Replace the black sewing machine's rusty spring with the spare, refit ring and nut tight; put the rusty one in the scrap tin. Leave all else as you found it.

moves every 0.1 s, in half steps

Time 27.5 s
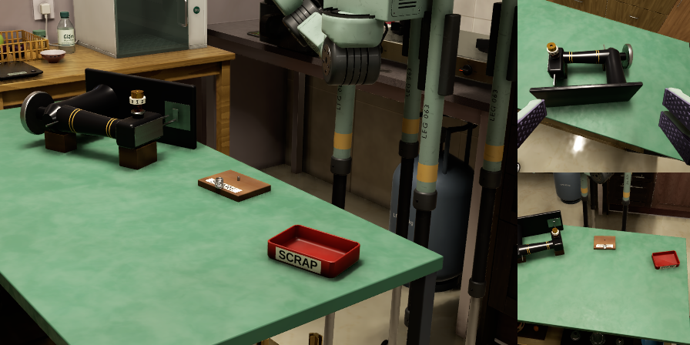C520 R447561713451570449421489561120e532586764

R500500500500500500460
R500504489504498499460
R498512473509494495460
R495522448514488492460e489460494
R493532426522484489460e483444489
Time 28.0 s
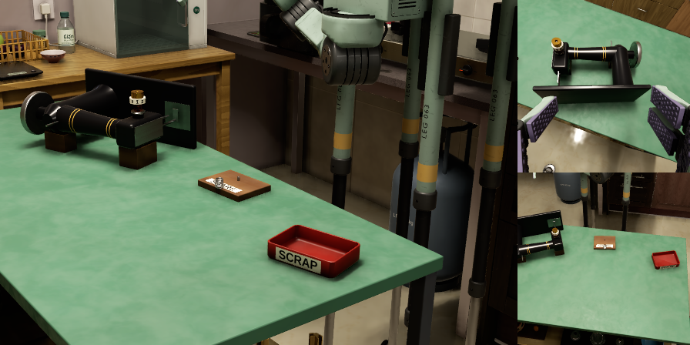C520 R446564705457576452417488555097e530583763

R493538415527482487460e462440480
R491540405528480485460e442442471
R491542400528478485460e442426462
R493542400528478485468e446418454
R492540402528478485500e436426445
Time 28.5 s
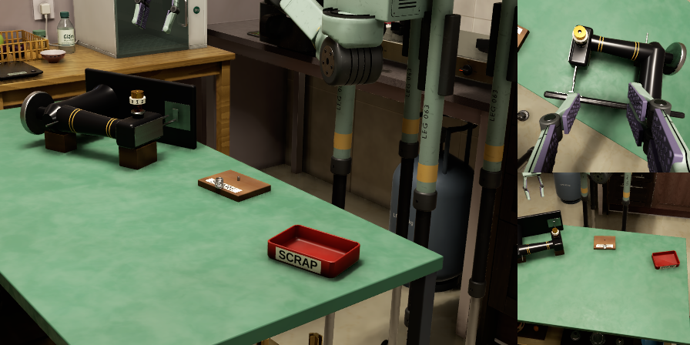C520 R444575680476592467407488535051e518564755

R491540405528478485500
R492542402528478485500
R491542400528478485500e403472415
R492538407529480487500e400488408
R491538409527480487500e409492404
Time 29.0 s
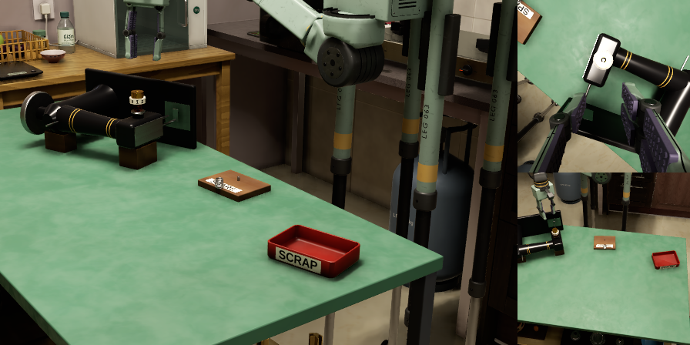C520 R441585654495599490401496513042e494554734

R493530428522484489500
R495520448514490492500
R498510473507494497500
R498504490
hold
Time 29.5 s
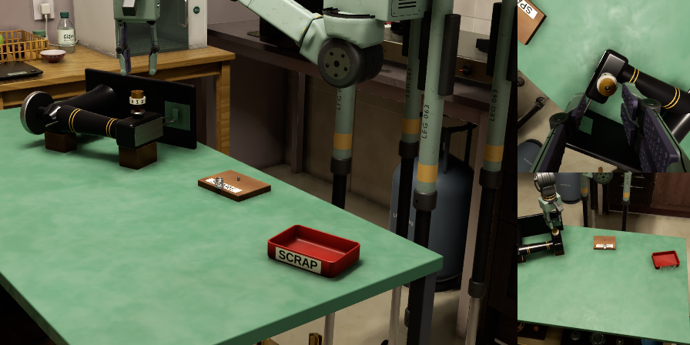C520 R440589645500600500400500506042e484553721

R500500500500500500500
hold
hold
R500510500500508500500
R496524501500520500500
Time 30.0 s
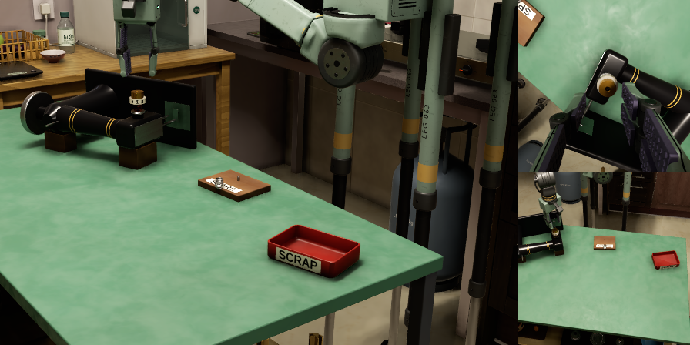C520 R440591645500600500400500510042e483553721

R494536500500528500500
R494542500500530500500
R496542500500524500500
R496536501
R498524501
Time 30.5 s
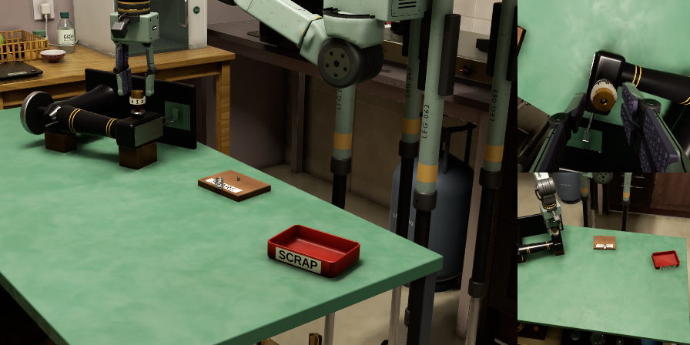C520 R439601645500600500404500528042e483556722

hold
hold
R500500500498500501473
R500500500
R500500500500500500500
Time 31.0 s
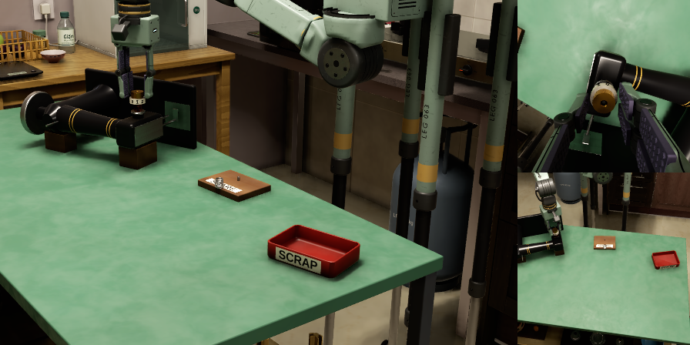C520 R439601645500600500404500528032e483556723

hold
hold
hold
hold
hold
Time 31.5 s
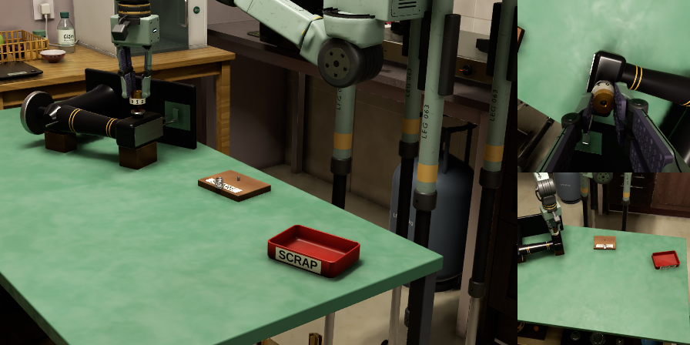C520 R439601645500600500404500528024e483556723

hold
R500500500500472500500e498504501
R500500500500430500500
R500500500500400500500
R500500500500390500500e485534499
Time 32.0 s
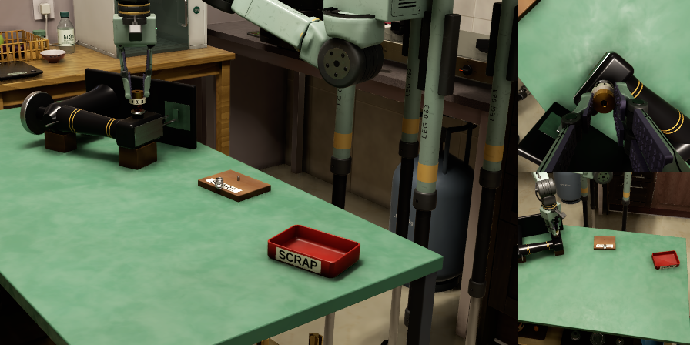C520 R439601645500600500403500476024e481561723

R500500500500392500500
R500500500500390500500e493514498
R500500500500388500500e500500500
R500500500500390500500e500500500
R500500500500390500500e503496501
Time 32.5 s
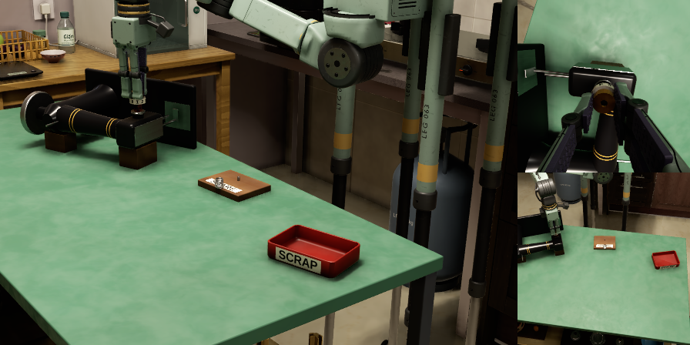C520 R439601645500600500468500405024e479564722

R502500499500390500500e500502500
R503500501500390500500e503494501
R503500501500390500500e501500502
R501500502500388500500e498506501
R501500502500388500500e500500500
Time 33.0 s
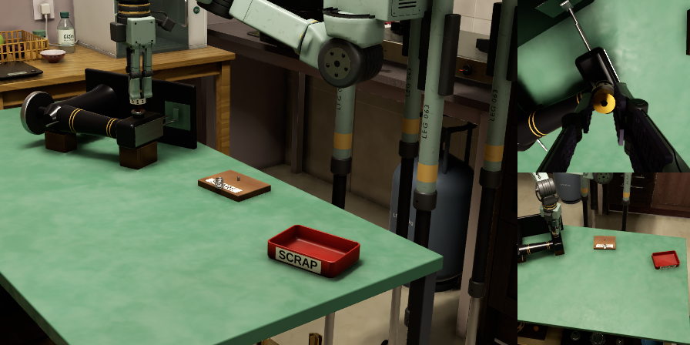C520 R439601645500600500562500422024e479564722

R501500502500390500500e500502500
R501500502500390500500e503494501
R501500502500390500500e500500500
R501500502500390500500e497506499
R499500503500390500500e499500498
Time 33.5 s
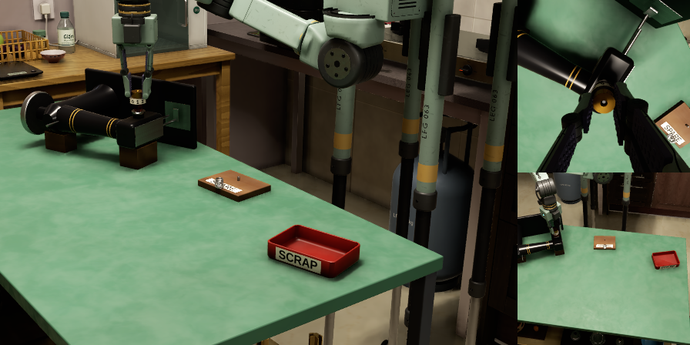C520 R439601645500600500600500510024e479564722

R499500503500388500500e497504499
R499500503500390500500e503492501
R499500503500392500500e502496499
R499500503500390500500e502496499
R498500501500390500500e500500500
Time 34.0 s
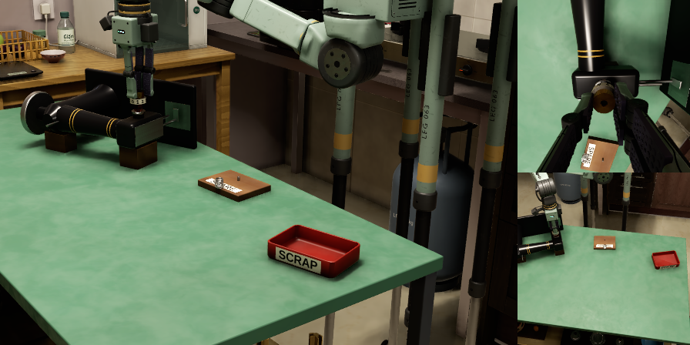C520 R439601645500600500544500590024e479564722

R498500501501392502500e496508500
R498500501501392502500e500498500
R496500501500390500500e499500498
R496500501500392500500e495512498
R498500501500390500500e496512500
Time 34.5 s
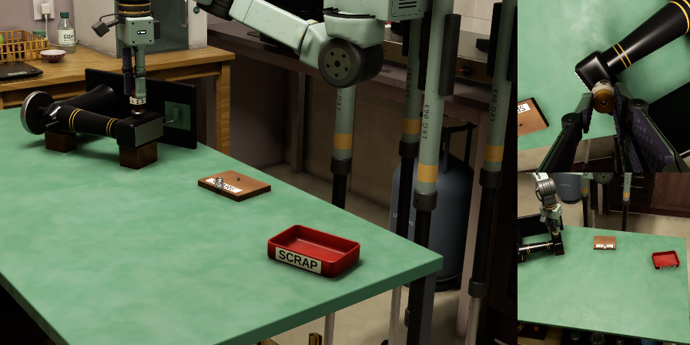C520 R439601645500600500449500586024e479565722

R498500501500392500500e500500500
R498500501500418500500
R498500501500460500500
hold
hold
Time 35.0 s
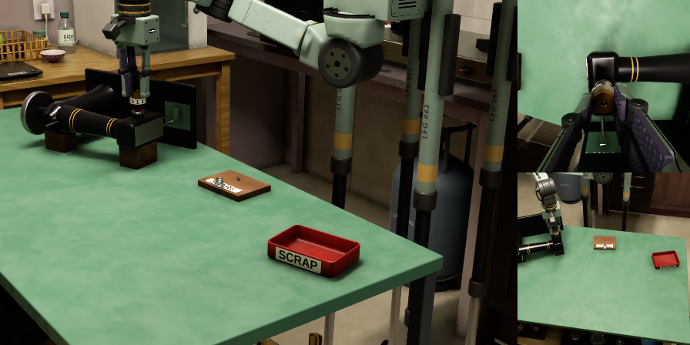C520 R439601645500600500415500553024e478566722

R497500499500502500510
R497500499500502500508
hold
R500500500
R500500500500510500500e506490504
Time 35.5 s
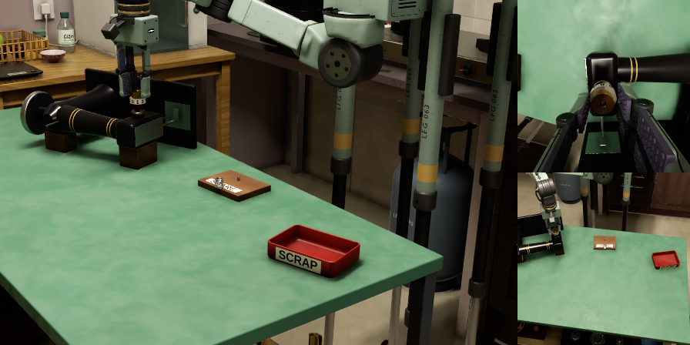C520 R439601645500600500416500555032e478566722

R500500500500548500500e510480505
R500500500500588500500
R502500499500608500500e516466502
R500500500500610500500
R501498502500608500500e518462502
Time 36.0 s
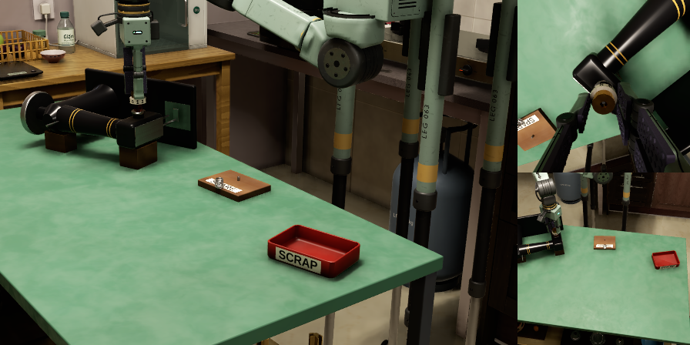C520 R439601645500600500482500598032e481559722

R500500500500608500500
R500498500501612502500e506486500
R500500500500608500500
R500500500500610500500e498506501
R500500500500612500500
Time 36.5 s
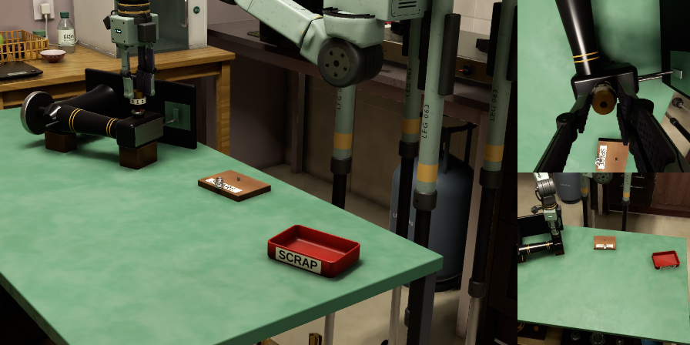C520 R439601645500600500573500568032e483555722

R500500500500612500500e498506501
R500500500500610500500
R500500500500608500500e500500500
R500500500500608500500
R500500500500610500500e498504501
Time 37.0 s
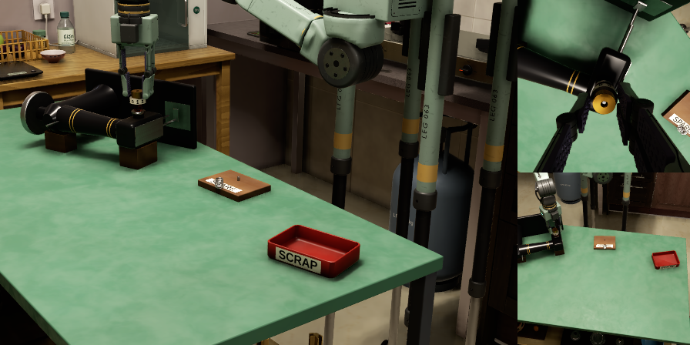C520 R439601645500600500597500475032e483555722

R500500500500610500500
R500500500500610500500e496508500
R500498500500610500500
R500500500500610500500e500498500
R500500500500612500500e500500500
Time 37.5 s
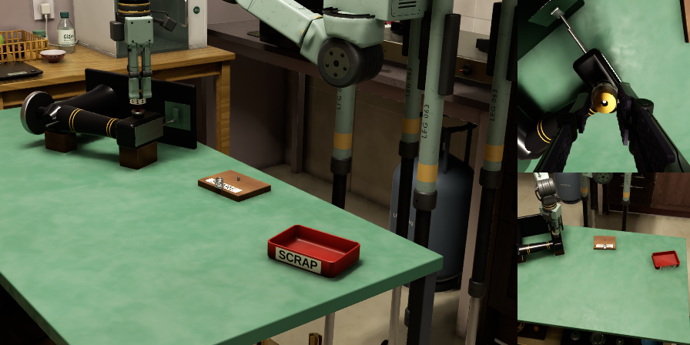C520 R439601645500600500532500405032e484555722

R502500499500612500500e497504499
R500500500500612500500e497504499
R500500500500610500500e500500500
R500500500500610500500e497504499
R500500500500608500500
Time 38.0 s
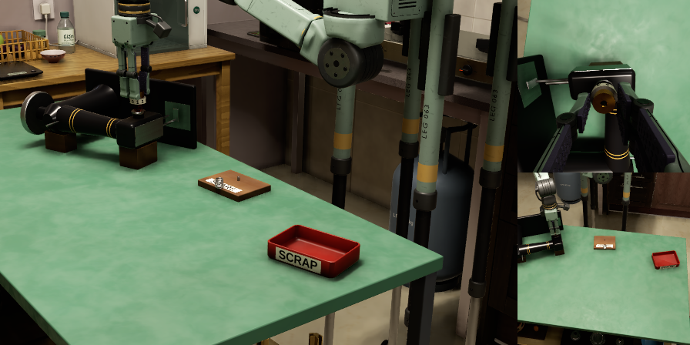C520 R439601645500600500436500423032e483555722

R500500500500608500500e500498500
R500500500500610500500
R499500498500612500500
R500500500500608500500e504494500
R500500500500598500500
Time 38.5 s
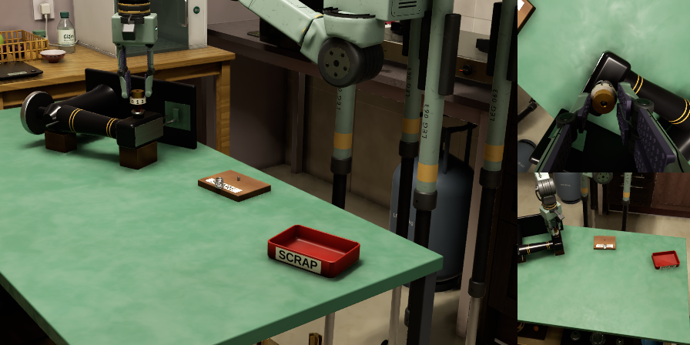C520 R439601645500600500401500511032e484553722

R500500500500560500500
hold
hold
R500502500500500500488
hold
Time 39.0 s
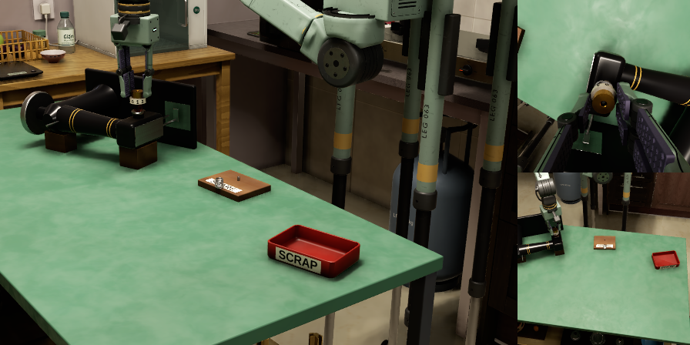C520 R439601645500600500404500529027e485552722

R500500500
hold
hold
R498500501498500501495
R498500501498490501500
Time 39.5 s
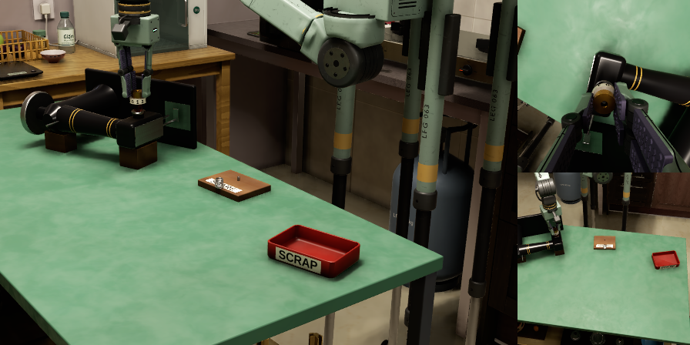C520 R439601645500600500404500528024e485552722

R498498501500450500500
R500498500500412500500
R500498500500392500500e481538501
R498498501500388500500
R498498501500392500500e485532499
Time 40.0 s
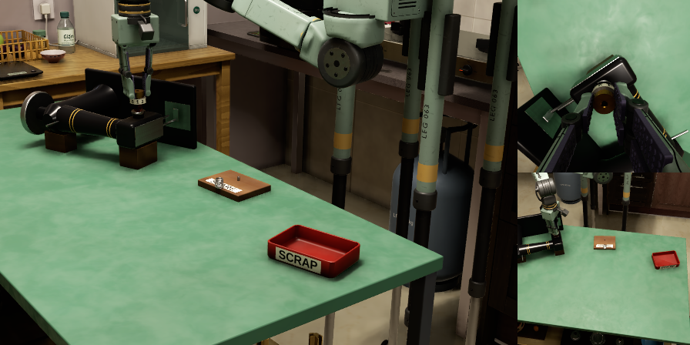C520 R439601645500600500414500449024e481560723

R498498501500390500500
R500498500500388500500e496510500
R500498500500390500500e502496499
R500498500500392500500
R500498500500392500500e500500500
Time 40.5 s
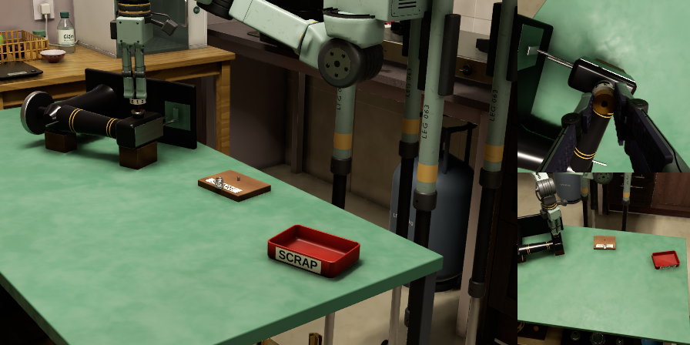C520 R439601645500600500497500400024e479564722

R499498498500390500500e500498500
R499498498500388500500e504490500
R500498500500388500500e502496499
R500498500500390500500e500500500
R500498500500390500500e499498498
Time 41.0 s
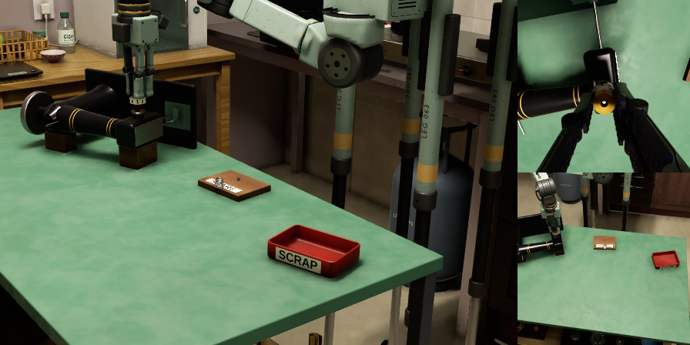C520 R439601645500600500583500444024e479564722

R500498500500390500500e497504499
R502498499500392500500e500500500
R502498499500392500500e500500500
R502498499500390500500e500500500
R500498500500392500500e502494499
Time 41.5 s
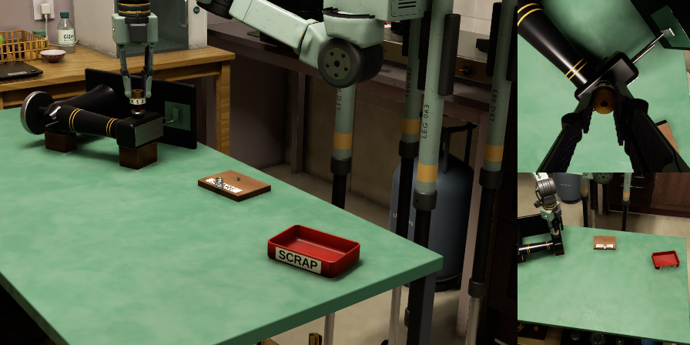C520 R439601645500600500592500539024e479564722

R500498500500392500500e500500500
R500498500500388500500e504490500
R500498500500390500500e500500500
R500498500500390500500e497506499
R500498500500388500500e500500500
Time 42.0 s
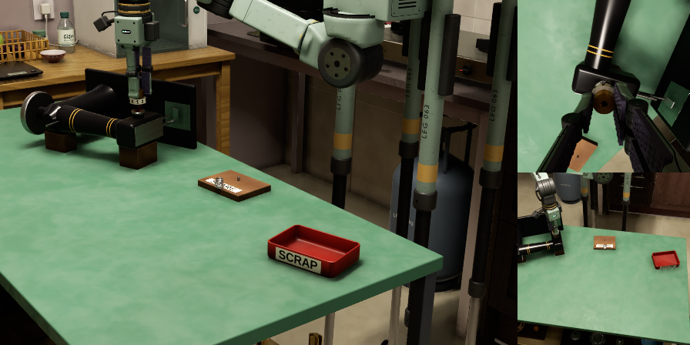C520 R439601645500600500517500599024e479564722

R500498500500390500500e497504499
R500498500500392500500e503494501
R500498500500390500500e500500500
R500498500500388500500e492516497
R500498500500400500500
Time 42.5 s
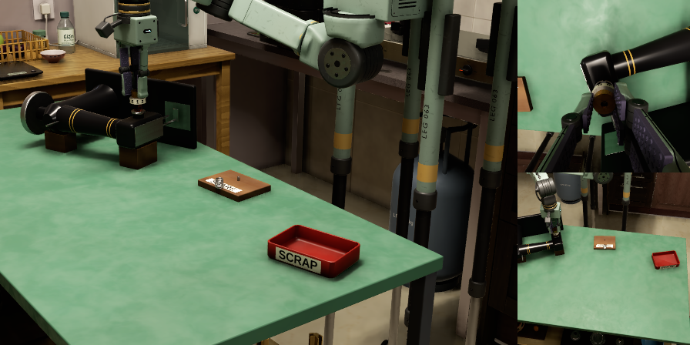C520 R439601645500600500426500568024e479565722

R500498500500440500500e492516497
R500498500500478500500
hold
hold
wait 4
R498498501500500500510
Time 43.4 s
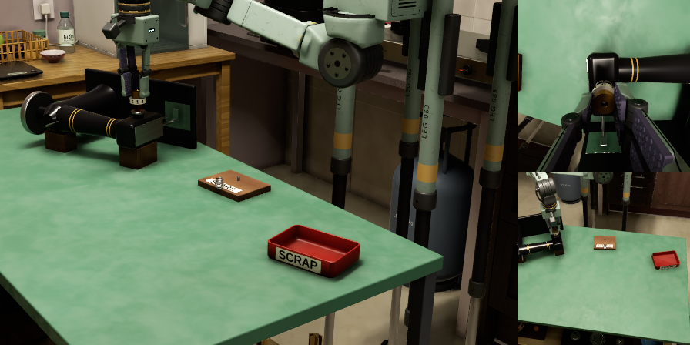C520 R439601645500600500416500554024e478567722

R498498501500500500508
hold
hold
R502500499500510500500
R502500499500550500500e508482503
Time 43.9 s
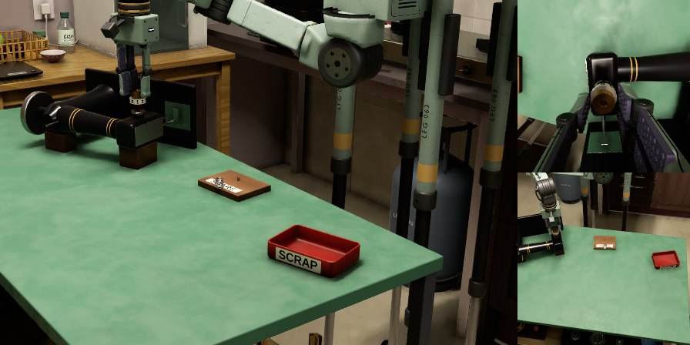C520 R439601645500600500420500559032e478567722

R500500500500588500500
R501500502500604500500e514468503
R500500500500610500500
R500500500500610500500e518462502
R500500500500610500500
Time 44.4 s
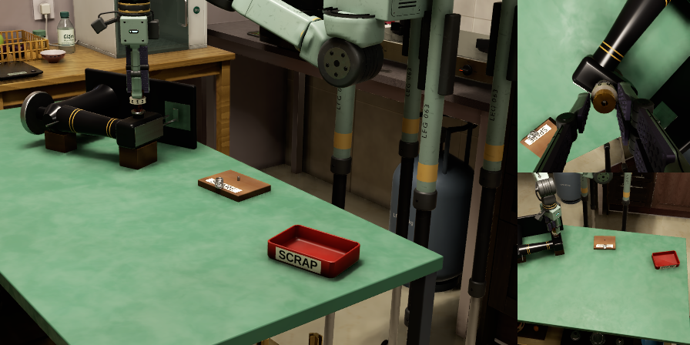C520 R439601645500600500502500600032e481559722

R500498500500612500500e519462499
R500498500500610500500e508484499
R499500503500610500500
R500502500500610500500e496508501
R500500500500608500500
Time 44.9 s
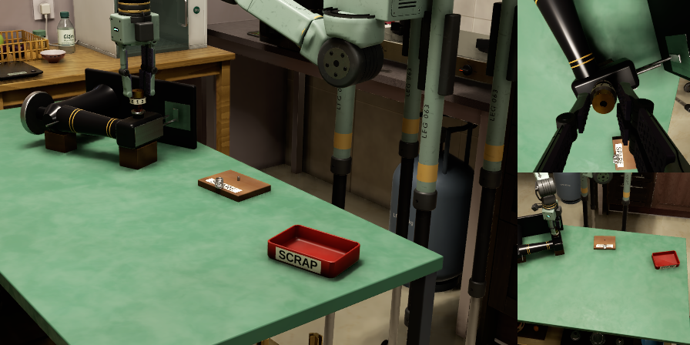C520 R439601645500600500585500552032e483555722

R499500498500610500500e500502500
R500498500500610500500
R500500500500610500500e498504501
R500500500500610500500
R500502500500608500500e496508501
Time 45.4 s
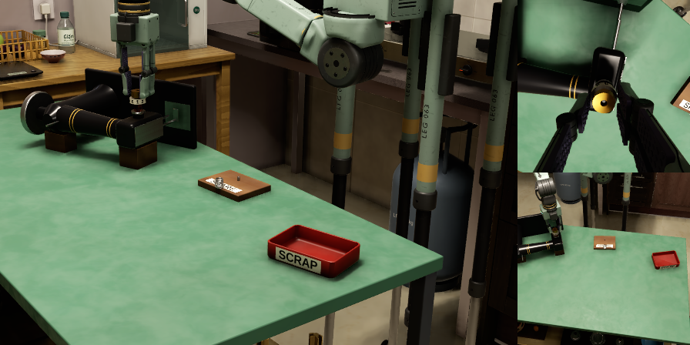C520 R439601645500600500590500456032e483554722

R500500500500610500500
R500500500500610500500e496508501
R500498500500610500500
R500500500500610500500e502498499
R500500500500610500500e500500500
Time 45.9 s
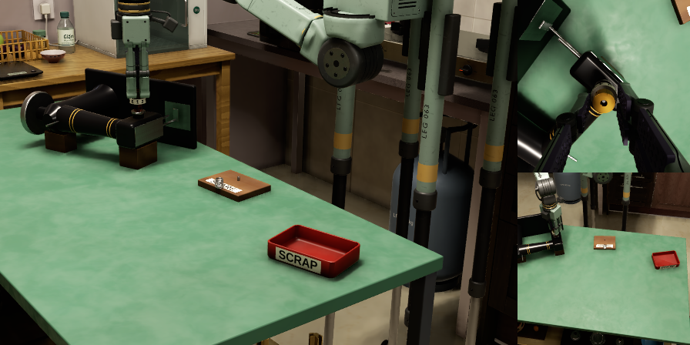C520 R439601645500600500512500401032e484554722

R500500500500610500500e498504501
R500500500500610500500e498502501
R500500500500610500500e500500500
R500500500500608500500e501502502
R500500500500608500500
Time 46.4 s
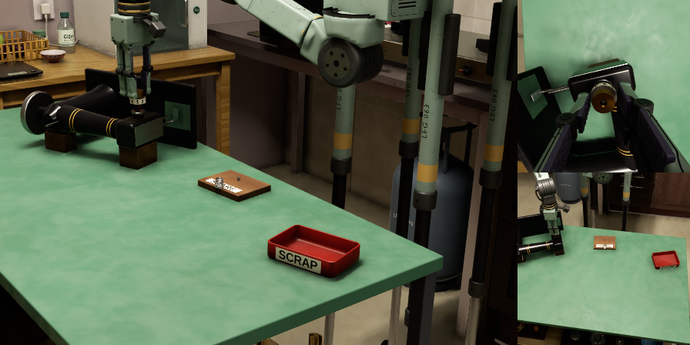C520 R439601645500600500423500436032e483555722

R500500500500612500500e501502502
R500500500500610500500
R500500500500608500500
R500498500500602500500e511480500
R500500500500560500500
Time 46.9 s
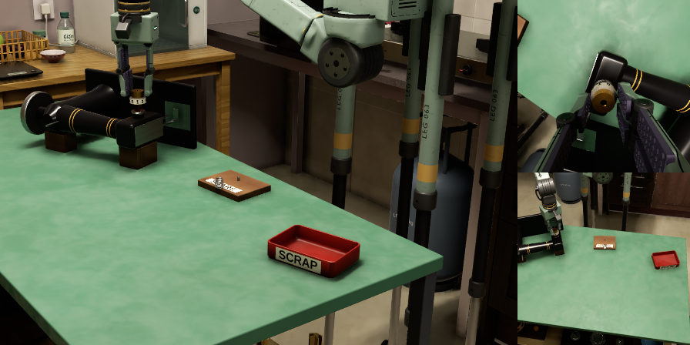C520 R439600645500600500403500524032e485552722

R500502500500522500500
hold
R500498500500500500488
R500500500
hold
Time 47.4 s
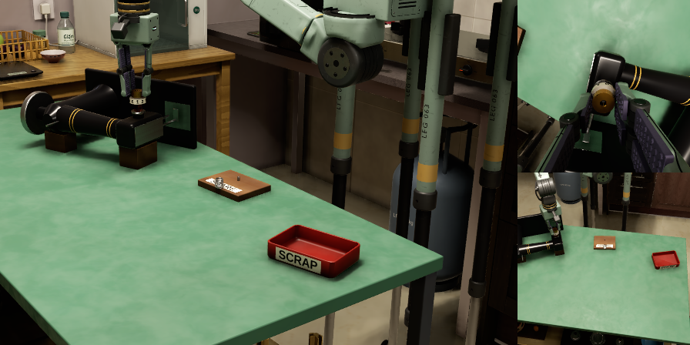C520 R439601645500600500404500528024e485551722

hold
R500500500
hold
R500500500500490500495
R500500500500452500500
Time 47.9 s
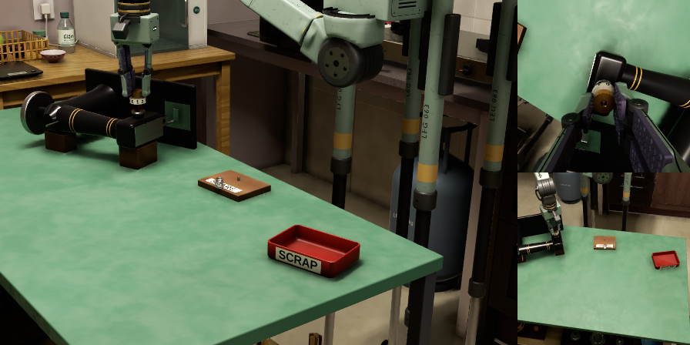C520 R439601645500600500402500522024e485552722

R500500500500412500500
R500500500500394500500e482538503
R500498500498390501500
R500498500498390501500e485534499
R500498500500388500500
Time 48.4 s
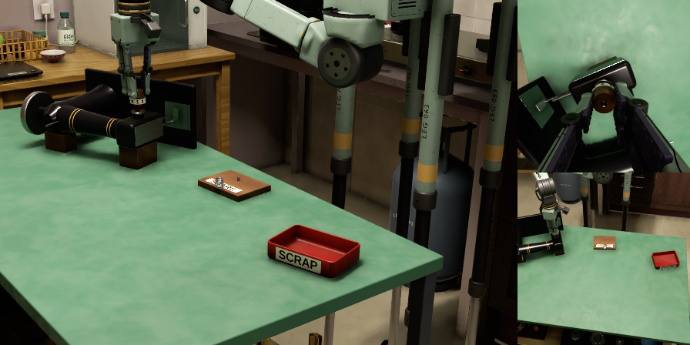C520 R439601645500600500426500432024e480561722

R500498500500388500500e495510498
R500498500500392500500e500498500
R500498500500388500500e497506499
R500498500500390500500e500500500
R500498500500392500500e499500498
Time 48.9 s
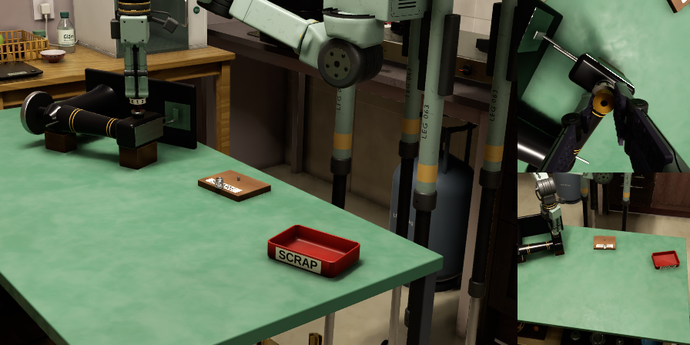C520 R439600645500600500517500401024e479564722

R500498500500390500500e502492499
R500498500500390500500e502494499
R500498500500392500500e499498498
R500496500500390500500e499498498
R500496500500390500500e497504497
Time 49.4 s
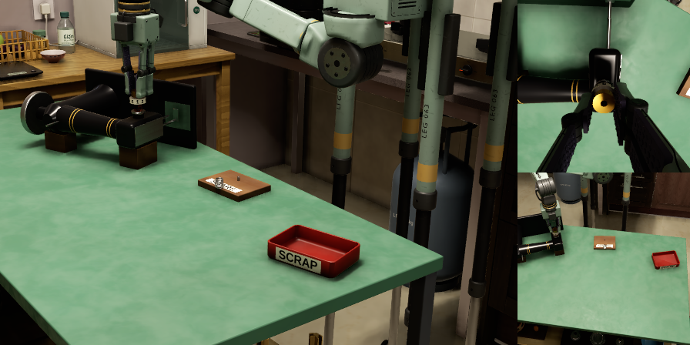C520 R439600645500600500592500461024e479563722

R500496500500390500500e499498498
R500496500500392500500e499498498
R500496500500390500500e499498498
R500496500500390500500e502494499
R500496500500390500500e499502498
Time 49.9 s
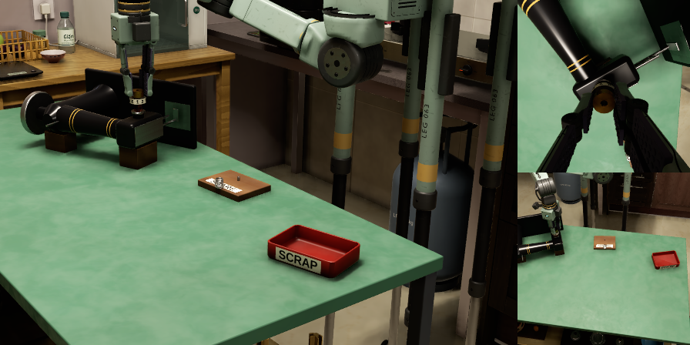C520 R439600645500600500582500557024e479563722

R500496500500390500500e502494499
R500496500500392500500e499498498
R500496500500392500500e497504499
R500496500500390500500e499500498
R500496500500388500500e499500498
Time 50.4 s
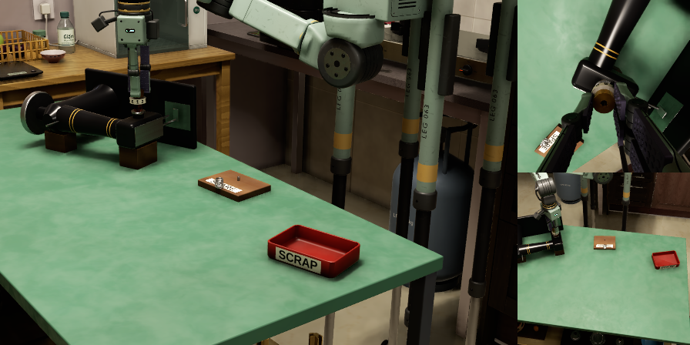C520 R439600645500600500498500600024e479564722

R500494500500388500500e504490499
R500494500500390500500e500498500
R500494500500392500500e493514498
R500494500500402500500
R500494500500440500500
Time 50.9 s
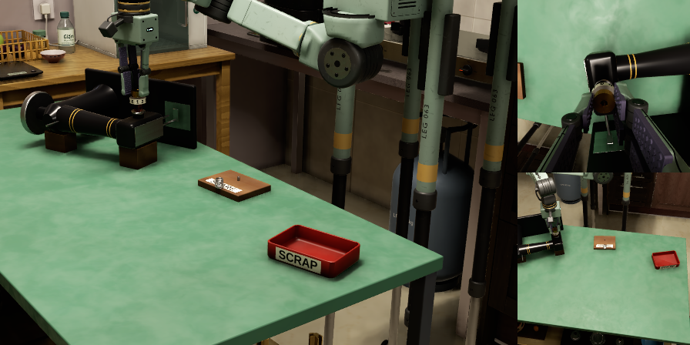C520 R439600645500600500418500557024e478567722

R500494500500476500500
hold
hold
R500500500500500500500
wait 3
R500500500500500500510
R500500500500500500508
hold
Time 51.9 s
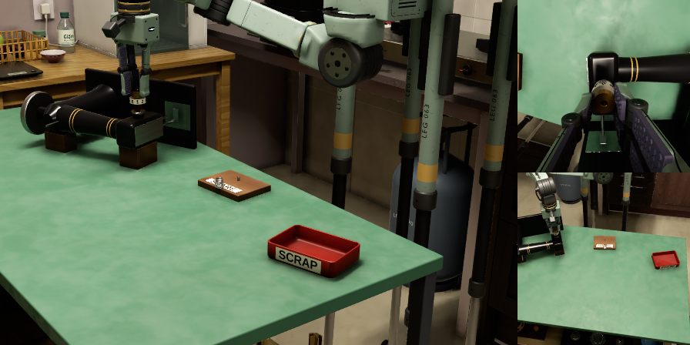C520 R439600645500600500415500553024e477568721

hold
hold
hold
R500500500500506500500
R500498500500542500500
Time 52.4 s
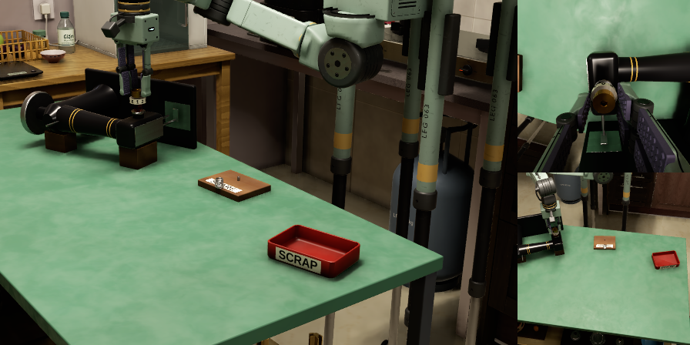C520 R439600645500600500418500558032e477568721

R500496500500582500500e512472504
R500496500500604500500
R500498500500608500500e517464504
R500500500500610500500
R501500502500612500500e518464502
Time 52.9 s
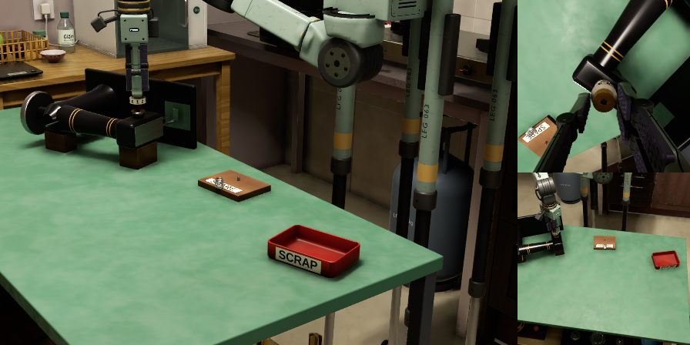C520 R439600645500600500499500600032e481560722

R500500500500610500500
R500500500500610500500e517466500
R500500500501608502500e506486500
R500500500500608500500
R499500498500610500500e496508501
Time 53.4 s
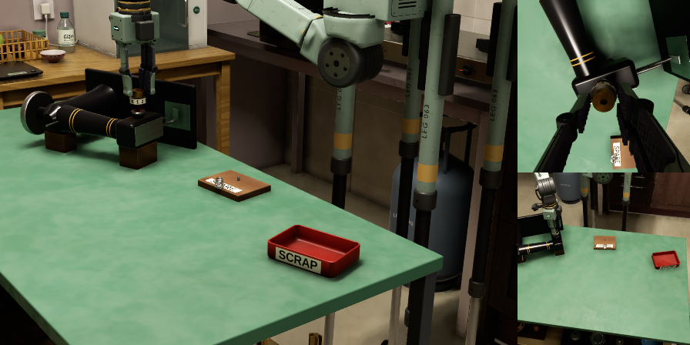C520 R439600645500600500583500555032e483554722

R500500500500608500500
R500500500500610500500e498506501
R501500502500610500500
R500500500500610500500e500500500
R500500500500610500500
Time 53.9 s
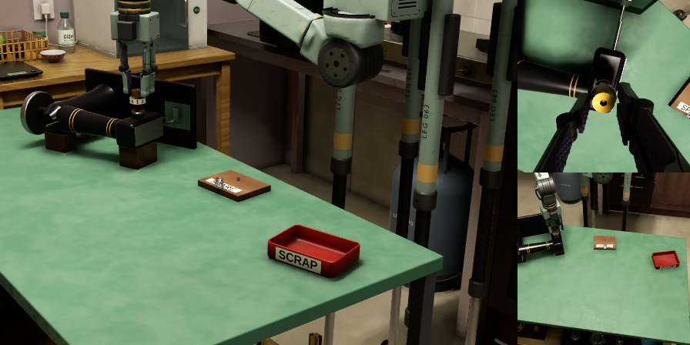C520 R439600645500600500592500460032e483554722

R500502500500608500500e496506501
R500500500500610500500
R500500500500610500500e496508500
R500500500500612500500
R500502500500610500500e500500500
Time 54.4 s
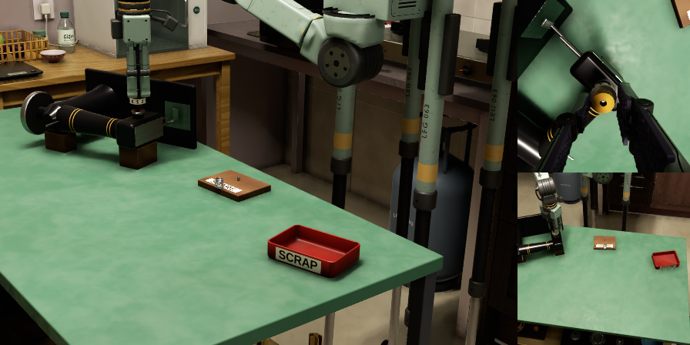C520 R439600645500600500515500401032e483555722

R500500500500608500500e500500500
R500500500500608500500e498504501
R500500500500610500500e500500500
R500500500500612500500e500502500
R500500500500612500500e500502500
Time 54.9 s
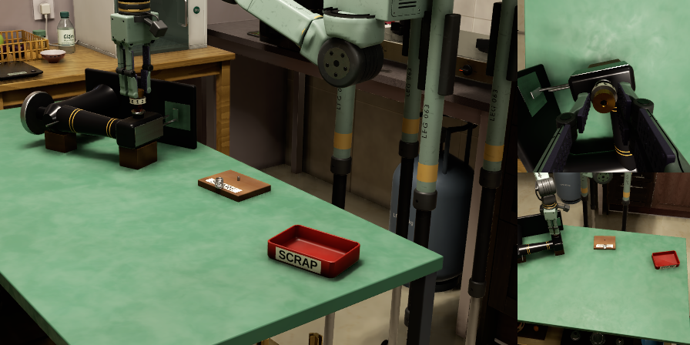C520 R439600645500600500425500434032e483555722

R500500500500610500500
R500500500500610500500e501498502
R500500500500612500500
R500502500500606500500
R500500500500570500500
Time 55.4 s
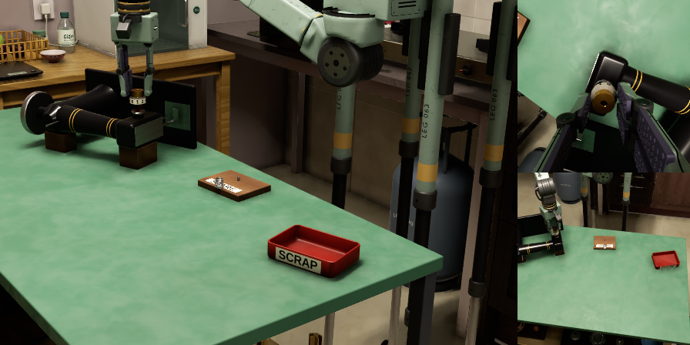C520 R439600645500600500403500523032e484552722

R500500500500528500500
hold
R500500500500500500488
hold
hold
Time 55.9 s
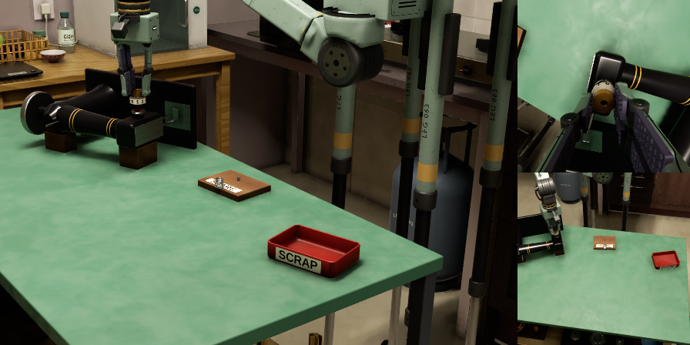C520 R439600645500600500404500528024e485551722

hold
hold
hold
R500500500500494500495
R500500500500460500500
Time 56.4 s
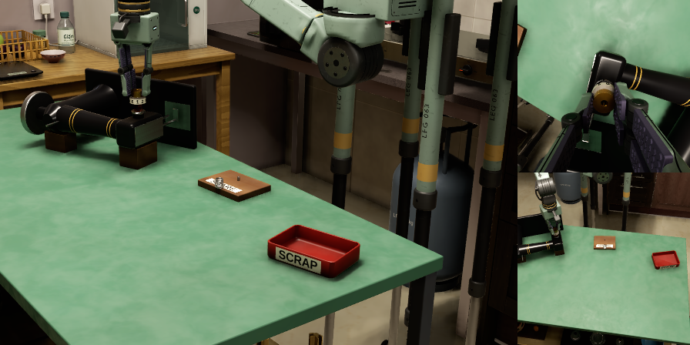C520 R439600645500600500403500524024e485551722

R500500500500418500500e488526502
R500500500500396500500
R500500500498390501500
R500500500500390500500e484536502
R500498500500390500500
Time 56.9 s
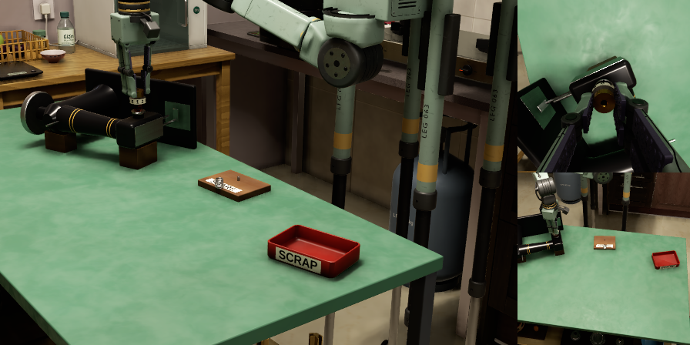C520 R439600645500600500424500435024e481560722

R500498500500392500500e487530499
R500498500500390500500e498506501
R500498500500390500500e500500500
R500498500500390500500e500500500
R500498500500390500500e502496499
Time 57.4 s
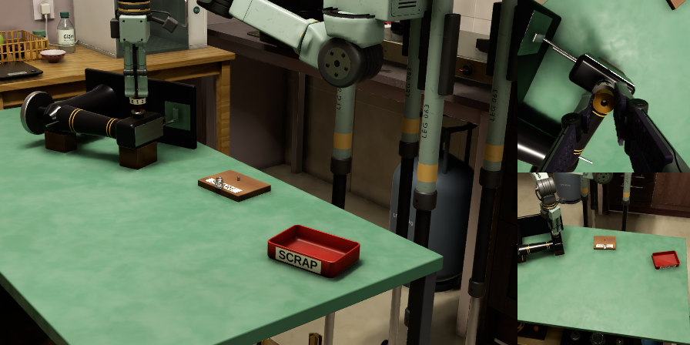C520 R439600645500600500513500401024e479564722

R502498499500392500500e499500498
R502498499500388500500e502494499
R502498499499390498500e497502497
R502498499500390500500e502492499
R502498499500388500500e500498500
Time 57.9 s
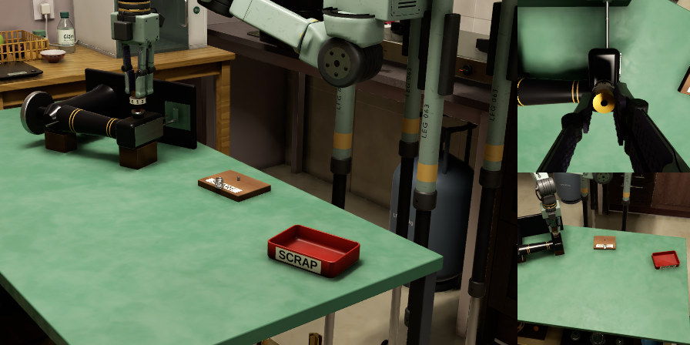C520 R439600645500600500590500457024e479563722

R502496499500390500500e497506499
R502496499500388500500e499500498
R502496499500392500500e499500498
R502496499500392500500e502494499
R500496500500392500500e499498498
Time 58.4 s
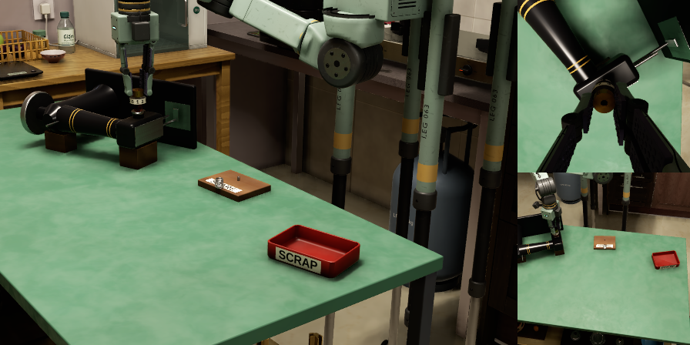C520 R439600645500600500585500553024e479563722

R500496500500388500500e502494499
R500496500500388500500e501494497
R500496500500388500500
R500496500500392500500e499500498
R500496500500390500500e503494501
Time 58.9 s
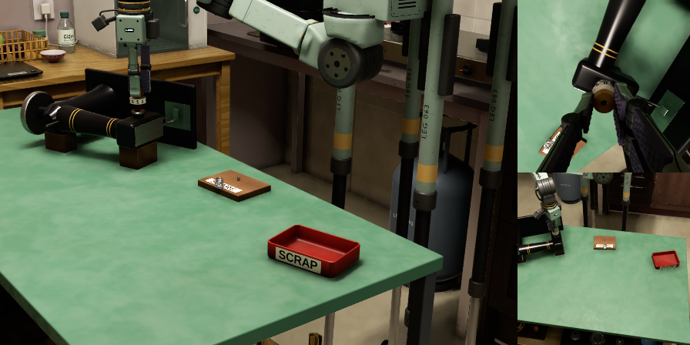C520 R439600645500600500502500600024e479564722

R500496500501390502500e502492499
R500496500500388500500e499498498
R500494500500388500500e497506499
R500494500501396502500
R500494500500432500500
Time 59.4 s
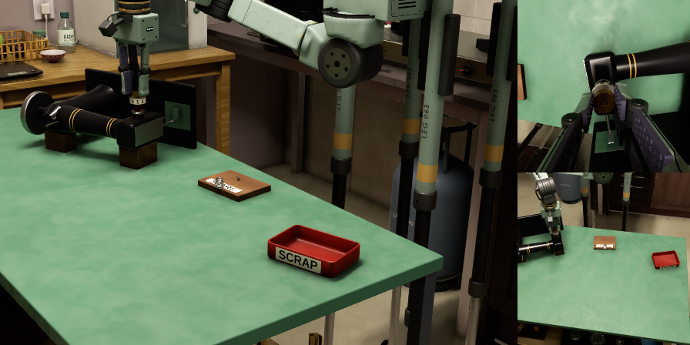C520 R439600645500600500419500558024e478566722

R500494500500472500500
Re503494501
hold
hold
R500500500
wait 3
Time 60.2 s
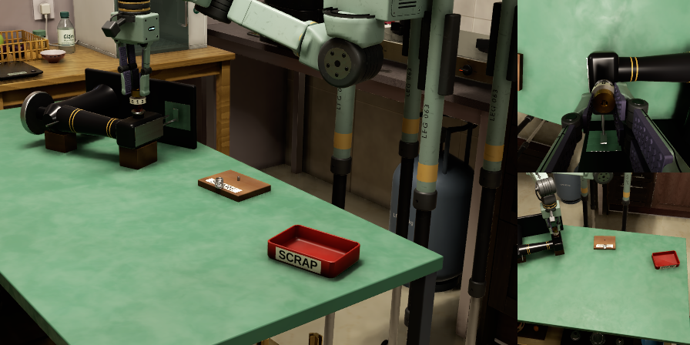C520 R439600645500600500416500554024e478567722

R500500500500500500510
R500500500500500500508
hold
hold
hold
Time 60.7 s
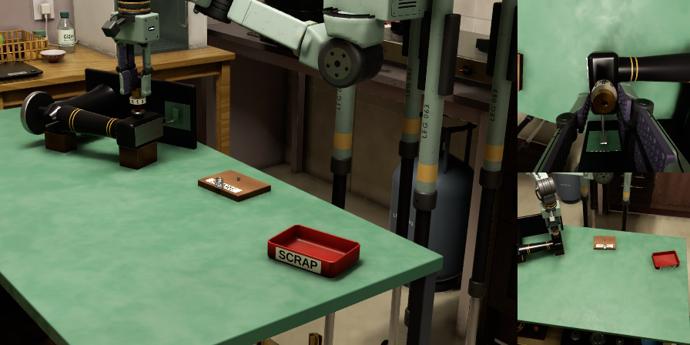C520 R439600645500600500416500554032e478567722

R500498500500532500500
R500496500500576500500e510476503
R500496500500602500500
R500498500500608500500e519462505
R498500501500610500500
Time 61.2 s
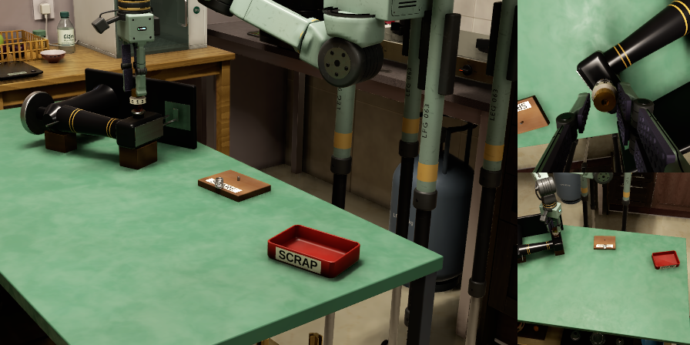C520 R439600645500600500466500594032e480561722

R501500502500608500500e520462501
R500500500500608500500
R500500500500610500500e506486500
R500500500500612500500
R500502500500610500500e501500502
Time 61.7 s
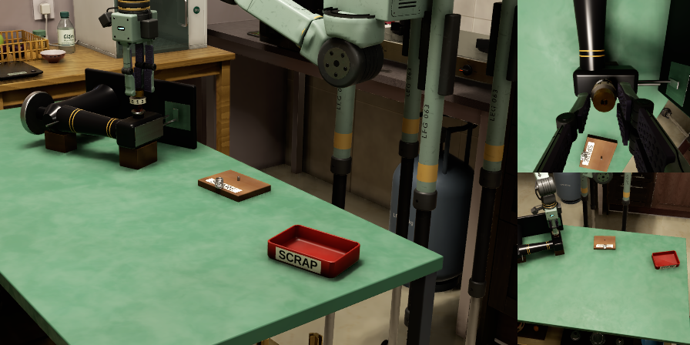C520 R439600645500600500560500580032e483555722

R500500500500610500500
R500500500500610500500e498504501
R500500500500608500500
R500500500500610500500e497506499
R500500500500612500500
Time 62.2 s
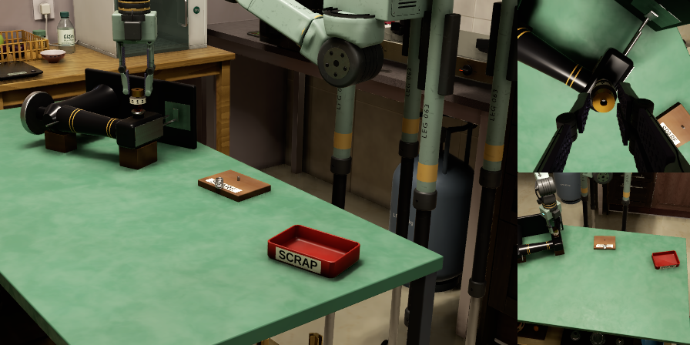C520 R439600645500600500600500493032e484554722

R500500500500610500500e496508500
R500500500500610500500
R500502500500610500500e500498500
R500500500500608500500e500500500
R500500500500610500500e500502500
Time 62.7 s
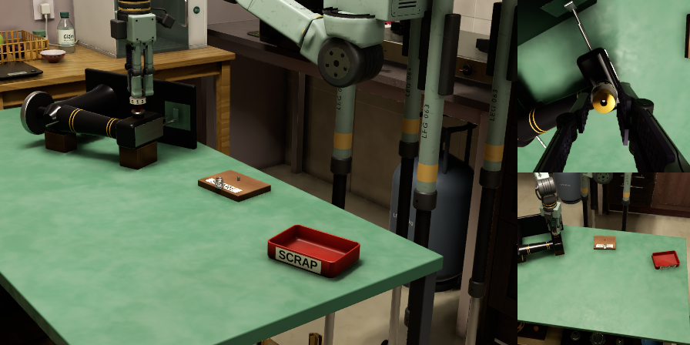C520 R439600645500600500548500412032e483554722

R500500500500610500500e498504501
R500500500500610500500
R500500500500608500500e498504501
R500500500500610500500
R500502500500610500500e496508501
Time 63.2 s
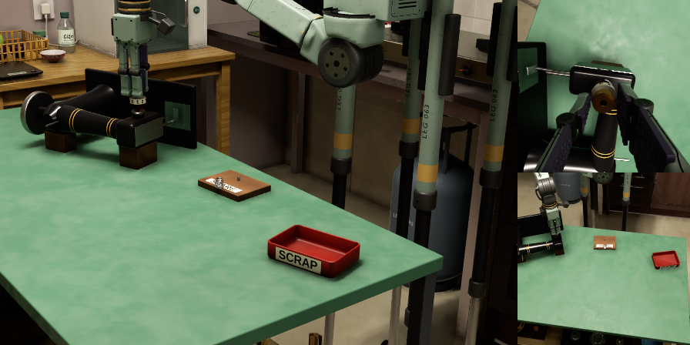C520 R439600645500600500452500412032e483554722

R500500500500610500500
R500502500498610501500e499504503
R500500500500610500500
R500500500500612500500
R500500500500608500500e508486499
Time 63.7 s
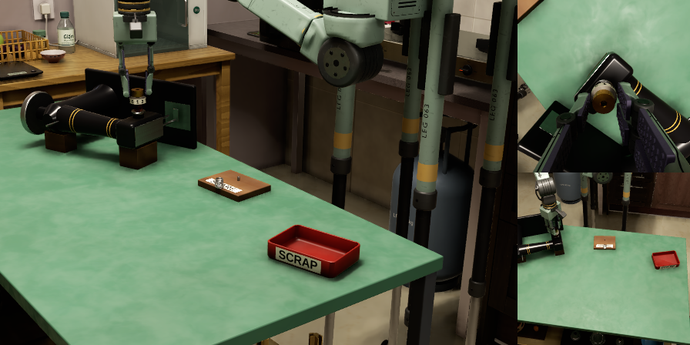C520 R439600645500600500400500494032e484552722

R501500502500578500500e499506503
R500500500500532500500
hold
R500500500500500500488
hold
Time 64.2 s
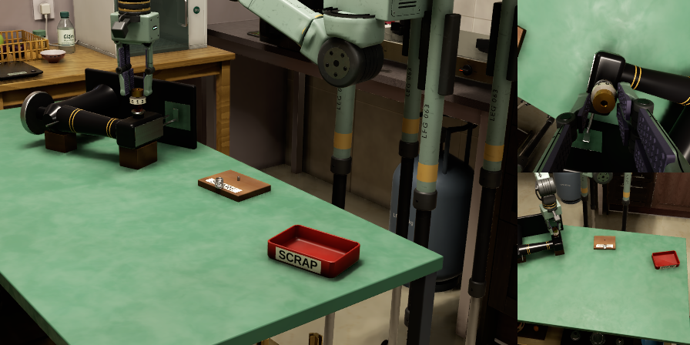C520 R439600645500600500404500528031e484553722

hold
hold
hold
hold
R500500500500498500495
R500500500500468500500
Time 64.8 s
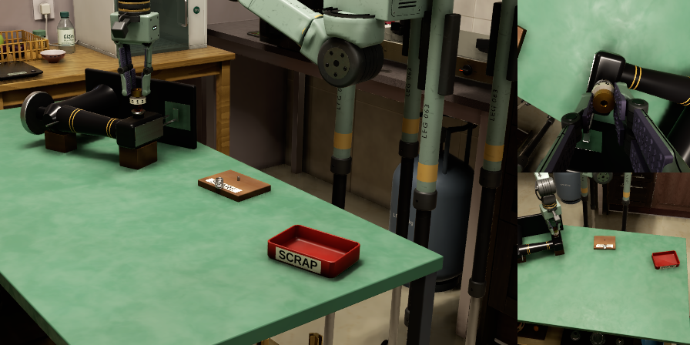C520 R439600645500600500404500528024e484553722

R500500500500426500500
R500500500500398500500e484536502
R500498500500392500500
R500498500500390500500e485534499
R500498500500390500500
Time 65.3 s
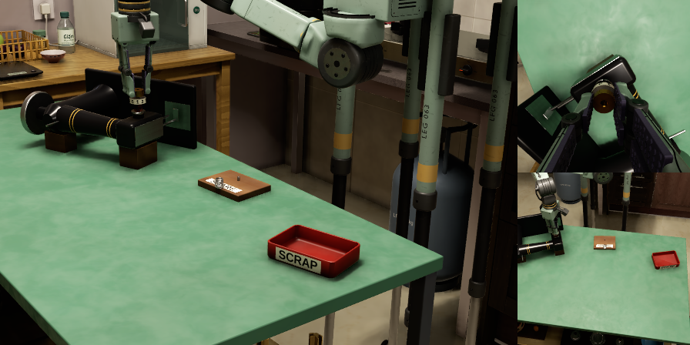C520 R439600645500600500415500447024e480562722

R500498500500390500500e497504499
R500498500500390500500e500498500
R500498500500388500500e502494499
R500498500500390500500e502496499
R500498500500390500500e497506499
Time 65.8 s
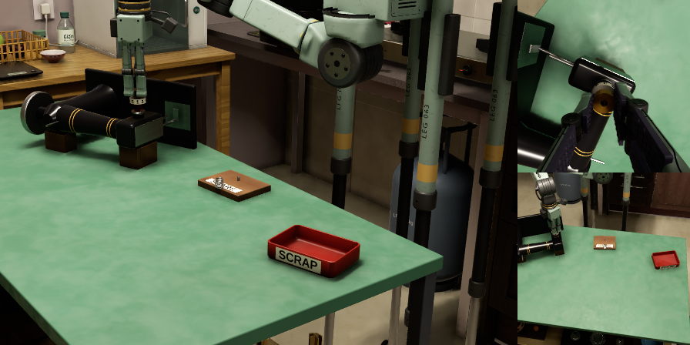C520 R439600645500600500499500400024e480563722

R500498500500390500500e499498498
R500500500500388500500e497504499
R500500500500390500500e502496499
R500500500500388500500e503496501
R500498500500392500500e499498498
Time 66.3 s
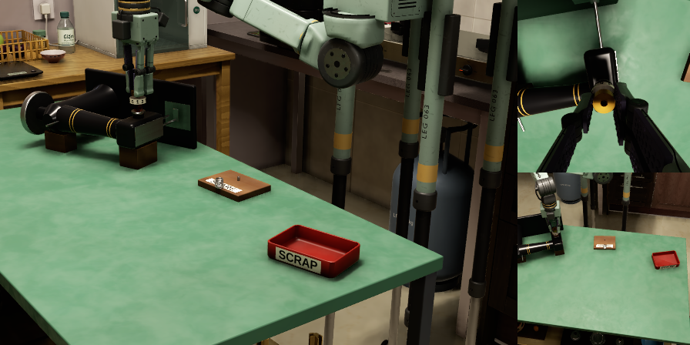C520 R439600645500600500583500445024e480563722

R500498500500390500500e500498500
R500500500500390500500e497504499
R500500500500388500500e502494499
R500500500500388500500e499500498
R500498500500390500500e497506499
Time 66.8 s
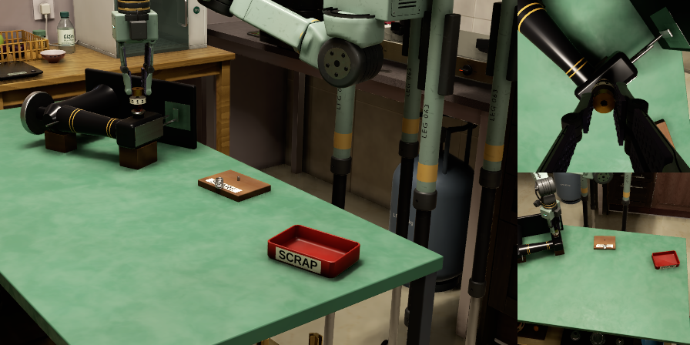C520 R439600645500600500591500541024e479563722

R500500500500390500500e500500500
R500500500500390500500e497504499
R500498500500392500500e503494501
R500500500500392500500e500500500
R500498500500392500500e503496501
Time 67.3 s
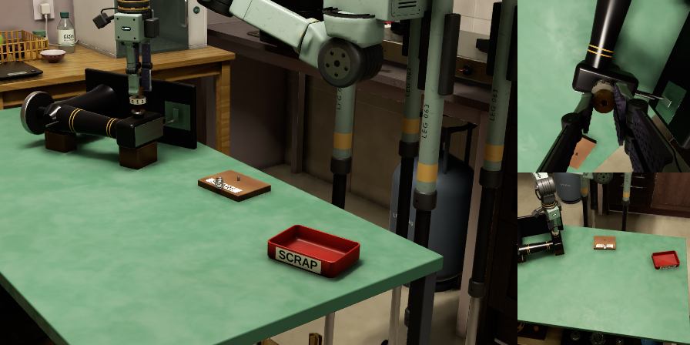C520 R439599645500600500516500599024e479563722

R500500500500388500500e503498501
R500498500500392500500e496510500
R500500500500392500500e489526498
R500500500500392500500e491522499
R500500500500422500500e498506501
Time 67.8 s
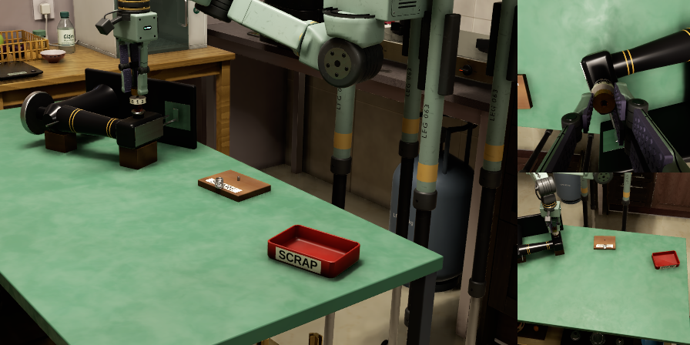C520 R439599645500600500425500566024e478566722

R500498500500466500500
R500500500
hold
hold
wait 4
R502490499
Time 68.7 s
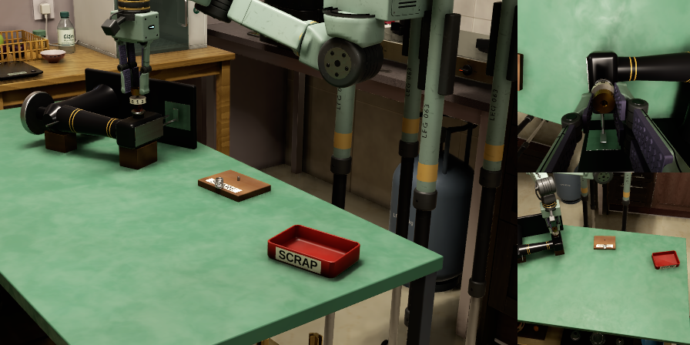C520 R439599645500600500416500554024e478566722

R501478497
R502466489500508500500
R503462475500516500500e497470475
R506468448500522500500e490466459
R509486428500526500500e483472446
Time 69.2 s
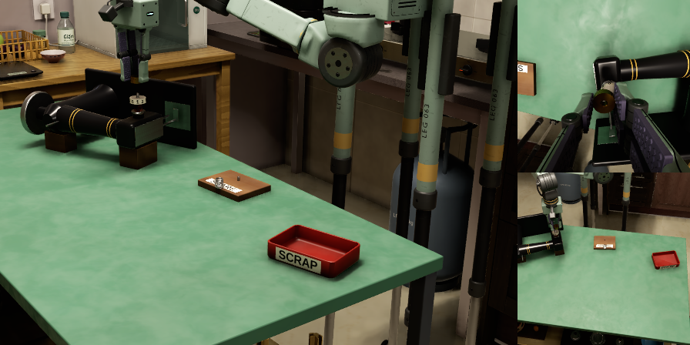C520 R440592639500600500421500562024e477560716

R508522426500530500500e480490450
R506552438500532500500e483508466
R507578446498534501500e482522475
R506590450498534501500e481528479
R505596453498536501500e481530479
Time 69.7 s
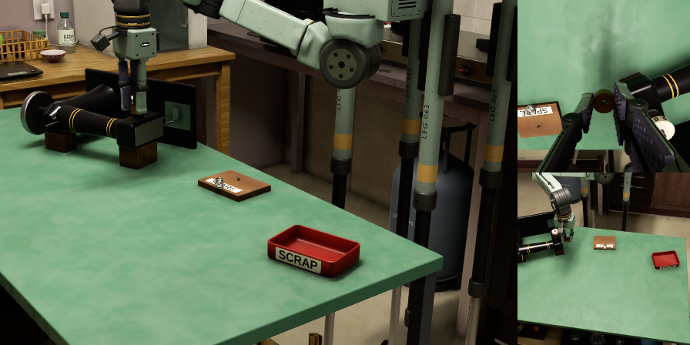C520 R442606623500600500443500582024e472562706

R506594455498536501500e480532476
R505590457500534500500e481532473
R504584460500530500500e483532472
R503568469498524501500e486526475
R502552478498516501500
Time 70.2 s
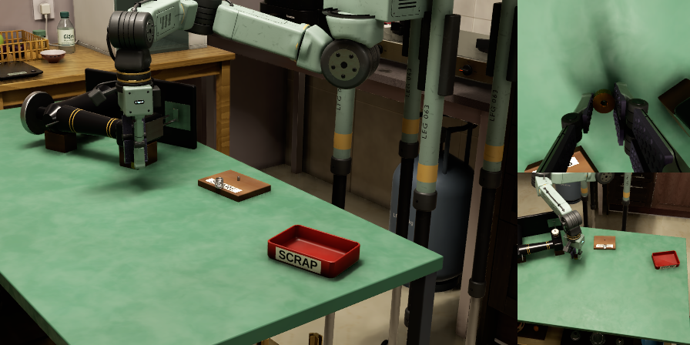C520 R443629612500600500469500595024e467570699

R501540487
R502534493
R502520499
hold
hold
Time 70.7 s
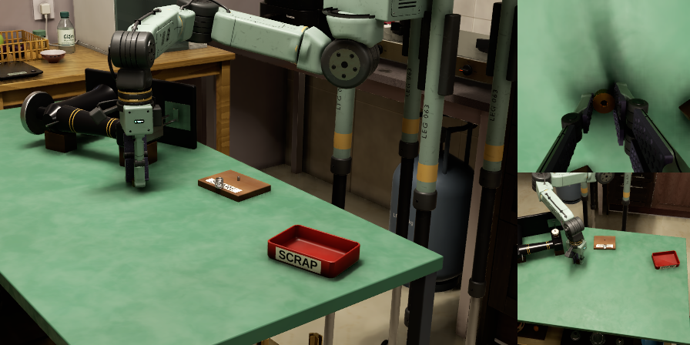C520 R443636610500600500472500596024e466574698

hold
R500500500
R500504500
R500506500
R500508500
R500506500
R500500500
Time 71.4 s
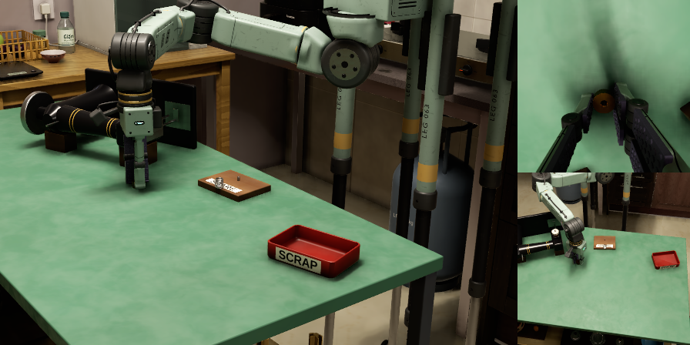C520 R443637610500600500472500596024e466575698

hold
hold
hold
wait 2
R500500500500500500511
hold
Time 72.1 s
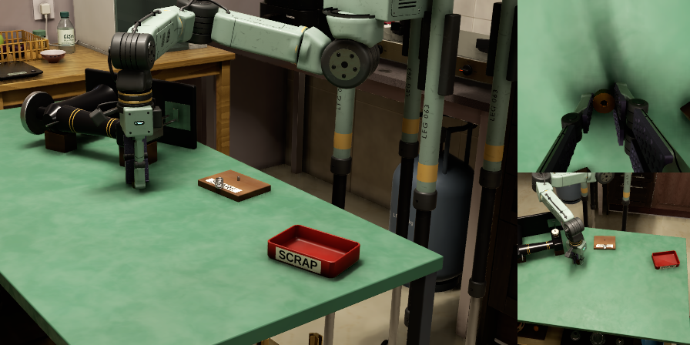C520 R443637610500600500472500596025e466575698

hold
hold
R500498500
R500492500
R500484500
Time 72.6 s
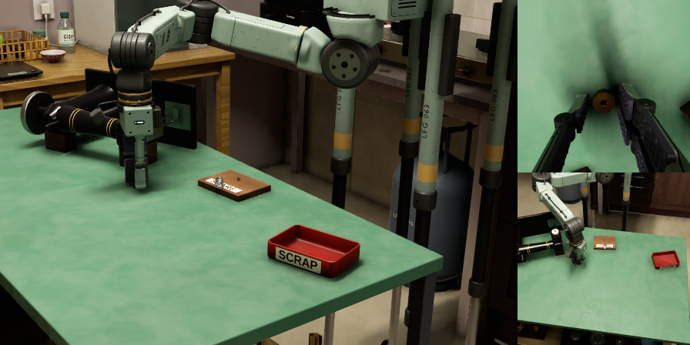C520 R443636610500600500472500596035e466575698

R500476500
R498468501501502502500
R498450507501508514500
R499434513500514528510e521442520
R499426520499518535500e529428525
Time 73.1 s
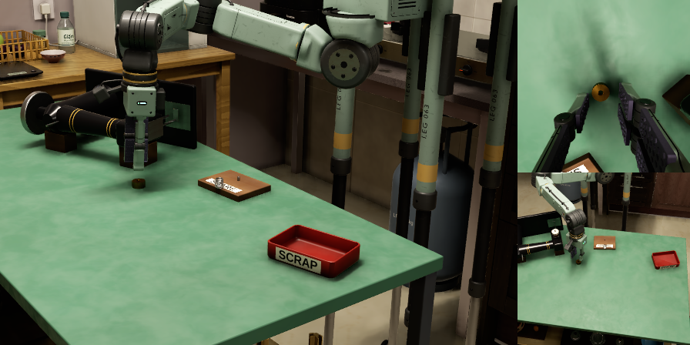C520 R443625611490600500477497597036e468567700

R499426524499518535500e524454529
R498428529500518534500e518474525
R496426529500520534500
R496428529500520532500e522462517
R497430531500518532500e515480516
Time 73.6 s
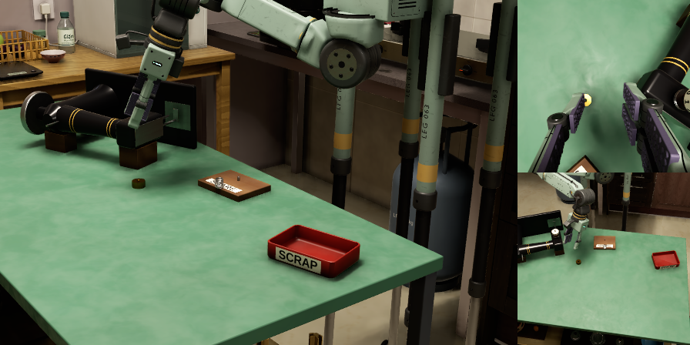C520 R442606619460592504496494600045e474556706

R498434539500518534500e519480521
R499444548500518534500
R500458562500520534500
R500478571500518534500
R499492575500518534500
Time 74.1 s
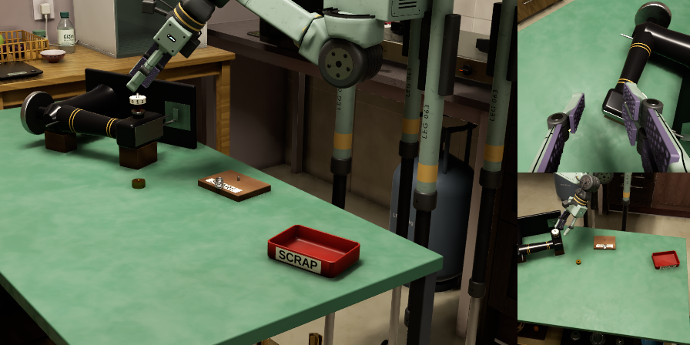C520 R442593633435575512514496599045e482551716

R500500571502518532500e524504544
R500512549501514525500e501524525
R499524526500510517500e490524506
R499520509499506509500
R501508502
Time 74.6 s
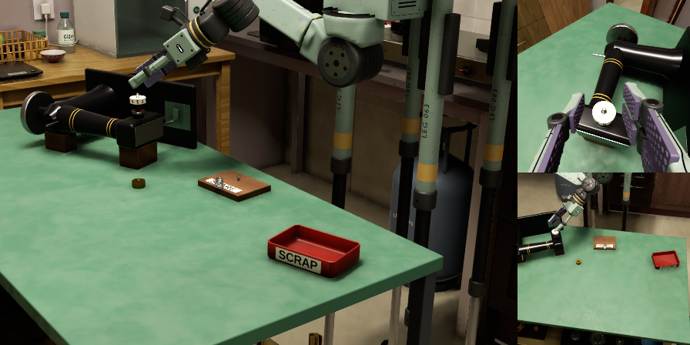C520 R442596644423560520525500597045e483554722

hold
hold
R494514502
R490528502
R490536502
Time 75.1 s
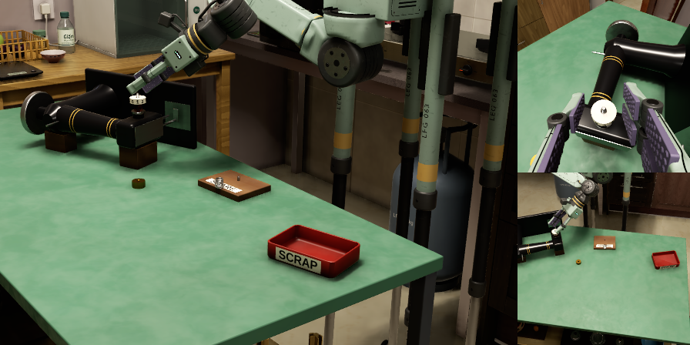C520 R441600644423560520525500597045e483555722

R492534501
R496526501
R500518500
R500508500
hold
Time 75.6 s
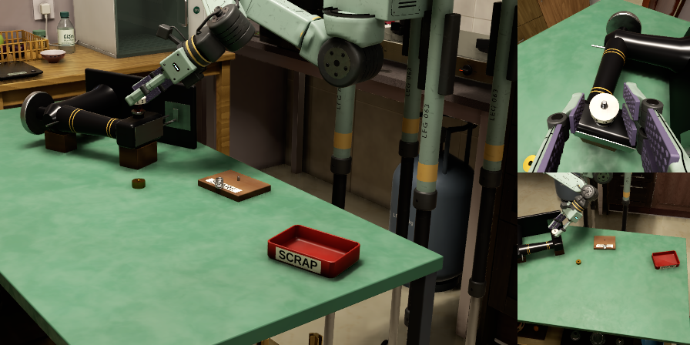C520 R440605644423560520525500597045e481558722

hold
R500500500500502500483
hold
hold
hold
hold
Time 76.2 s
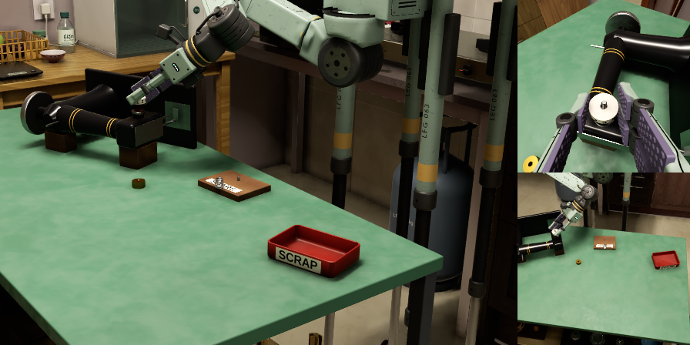C520 R440605644423560521526500597032e481558721

hold
hold
R500500500500500500494
hold
hold
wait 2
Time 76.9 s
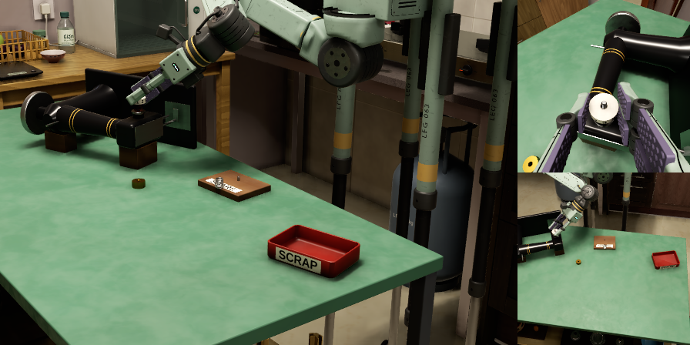C520 R440605644423560521526500597031e481558721

R500486500
R500472500
R500462500
R502464499500498500500
R501464491501494502500
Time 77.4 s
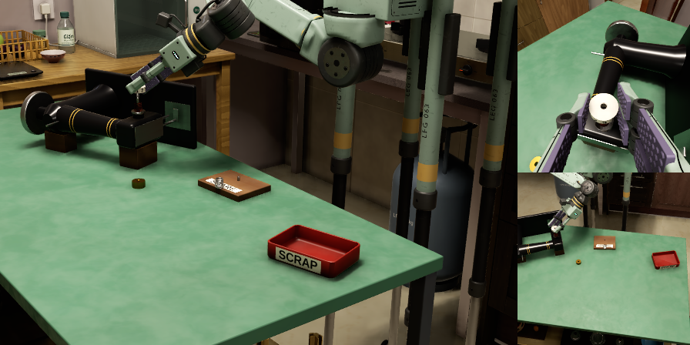C520 R440598644423560520526500597031e483556722

R502466478501490502500e507482495
R505478453500484500500
R507494431500480500500
R510516415500476500500
R509534413500474500500
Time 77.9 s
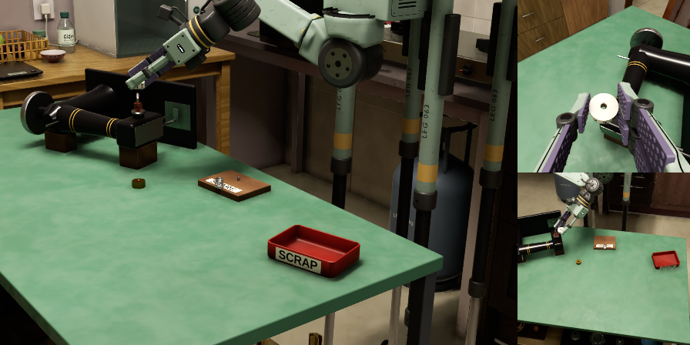C520 R442594631420560509511500599031e480553715

R508556426500472500500
R506578444500470500500e477534485
R507590457498470501500e482540498
R508594460497472499500
R506584466499474498500
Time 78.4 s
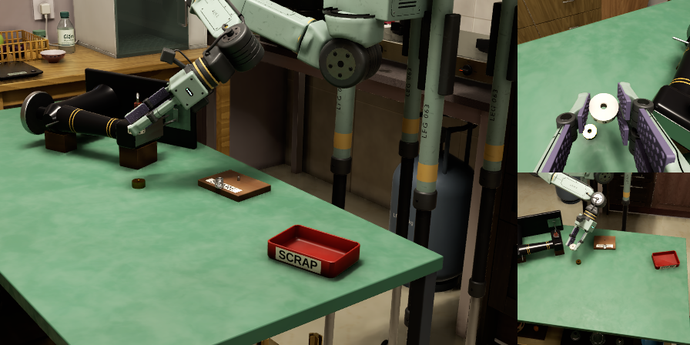C520 R444614615420560489486500599031e473562709

R504574473499478498500
R505556479500484500500
R503538486500488500500
R502518493
hold
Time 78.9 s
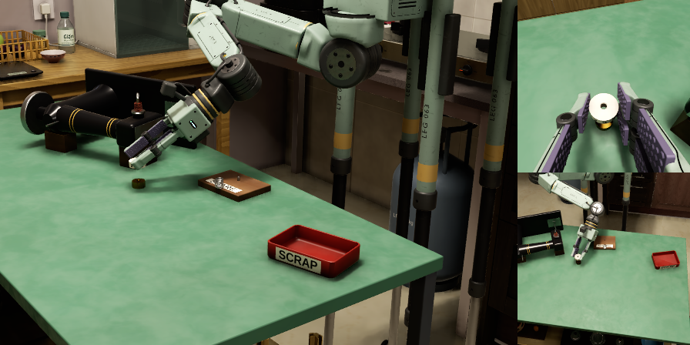C520 R444627610423560478473500596031e470570709

hold
hold
R500512500
R500524500
R500530500
R501528502
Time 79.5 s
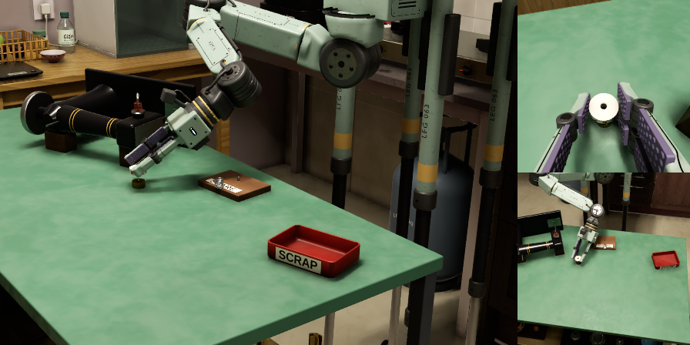C520 R444631610423560478473500596031e470572708

R501520502
R500512500
R500506500
hold
hold
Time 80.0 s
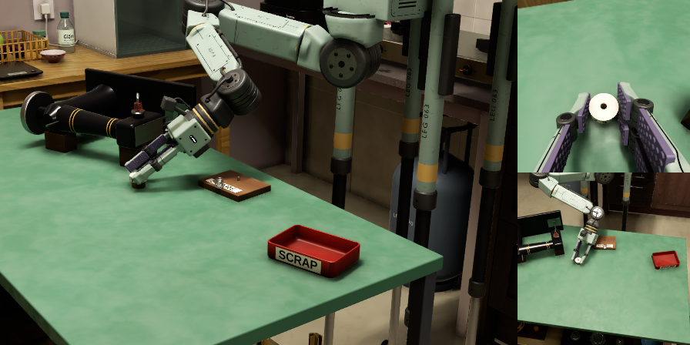C520 R444634610423560478473500596031e469574708

hold
R500500500500500500511
hold
hold
hold
hold
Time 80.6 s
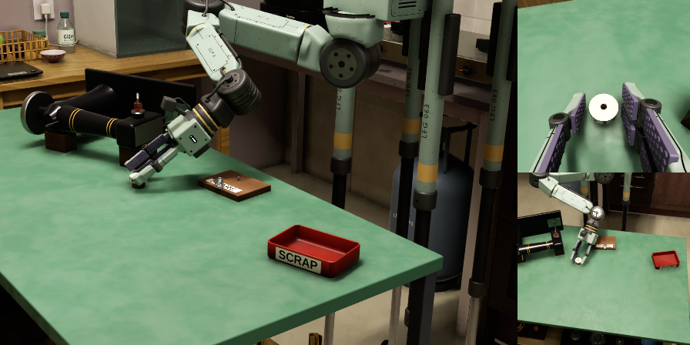C520 R444634610423560478473500596043e469574708

hold
R502496499
R504490500
R505480502
R507472502
R507456508500506500500
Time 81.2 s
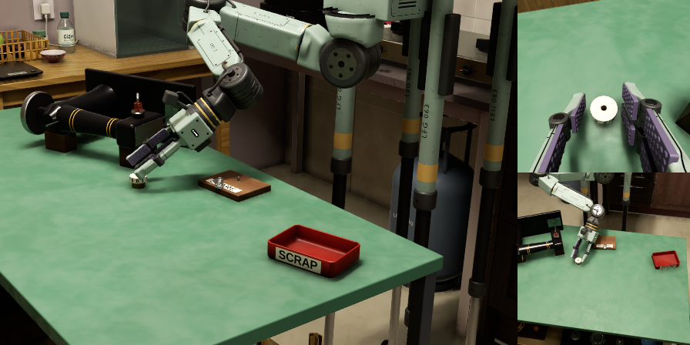C520 R445631611423560478473500596043e470572709

R507436519499516498500
R503422529499524498488e514452497
R499416537501528497500
R494412545501530497500
R492418552501530497500
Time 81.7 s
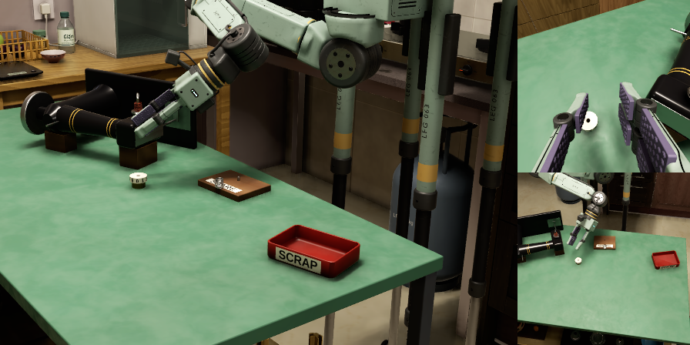C520 R446611619421561494492500600032e474561710

R490424564501532497500
R491436572501530497500
R490448579499530498500
R491464576499526498500
R492478563501520497500e526490533
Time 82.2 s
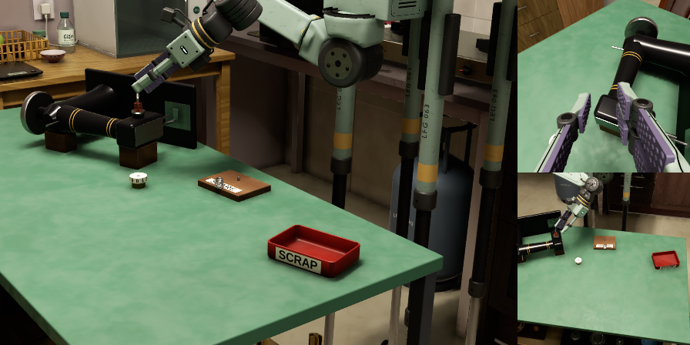C520 R444595637424564514519501598031e481555719

R494488545502514499500e519490522
R495494526500510500500
R499498509
hold
hold
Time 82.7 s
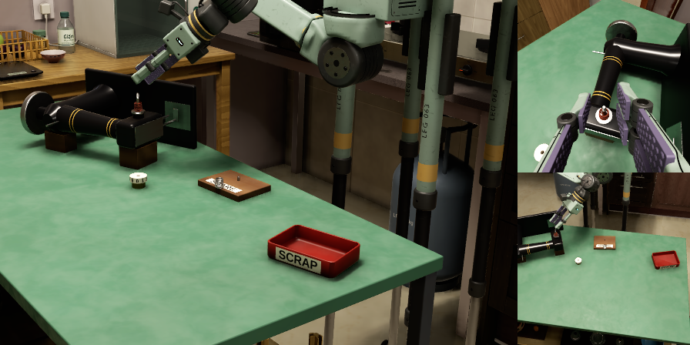C520 R443593644426564520526500597031e483554722

R500500500
R498506501
R494518502
R491532504
R486542503
R488544502
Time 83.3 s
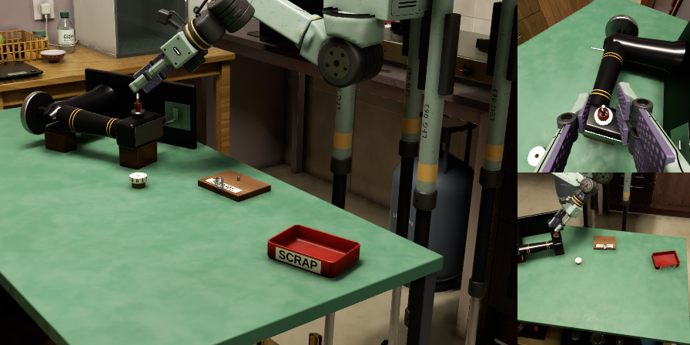C520 R441599644426564520526500597031e482557722

R494536500
R498526501
R500518500
R500510500
hold
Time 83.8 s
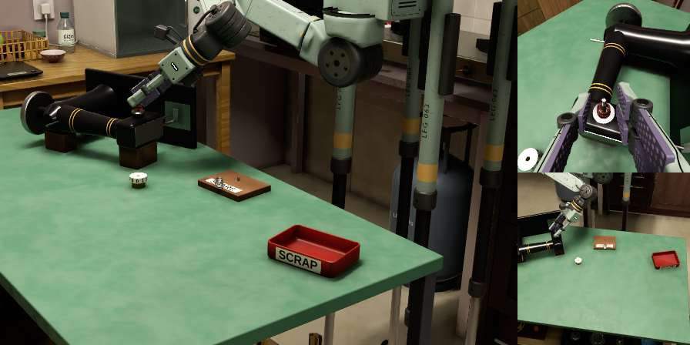C520 R440606644426564520526500597031e481560722

hold
R500500500500500500481
hold
hold
hold
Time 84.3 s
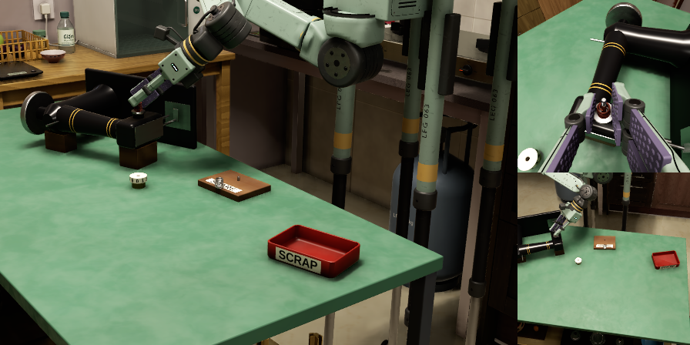C520 R440606644426564520526500597017e481560722

hold
hold
R500500500500500500493
hold
hold
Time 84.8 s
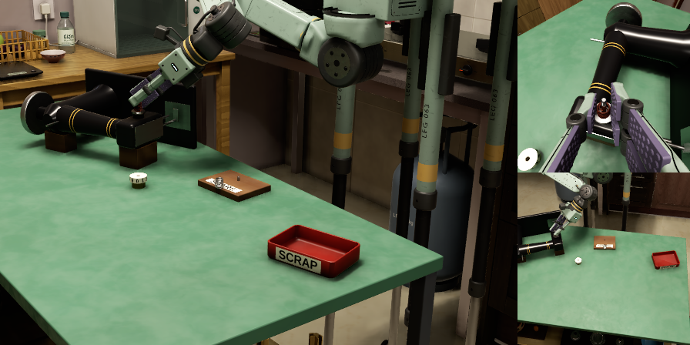C520 R440606644426564520526500597016e481560722

hold
R500500500500500500504
hold
hold
R500486500
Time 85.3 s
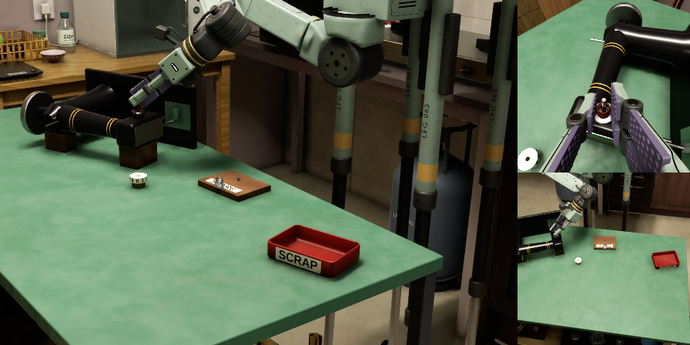C520 R440606644426564520526500597016e481560722

R500472500
R500464500
R500462500e511480500
R500458500
R502458499
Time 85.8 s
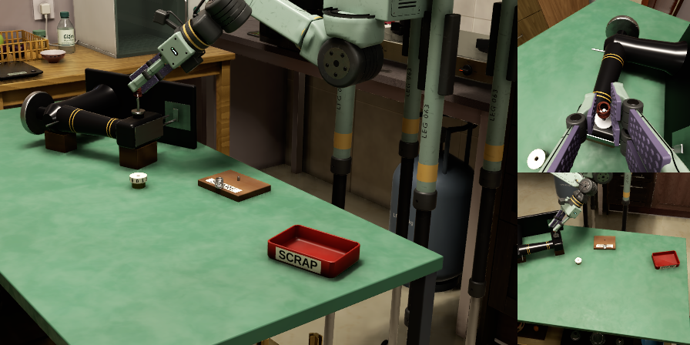C520 R441597644426564520526500597016e483556723

R505464492500494500500
R514472480500488500500
R529490459500482500500
R543510440500478500500
R554522423501472502500e476494456
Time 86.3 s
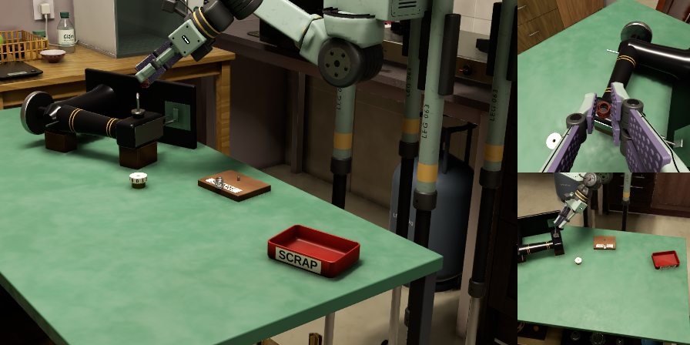C520 R446592636424564510514500599016e482555720

R560524417500470500500e475492447
R566526410500468500500
R565526413499468498500
R566526410499466498500
R565526413499468498500
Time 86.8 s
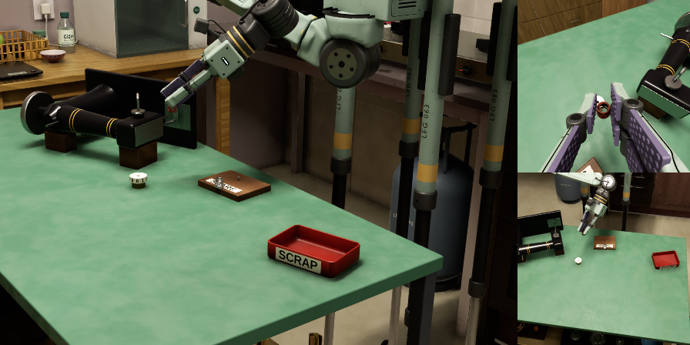C520 R463599613424564489486500599016e474553703

R566526410500468500500e479494424
R564524411500466500500
R565524413499466498500e477524423
R565526413499468498500e471544415
R566526410500468500500e479536412
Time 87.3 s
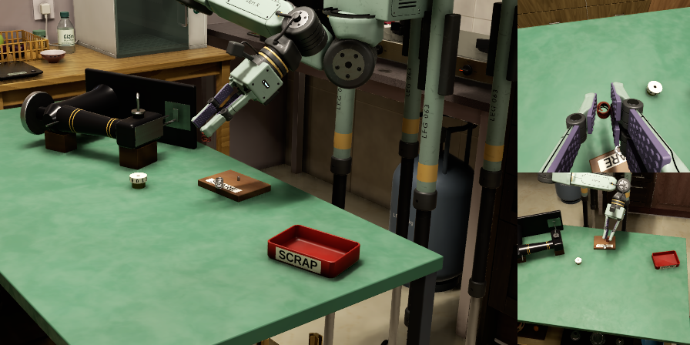C520 R480605590430564467457500590016e468557681

R565524413500468500500e492520419
R567524412500466500500e499512425
R567526412499466498500e502514428
R565524413497468499500e505516429
R567524412497468499500e507518429
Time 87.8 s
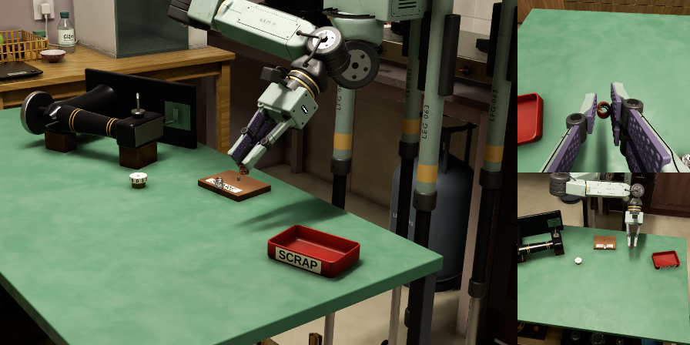C520 R498612566443564449433500574016e468561660

R566524415500466500500e509518434
R565524413500466500500e511520435
R566524415499468498500e513522439
R564524415499468498500
R561522419498468501500
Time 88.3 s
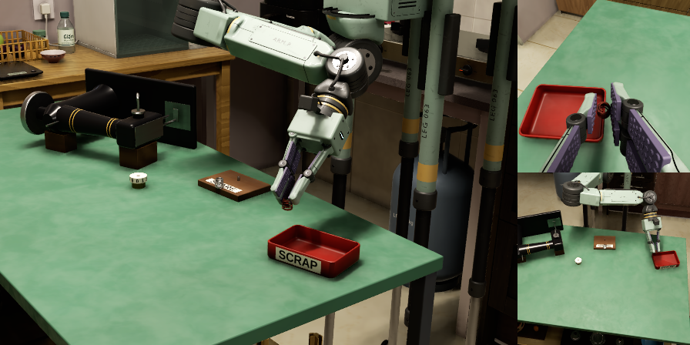C520 R515619543460564435415500552016e472566642

R553520428498472501500
R539514446499480498500
R525510465499486498500
R512504482
hold
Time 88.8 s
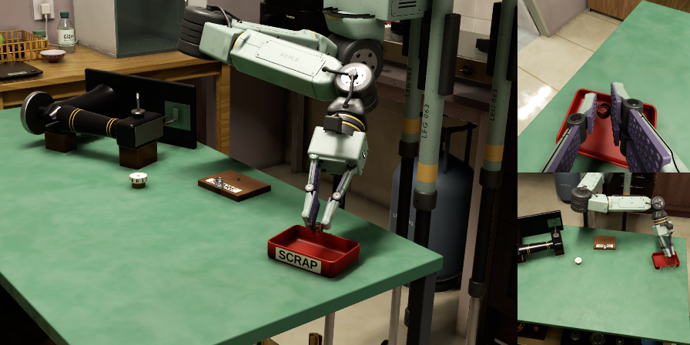C520 R525622531471564429407500537016e474571633

hold
hold
hold
R498518501
R498534501
R500546500
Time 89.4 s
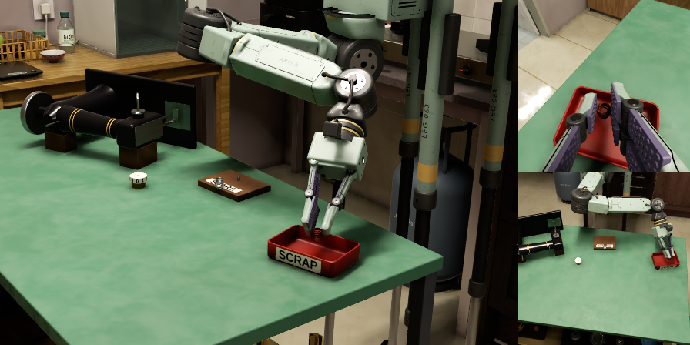C520 R524626531471564429407500537016e474573633

R500546500
R500534500
R500522500
hold
hold
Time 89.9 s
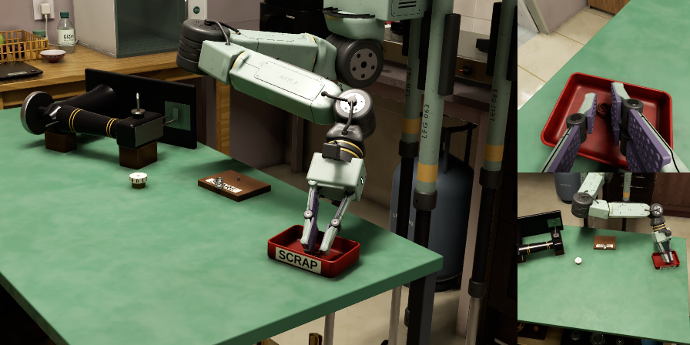C520 R524633531471564429407500537016e474577632

hold
R500500500500500500510
hold
hold
hold
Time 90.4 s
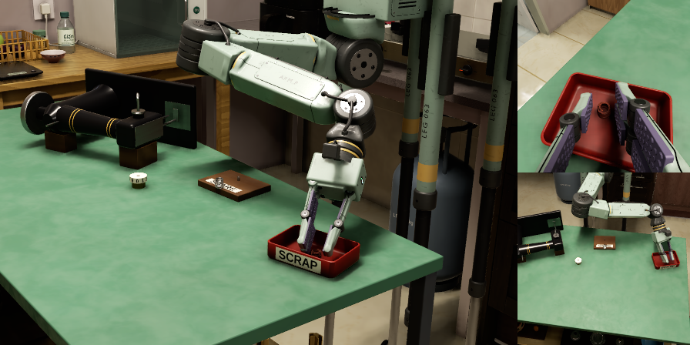C520 R524633531471564429407500537026e474577632

R501496502e501490502
R501490504
R502480506
R503472507
R498462516500508500500
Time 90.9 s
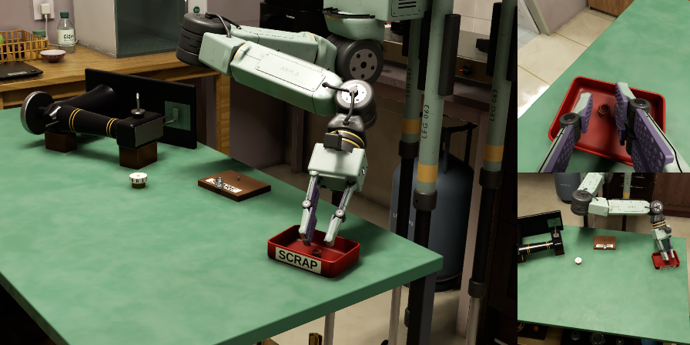C520 R525629532471564429407500538026e474574633

R489456532500520500500
R478456547500530500500
R467466560500534500500
R460478567500536500500
R457486570500538500500e498476518
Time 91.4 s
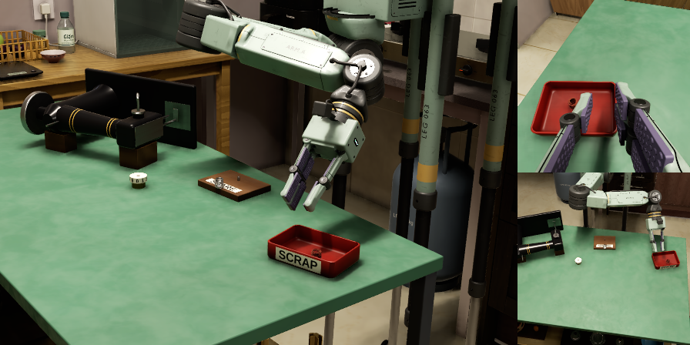C520 R518620547453564439421501561026e474568636

R455492573501540502500
R456498575501540502500
R457504572502538499500
R455506573502538499500
R456508575500538500500
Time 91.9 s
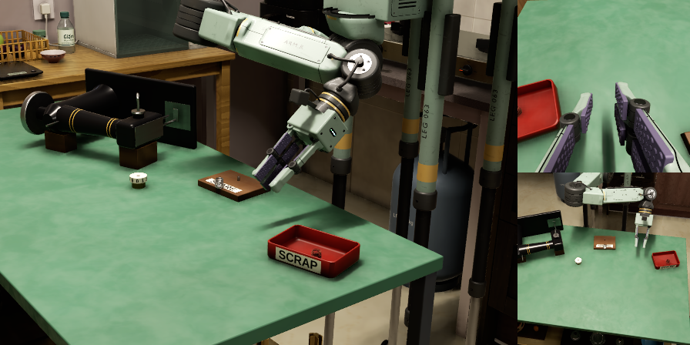C520 R506620566436564458446501584026e472566641

R458508574501538502500e500474522
R456506575503540501500e505460524
R458504574502540499500e499474526
R458506574500538500500e496480529
R456508575500538500500e502466533
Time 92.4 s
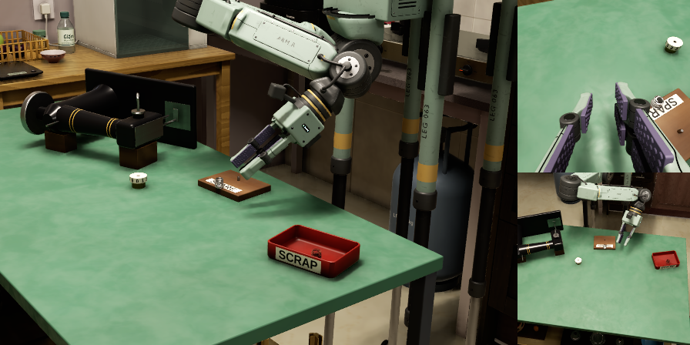C520 R495621586425564482478501597026e472560648

R458506574500538500500e499472537
R461504571502536499500e493492537
R466504561502532499500
R474504544502524499500
R487502527501514502500
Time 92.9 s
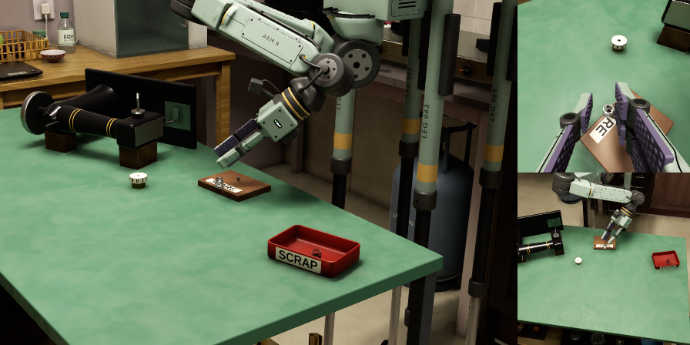C520 R487622601424564503505500600026e470557657

R494500511
R499500503
hold
hold
R494514502
R490528502
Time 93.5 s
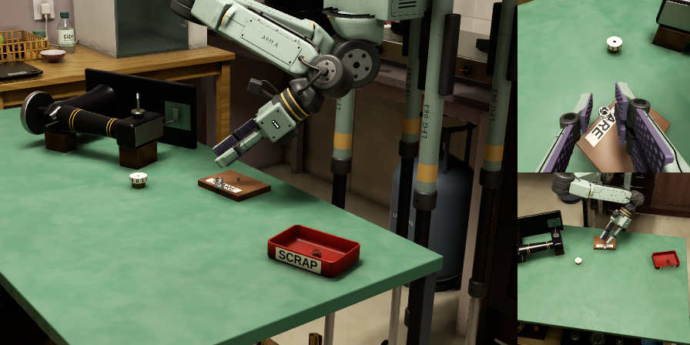C520 R486623602423564504506500600026e470557658

R490536502
R494534500
R498526501e499500496
R498516501e507488495
R500506500e504488499
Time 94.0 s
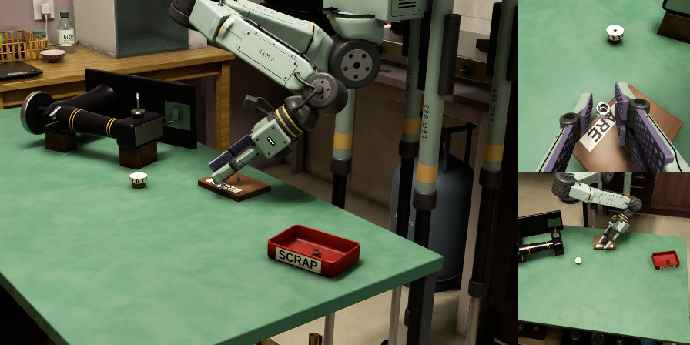C520 R484631602423563504506500600026e469559657

R500502500e502496499
hold
R500500500499500498485
hold
R500500500500500500500
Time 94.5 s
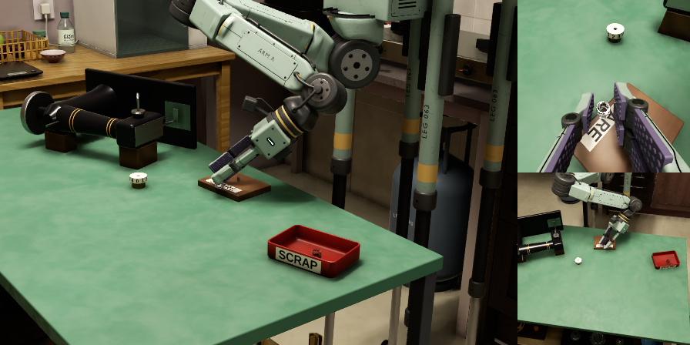C520 R484631602423564504506500600021e469559657

hold
hold
hold
R500500500500500500493
hold
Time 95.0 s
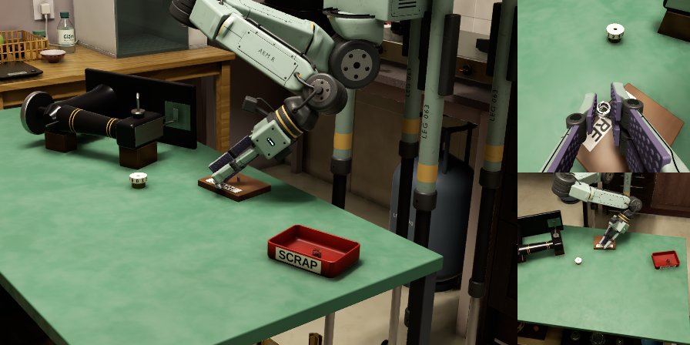C520 R484631602423564504506500600016e470559657

hold
R500500500500500500504
hold
hold
R500494500
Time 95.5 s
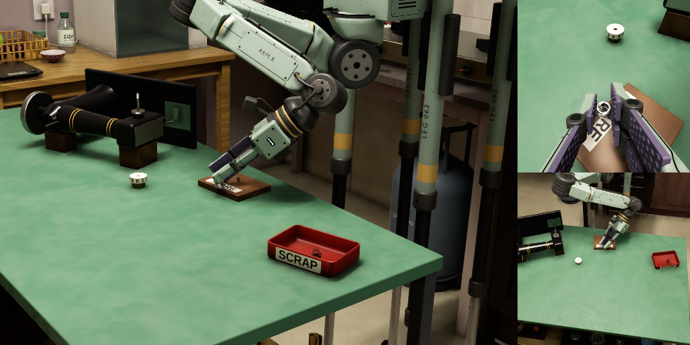C520 R484631602423564504506500600016e470559657

R500486500
R500476500
R498470501
R489460511500502500500
R476452522500506500500
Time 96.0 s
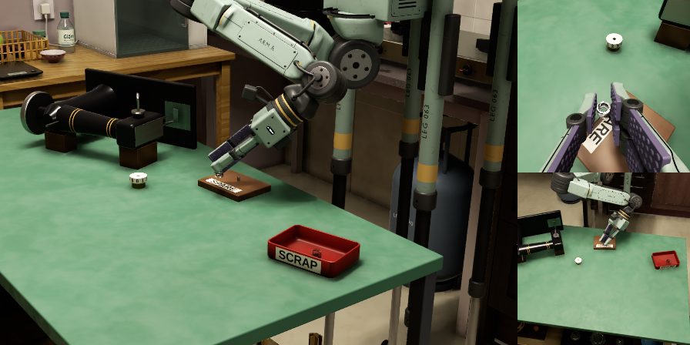C520 R484624603423564505506500600016e470555661

R458448540500508500500
R442452555500508500500e507472600
R433452565501508502500e513474615
R432450567501510502500e519480615
R431452565501510502500e522490612
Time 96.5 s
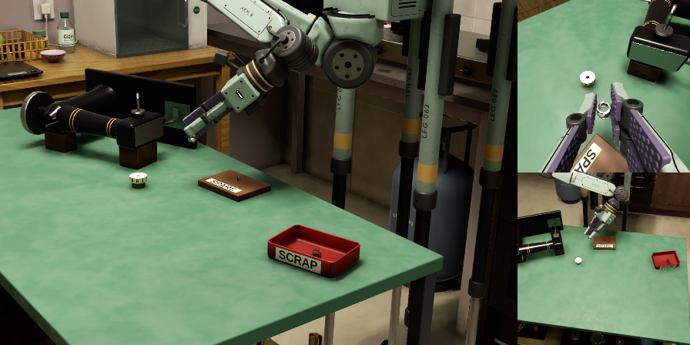C520 R469611617424564510514500599016e473549687

R429450566500510500500e529492607
R430450568500510500500
R432450567501508502500
R433452565501508502500
R436454561501508502500
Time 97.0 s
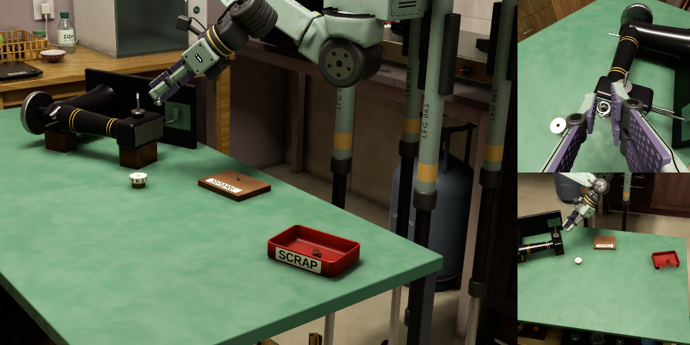C520 R452599633425564516521500598016e481549713

R445462551501508502500
R458476540501506502500e525500536
R473498525
R486514514
R495516504
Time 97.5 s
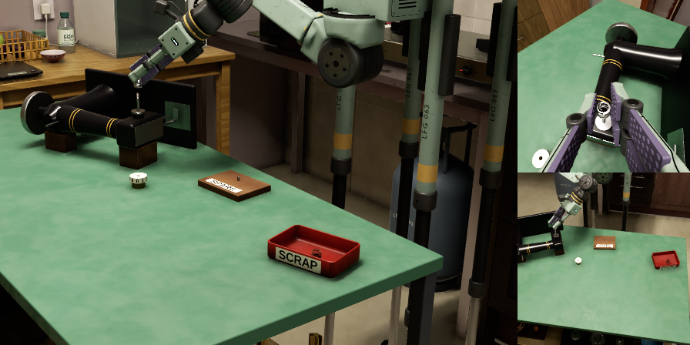C520 R441594644426564520526500597016e486551723

hold
hold
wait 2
R500502500
R500504500
R500508500
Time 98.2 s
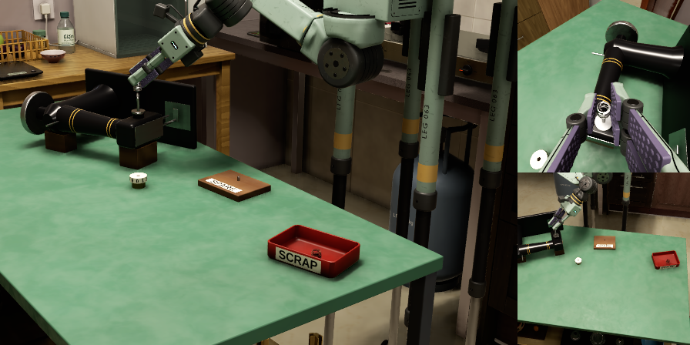C520 R441595644425564520526500597016e486551723

R500510500
R500510500
R500510500
R500510500
R500512500
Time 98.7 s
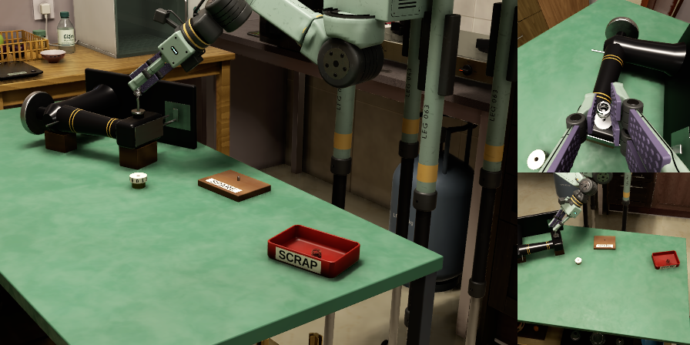C520 R440598644425564520526500597016e485552723

R500512500
R502512499
R502510499
R500510500
R498510501
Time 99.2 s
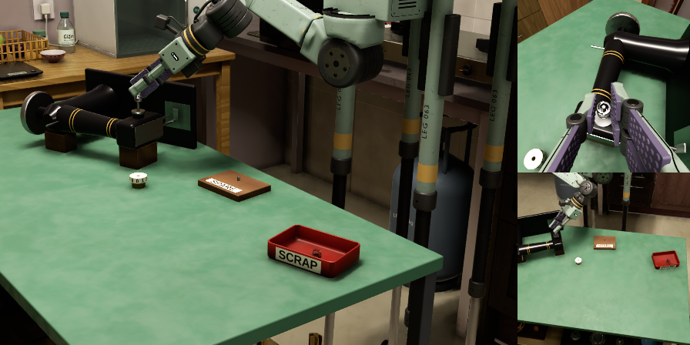C520 R441601644425564520526500597016e484553722

R500510500
R500510500
R500512500
R500512500
R500512500
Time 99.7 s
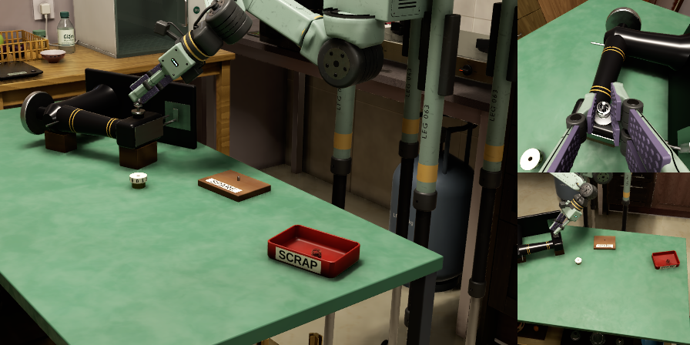C520 R441604644425564520526500597016e484555722

R500510500
R500510500
hold
hold
hold
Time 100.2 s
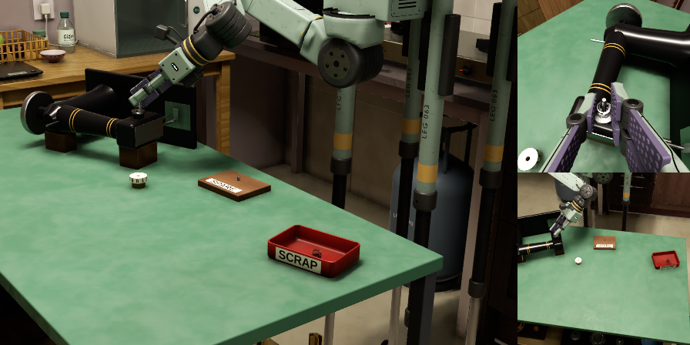C520 R441606644425564520526500597016e483555722

R500500500500500500510
hold
hold
hold
R502496499
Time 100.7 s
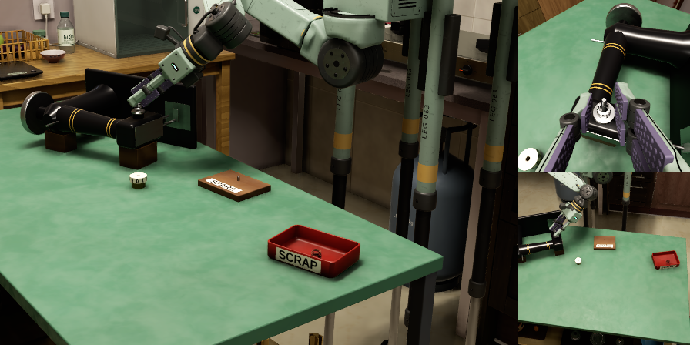C520 R441606644425564520526500597026e483555722

R504490500
R506480500
R506472498e508482499
R507464497500498500500
R509456496500492500500
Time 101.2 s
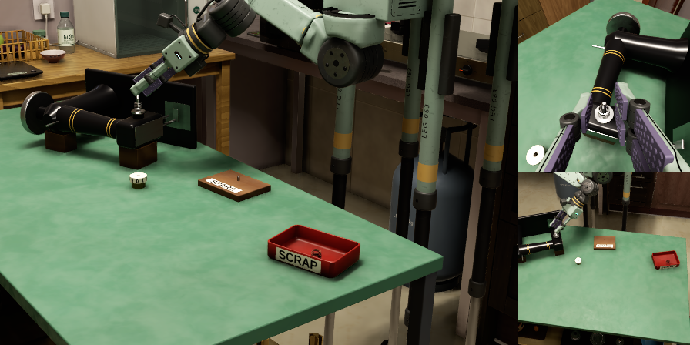C520 R442599644425564519525500597026e485552722

R509460495500490500518
R504468488500490500500
R502482471501490502500
R505492451501486502500
R507504431501482502500
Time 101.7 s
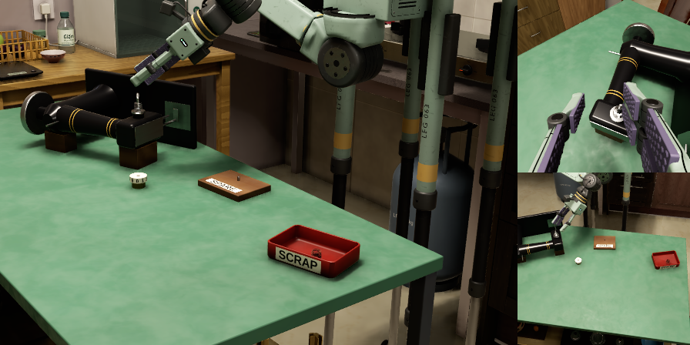C520 R444593636423563510513500599044e485551721

R509518417499476503500e454530449
R509540417499474503500e450546455
R506566433499474503500
R506582448499474503500
R506592459499472503500
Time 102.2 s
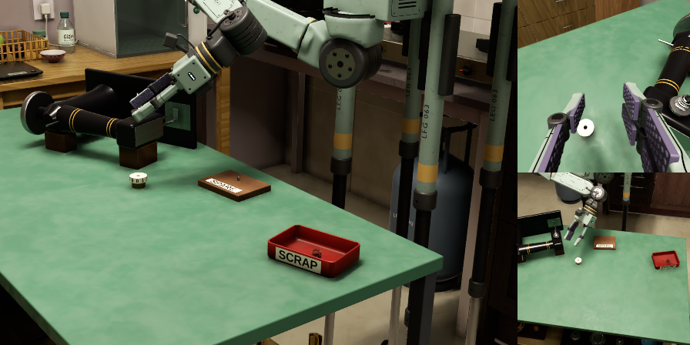C520 R445608618421561492491500600044e475560711

R505590464499474503500
R505582468499476503500
R503562475501482502500
R502548484500486500500
R503526490500492500500
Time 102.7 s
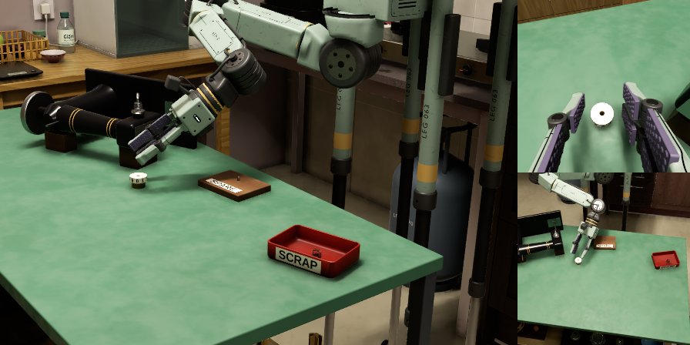C520 R446625611423560479474500596044e471570710

R503512497
R501502497
hold
hold
R494512500
R489526498
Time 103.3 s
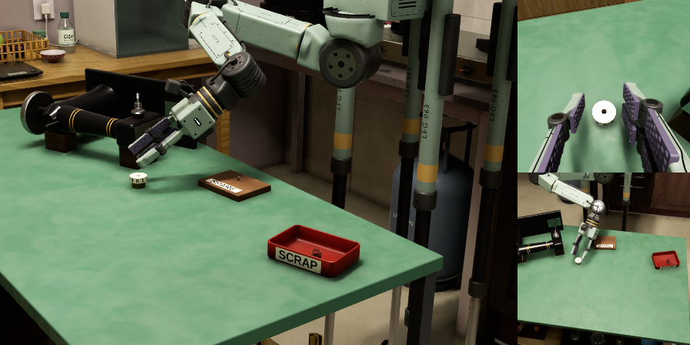C520 R446626611423560479473500596044e470571709

R489536498
R492534497
R496526500
R498518501
hold
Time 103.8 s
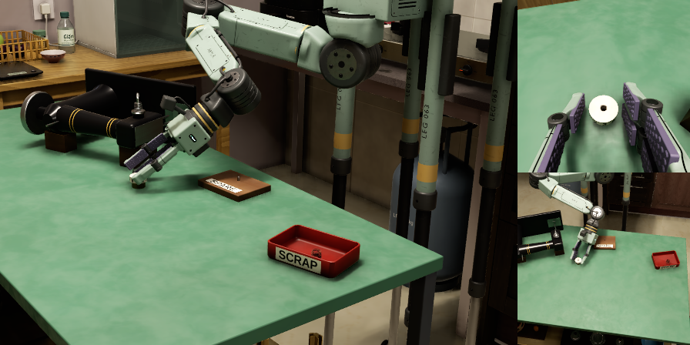C520 R444634610423560479473500596044e469576708

hold
hold
R502500499500500500483
hold
R500500500
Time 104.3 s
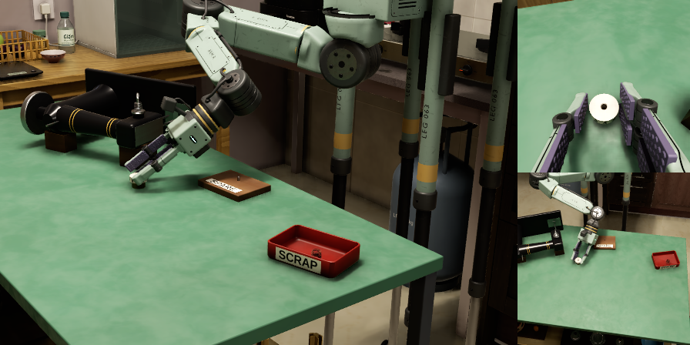C520 R444634610423560479473500596033e469576708

hold
hold
hold
R500500500500500500494
hold
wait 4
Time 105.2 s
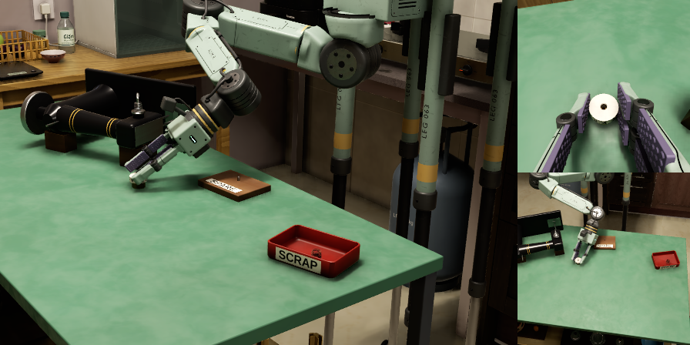C520 R444634610423560479473500596032e469576708

hold
hold
R500492500
R500484500
R500478500
R501470502e507478506
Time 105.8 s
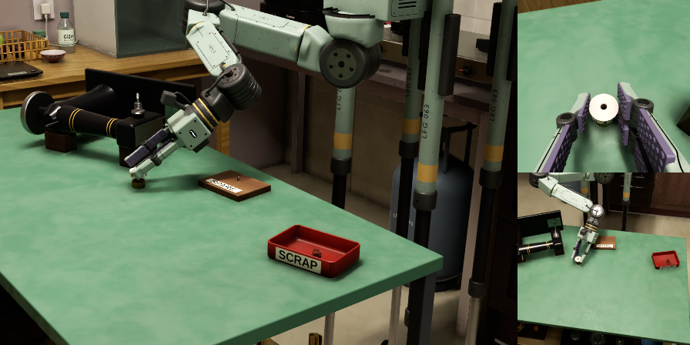C520 R444631610423560479473500596031e469574709

R498454507500508500500e506468500
R497438514500516500500e507464495
R497420525500524500500e510458492
R496412534500528500500e514452497
R494408539500528500500
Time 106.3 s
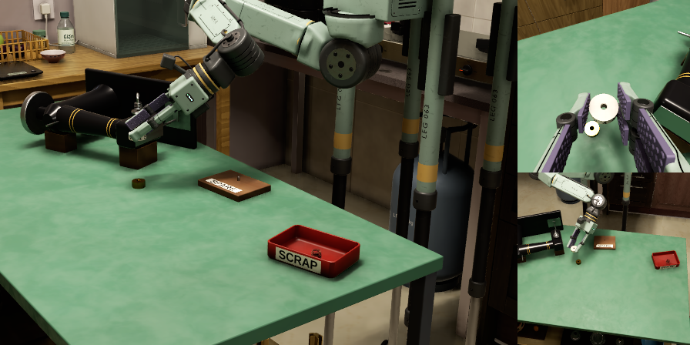C520 R444612616420560492490500600031e472564709

R493408543500530500500
R492418552500530500500
R491428566501530502500
R490454579501528502500
R488478586501528502500
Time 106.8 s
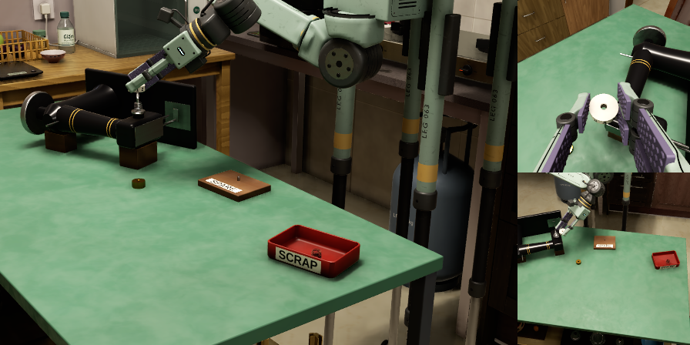C520 R442594633421560513516501599031e478556714

R489498577502522499500
R493506560502516499500
R497516536e512502521
R498524516500504500500
R500518504
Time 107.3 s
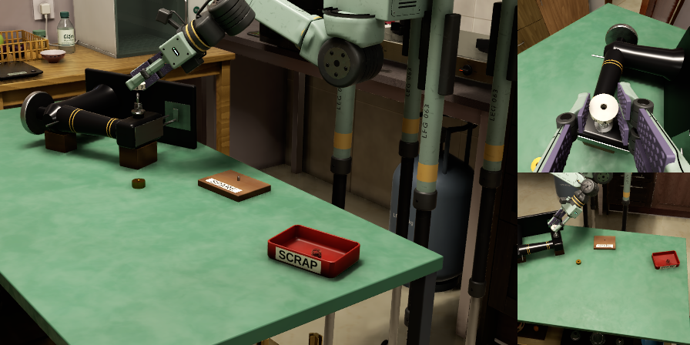C520 R440597644423560521526500597031e482557722

hold
R500500500
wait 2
R500502500
R500504500
R500508500
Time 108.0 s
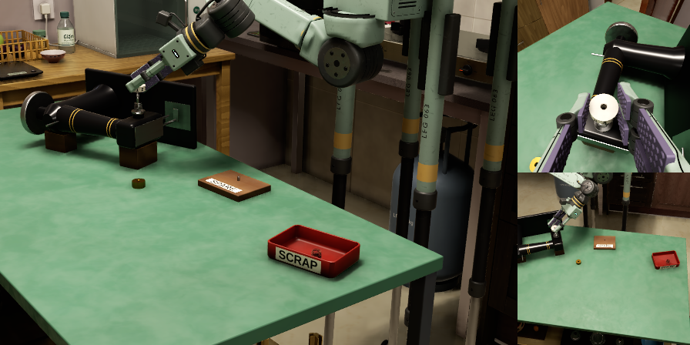C520 R440598645423560521526500597031e482557722

R500510500
R500510500
R500512500
R500512500
R500512500
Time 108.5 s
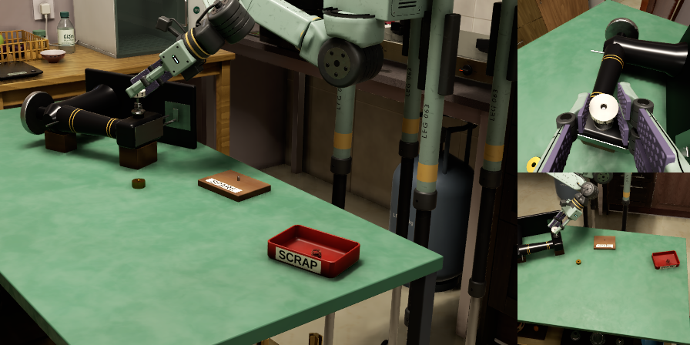C520 R440601645423560521526500597031e481559722

R500512500
R500512500
R500512500
R500510500
R500506500
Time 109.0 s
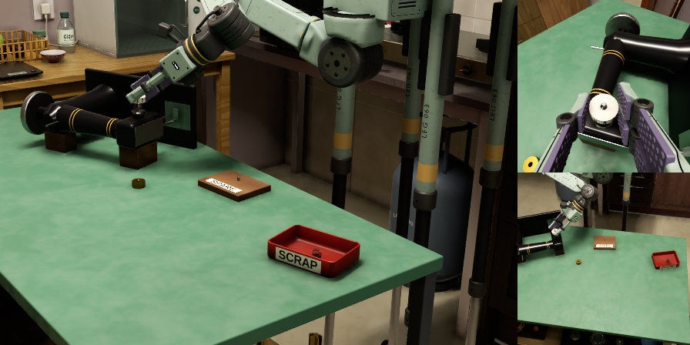C520 R440604645423560521526500597031e480560722

R500502500
hold
hold
R500500500500500500511
hold
hold
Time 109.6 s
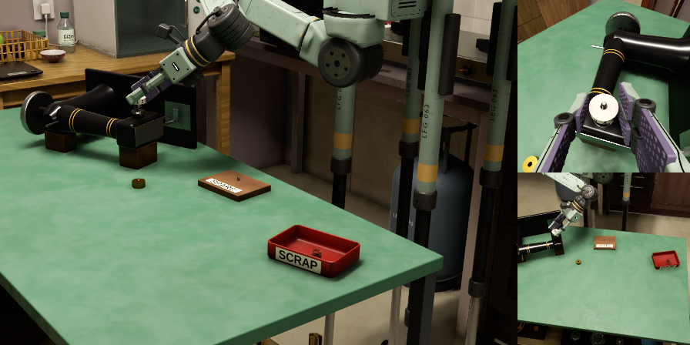C520 R440604644423560521526500597038e480560722

hold
R500496500
R504488499
R506480500
R508472499
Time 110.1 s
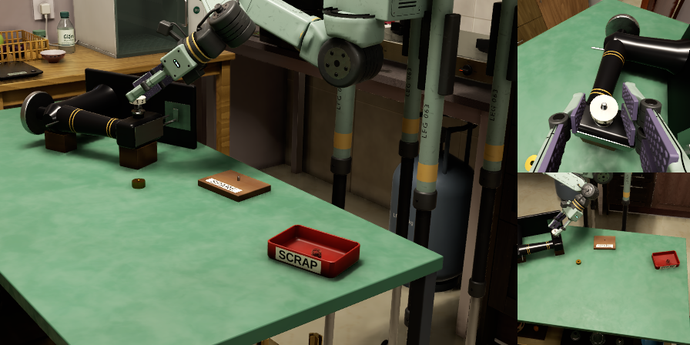C520 R441602644423560521526500597043e481559722

R507468491502494495500
R509468479505484485500
R508476465504478477495
R503488454505476474500
R499500447507474474500e484502474
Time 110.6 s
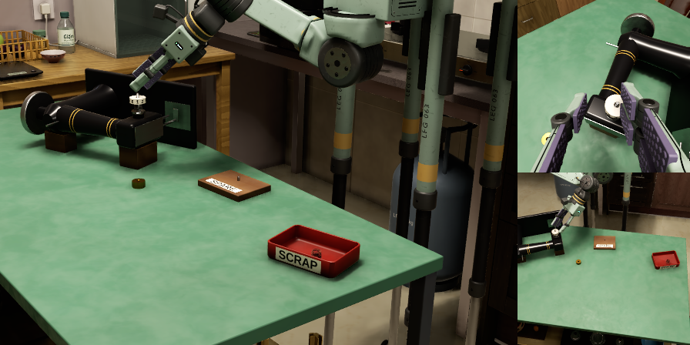C520 R443595638430570513512494599038e480558720

R498504445507474474500e482502470
R499510447505474474500
R501518448504474473500
R501528452506472472500
R499536460507474474500
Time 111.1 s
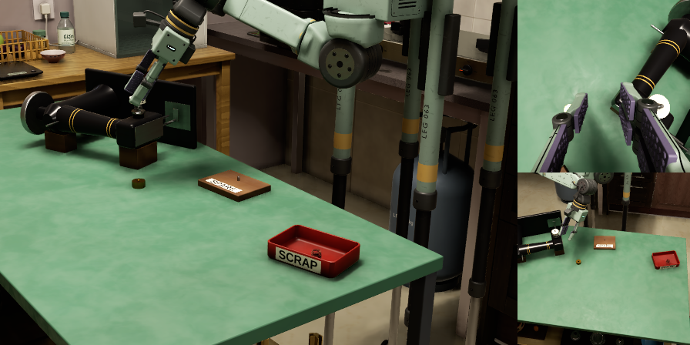C520 R443599624448585502486488598038e474561712

R500544468505474474500
R501548474505474474500
R500550478505474474500e485530484
R500552478507474474500e485530482
R503548480505474474500
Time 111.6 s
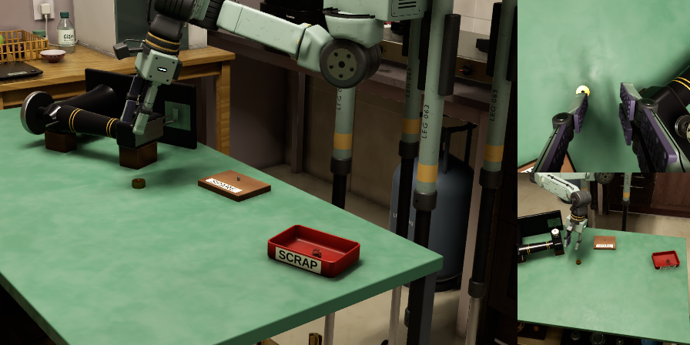C520 R442612617469595498460489591038e469570707

R503548480505476474500
R501550480505476474500
R500552478507474474500
R501546480506476476500
R502538484505480481500
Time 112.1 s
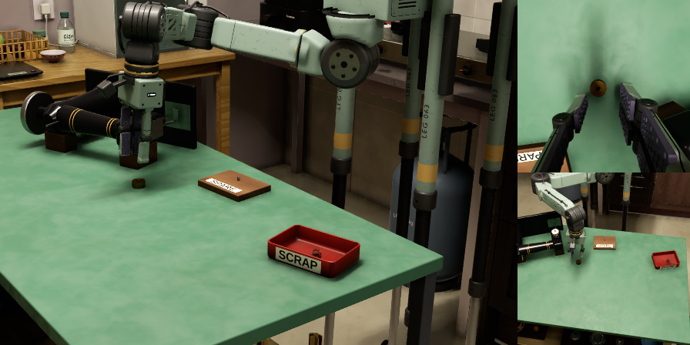C520 R443625611493600499439497579038e465580699

R501526491503486486500
R500512496e498504494
Re501496502
hold
hold
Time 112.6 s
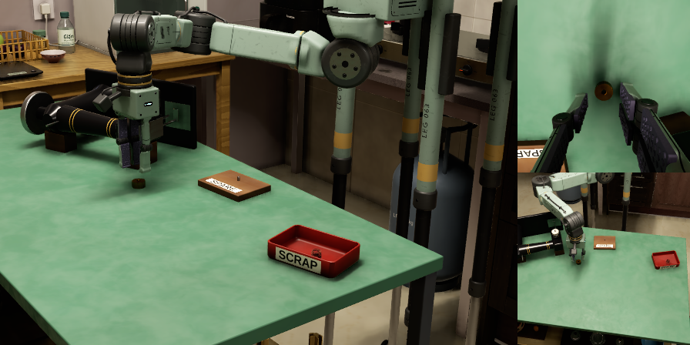C520 R443628610500600500434500575038e464582697

R500512500
R500526500
R500536500
R500536500
R501526502
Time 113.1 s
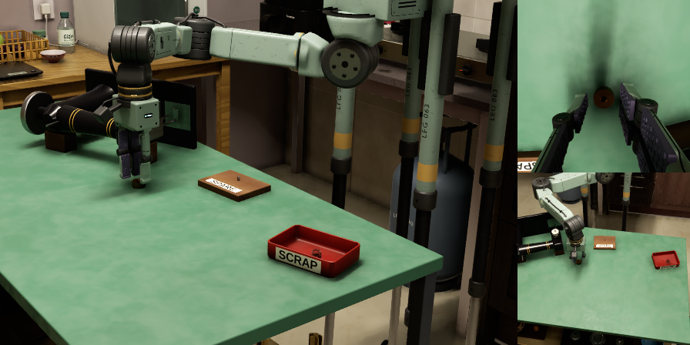C520 R443635610500600500434500575038e464586697

R500516500
hold
R500502500
R500500500500500500482
hold
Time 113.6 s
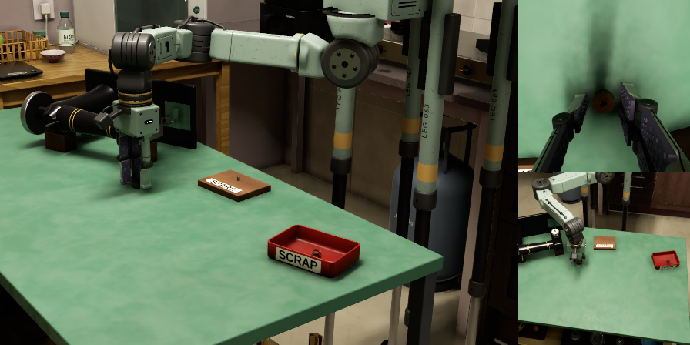C520 R443637610500600500434500575038e464587697

hold
hold
hold
hold
hold
R500500500500500500494
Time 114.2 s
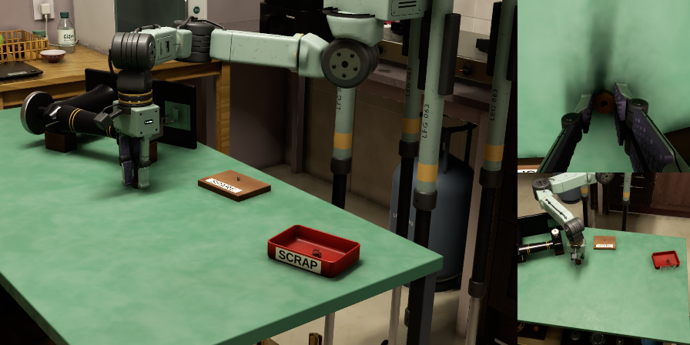C520 R443637610500600500434500575024e464587697

hold
hold
hold
hold
R500486500e501488502
R501468502e501476497
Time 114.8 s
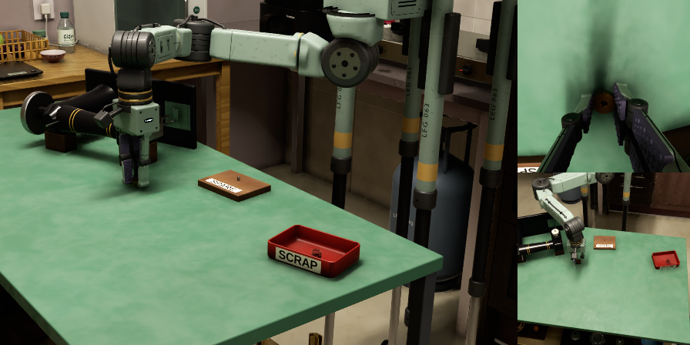C520 R443635610500600500434500575024e464586697

R498446507500498500500e504468505
R498430516500494500500e506468510
R496416527500492500500e510452515
R496410538500492500500e519432527
R495408543500490500500e523426527
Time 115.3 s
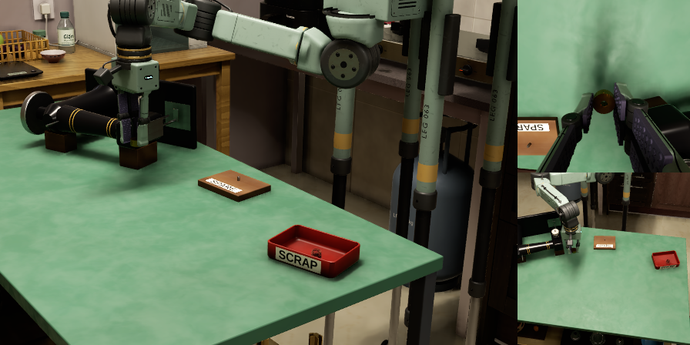C520 R442615617499600500430500571024e466575701

R496406545502490499500e523442525
R493414554502490499500e520464531
R492428568500492500500e522476539
R490448579500492500500e527486552
R490464585502492499500e528494556
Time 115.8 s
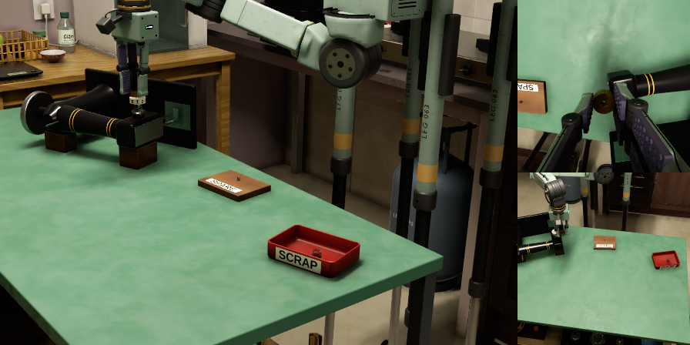C520 R440596634499600499424500565024e473565711

R491480576502492499500e526498550
R493496559e527488543
R496512534e524480529
R498522516e514492518
R500518504e503504507
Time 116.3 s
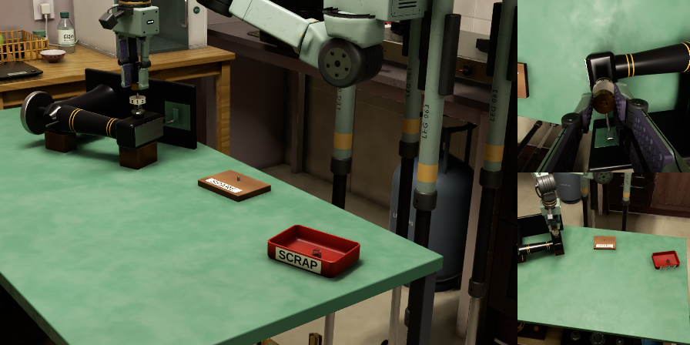C520 R439597645499600500422499563024e479563721

Re501502504
hold
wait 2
R500502500
R500506500
R500510500
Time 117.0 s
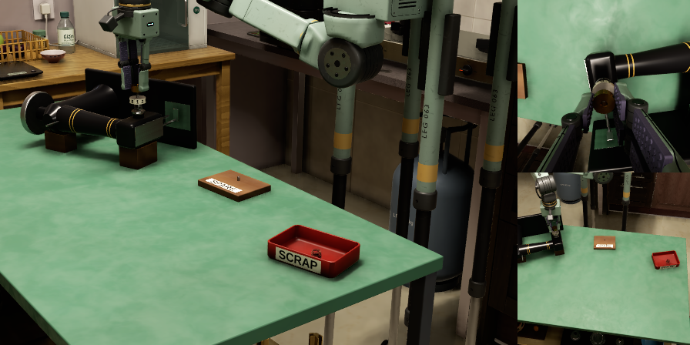C520 R439598645499600500422499563024e479563722

R500512500
R500512500
R500512500
R500512500
R500512500
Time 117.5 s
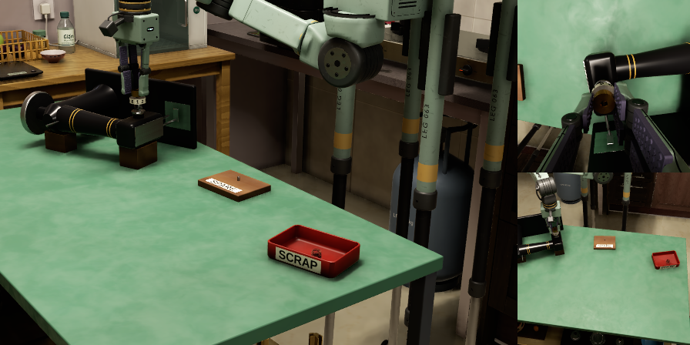C520 R439600645499600500422499563024e479565722

R500500500
hold
hold
hold
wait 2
R500500500500546500500e507484502
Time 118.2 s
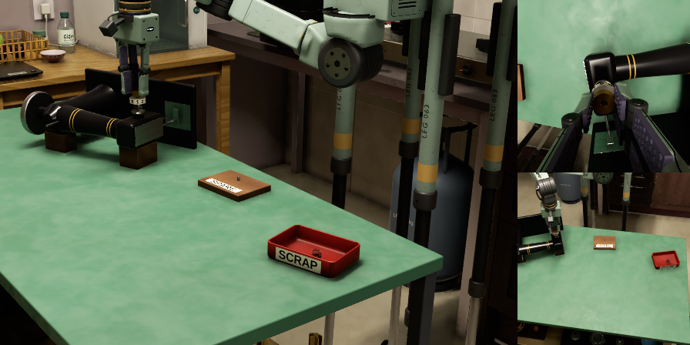C520 R439600645499600500422499563024e479565722

R500502500500592500500
R500502500500614500500e516466502
R500502500500612500500e518462502
R500502500500614500500e520460501
R500502500500614500500
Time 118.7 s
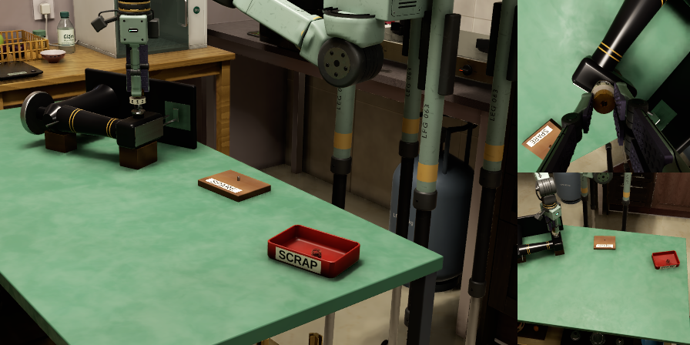C520 R439600645500600501505499600024e482556722

R500502500500616500500e504492500
R502502499500616500500
R502502499500614500500e498504501
R502502499500614500500
R502502499500614500500e498506501
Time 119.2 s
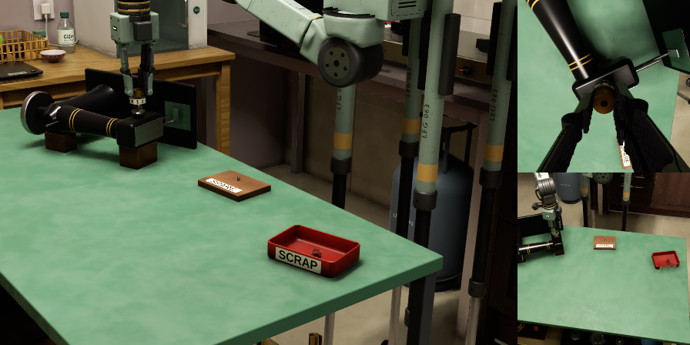C520 R439600645500600501589499546024e483554722

R502502499500616500500
R502502499500614500500e497508503
R502502499500616500500
R501502497500612500500e499506503
R501502497500612500500e501504502
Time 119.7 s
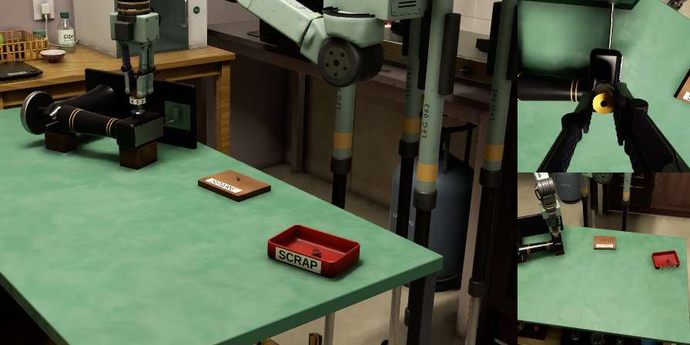C520 R439600645501600500585499447024e483554722

R499502498500616500500e496510501
R499502498500614500500
R499502498500616500500e499504503
R499502498500616500500e501502502
R499502498500614500500e498506501
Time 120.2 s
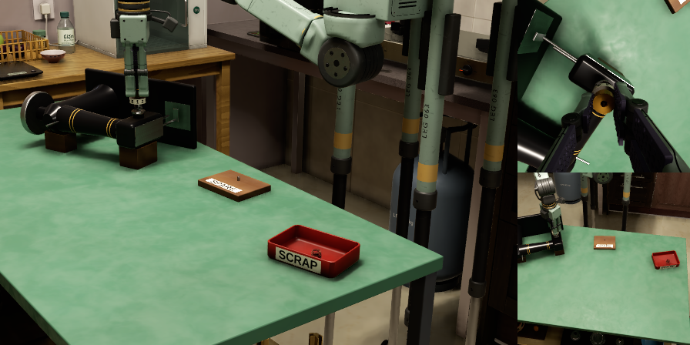C520 R439600645501600499497499400024e483555722

R499502498500616500500e501500502
R500502500500616500500e498504501
R500502500500614500500e500498500
R500502500500614500500e498504501
R500502500500616500500
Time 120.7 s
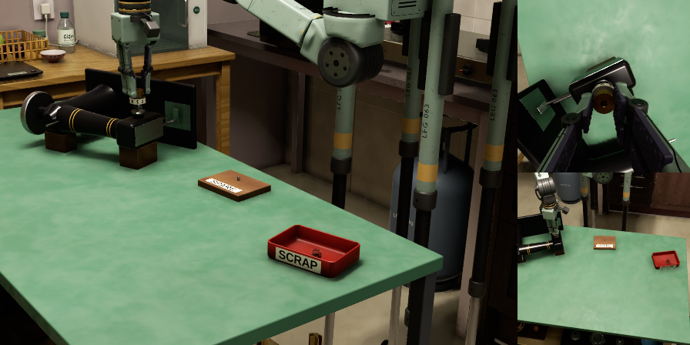C520 R439600645500600499412499453024e484555723

R500502500500614500500
R500502500502608499510e506488498
R500502500502570499508
R498502501500528500500
hold
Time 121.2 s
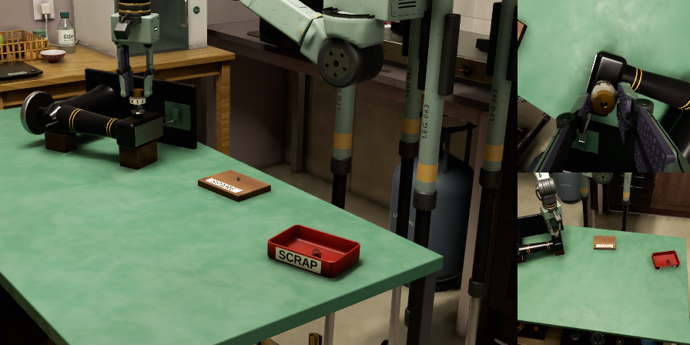C520 R439601645500600500403500523032e485552722

R500498500500492500500
R500500500500454500500
R500500500500414500500
R500500500500394500500
R500500500500392500500e483536500
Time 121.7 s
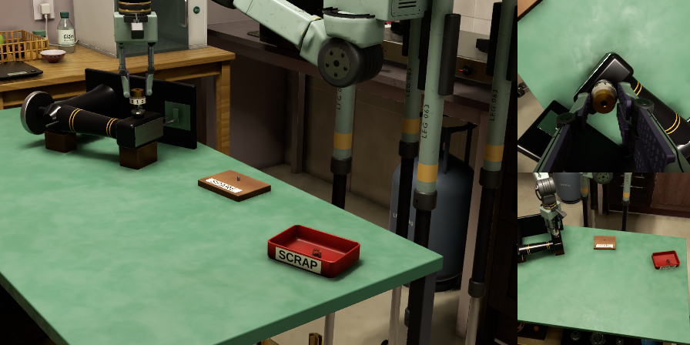C520 R439600645500600499404499472032e482559723

R500500500500392500500
R500500500500390500500e489524498
R500502500500392500500e499500498
R500500500500390500500
R500500500500390500500e501494497
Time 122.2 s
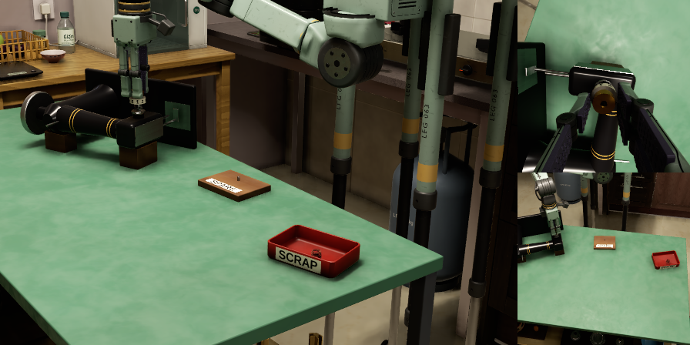C520 R439600645500600499470499404032e479564723

R500500500500388500500e499498498
R500498500501390502500e497504499
R500500500500388500500e499500498
R500502500500392500500e499500498
R500500500500390500500e502492499
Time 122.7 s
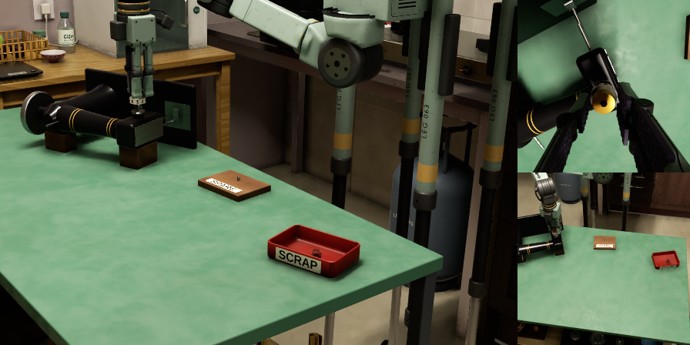C520 R439600645501600500565499424032e479564722

R500500500500390500500e499498498
R500500500500388500500e502496499
R500500500500392500500e499500498
R500500500500392500500e501500502
R500500500500390500500e503494501
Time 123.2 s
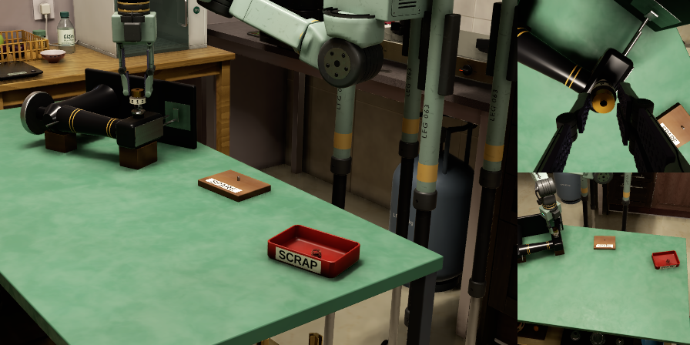C520 R439600645501600500599499513032e479563722

R500500500500388500500e498506501
R500500500500390500500e500502500
R500500500500392500500e501500502
R500500500500392500500e501502502
R500500500500390500500e503496503
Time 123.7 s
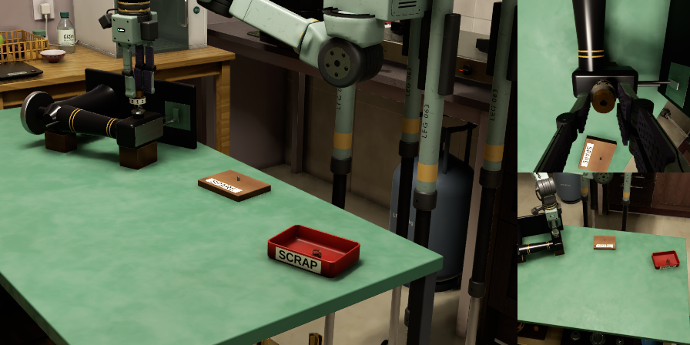C520 R439600645500600501543499590032e479563722

R500500500500390500500e501502502
R500498500500392500500e501502502
R500500500500388500500e501502502
R500500500500390500500e496512501
R500500500500390500500e489526500
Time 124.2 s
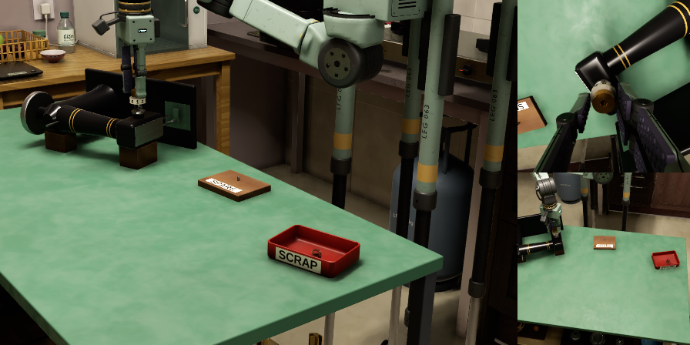C520 R439600645499600501446499584032e479564722

R500502500500398500500
R500500500500434500500e493518498
R499500498500474500500
R500500500
R500500500500500500488
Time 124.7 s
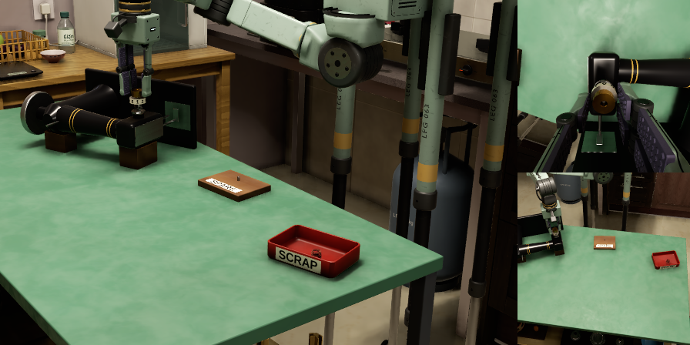C520 R439600645499600500413499549032e477568722

hold
hold
hold
hold
R500500500500502500494
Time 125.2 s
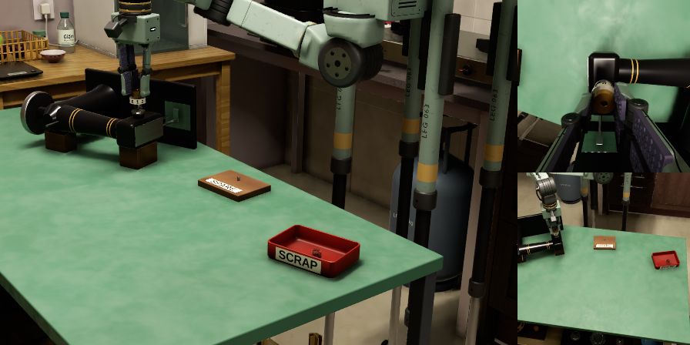C520 R439600645499600500413499549024e477568722

hold
hold
R500500500500544500500e505488502
R500500500500588500500e512472504
R500500500500608500500
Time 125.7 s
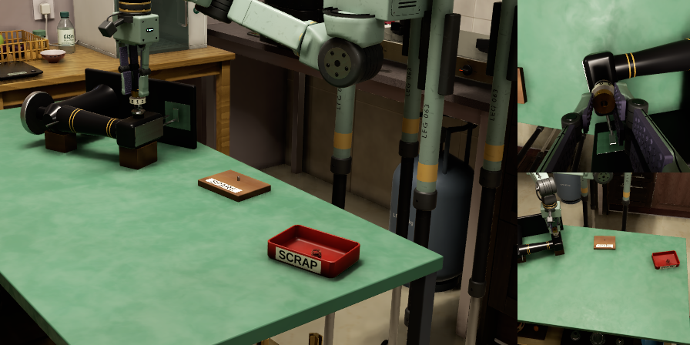C520 R439600645499600500432499573024e478566722

R500500500500610500500e514468503
R500500500500608500500e516466502
R500500500500610500500e518462502
R500500500500612500500
R500500500500610500500e517464500
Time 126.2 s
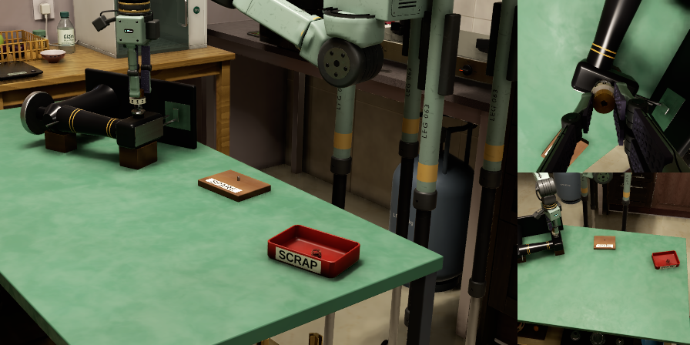C520 R439600645500600501525499597024e482557722

R500500500500608500500e509486501
R501500502500608500500
R500500500500610500500e496508500
R500500500500608500500
R502500499500610500500e496508501
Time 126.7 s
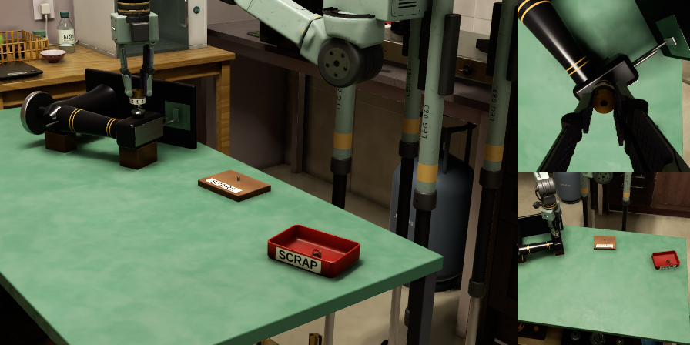C520 R439600645501600500595499532024e483555722

R502500499500612500500
R502500499500610500500e501500502
R502500499500610500500e503498501
R500500500500608500500e499504503
R500500500500610500500e501500502
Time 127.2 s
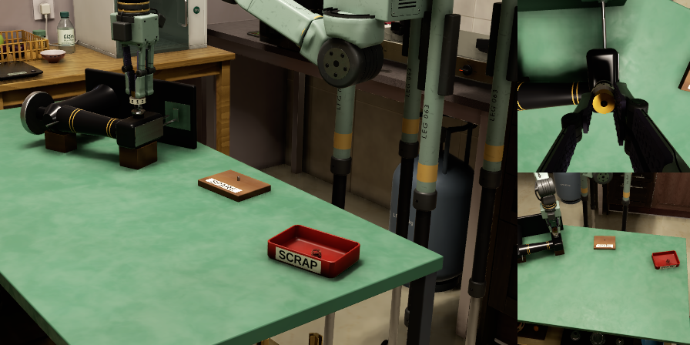C520 R439600645501600500578499437024e483555722

R502500499500610500500e499504503
R502500499500610500500e501502502
R502500499500608500500e498504501
R500500500500612500500e500500500
R500500500500610500500
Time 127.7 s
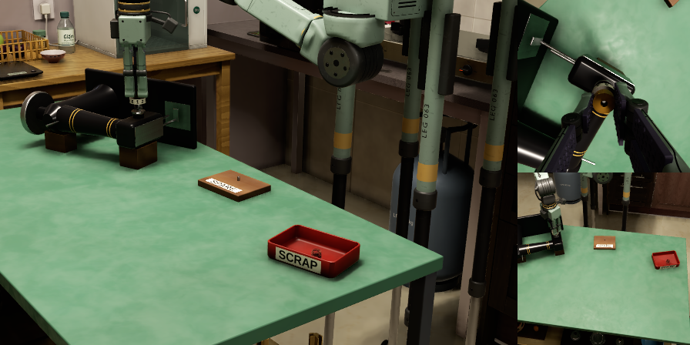C520 R439601645500600499490499401024e483555723

R500500500500612500500e502498499
R500500500500610500500
R500500500500610500500e496508500
R500500500500610500500
R500500500500608500500e497504499
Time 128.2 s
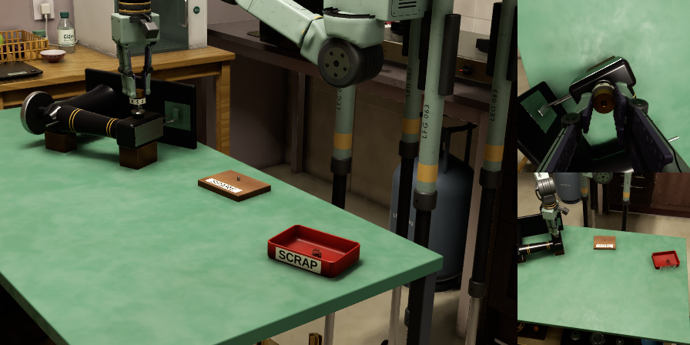C520 R439601645500600499410499456024e484555723

R500500500500610500500
R500500500500604500510
R500500500500566500508
R500500500500526500500
hold
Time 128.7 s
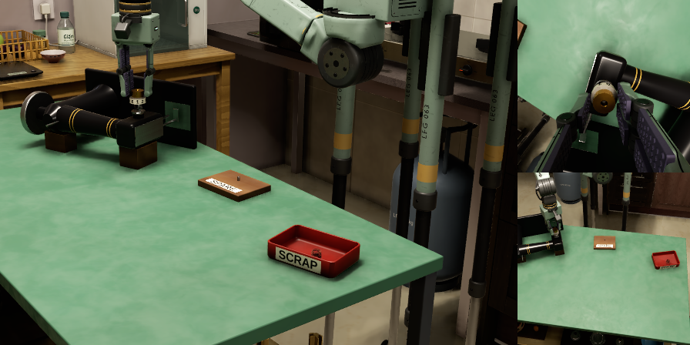C520 R439601645499600500403499523032e485552722

R500500500500492500500
R500500500500454500500
R500500500500414500500e487528505
R500502500500394500500
R500500500500390500500
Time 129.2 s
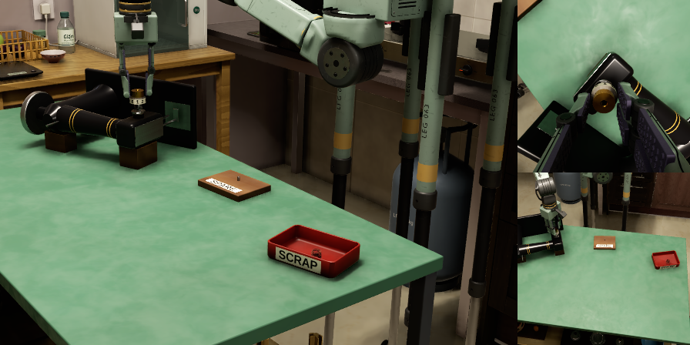C520 R439601645499600499404499472032e483557723

R500500500500392500500e482536498
R500500500502392499500
R500500500500392500500e490520497
R500502500500390500500e499500498
R500500500500388500500e497504497
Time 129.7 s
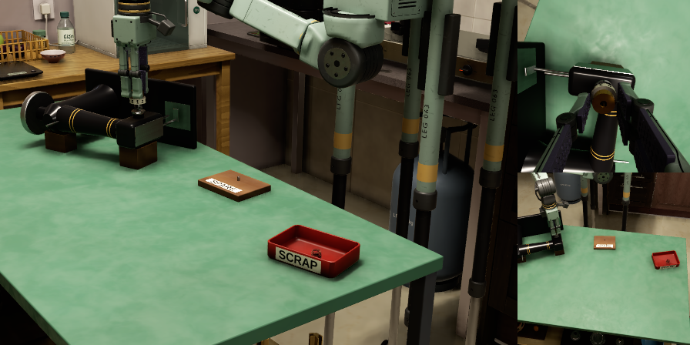C520 R439601645500600499471499404032e480563723

R500500500500390500500e501494497
R498500501500390500500e499498498
R500500500501390502500e502494499
R500500500500390500500e499498498
R500500500500390500500e495508498
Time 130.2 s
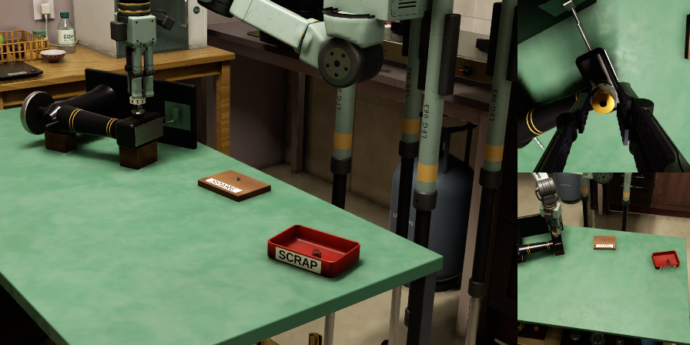C520 R439601645501600500565500424032e479563722

R500500500500390500500e500498500
R500502500500390500500e500500500
R500500500500392500500e502496499
R500500500500390500500e502496499
R500500500500388500500e500500500
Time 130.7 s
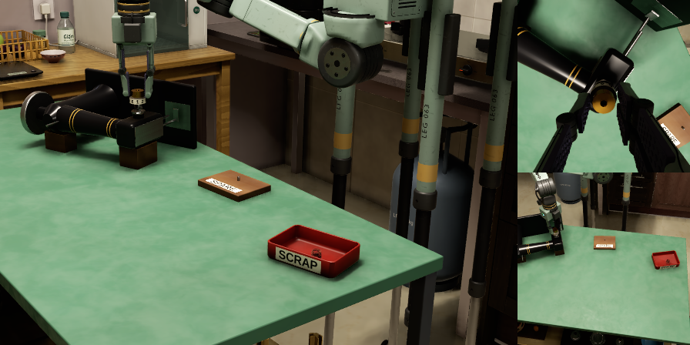C520 R439601645501600500599499513032e479563722

R500500500500390500500e503496501
R500500500500392500500e498504501
R500498500500390500500e500500500
R500500500500390500500e501500502
R500500500500390500500e501504502
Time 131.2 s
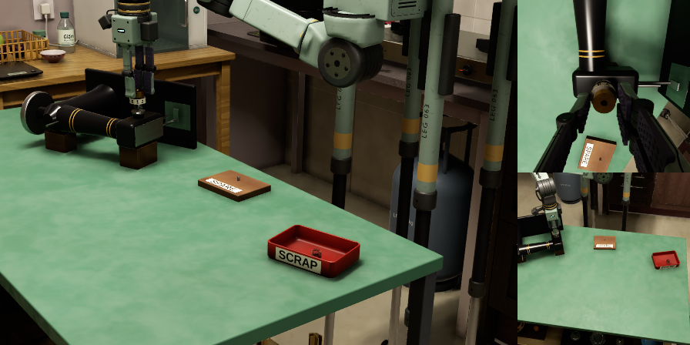C520 R439601645500600501542499591032e479563722

R500500500500390500500e503498503
R500500500500388500500e498506501
R500500500500390500500e501500502
R500500500500390500500e501500502
R500500500500392500500e496512501
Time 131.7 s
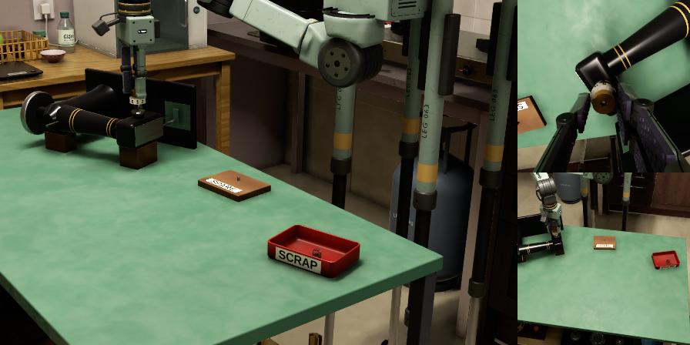C520 R439601645499600500446499584032e479563722

R500500500500398500500
R500502500500434500500e493518498
R500500500500476500500
hold
R500500500500500500488
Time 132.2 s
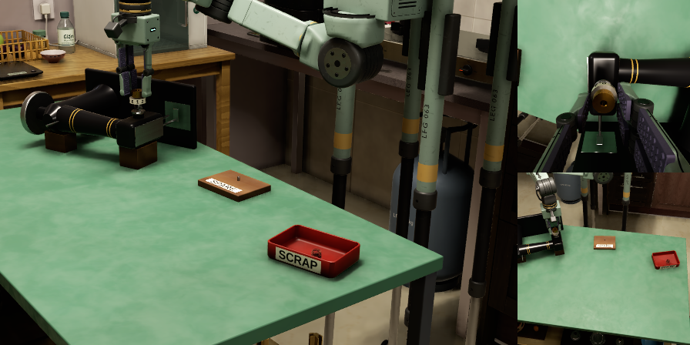C520 R439601645499600500413499549032e478567722

hold
hold
hold
hold
hold
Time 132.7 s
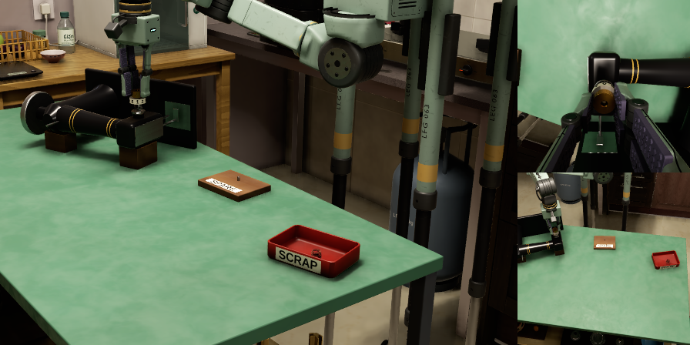C520 R439601645499600500413499549024e478567722

R500500500500500500494
hold
hold
R500500500500544500500
R500500500500590500500e511472502
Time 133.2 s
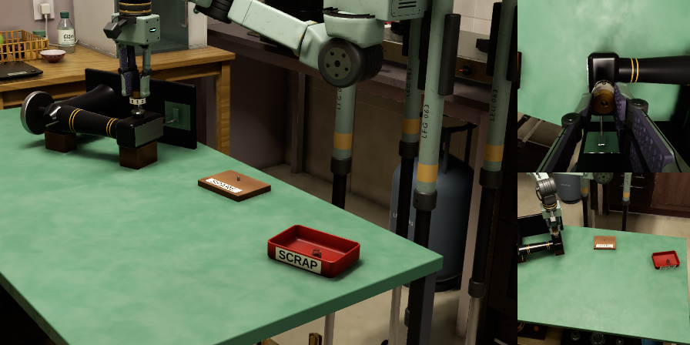C520 R439601645499600500419499559024e478566722

R498500501500608500500
R498500501500608500500e516464502
R500500500500610500500
R500500500500612500500e517462500
R500500500500610500500
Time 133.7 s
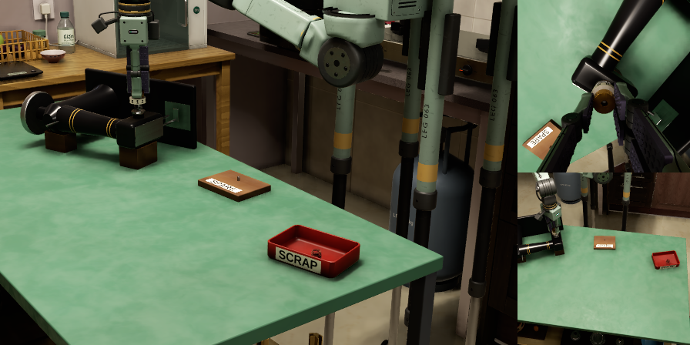C520 R439601645500600501506499600024e482557722

R501500502500608500500e508484499
R501500502500610500500
R501500502500612500500e498504501
R501500502500610500500
R501500502500608500500e496508501
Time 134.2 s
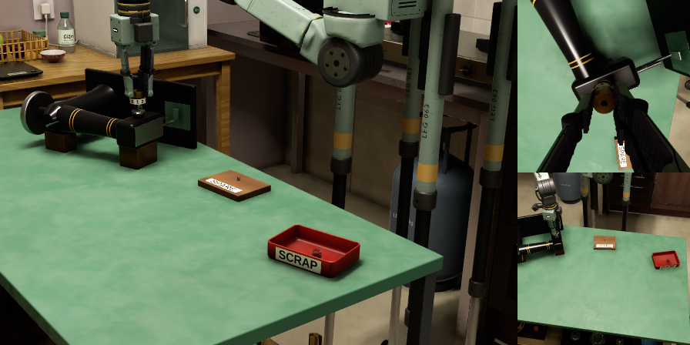C520 R439601645500600500587499550024e483555722

R501500502500610500500
R502500499500610500500e500500500
R502500499500608500500e502498499
R502500499500610500500e498504501
R502500499500610500500e501502502
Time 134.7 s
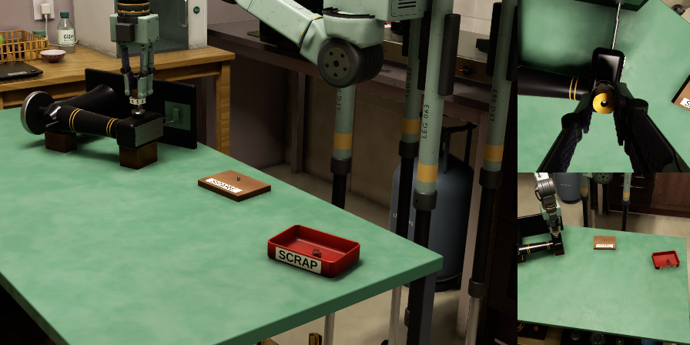C520 R439601645501600500589499454024e483555722

R502500499500610500500e498504501
R502500499500610500500e500502500
R502500499500608500500
R502500499500608500500e500498500
R502500499500608500500e498502501
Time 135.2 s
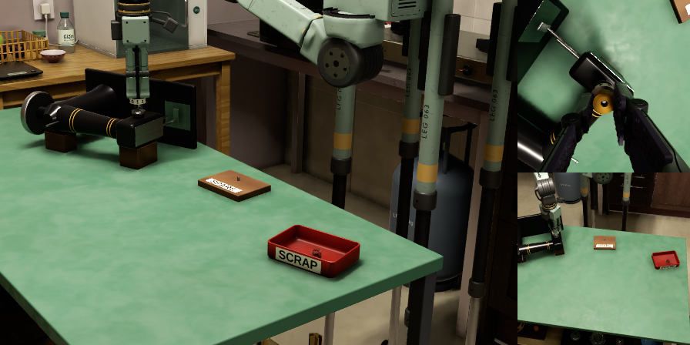C520 R439601645500600499510499400024e484554723

R501500497500612500500e496506500
R501500497500610500500e499500498
R499500498500612500500e497504499
R499500498500612500500e499500498
R499500498500612500500e497504499
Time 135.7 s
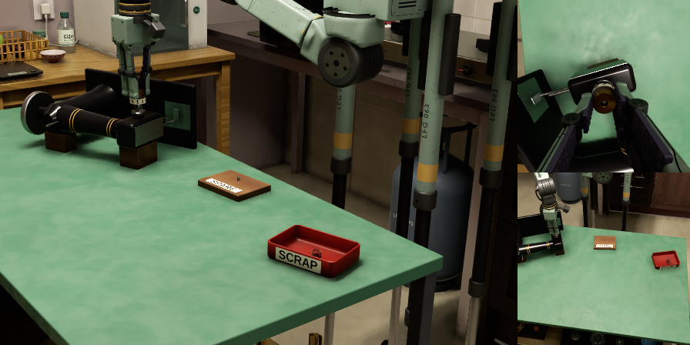C520 R439601645500600499421499439024e484555723

R499500498500608500500
R499500498500610500500
R499500498500602500510e504490499
R499500498500566500508
R498500501
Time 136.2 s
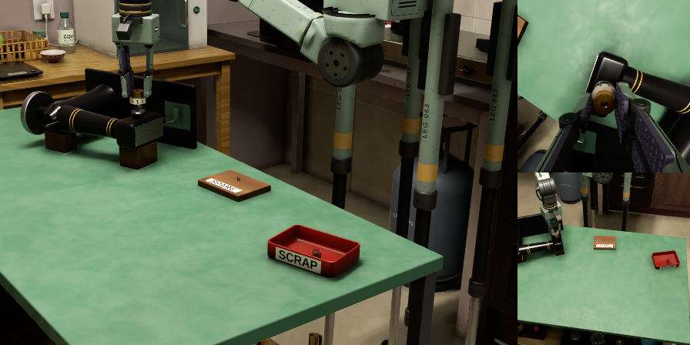C520 R439601645499600500402499521031e484553722

hold
R500500500500492500500
R500500500500456500500
R500500500500414500500
R500500500500394500500
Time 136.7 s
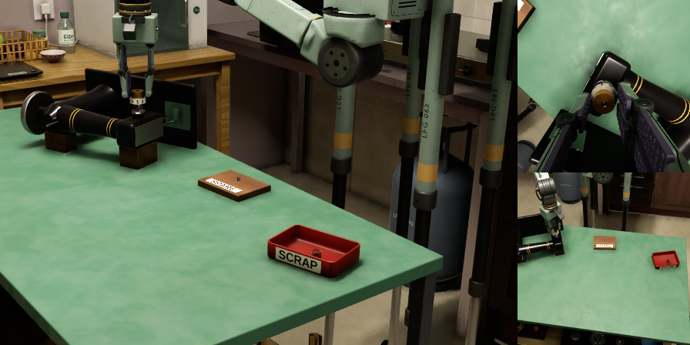C520 R439601645499600500400499492032e483557723

R500500500500392500500e482538498
R500500500500392500500
R500500500500390500500e488524496
R500500500502390499500e499500498
R500500500502388499500e499500498
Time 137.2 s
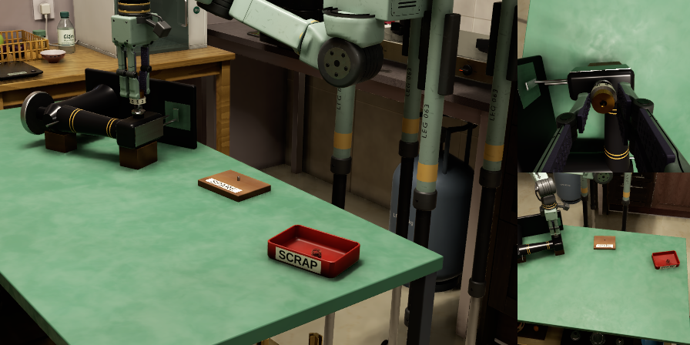C520 R439601645500600499452500412032e479564722

R500500500500390500500e502494499
R500502500500390500500e500500500
R501500502500392500500e503494501
R500500500500388500500e500498500
R500500500500392500500e497504499
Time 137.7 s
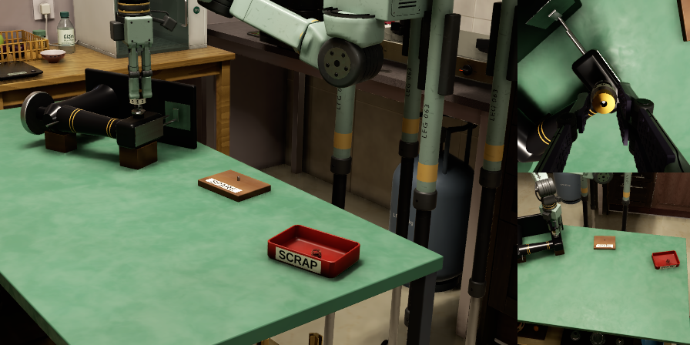C520 R439601645501600500548500412032e479563722

R500500500500388500500e502496499
R500500500500388500500e499502498
R500498500500388500500e500498500
R500500500500390500500e500500500
R500500500500392500500e500500500
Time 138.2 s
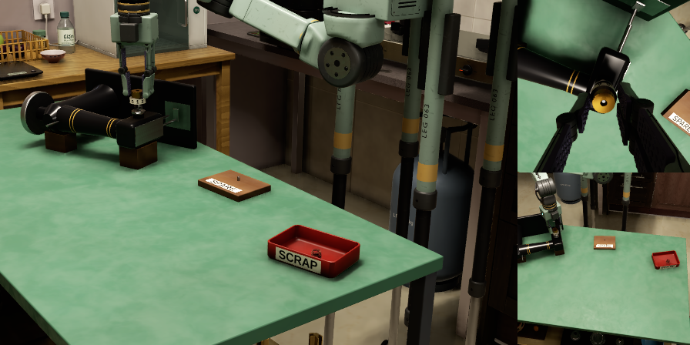C520 R439601645501600500600499494032e479563722

R500502500500390500500e503496501
R500500500500392500500e497504499
R500500500500390500500e503494501
R500500500500388500500e501500502
R500500500500392500500e498506501
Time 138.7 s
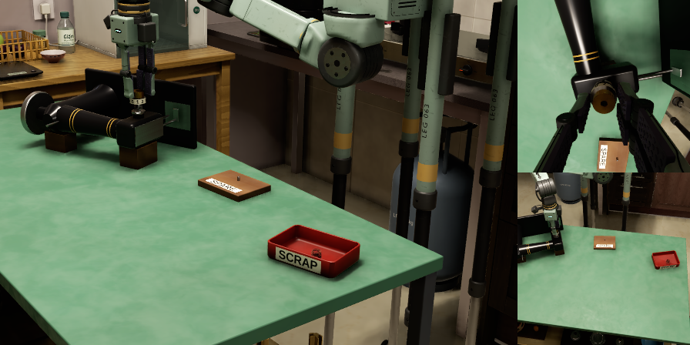C520 R439601645500600501559499581032e479563722

R500500500500392500500e501502502
R500500500500390500500e501502502
R500500500500388500500e505492502
R500500500500388500500e501500502
R500500500500390500500e494516500
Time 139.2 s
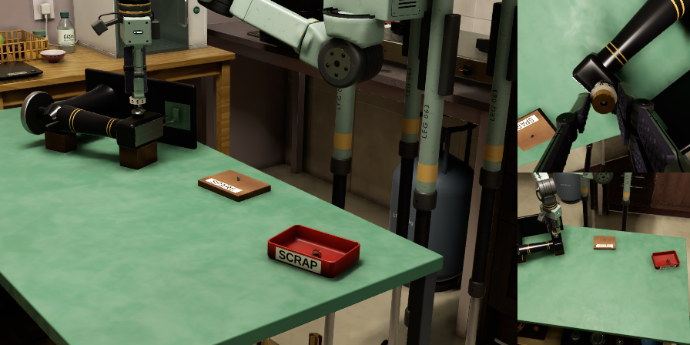C520 R439601645499600501464499593032e479563722

R500500500500392500500e489530498
R500500500500398500500
R500500500500434500500e493518498
hold
R500500500
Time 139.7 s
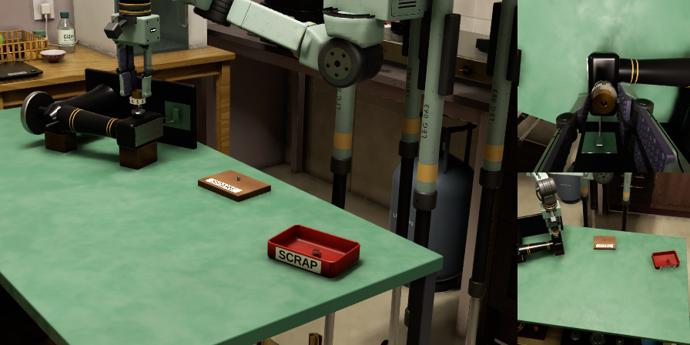C520 R439601645499600500413499549032e477569722

R500500500500500500488
hold
hold
hold
hold
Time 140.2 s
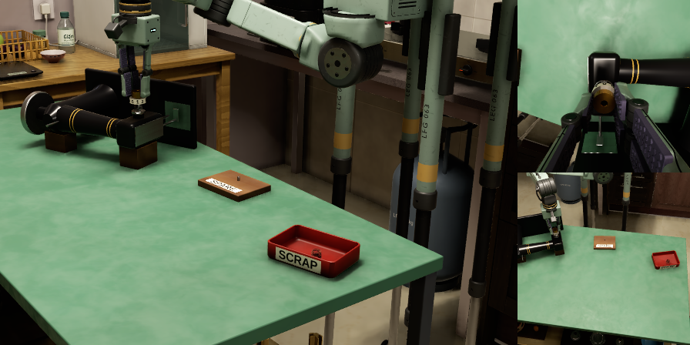C520 R439601645499600500413500549024e477569722

hold
R500500500500500500494
hold
hold
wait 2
R498500501500544500500
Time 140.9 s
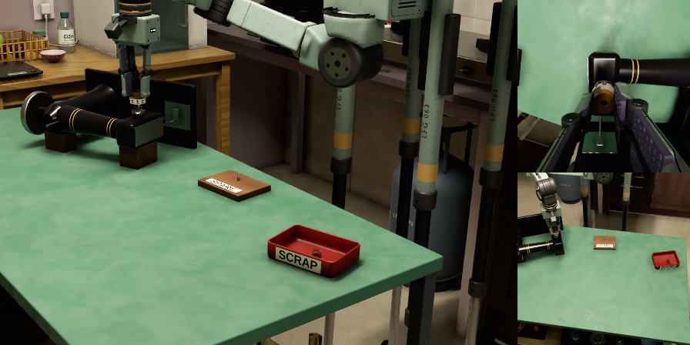C520 R439601645499600500413500549024e477569722

R498500501500590500500e510476503
R498500501500610500500e514464503
R500500500500612500500
R500500500500612500500e515464501
R500500500500612500500
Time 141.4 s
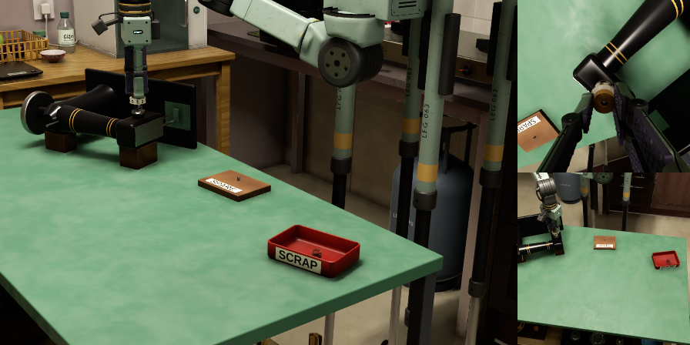C520 R439601645500600500486500599024e480561722

R500500500500608500500e517462500
R500500500500610500500
R500500500500610500500e508484499
R501500502500612500500
R501500502500608500500e498504501
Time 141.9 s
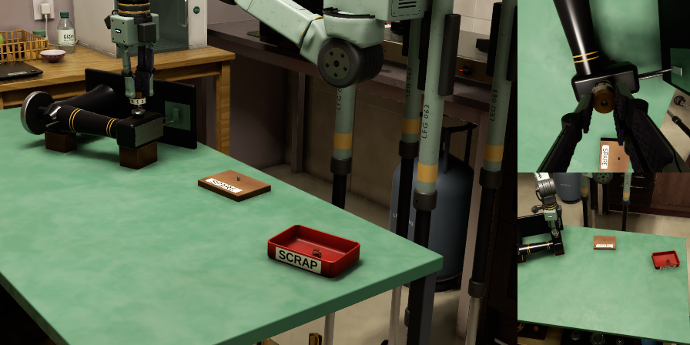C520 R439601645500600501575500566024e483555722

R501500502500612500500
R500500500500608500500e500500500
R500500500500610500500e499500498
R502500499500608500500e498506501
R502500499500608500500e501500502
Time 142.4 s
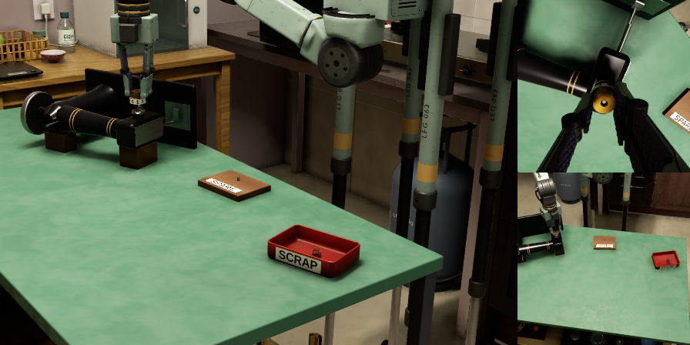C520 R439601645500600500596500473024e483555722

R502500499500612500500e499504503
R502500499500610500500e501502502
R502500499500608500500
R502500499500608500500e500500500
R502500499500610500500
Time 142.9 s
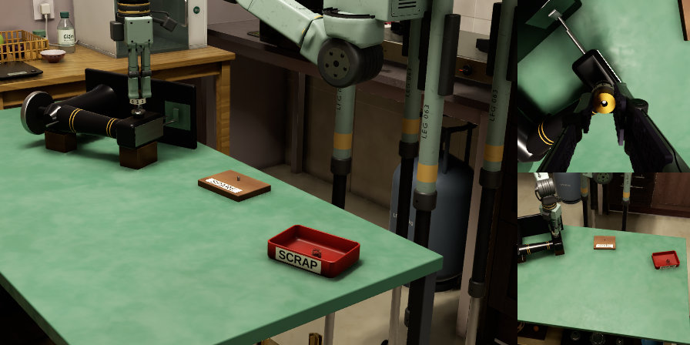C520 R439601645500600500529500404024e483555722

R502500499500612500500e498504501
R501500497500610500500e498504501
R499500498500608500500e496508501
R499500498500612500500
R499500498500610500500e498504501
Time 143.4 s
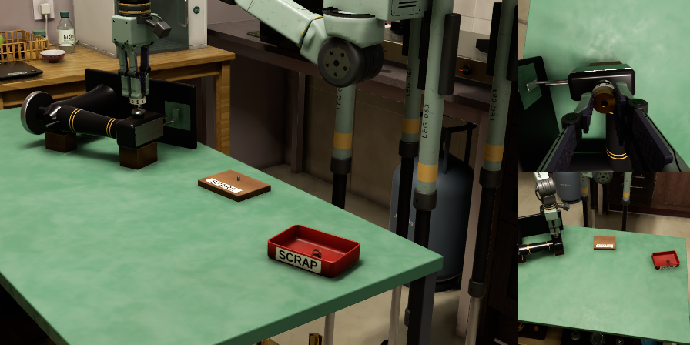C520 R439601645500600499435500424024e484555723

R499500498500610500500
R499500498500612500500e502496499
R499500498500612500500e504494499
R499500498500604500510
R499500498500566500508
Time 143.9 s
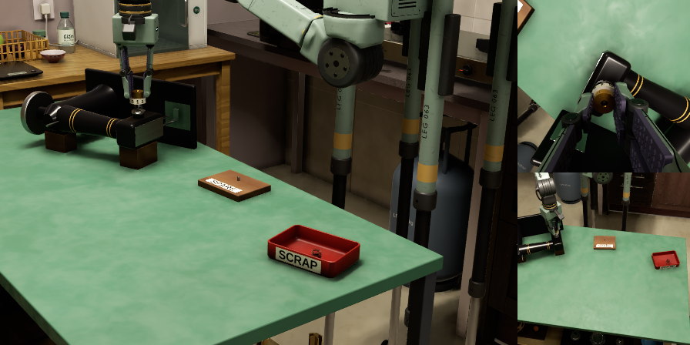C520 R439601645500600500401500512025e484553722

hold
hold
R499500503500492500500
R500500500500456500500
R500500500500416500500e486528503
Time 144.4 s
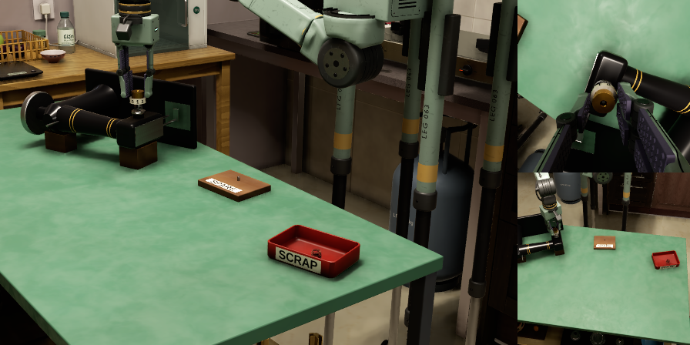C520 R439601645500600500401500511032e484554722

R500500500500394500500
R500500500500388500500e484536502
R500502500500388500500
R500500500500388500500
R500500500500392500500e493514498
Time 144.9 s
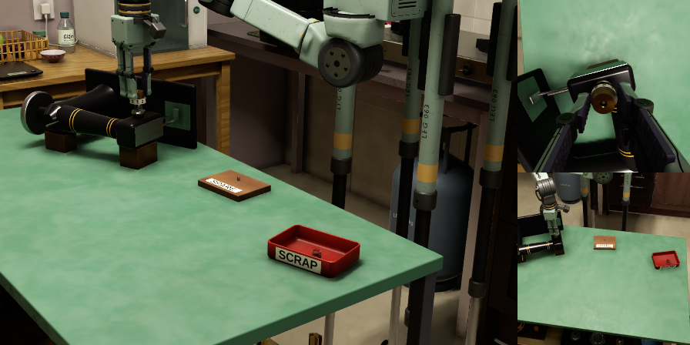C520 R439601645500600499429499430032e479564723

R500500500500392500500e501494497
R500500500500392500500e499498498
R500500500500390500500e502494499
R500500500500390500500
R501500502501392502500e499500498
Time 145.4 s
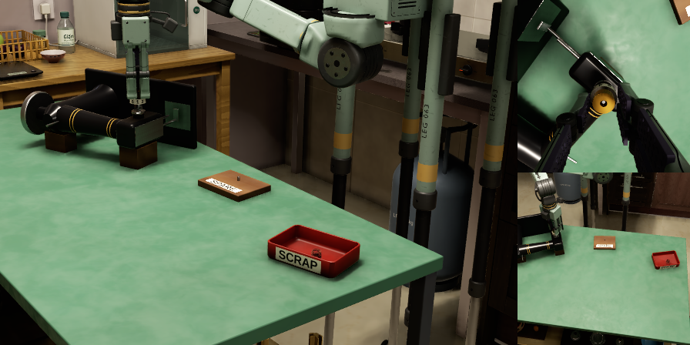C520 R439601645501600499530499405032e479564722

R500502500500392500500e502494499
R500500500500388500500e499498498
R500500500500388500500e499498498
R500500500500388500500e497504497
R500500500500390500500e502494499
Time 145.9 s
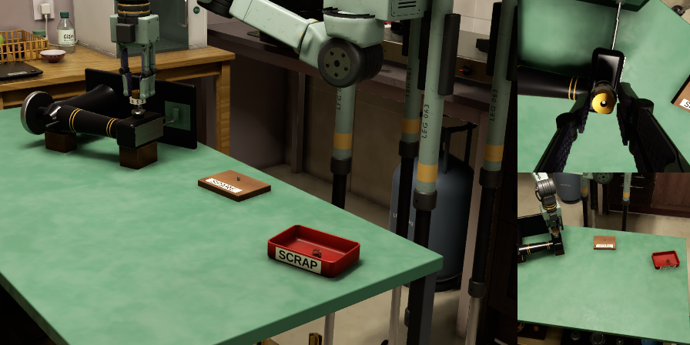C520 R439601645501600500596499473032e479564722

R500500500500388500500e500500500
R500500500501390502500e500500500
R500500500500390500500e503496501
R500500500500390500500e500500500
R500500500500390500500e503496501
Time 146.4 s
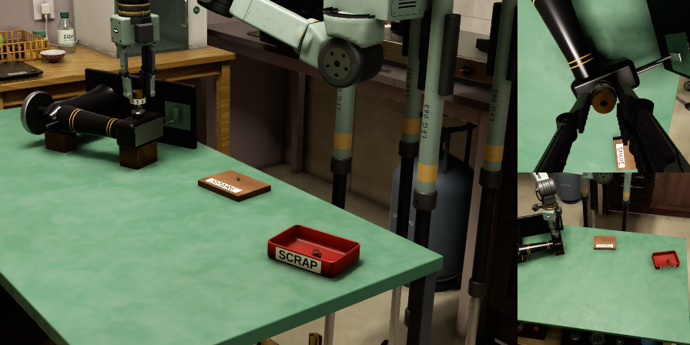C520 R439601645500600501574499567032e479563722

R500500500500390500500e500500500
R500500500500392500500e498506501
R500500500500392500500e501500502
R500500500500392500500e498504501
R500500500500392500500e503496503
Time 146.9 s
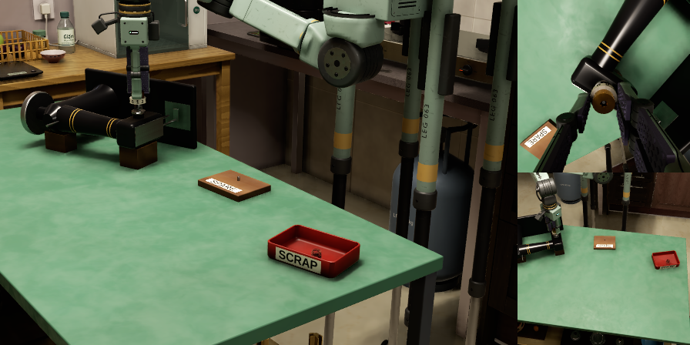C520 R439601645499600501484499599032e479564722

R500500500500390500500e501502502
R500500500500390500500e496514500
R500500500500398500500
R500500500500434500500
R500500500500476500500
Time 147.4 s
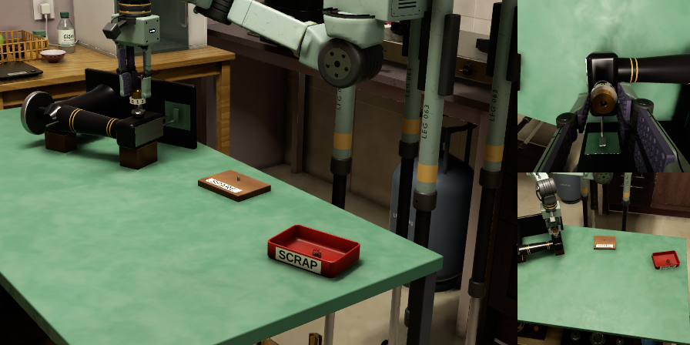C520 R439601645499600500414500551032e478568722

R500500500500496500500
R500500500500500500484
hold
hold
hold
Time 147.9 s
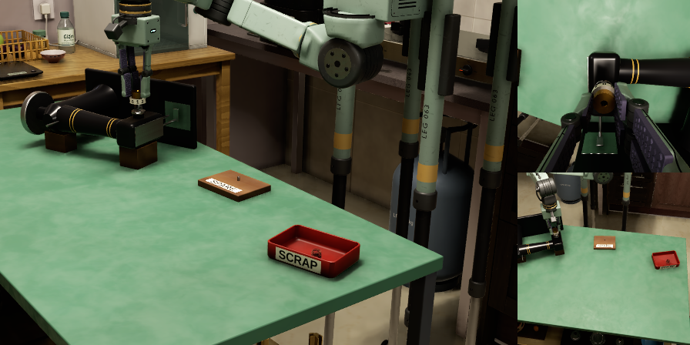C520 R439601645499600500413500549024e478568722

hold
hold
hold
hold
R500500500500500500490
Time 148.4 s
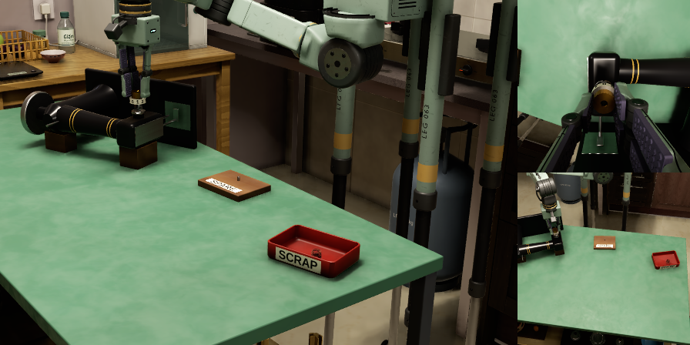C520 R439601645499600500413500549024e478568722

hold
hold
hold
hold
R500500500500544500500e507480502
R500500500500588500500
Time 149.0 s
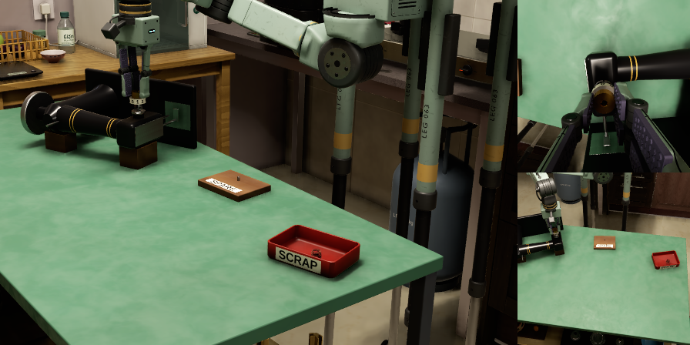C520 R439601645499600500425500566023e478567722

R500500500500610500500e515460501
R498500501500612500500
R498500501500610500500e514464499
R500500500500608500500e516462498
R500500500500608500500
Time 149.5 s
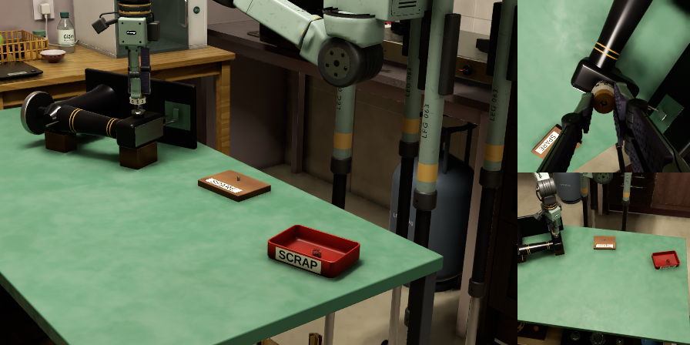C520 R439601645500600500515500599023e482557722

R500500500500608500500e506488498
R500500500500610500500
R500500500500606500500e502494499
R500500500500582500500e496506501
R500500500500554500500
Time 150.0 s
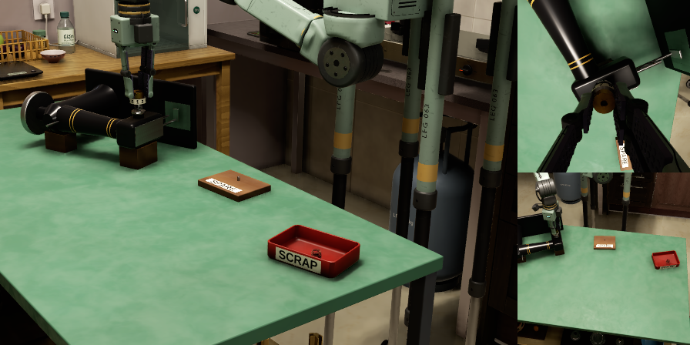C520 R439601645500600501585500553023e483555722

R500500500500538500500
R501500502500536500500
R501500502500536500500
R500500500500542500500e498504501
R500500500500566500500
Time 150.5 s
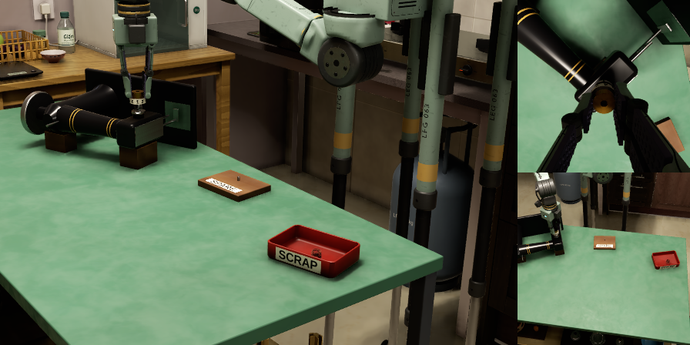C520 R439601645500600500598500519023e483555722

R500500500500588500500e498506501
R500500500500578500500e494514502
R500500500500464500500e502496499
hold
hold
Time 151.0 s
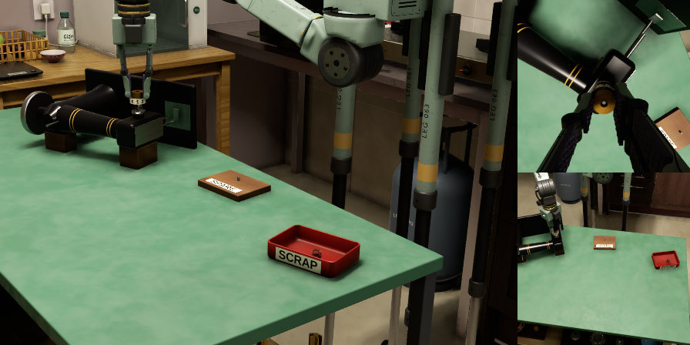C520 R439601645500600500600499509024e483554722

hold
hold
R499500498500510500500
R499500498500520500500
R499500498500528500500e496506501
R502500499500528500500e490520502
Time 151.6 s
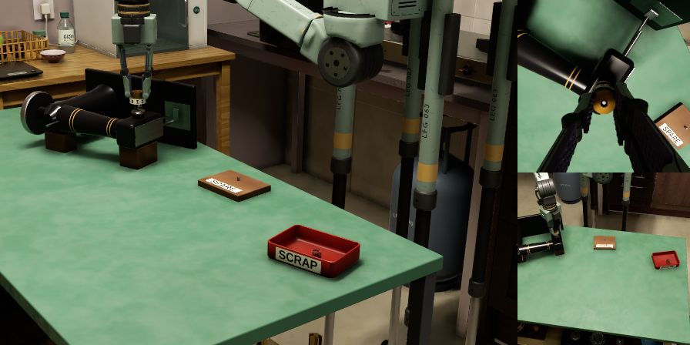C520 R439601645500600500600500498023e483555722

R502500499500520500500
hold
hold
R500500500500500500500
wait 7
R500500500500500500514
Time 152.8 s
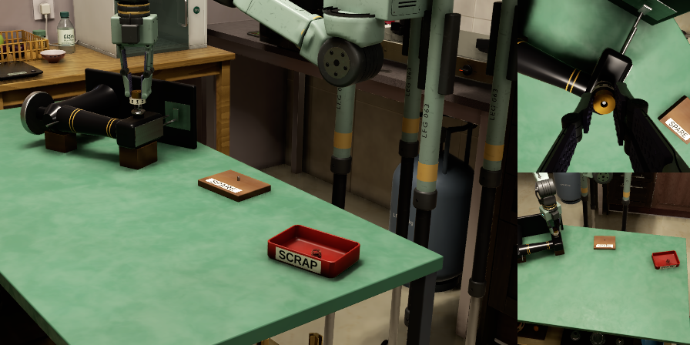C520 R439601645500600500600500491023e482557722

hold
hold
hold
hold
R500492500500502500500
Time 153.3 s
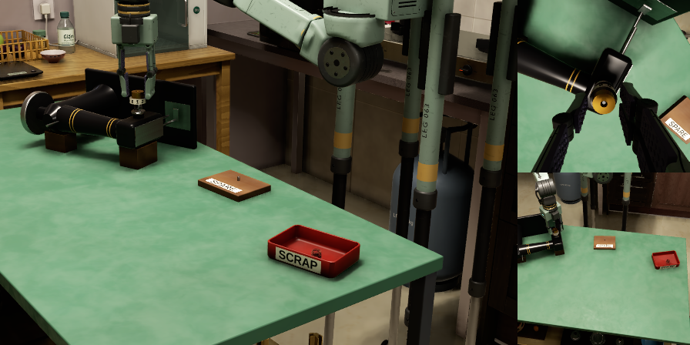C520 R439601645500600500600500492038e482557722

R500478500500504500500
R504458500
R508440505
R518432512e520466501
R524436518e520474507
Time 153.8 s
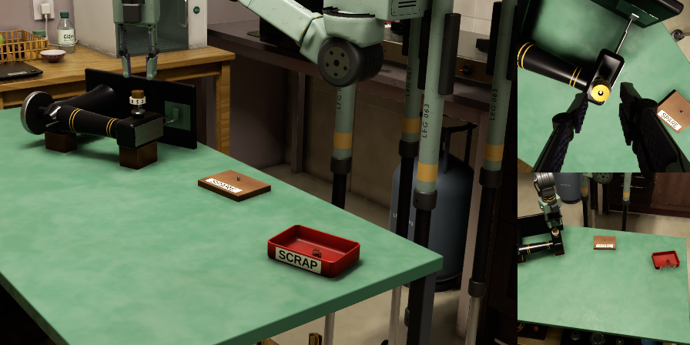C520 R441590646500600500599500490038e484552722

R524450518e513490510
R518466514
R512480508
hold
hold
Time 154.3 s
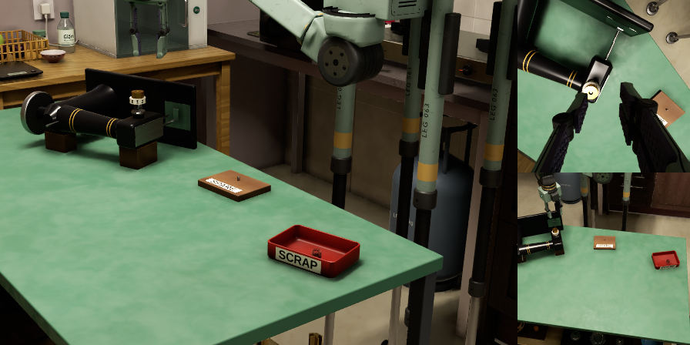C520 R445581649500600500599500490038e487550723

R498502501
hold
hold
hold
hold
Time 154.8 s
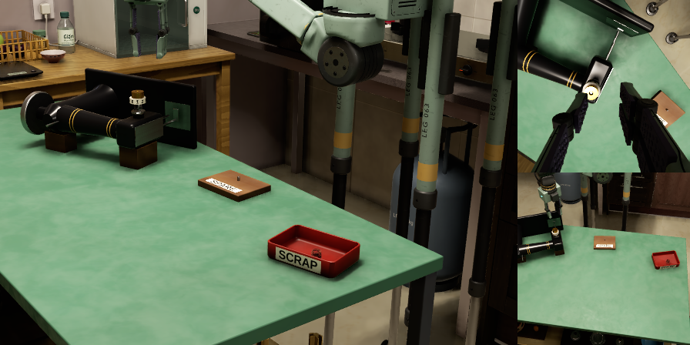C520 R445581649500600500599500490038e487550723

hold
hold
hold
hold
hold
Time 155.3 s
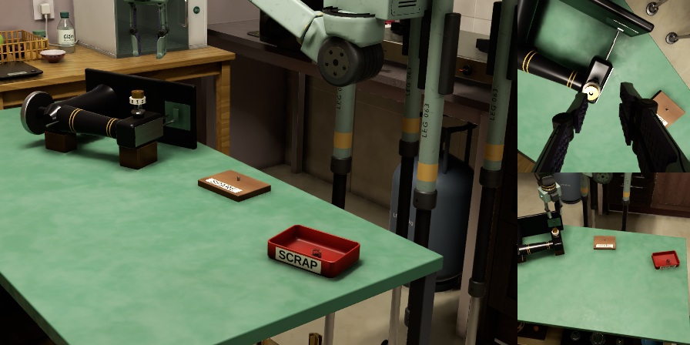C520 R445581649500600500599500490038e487550723

done
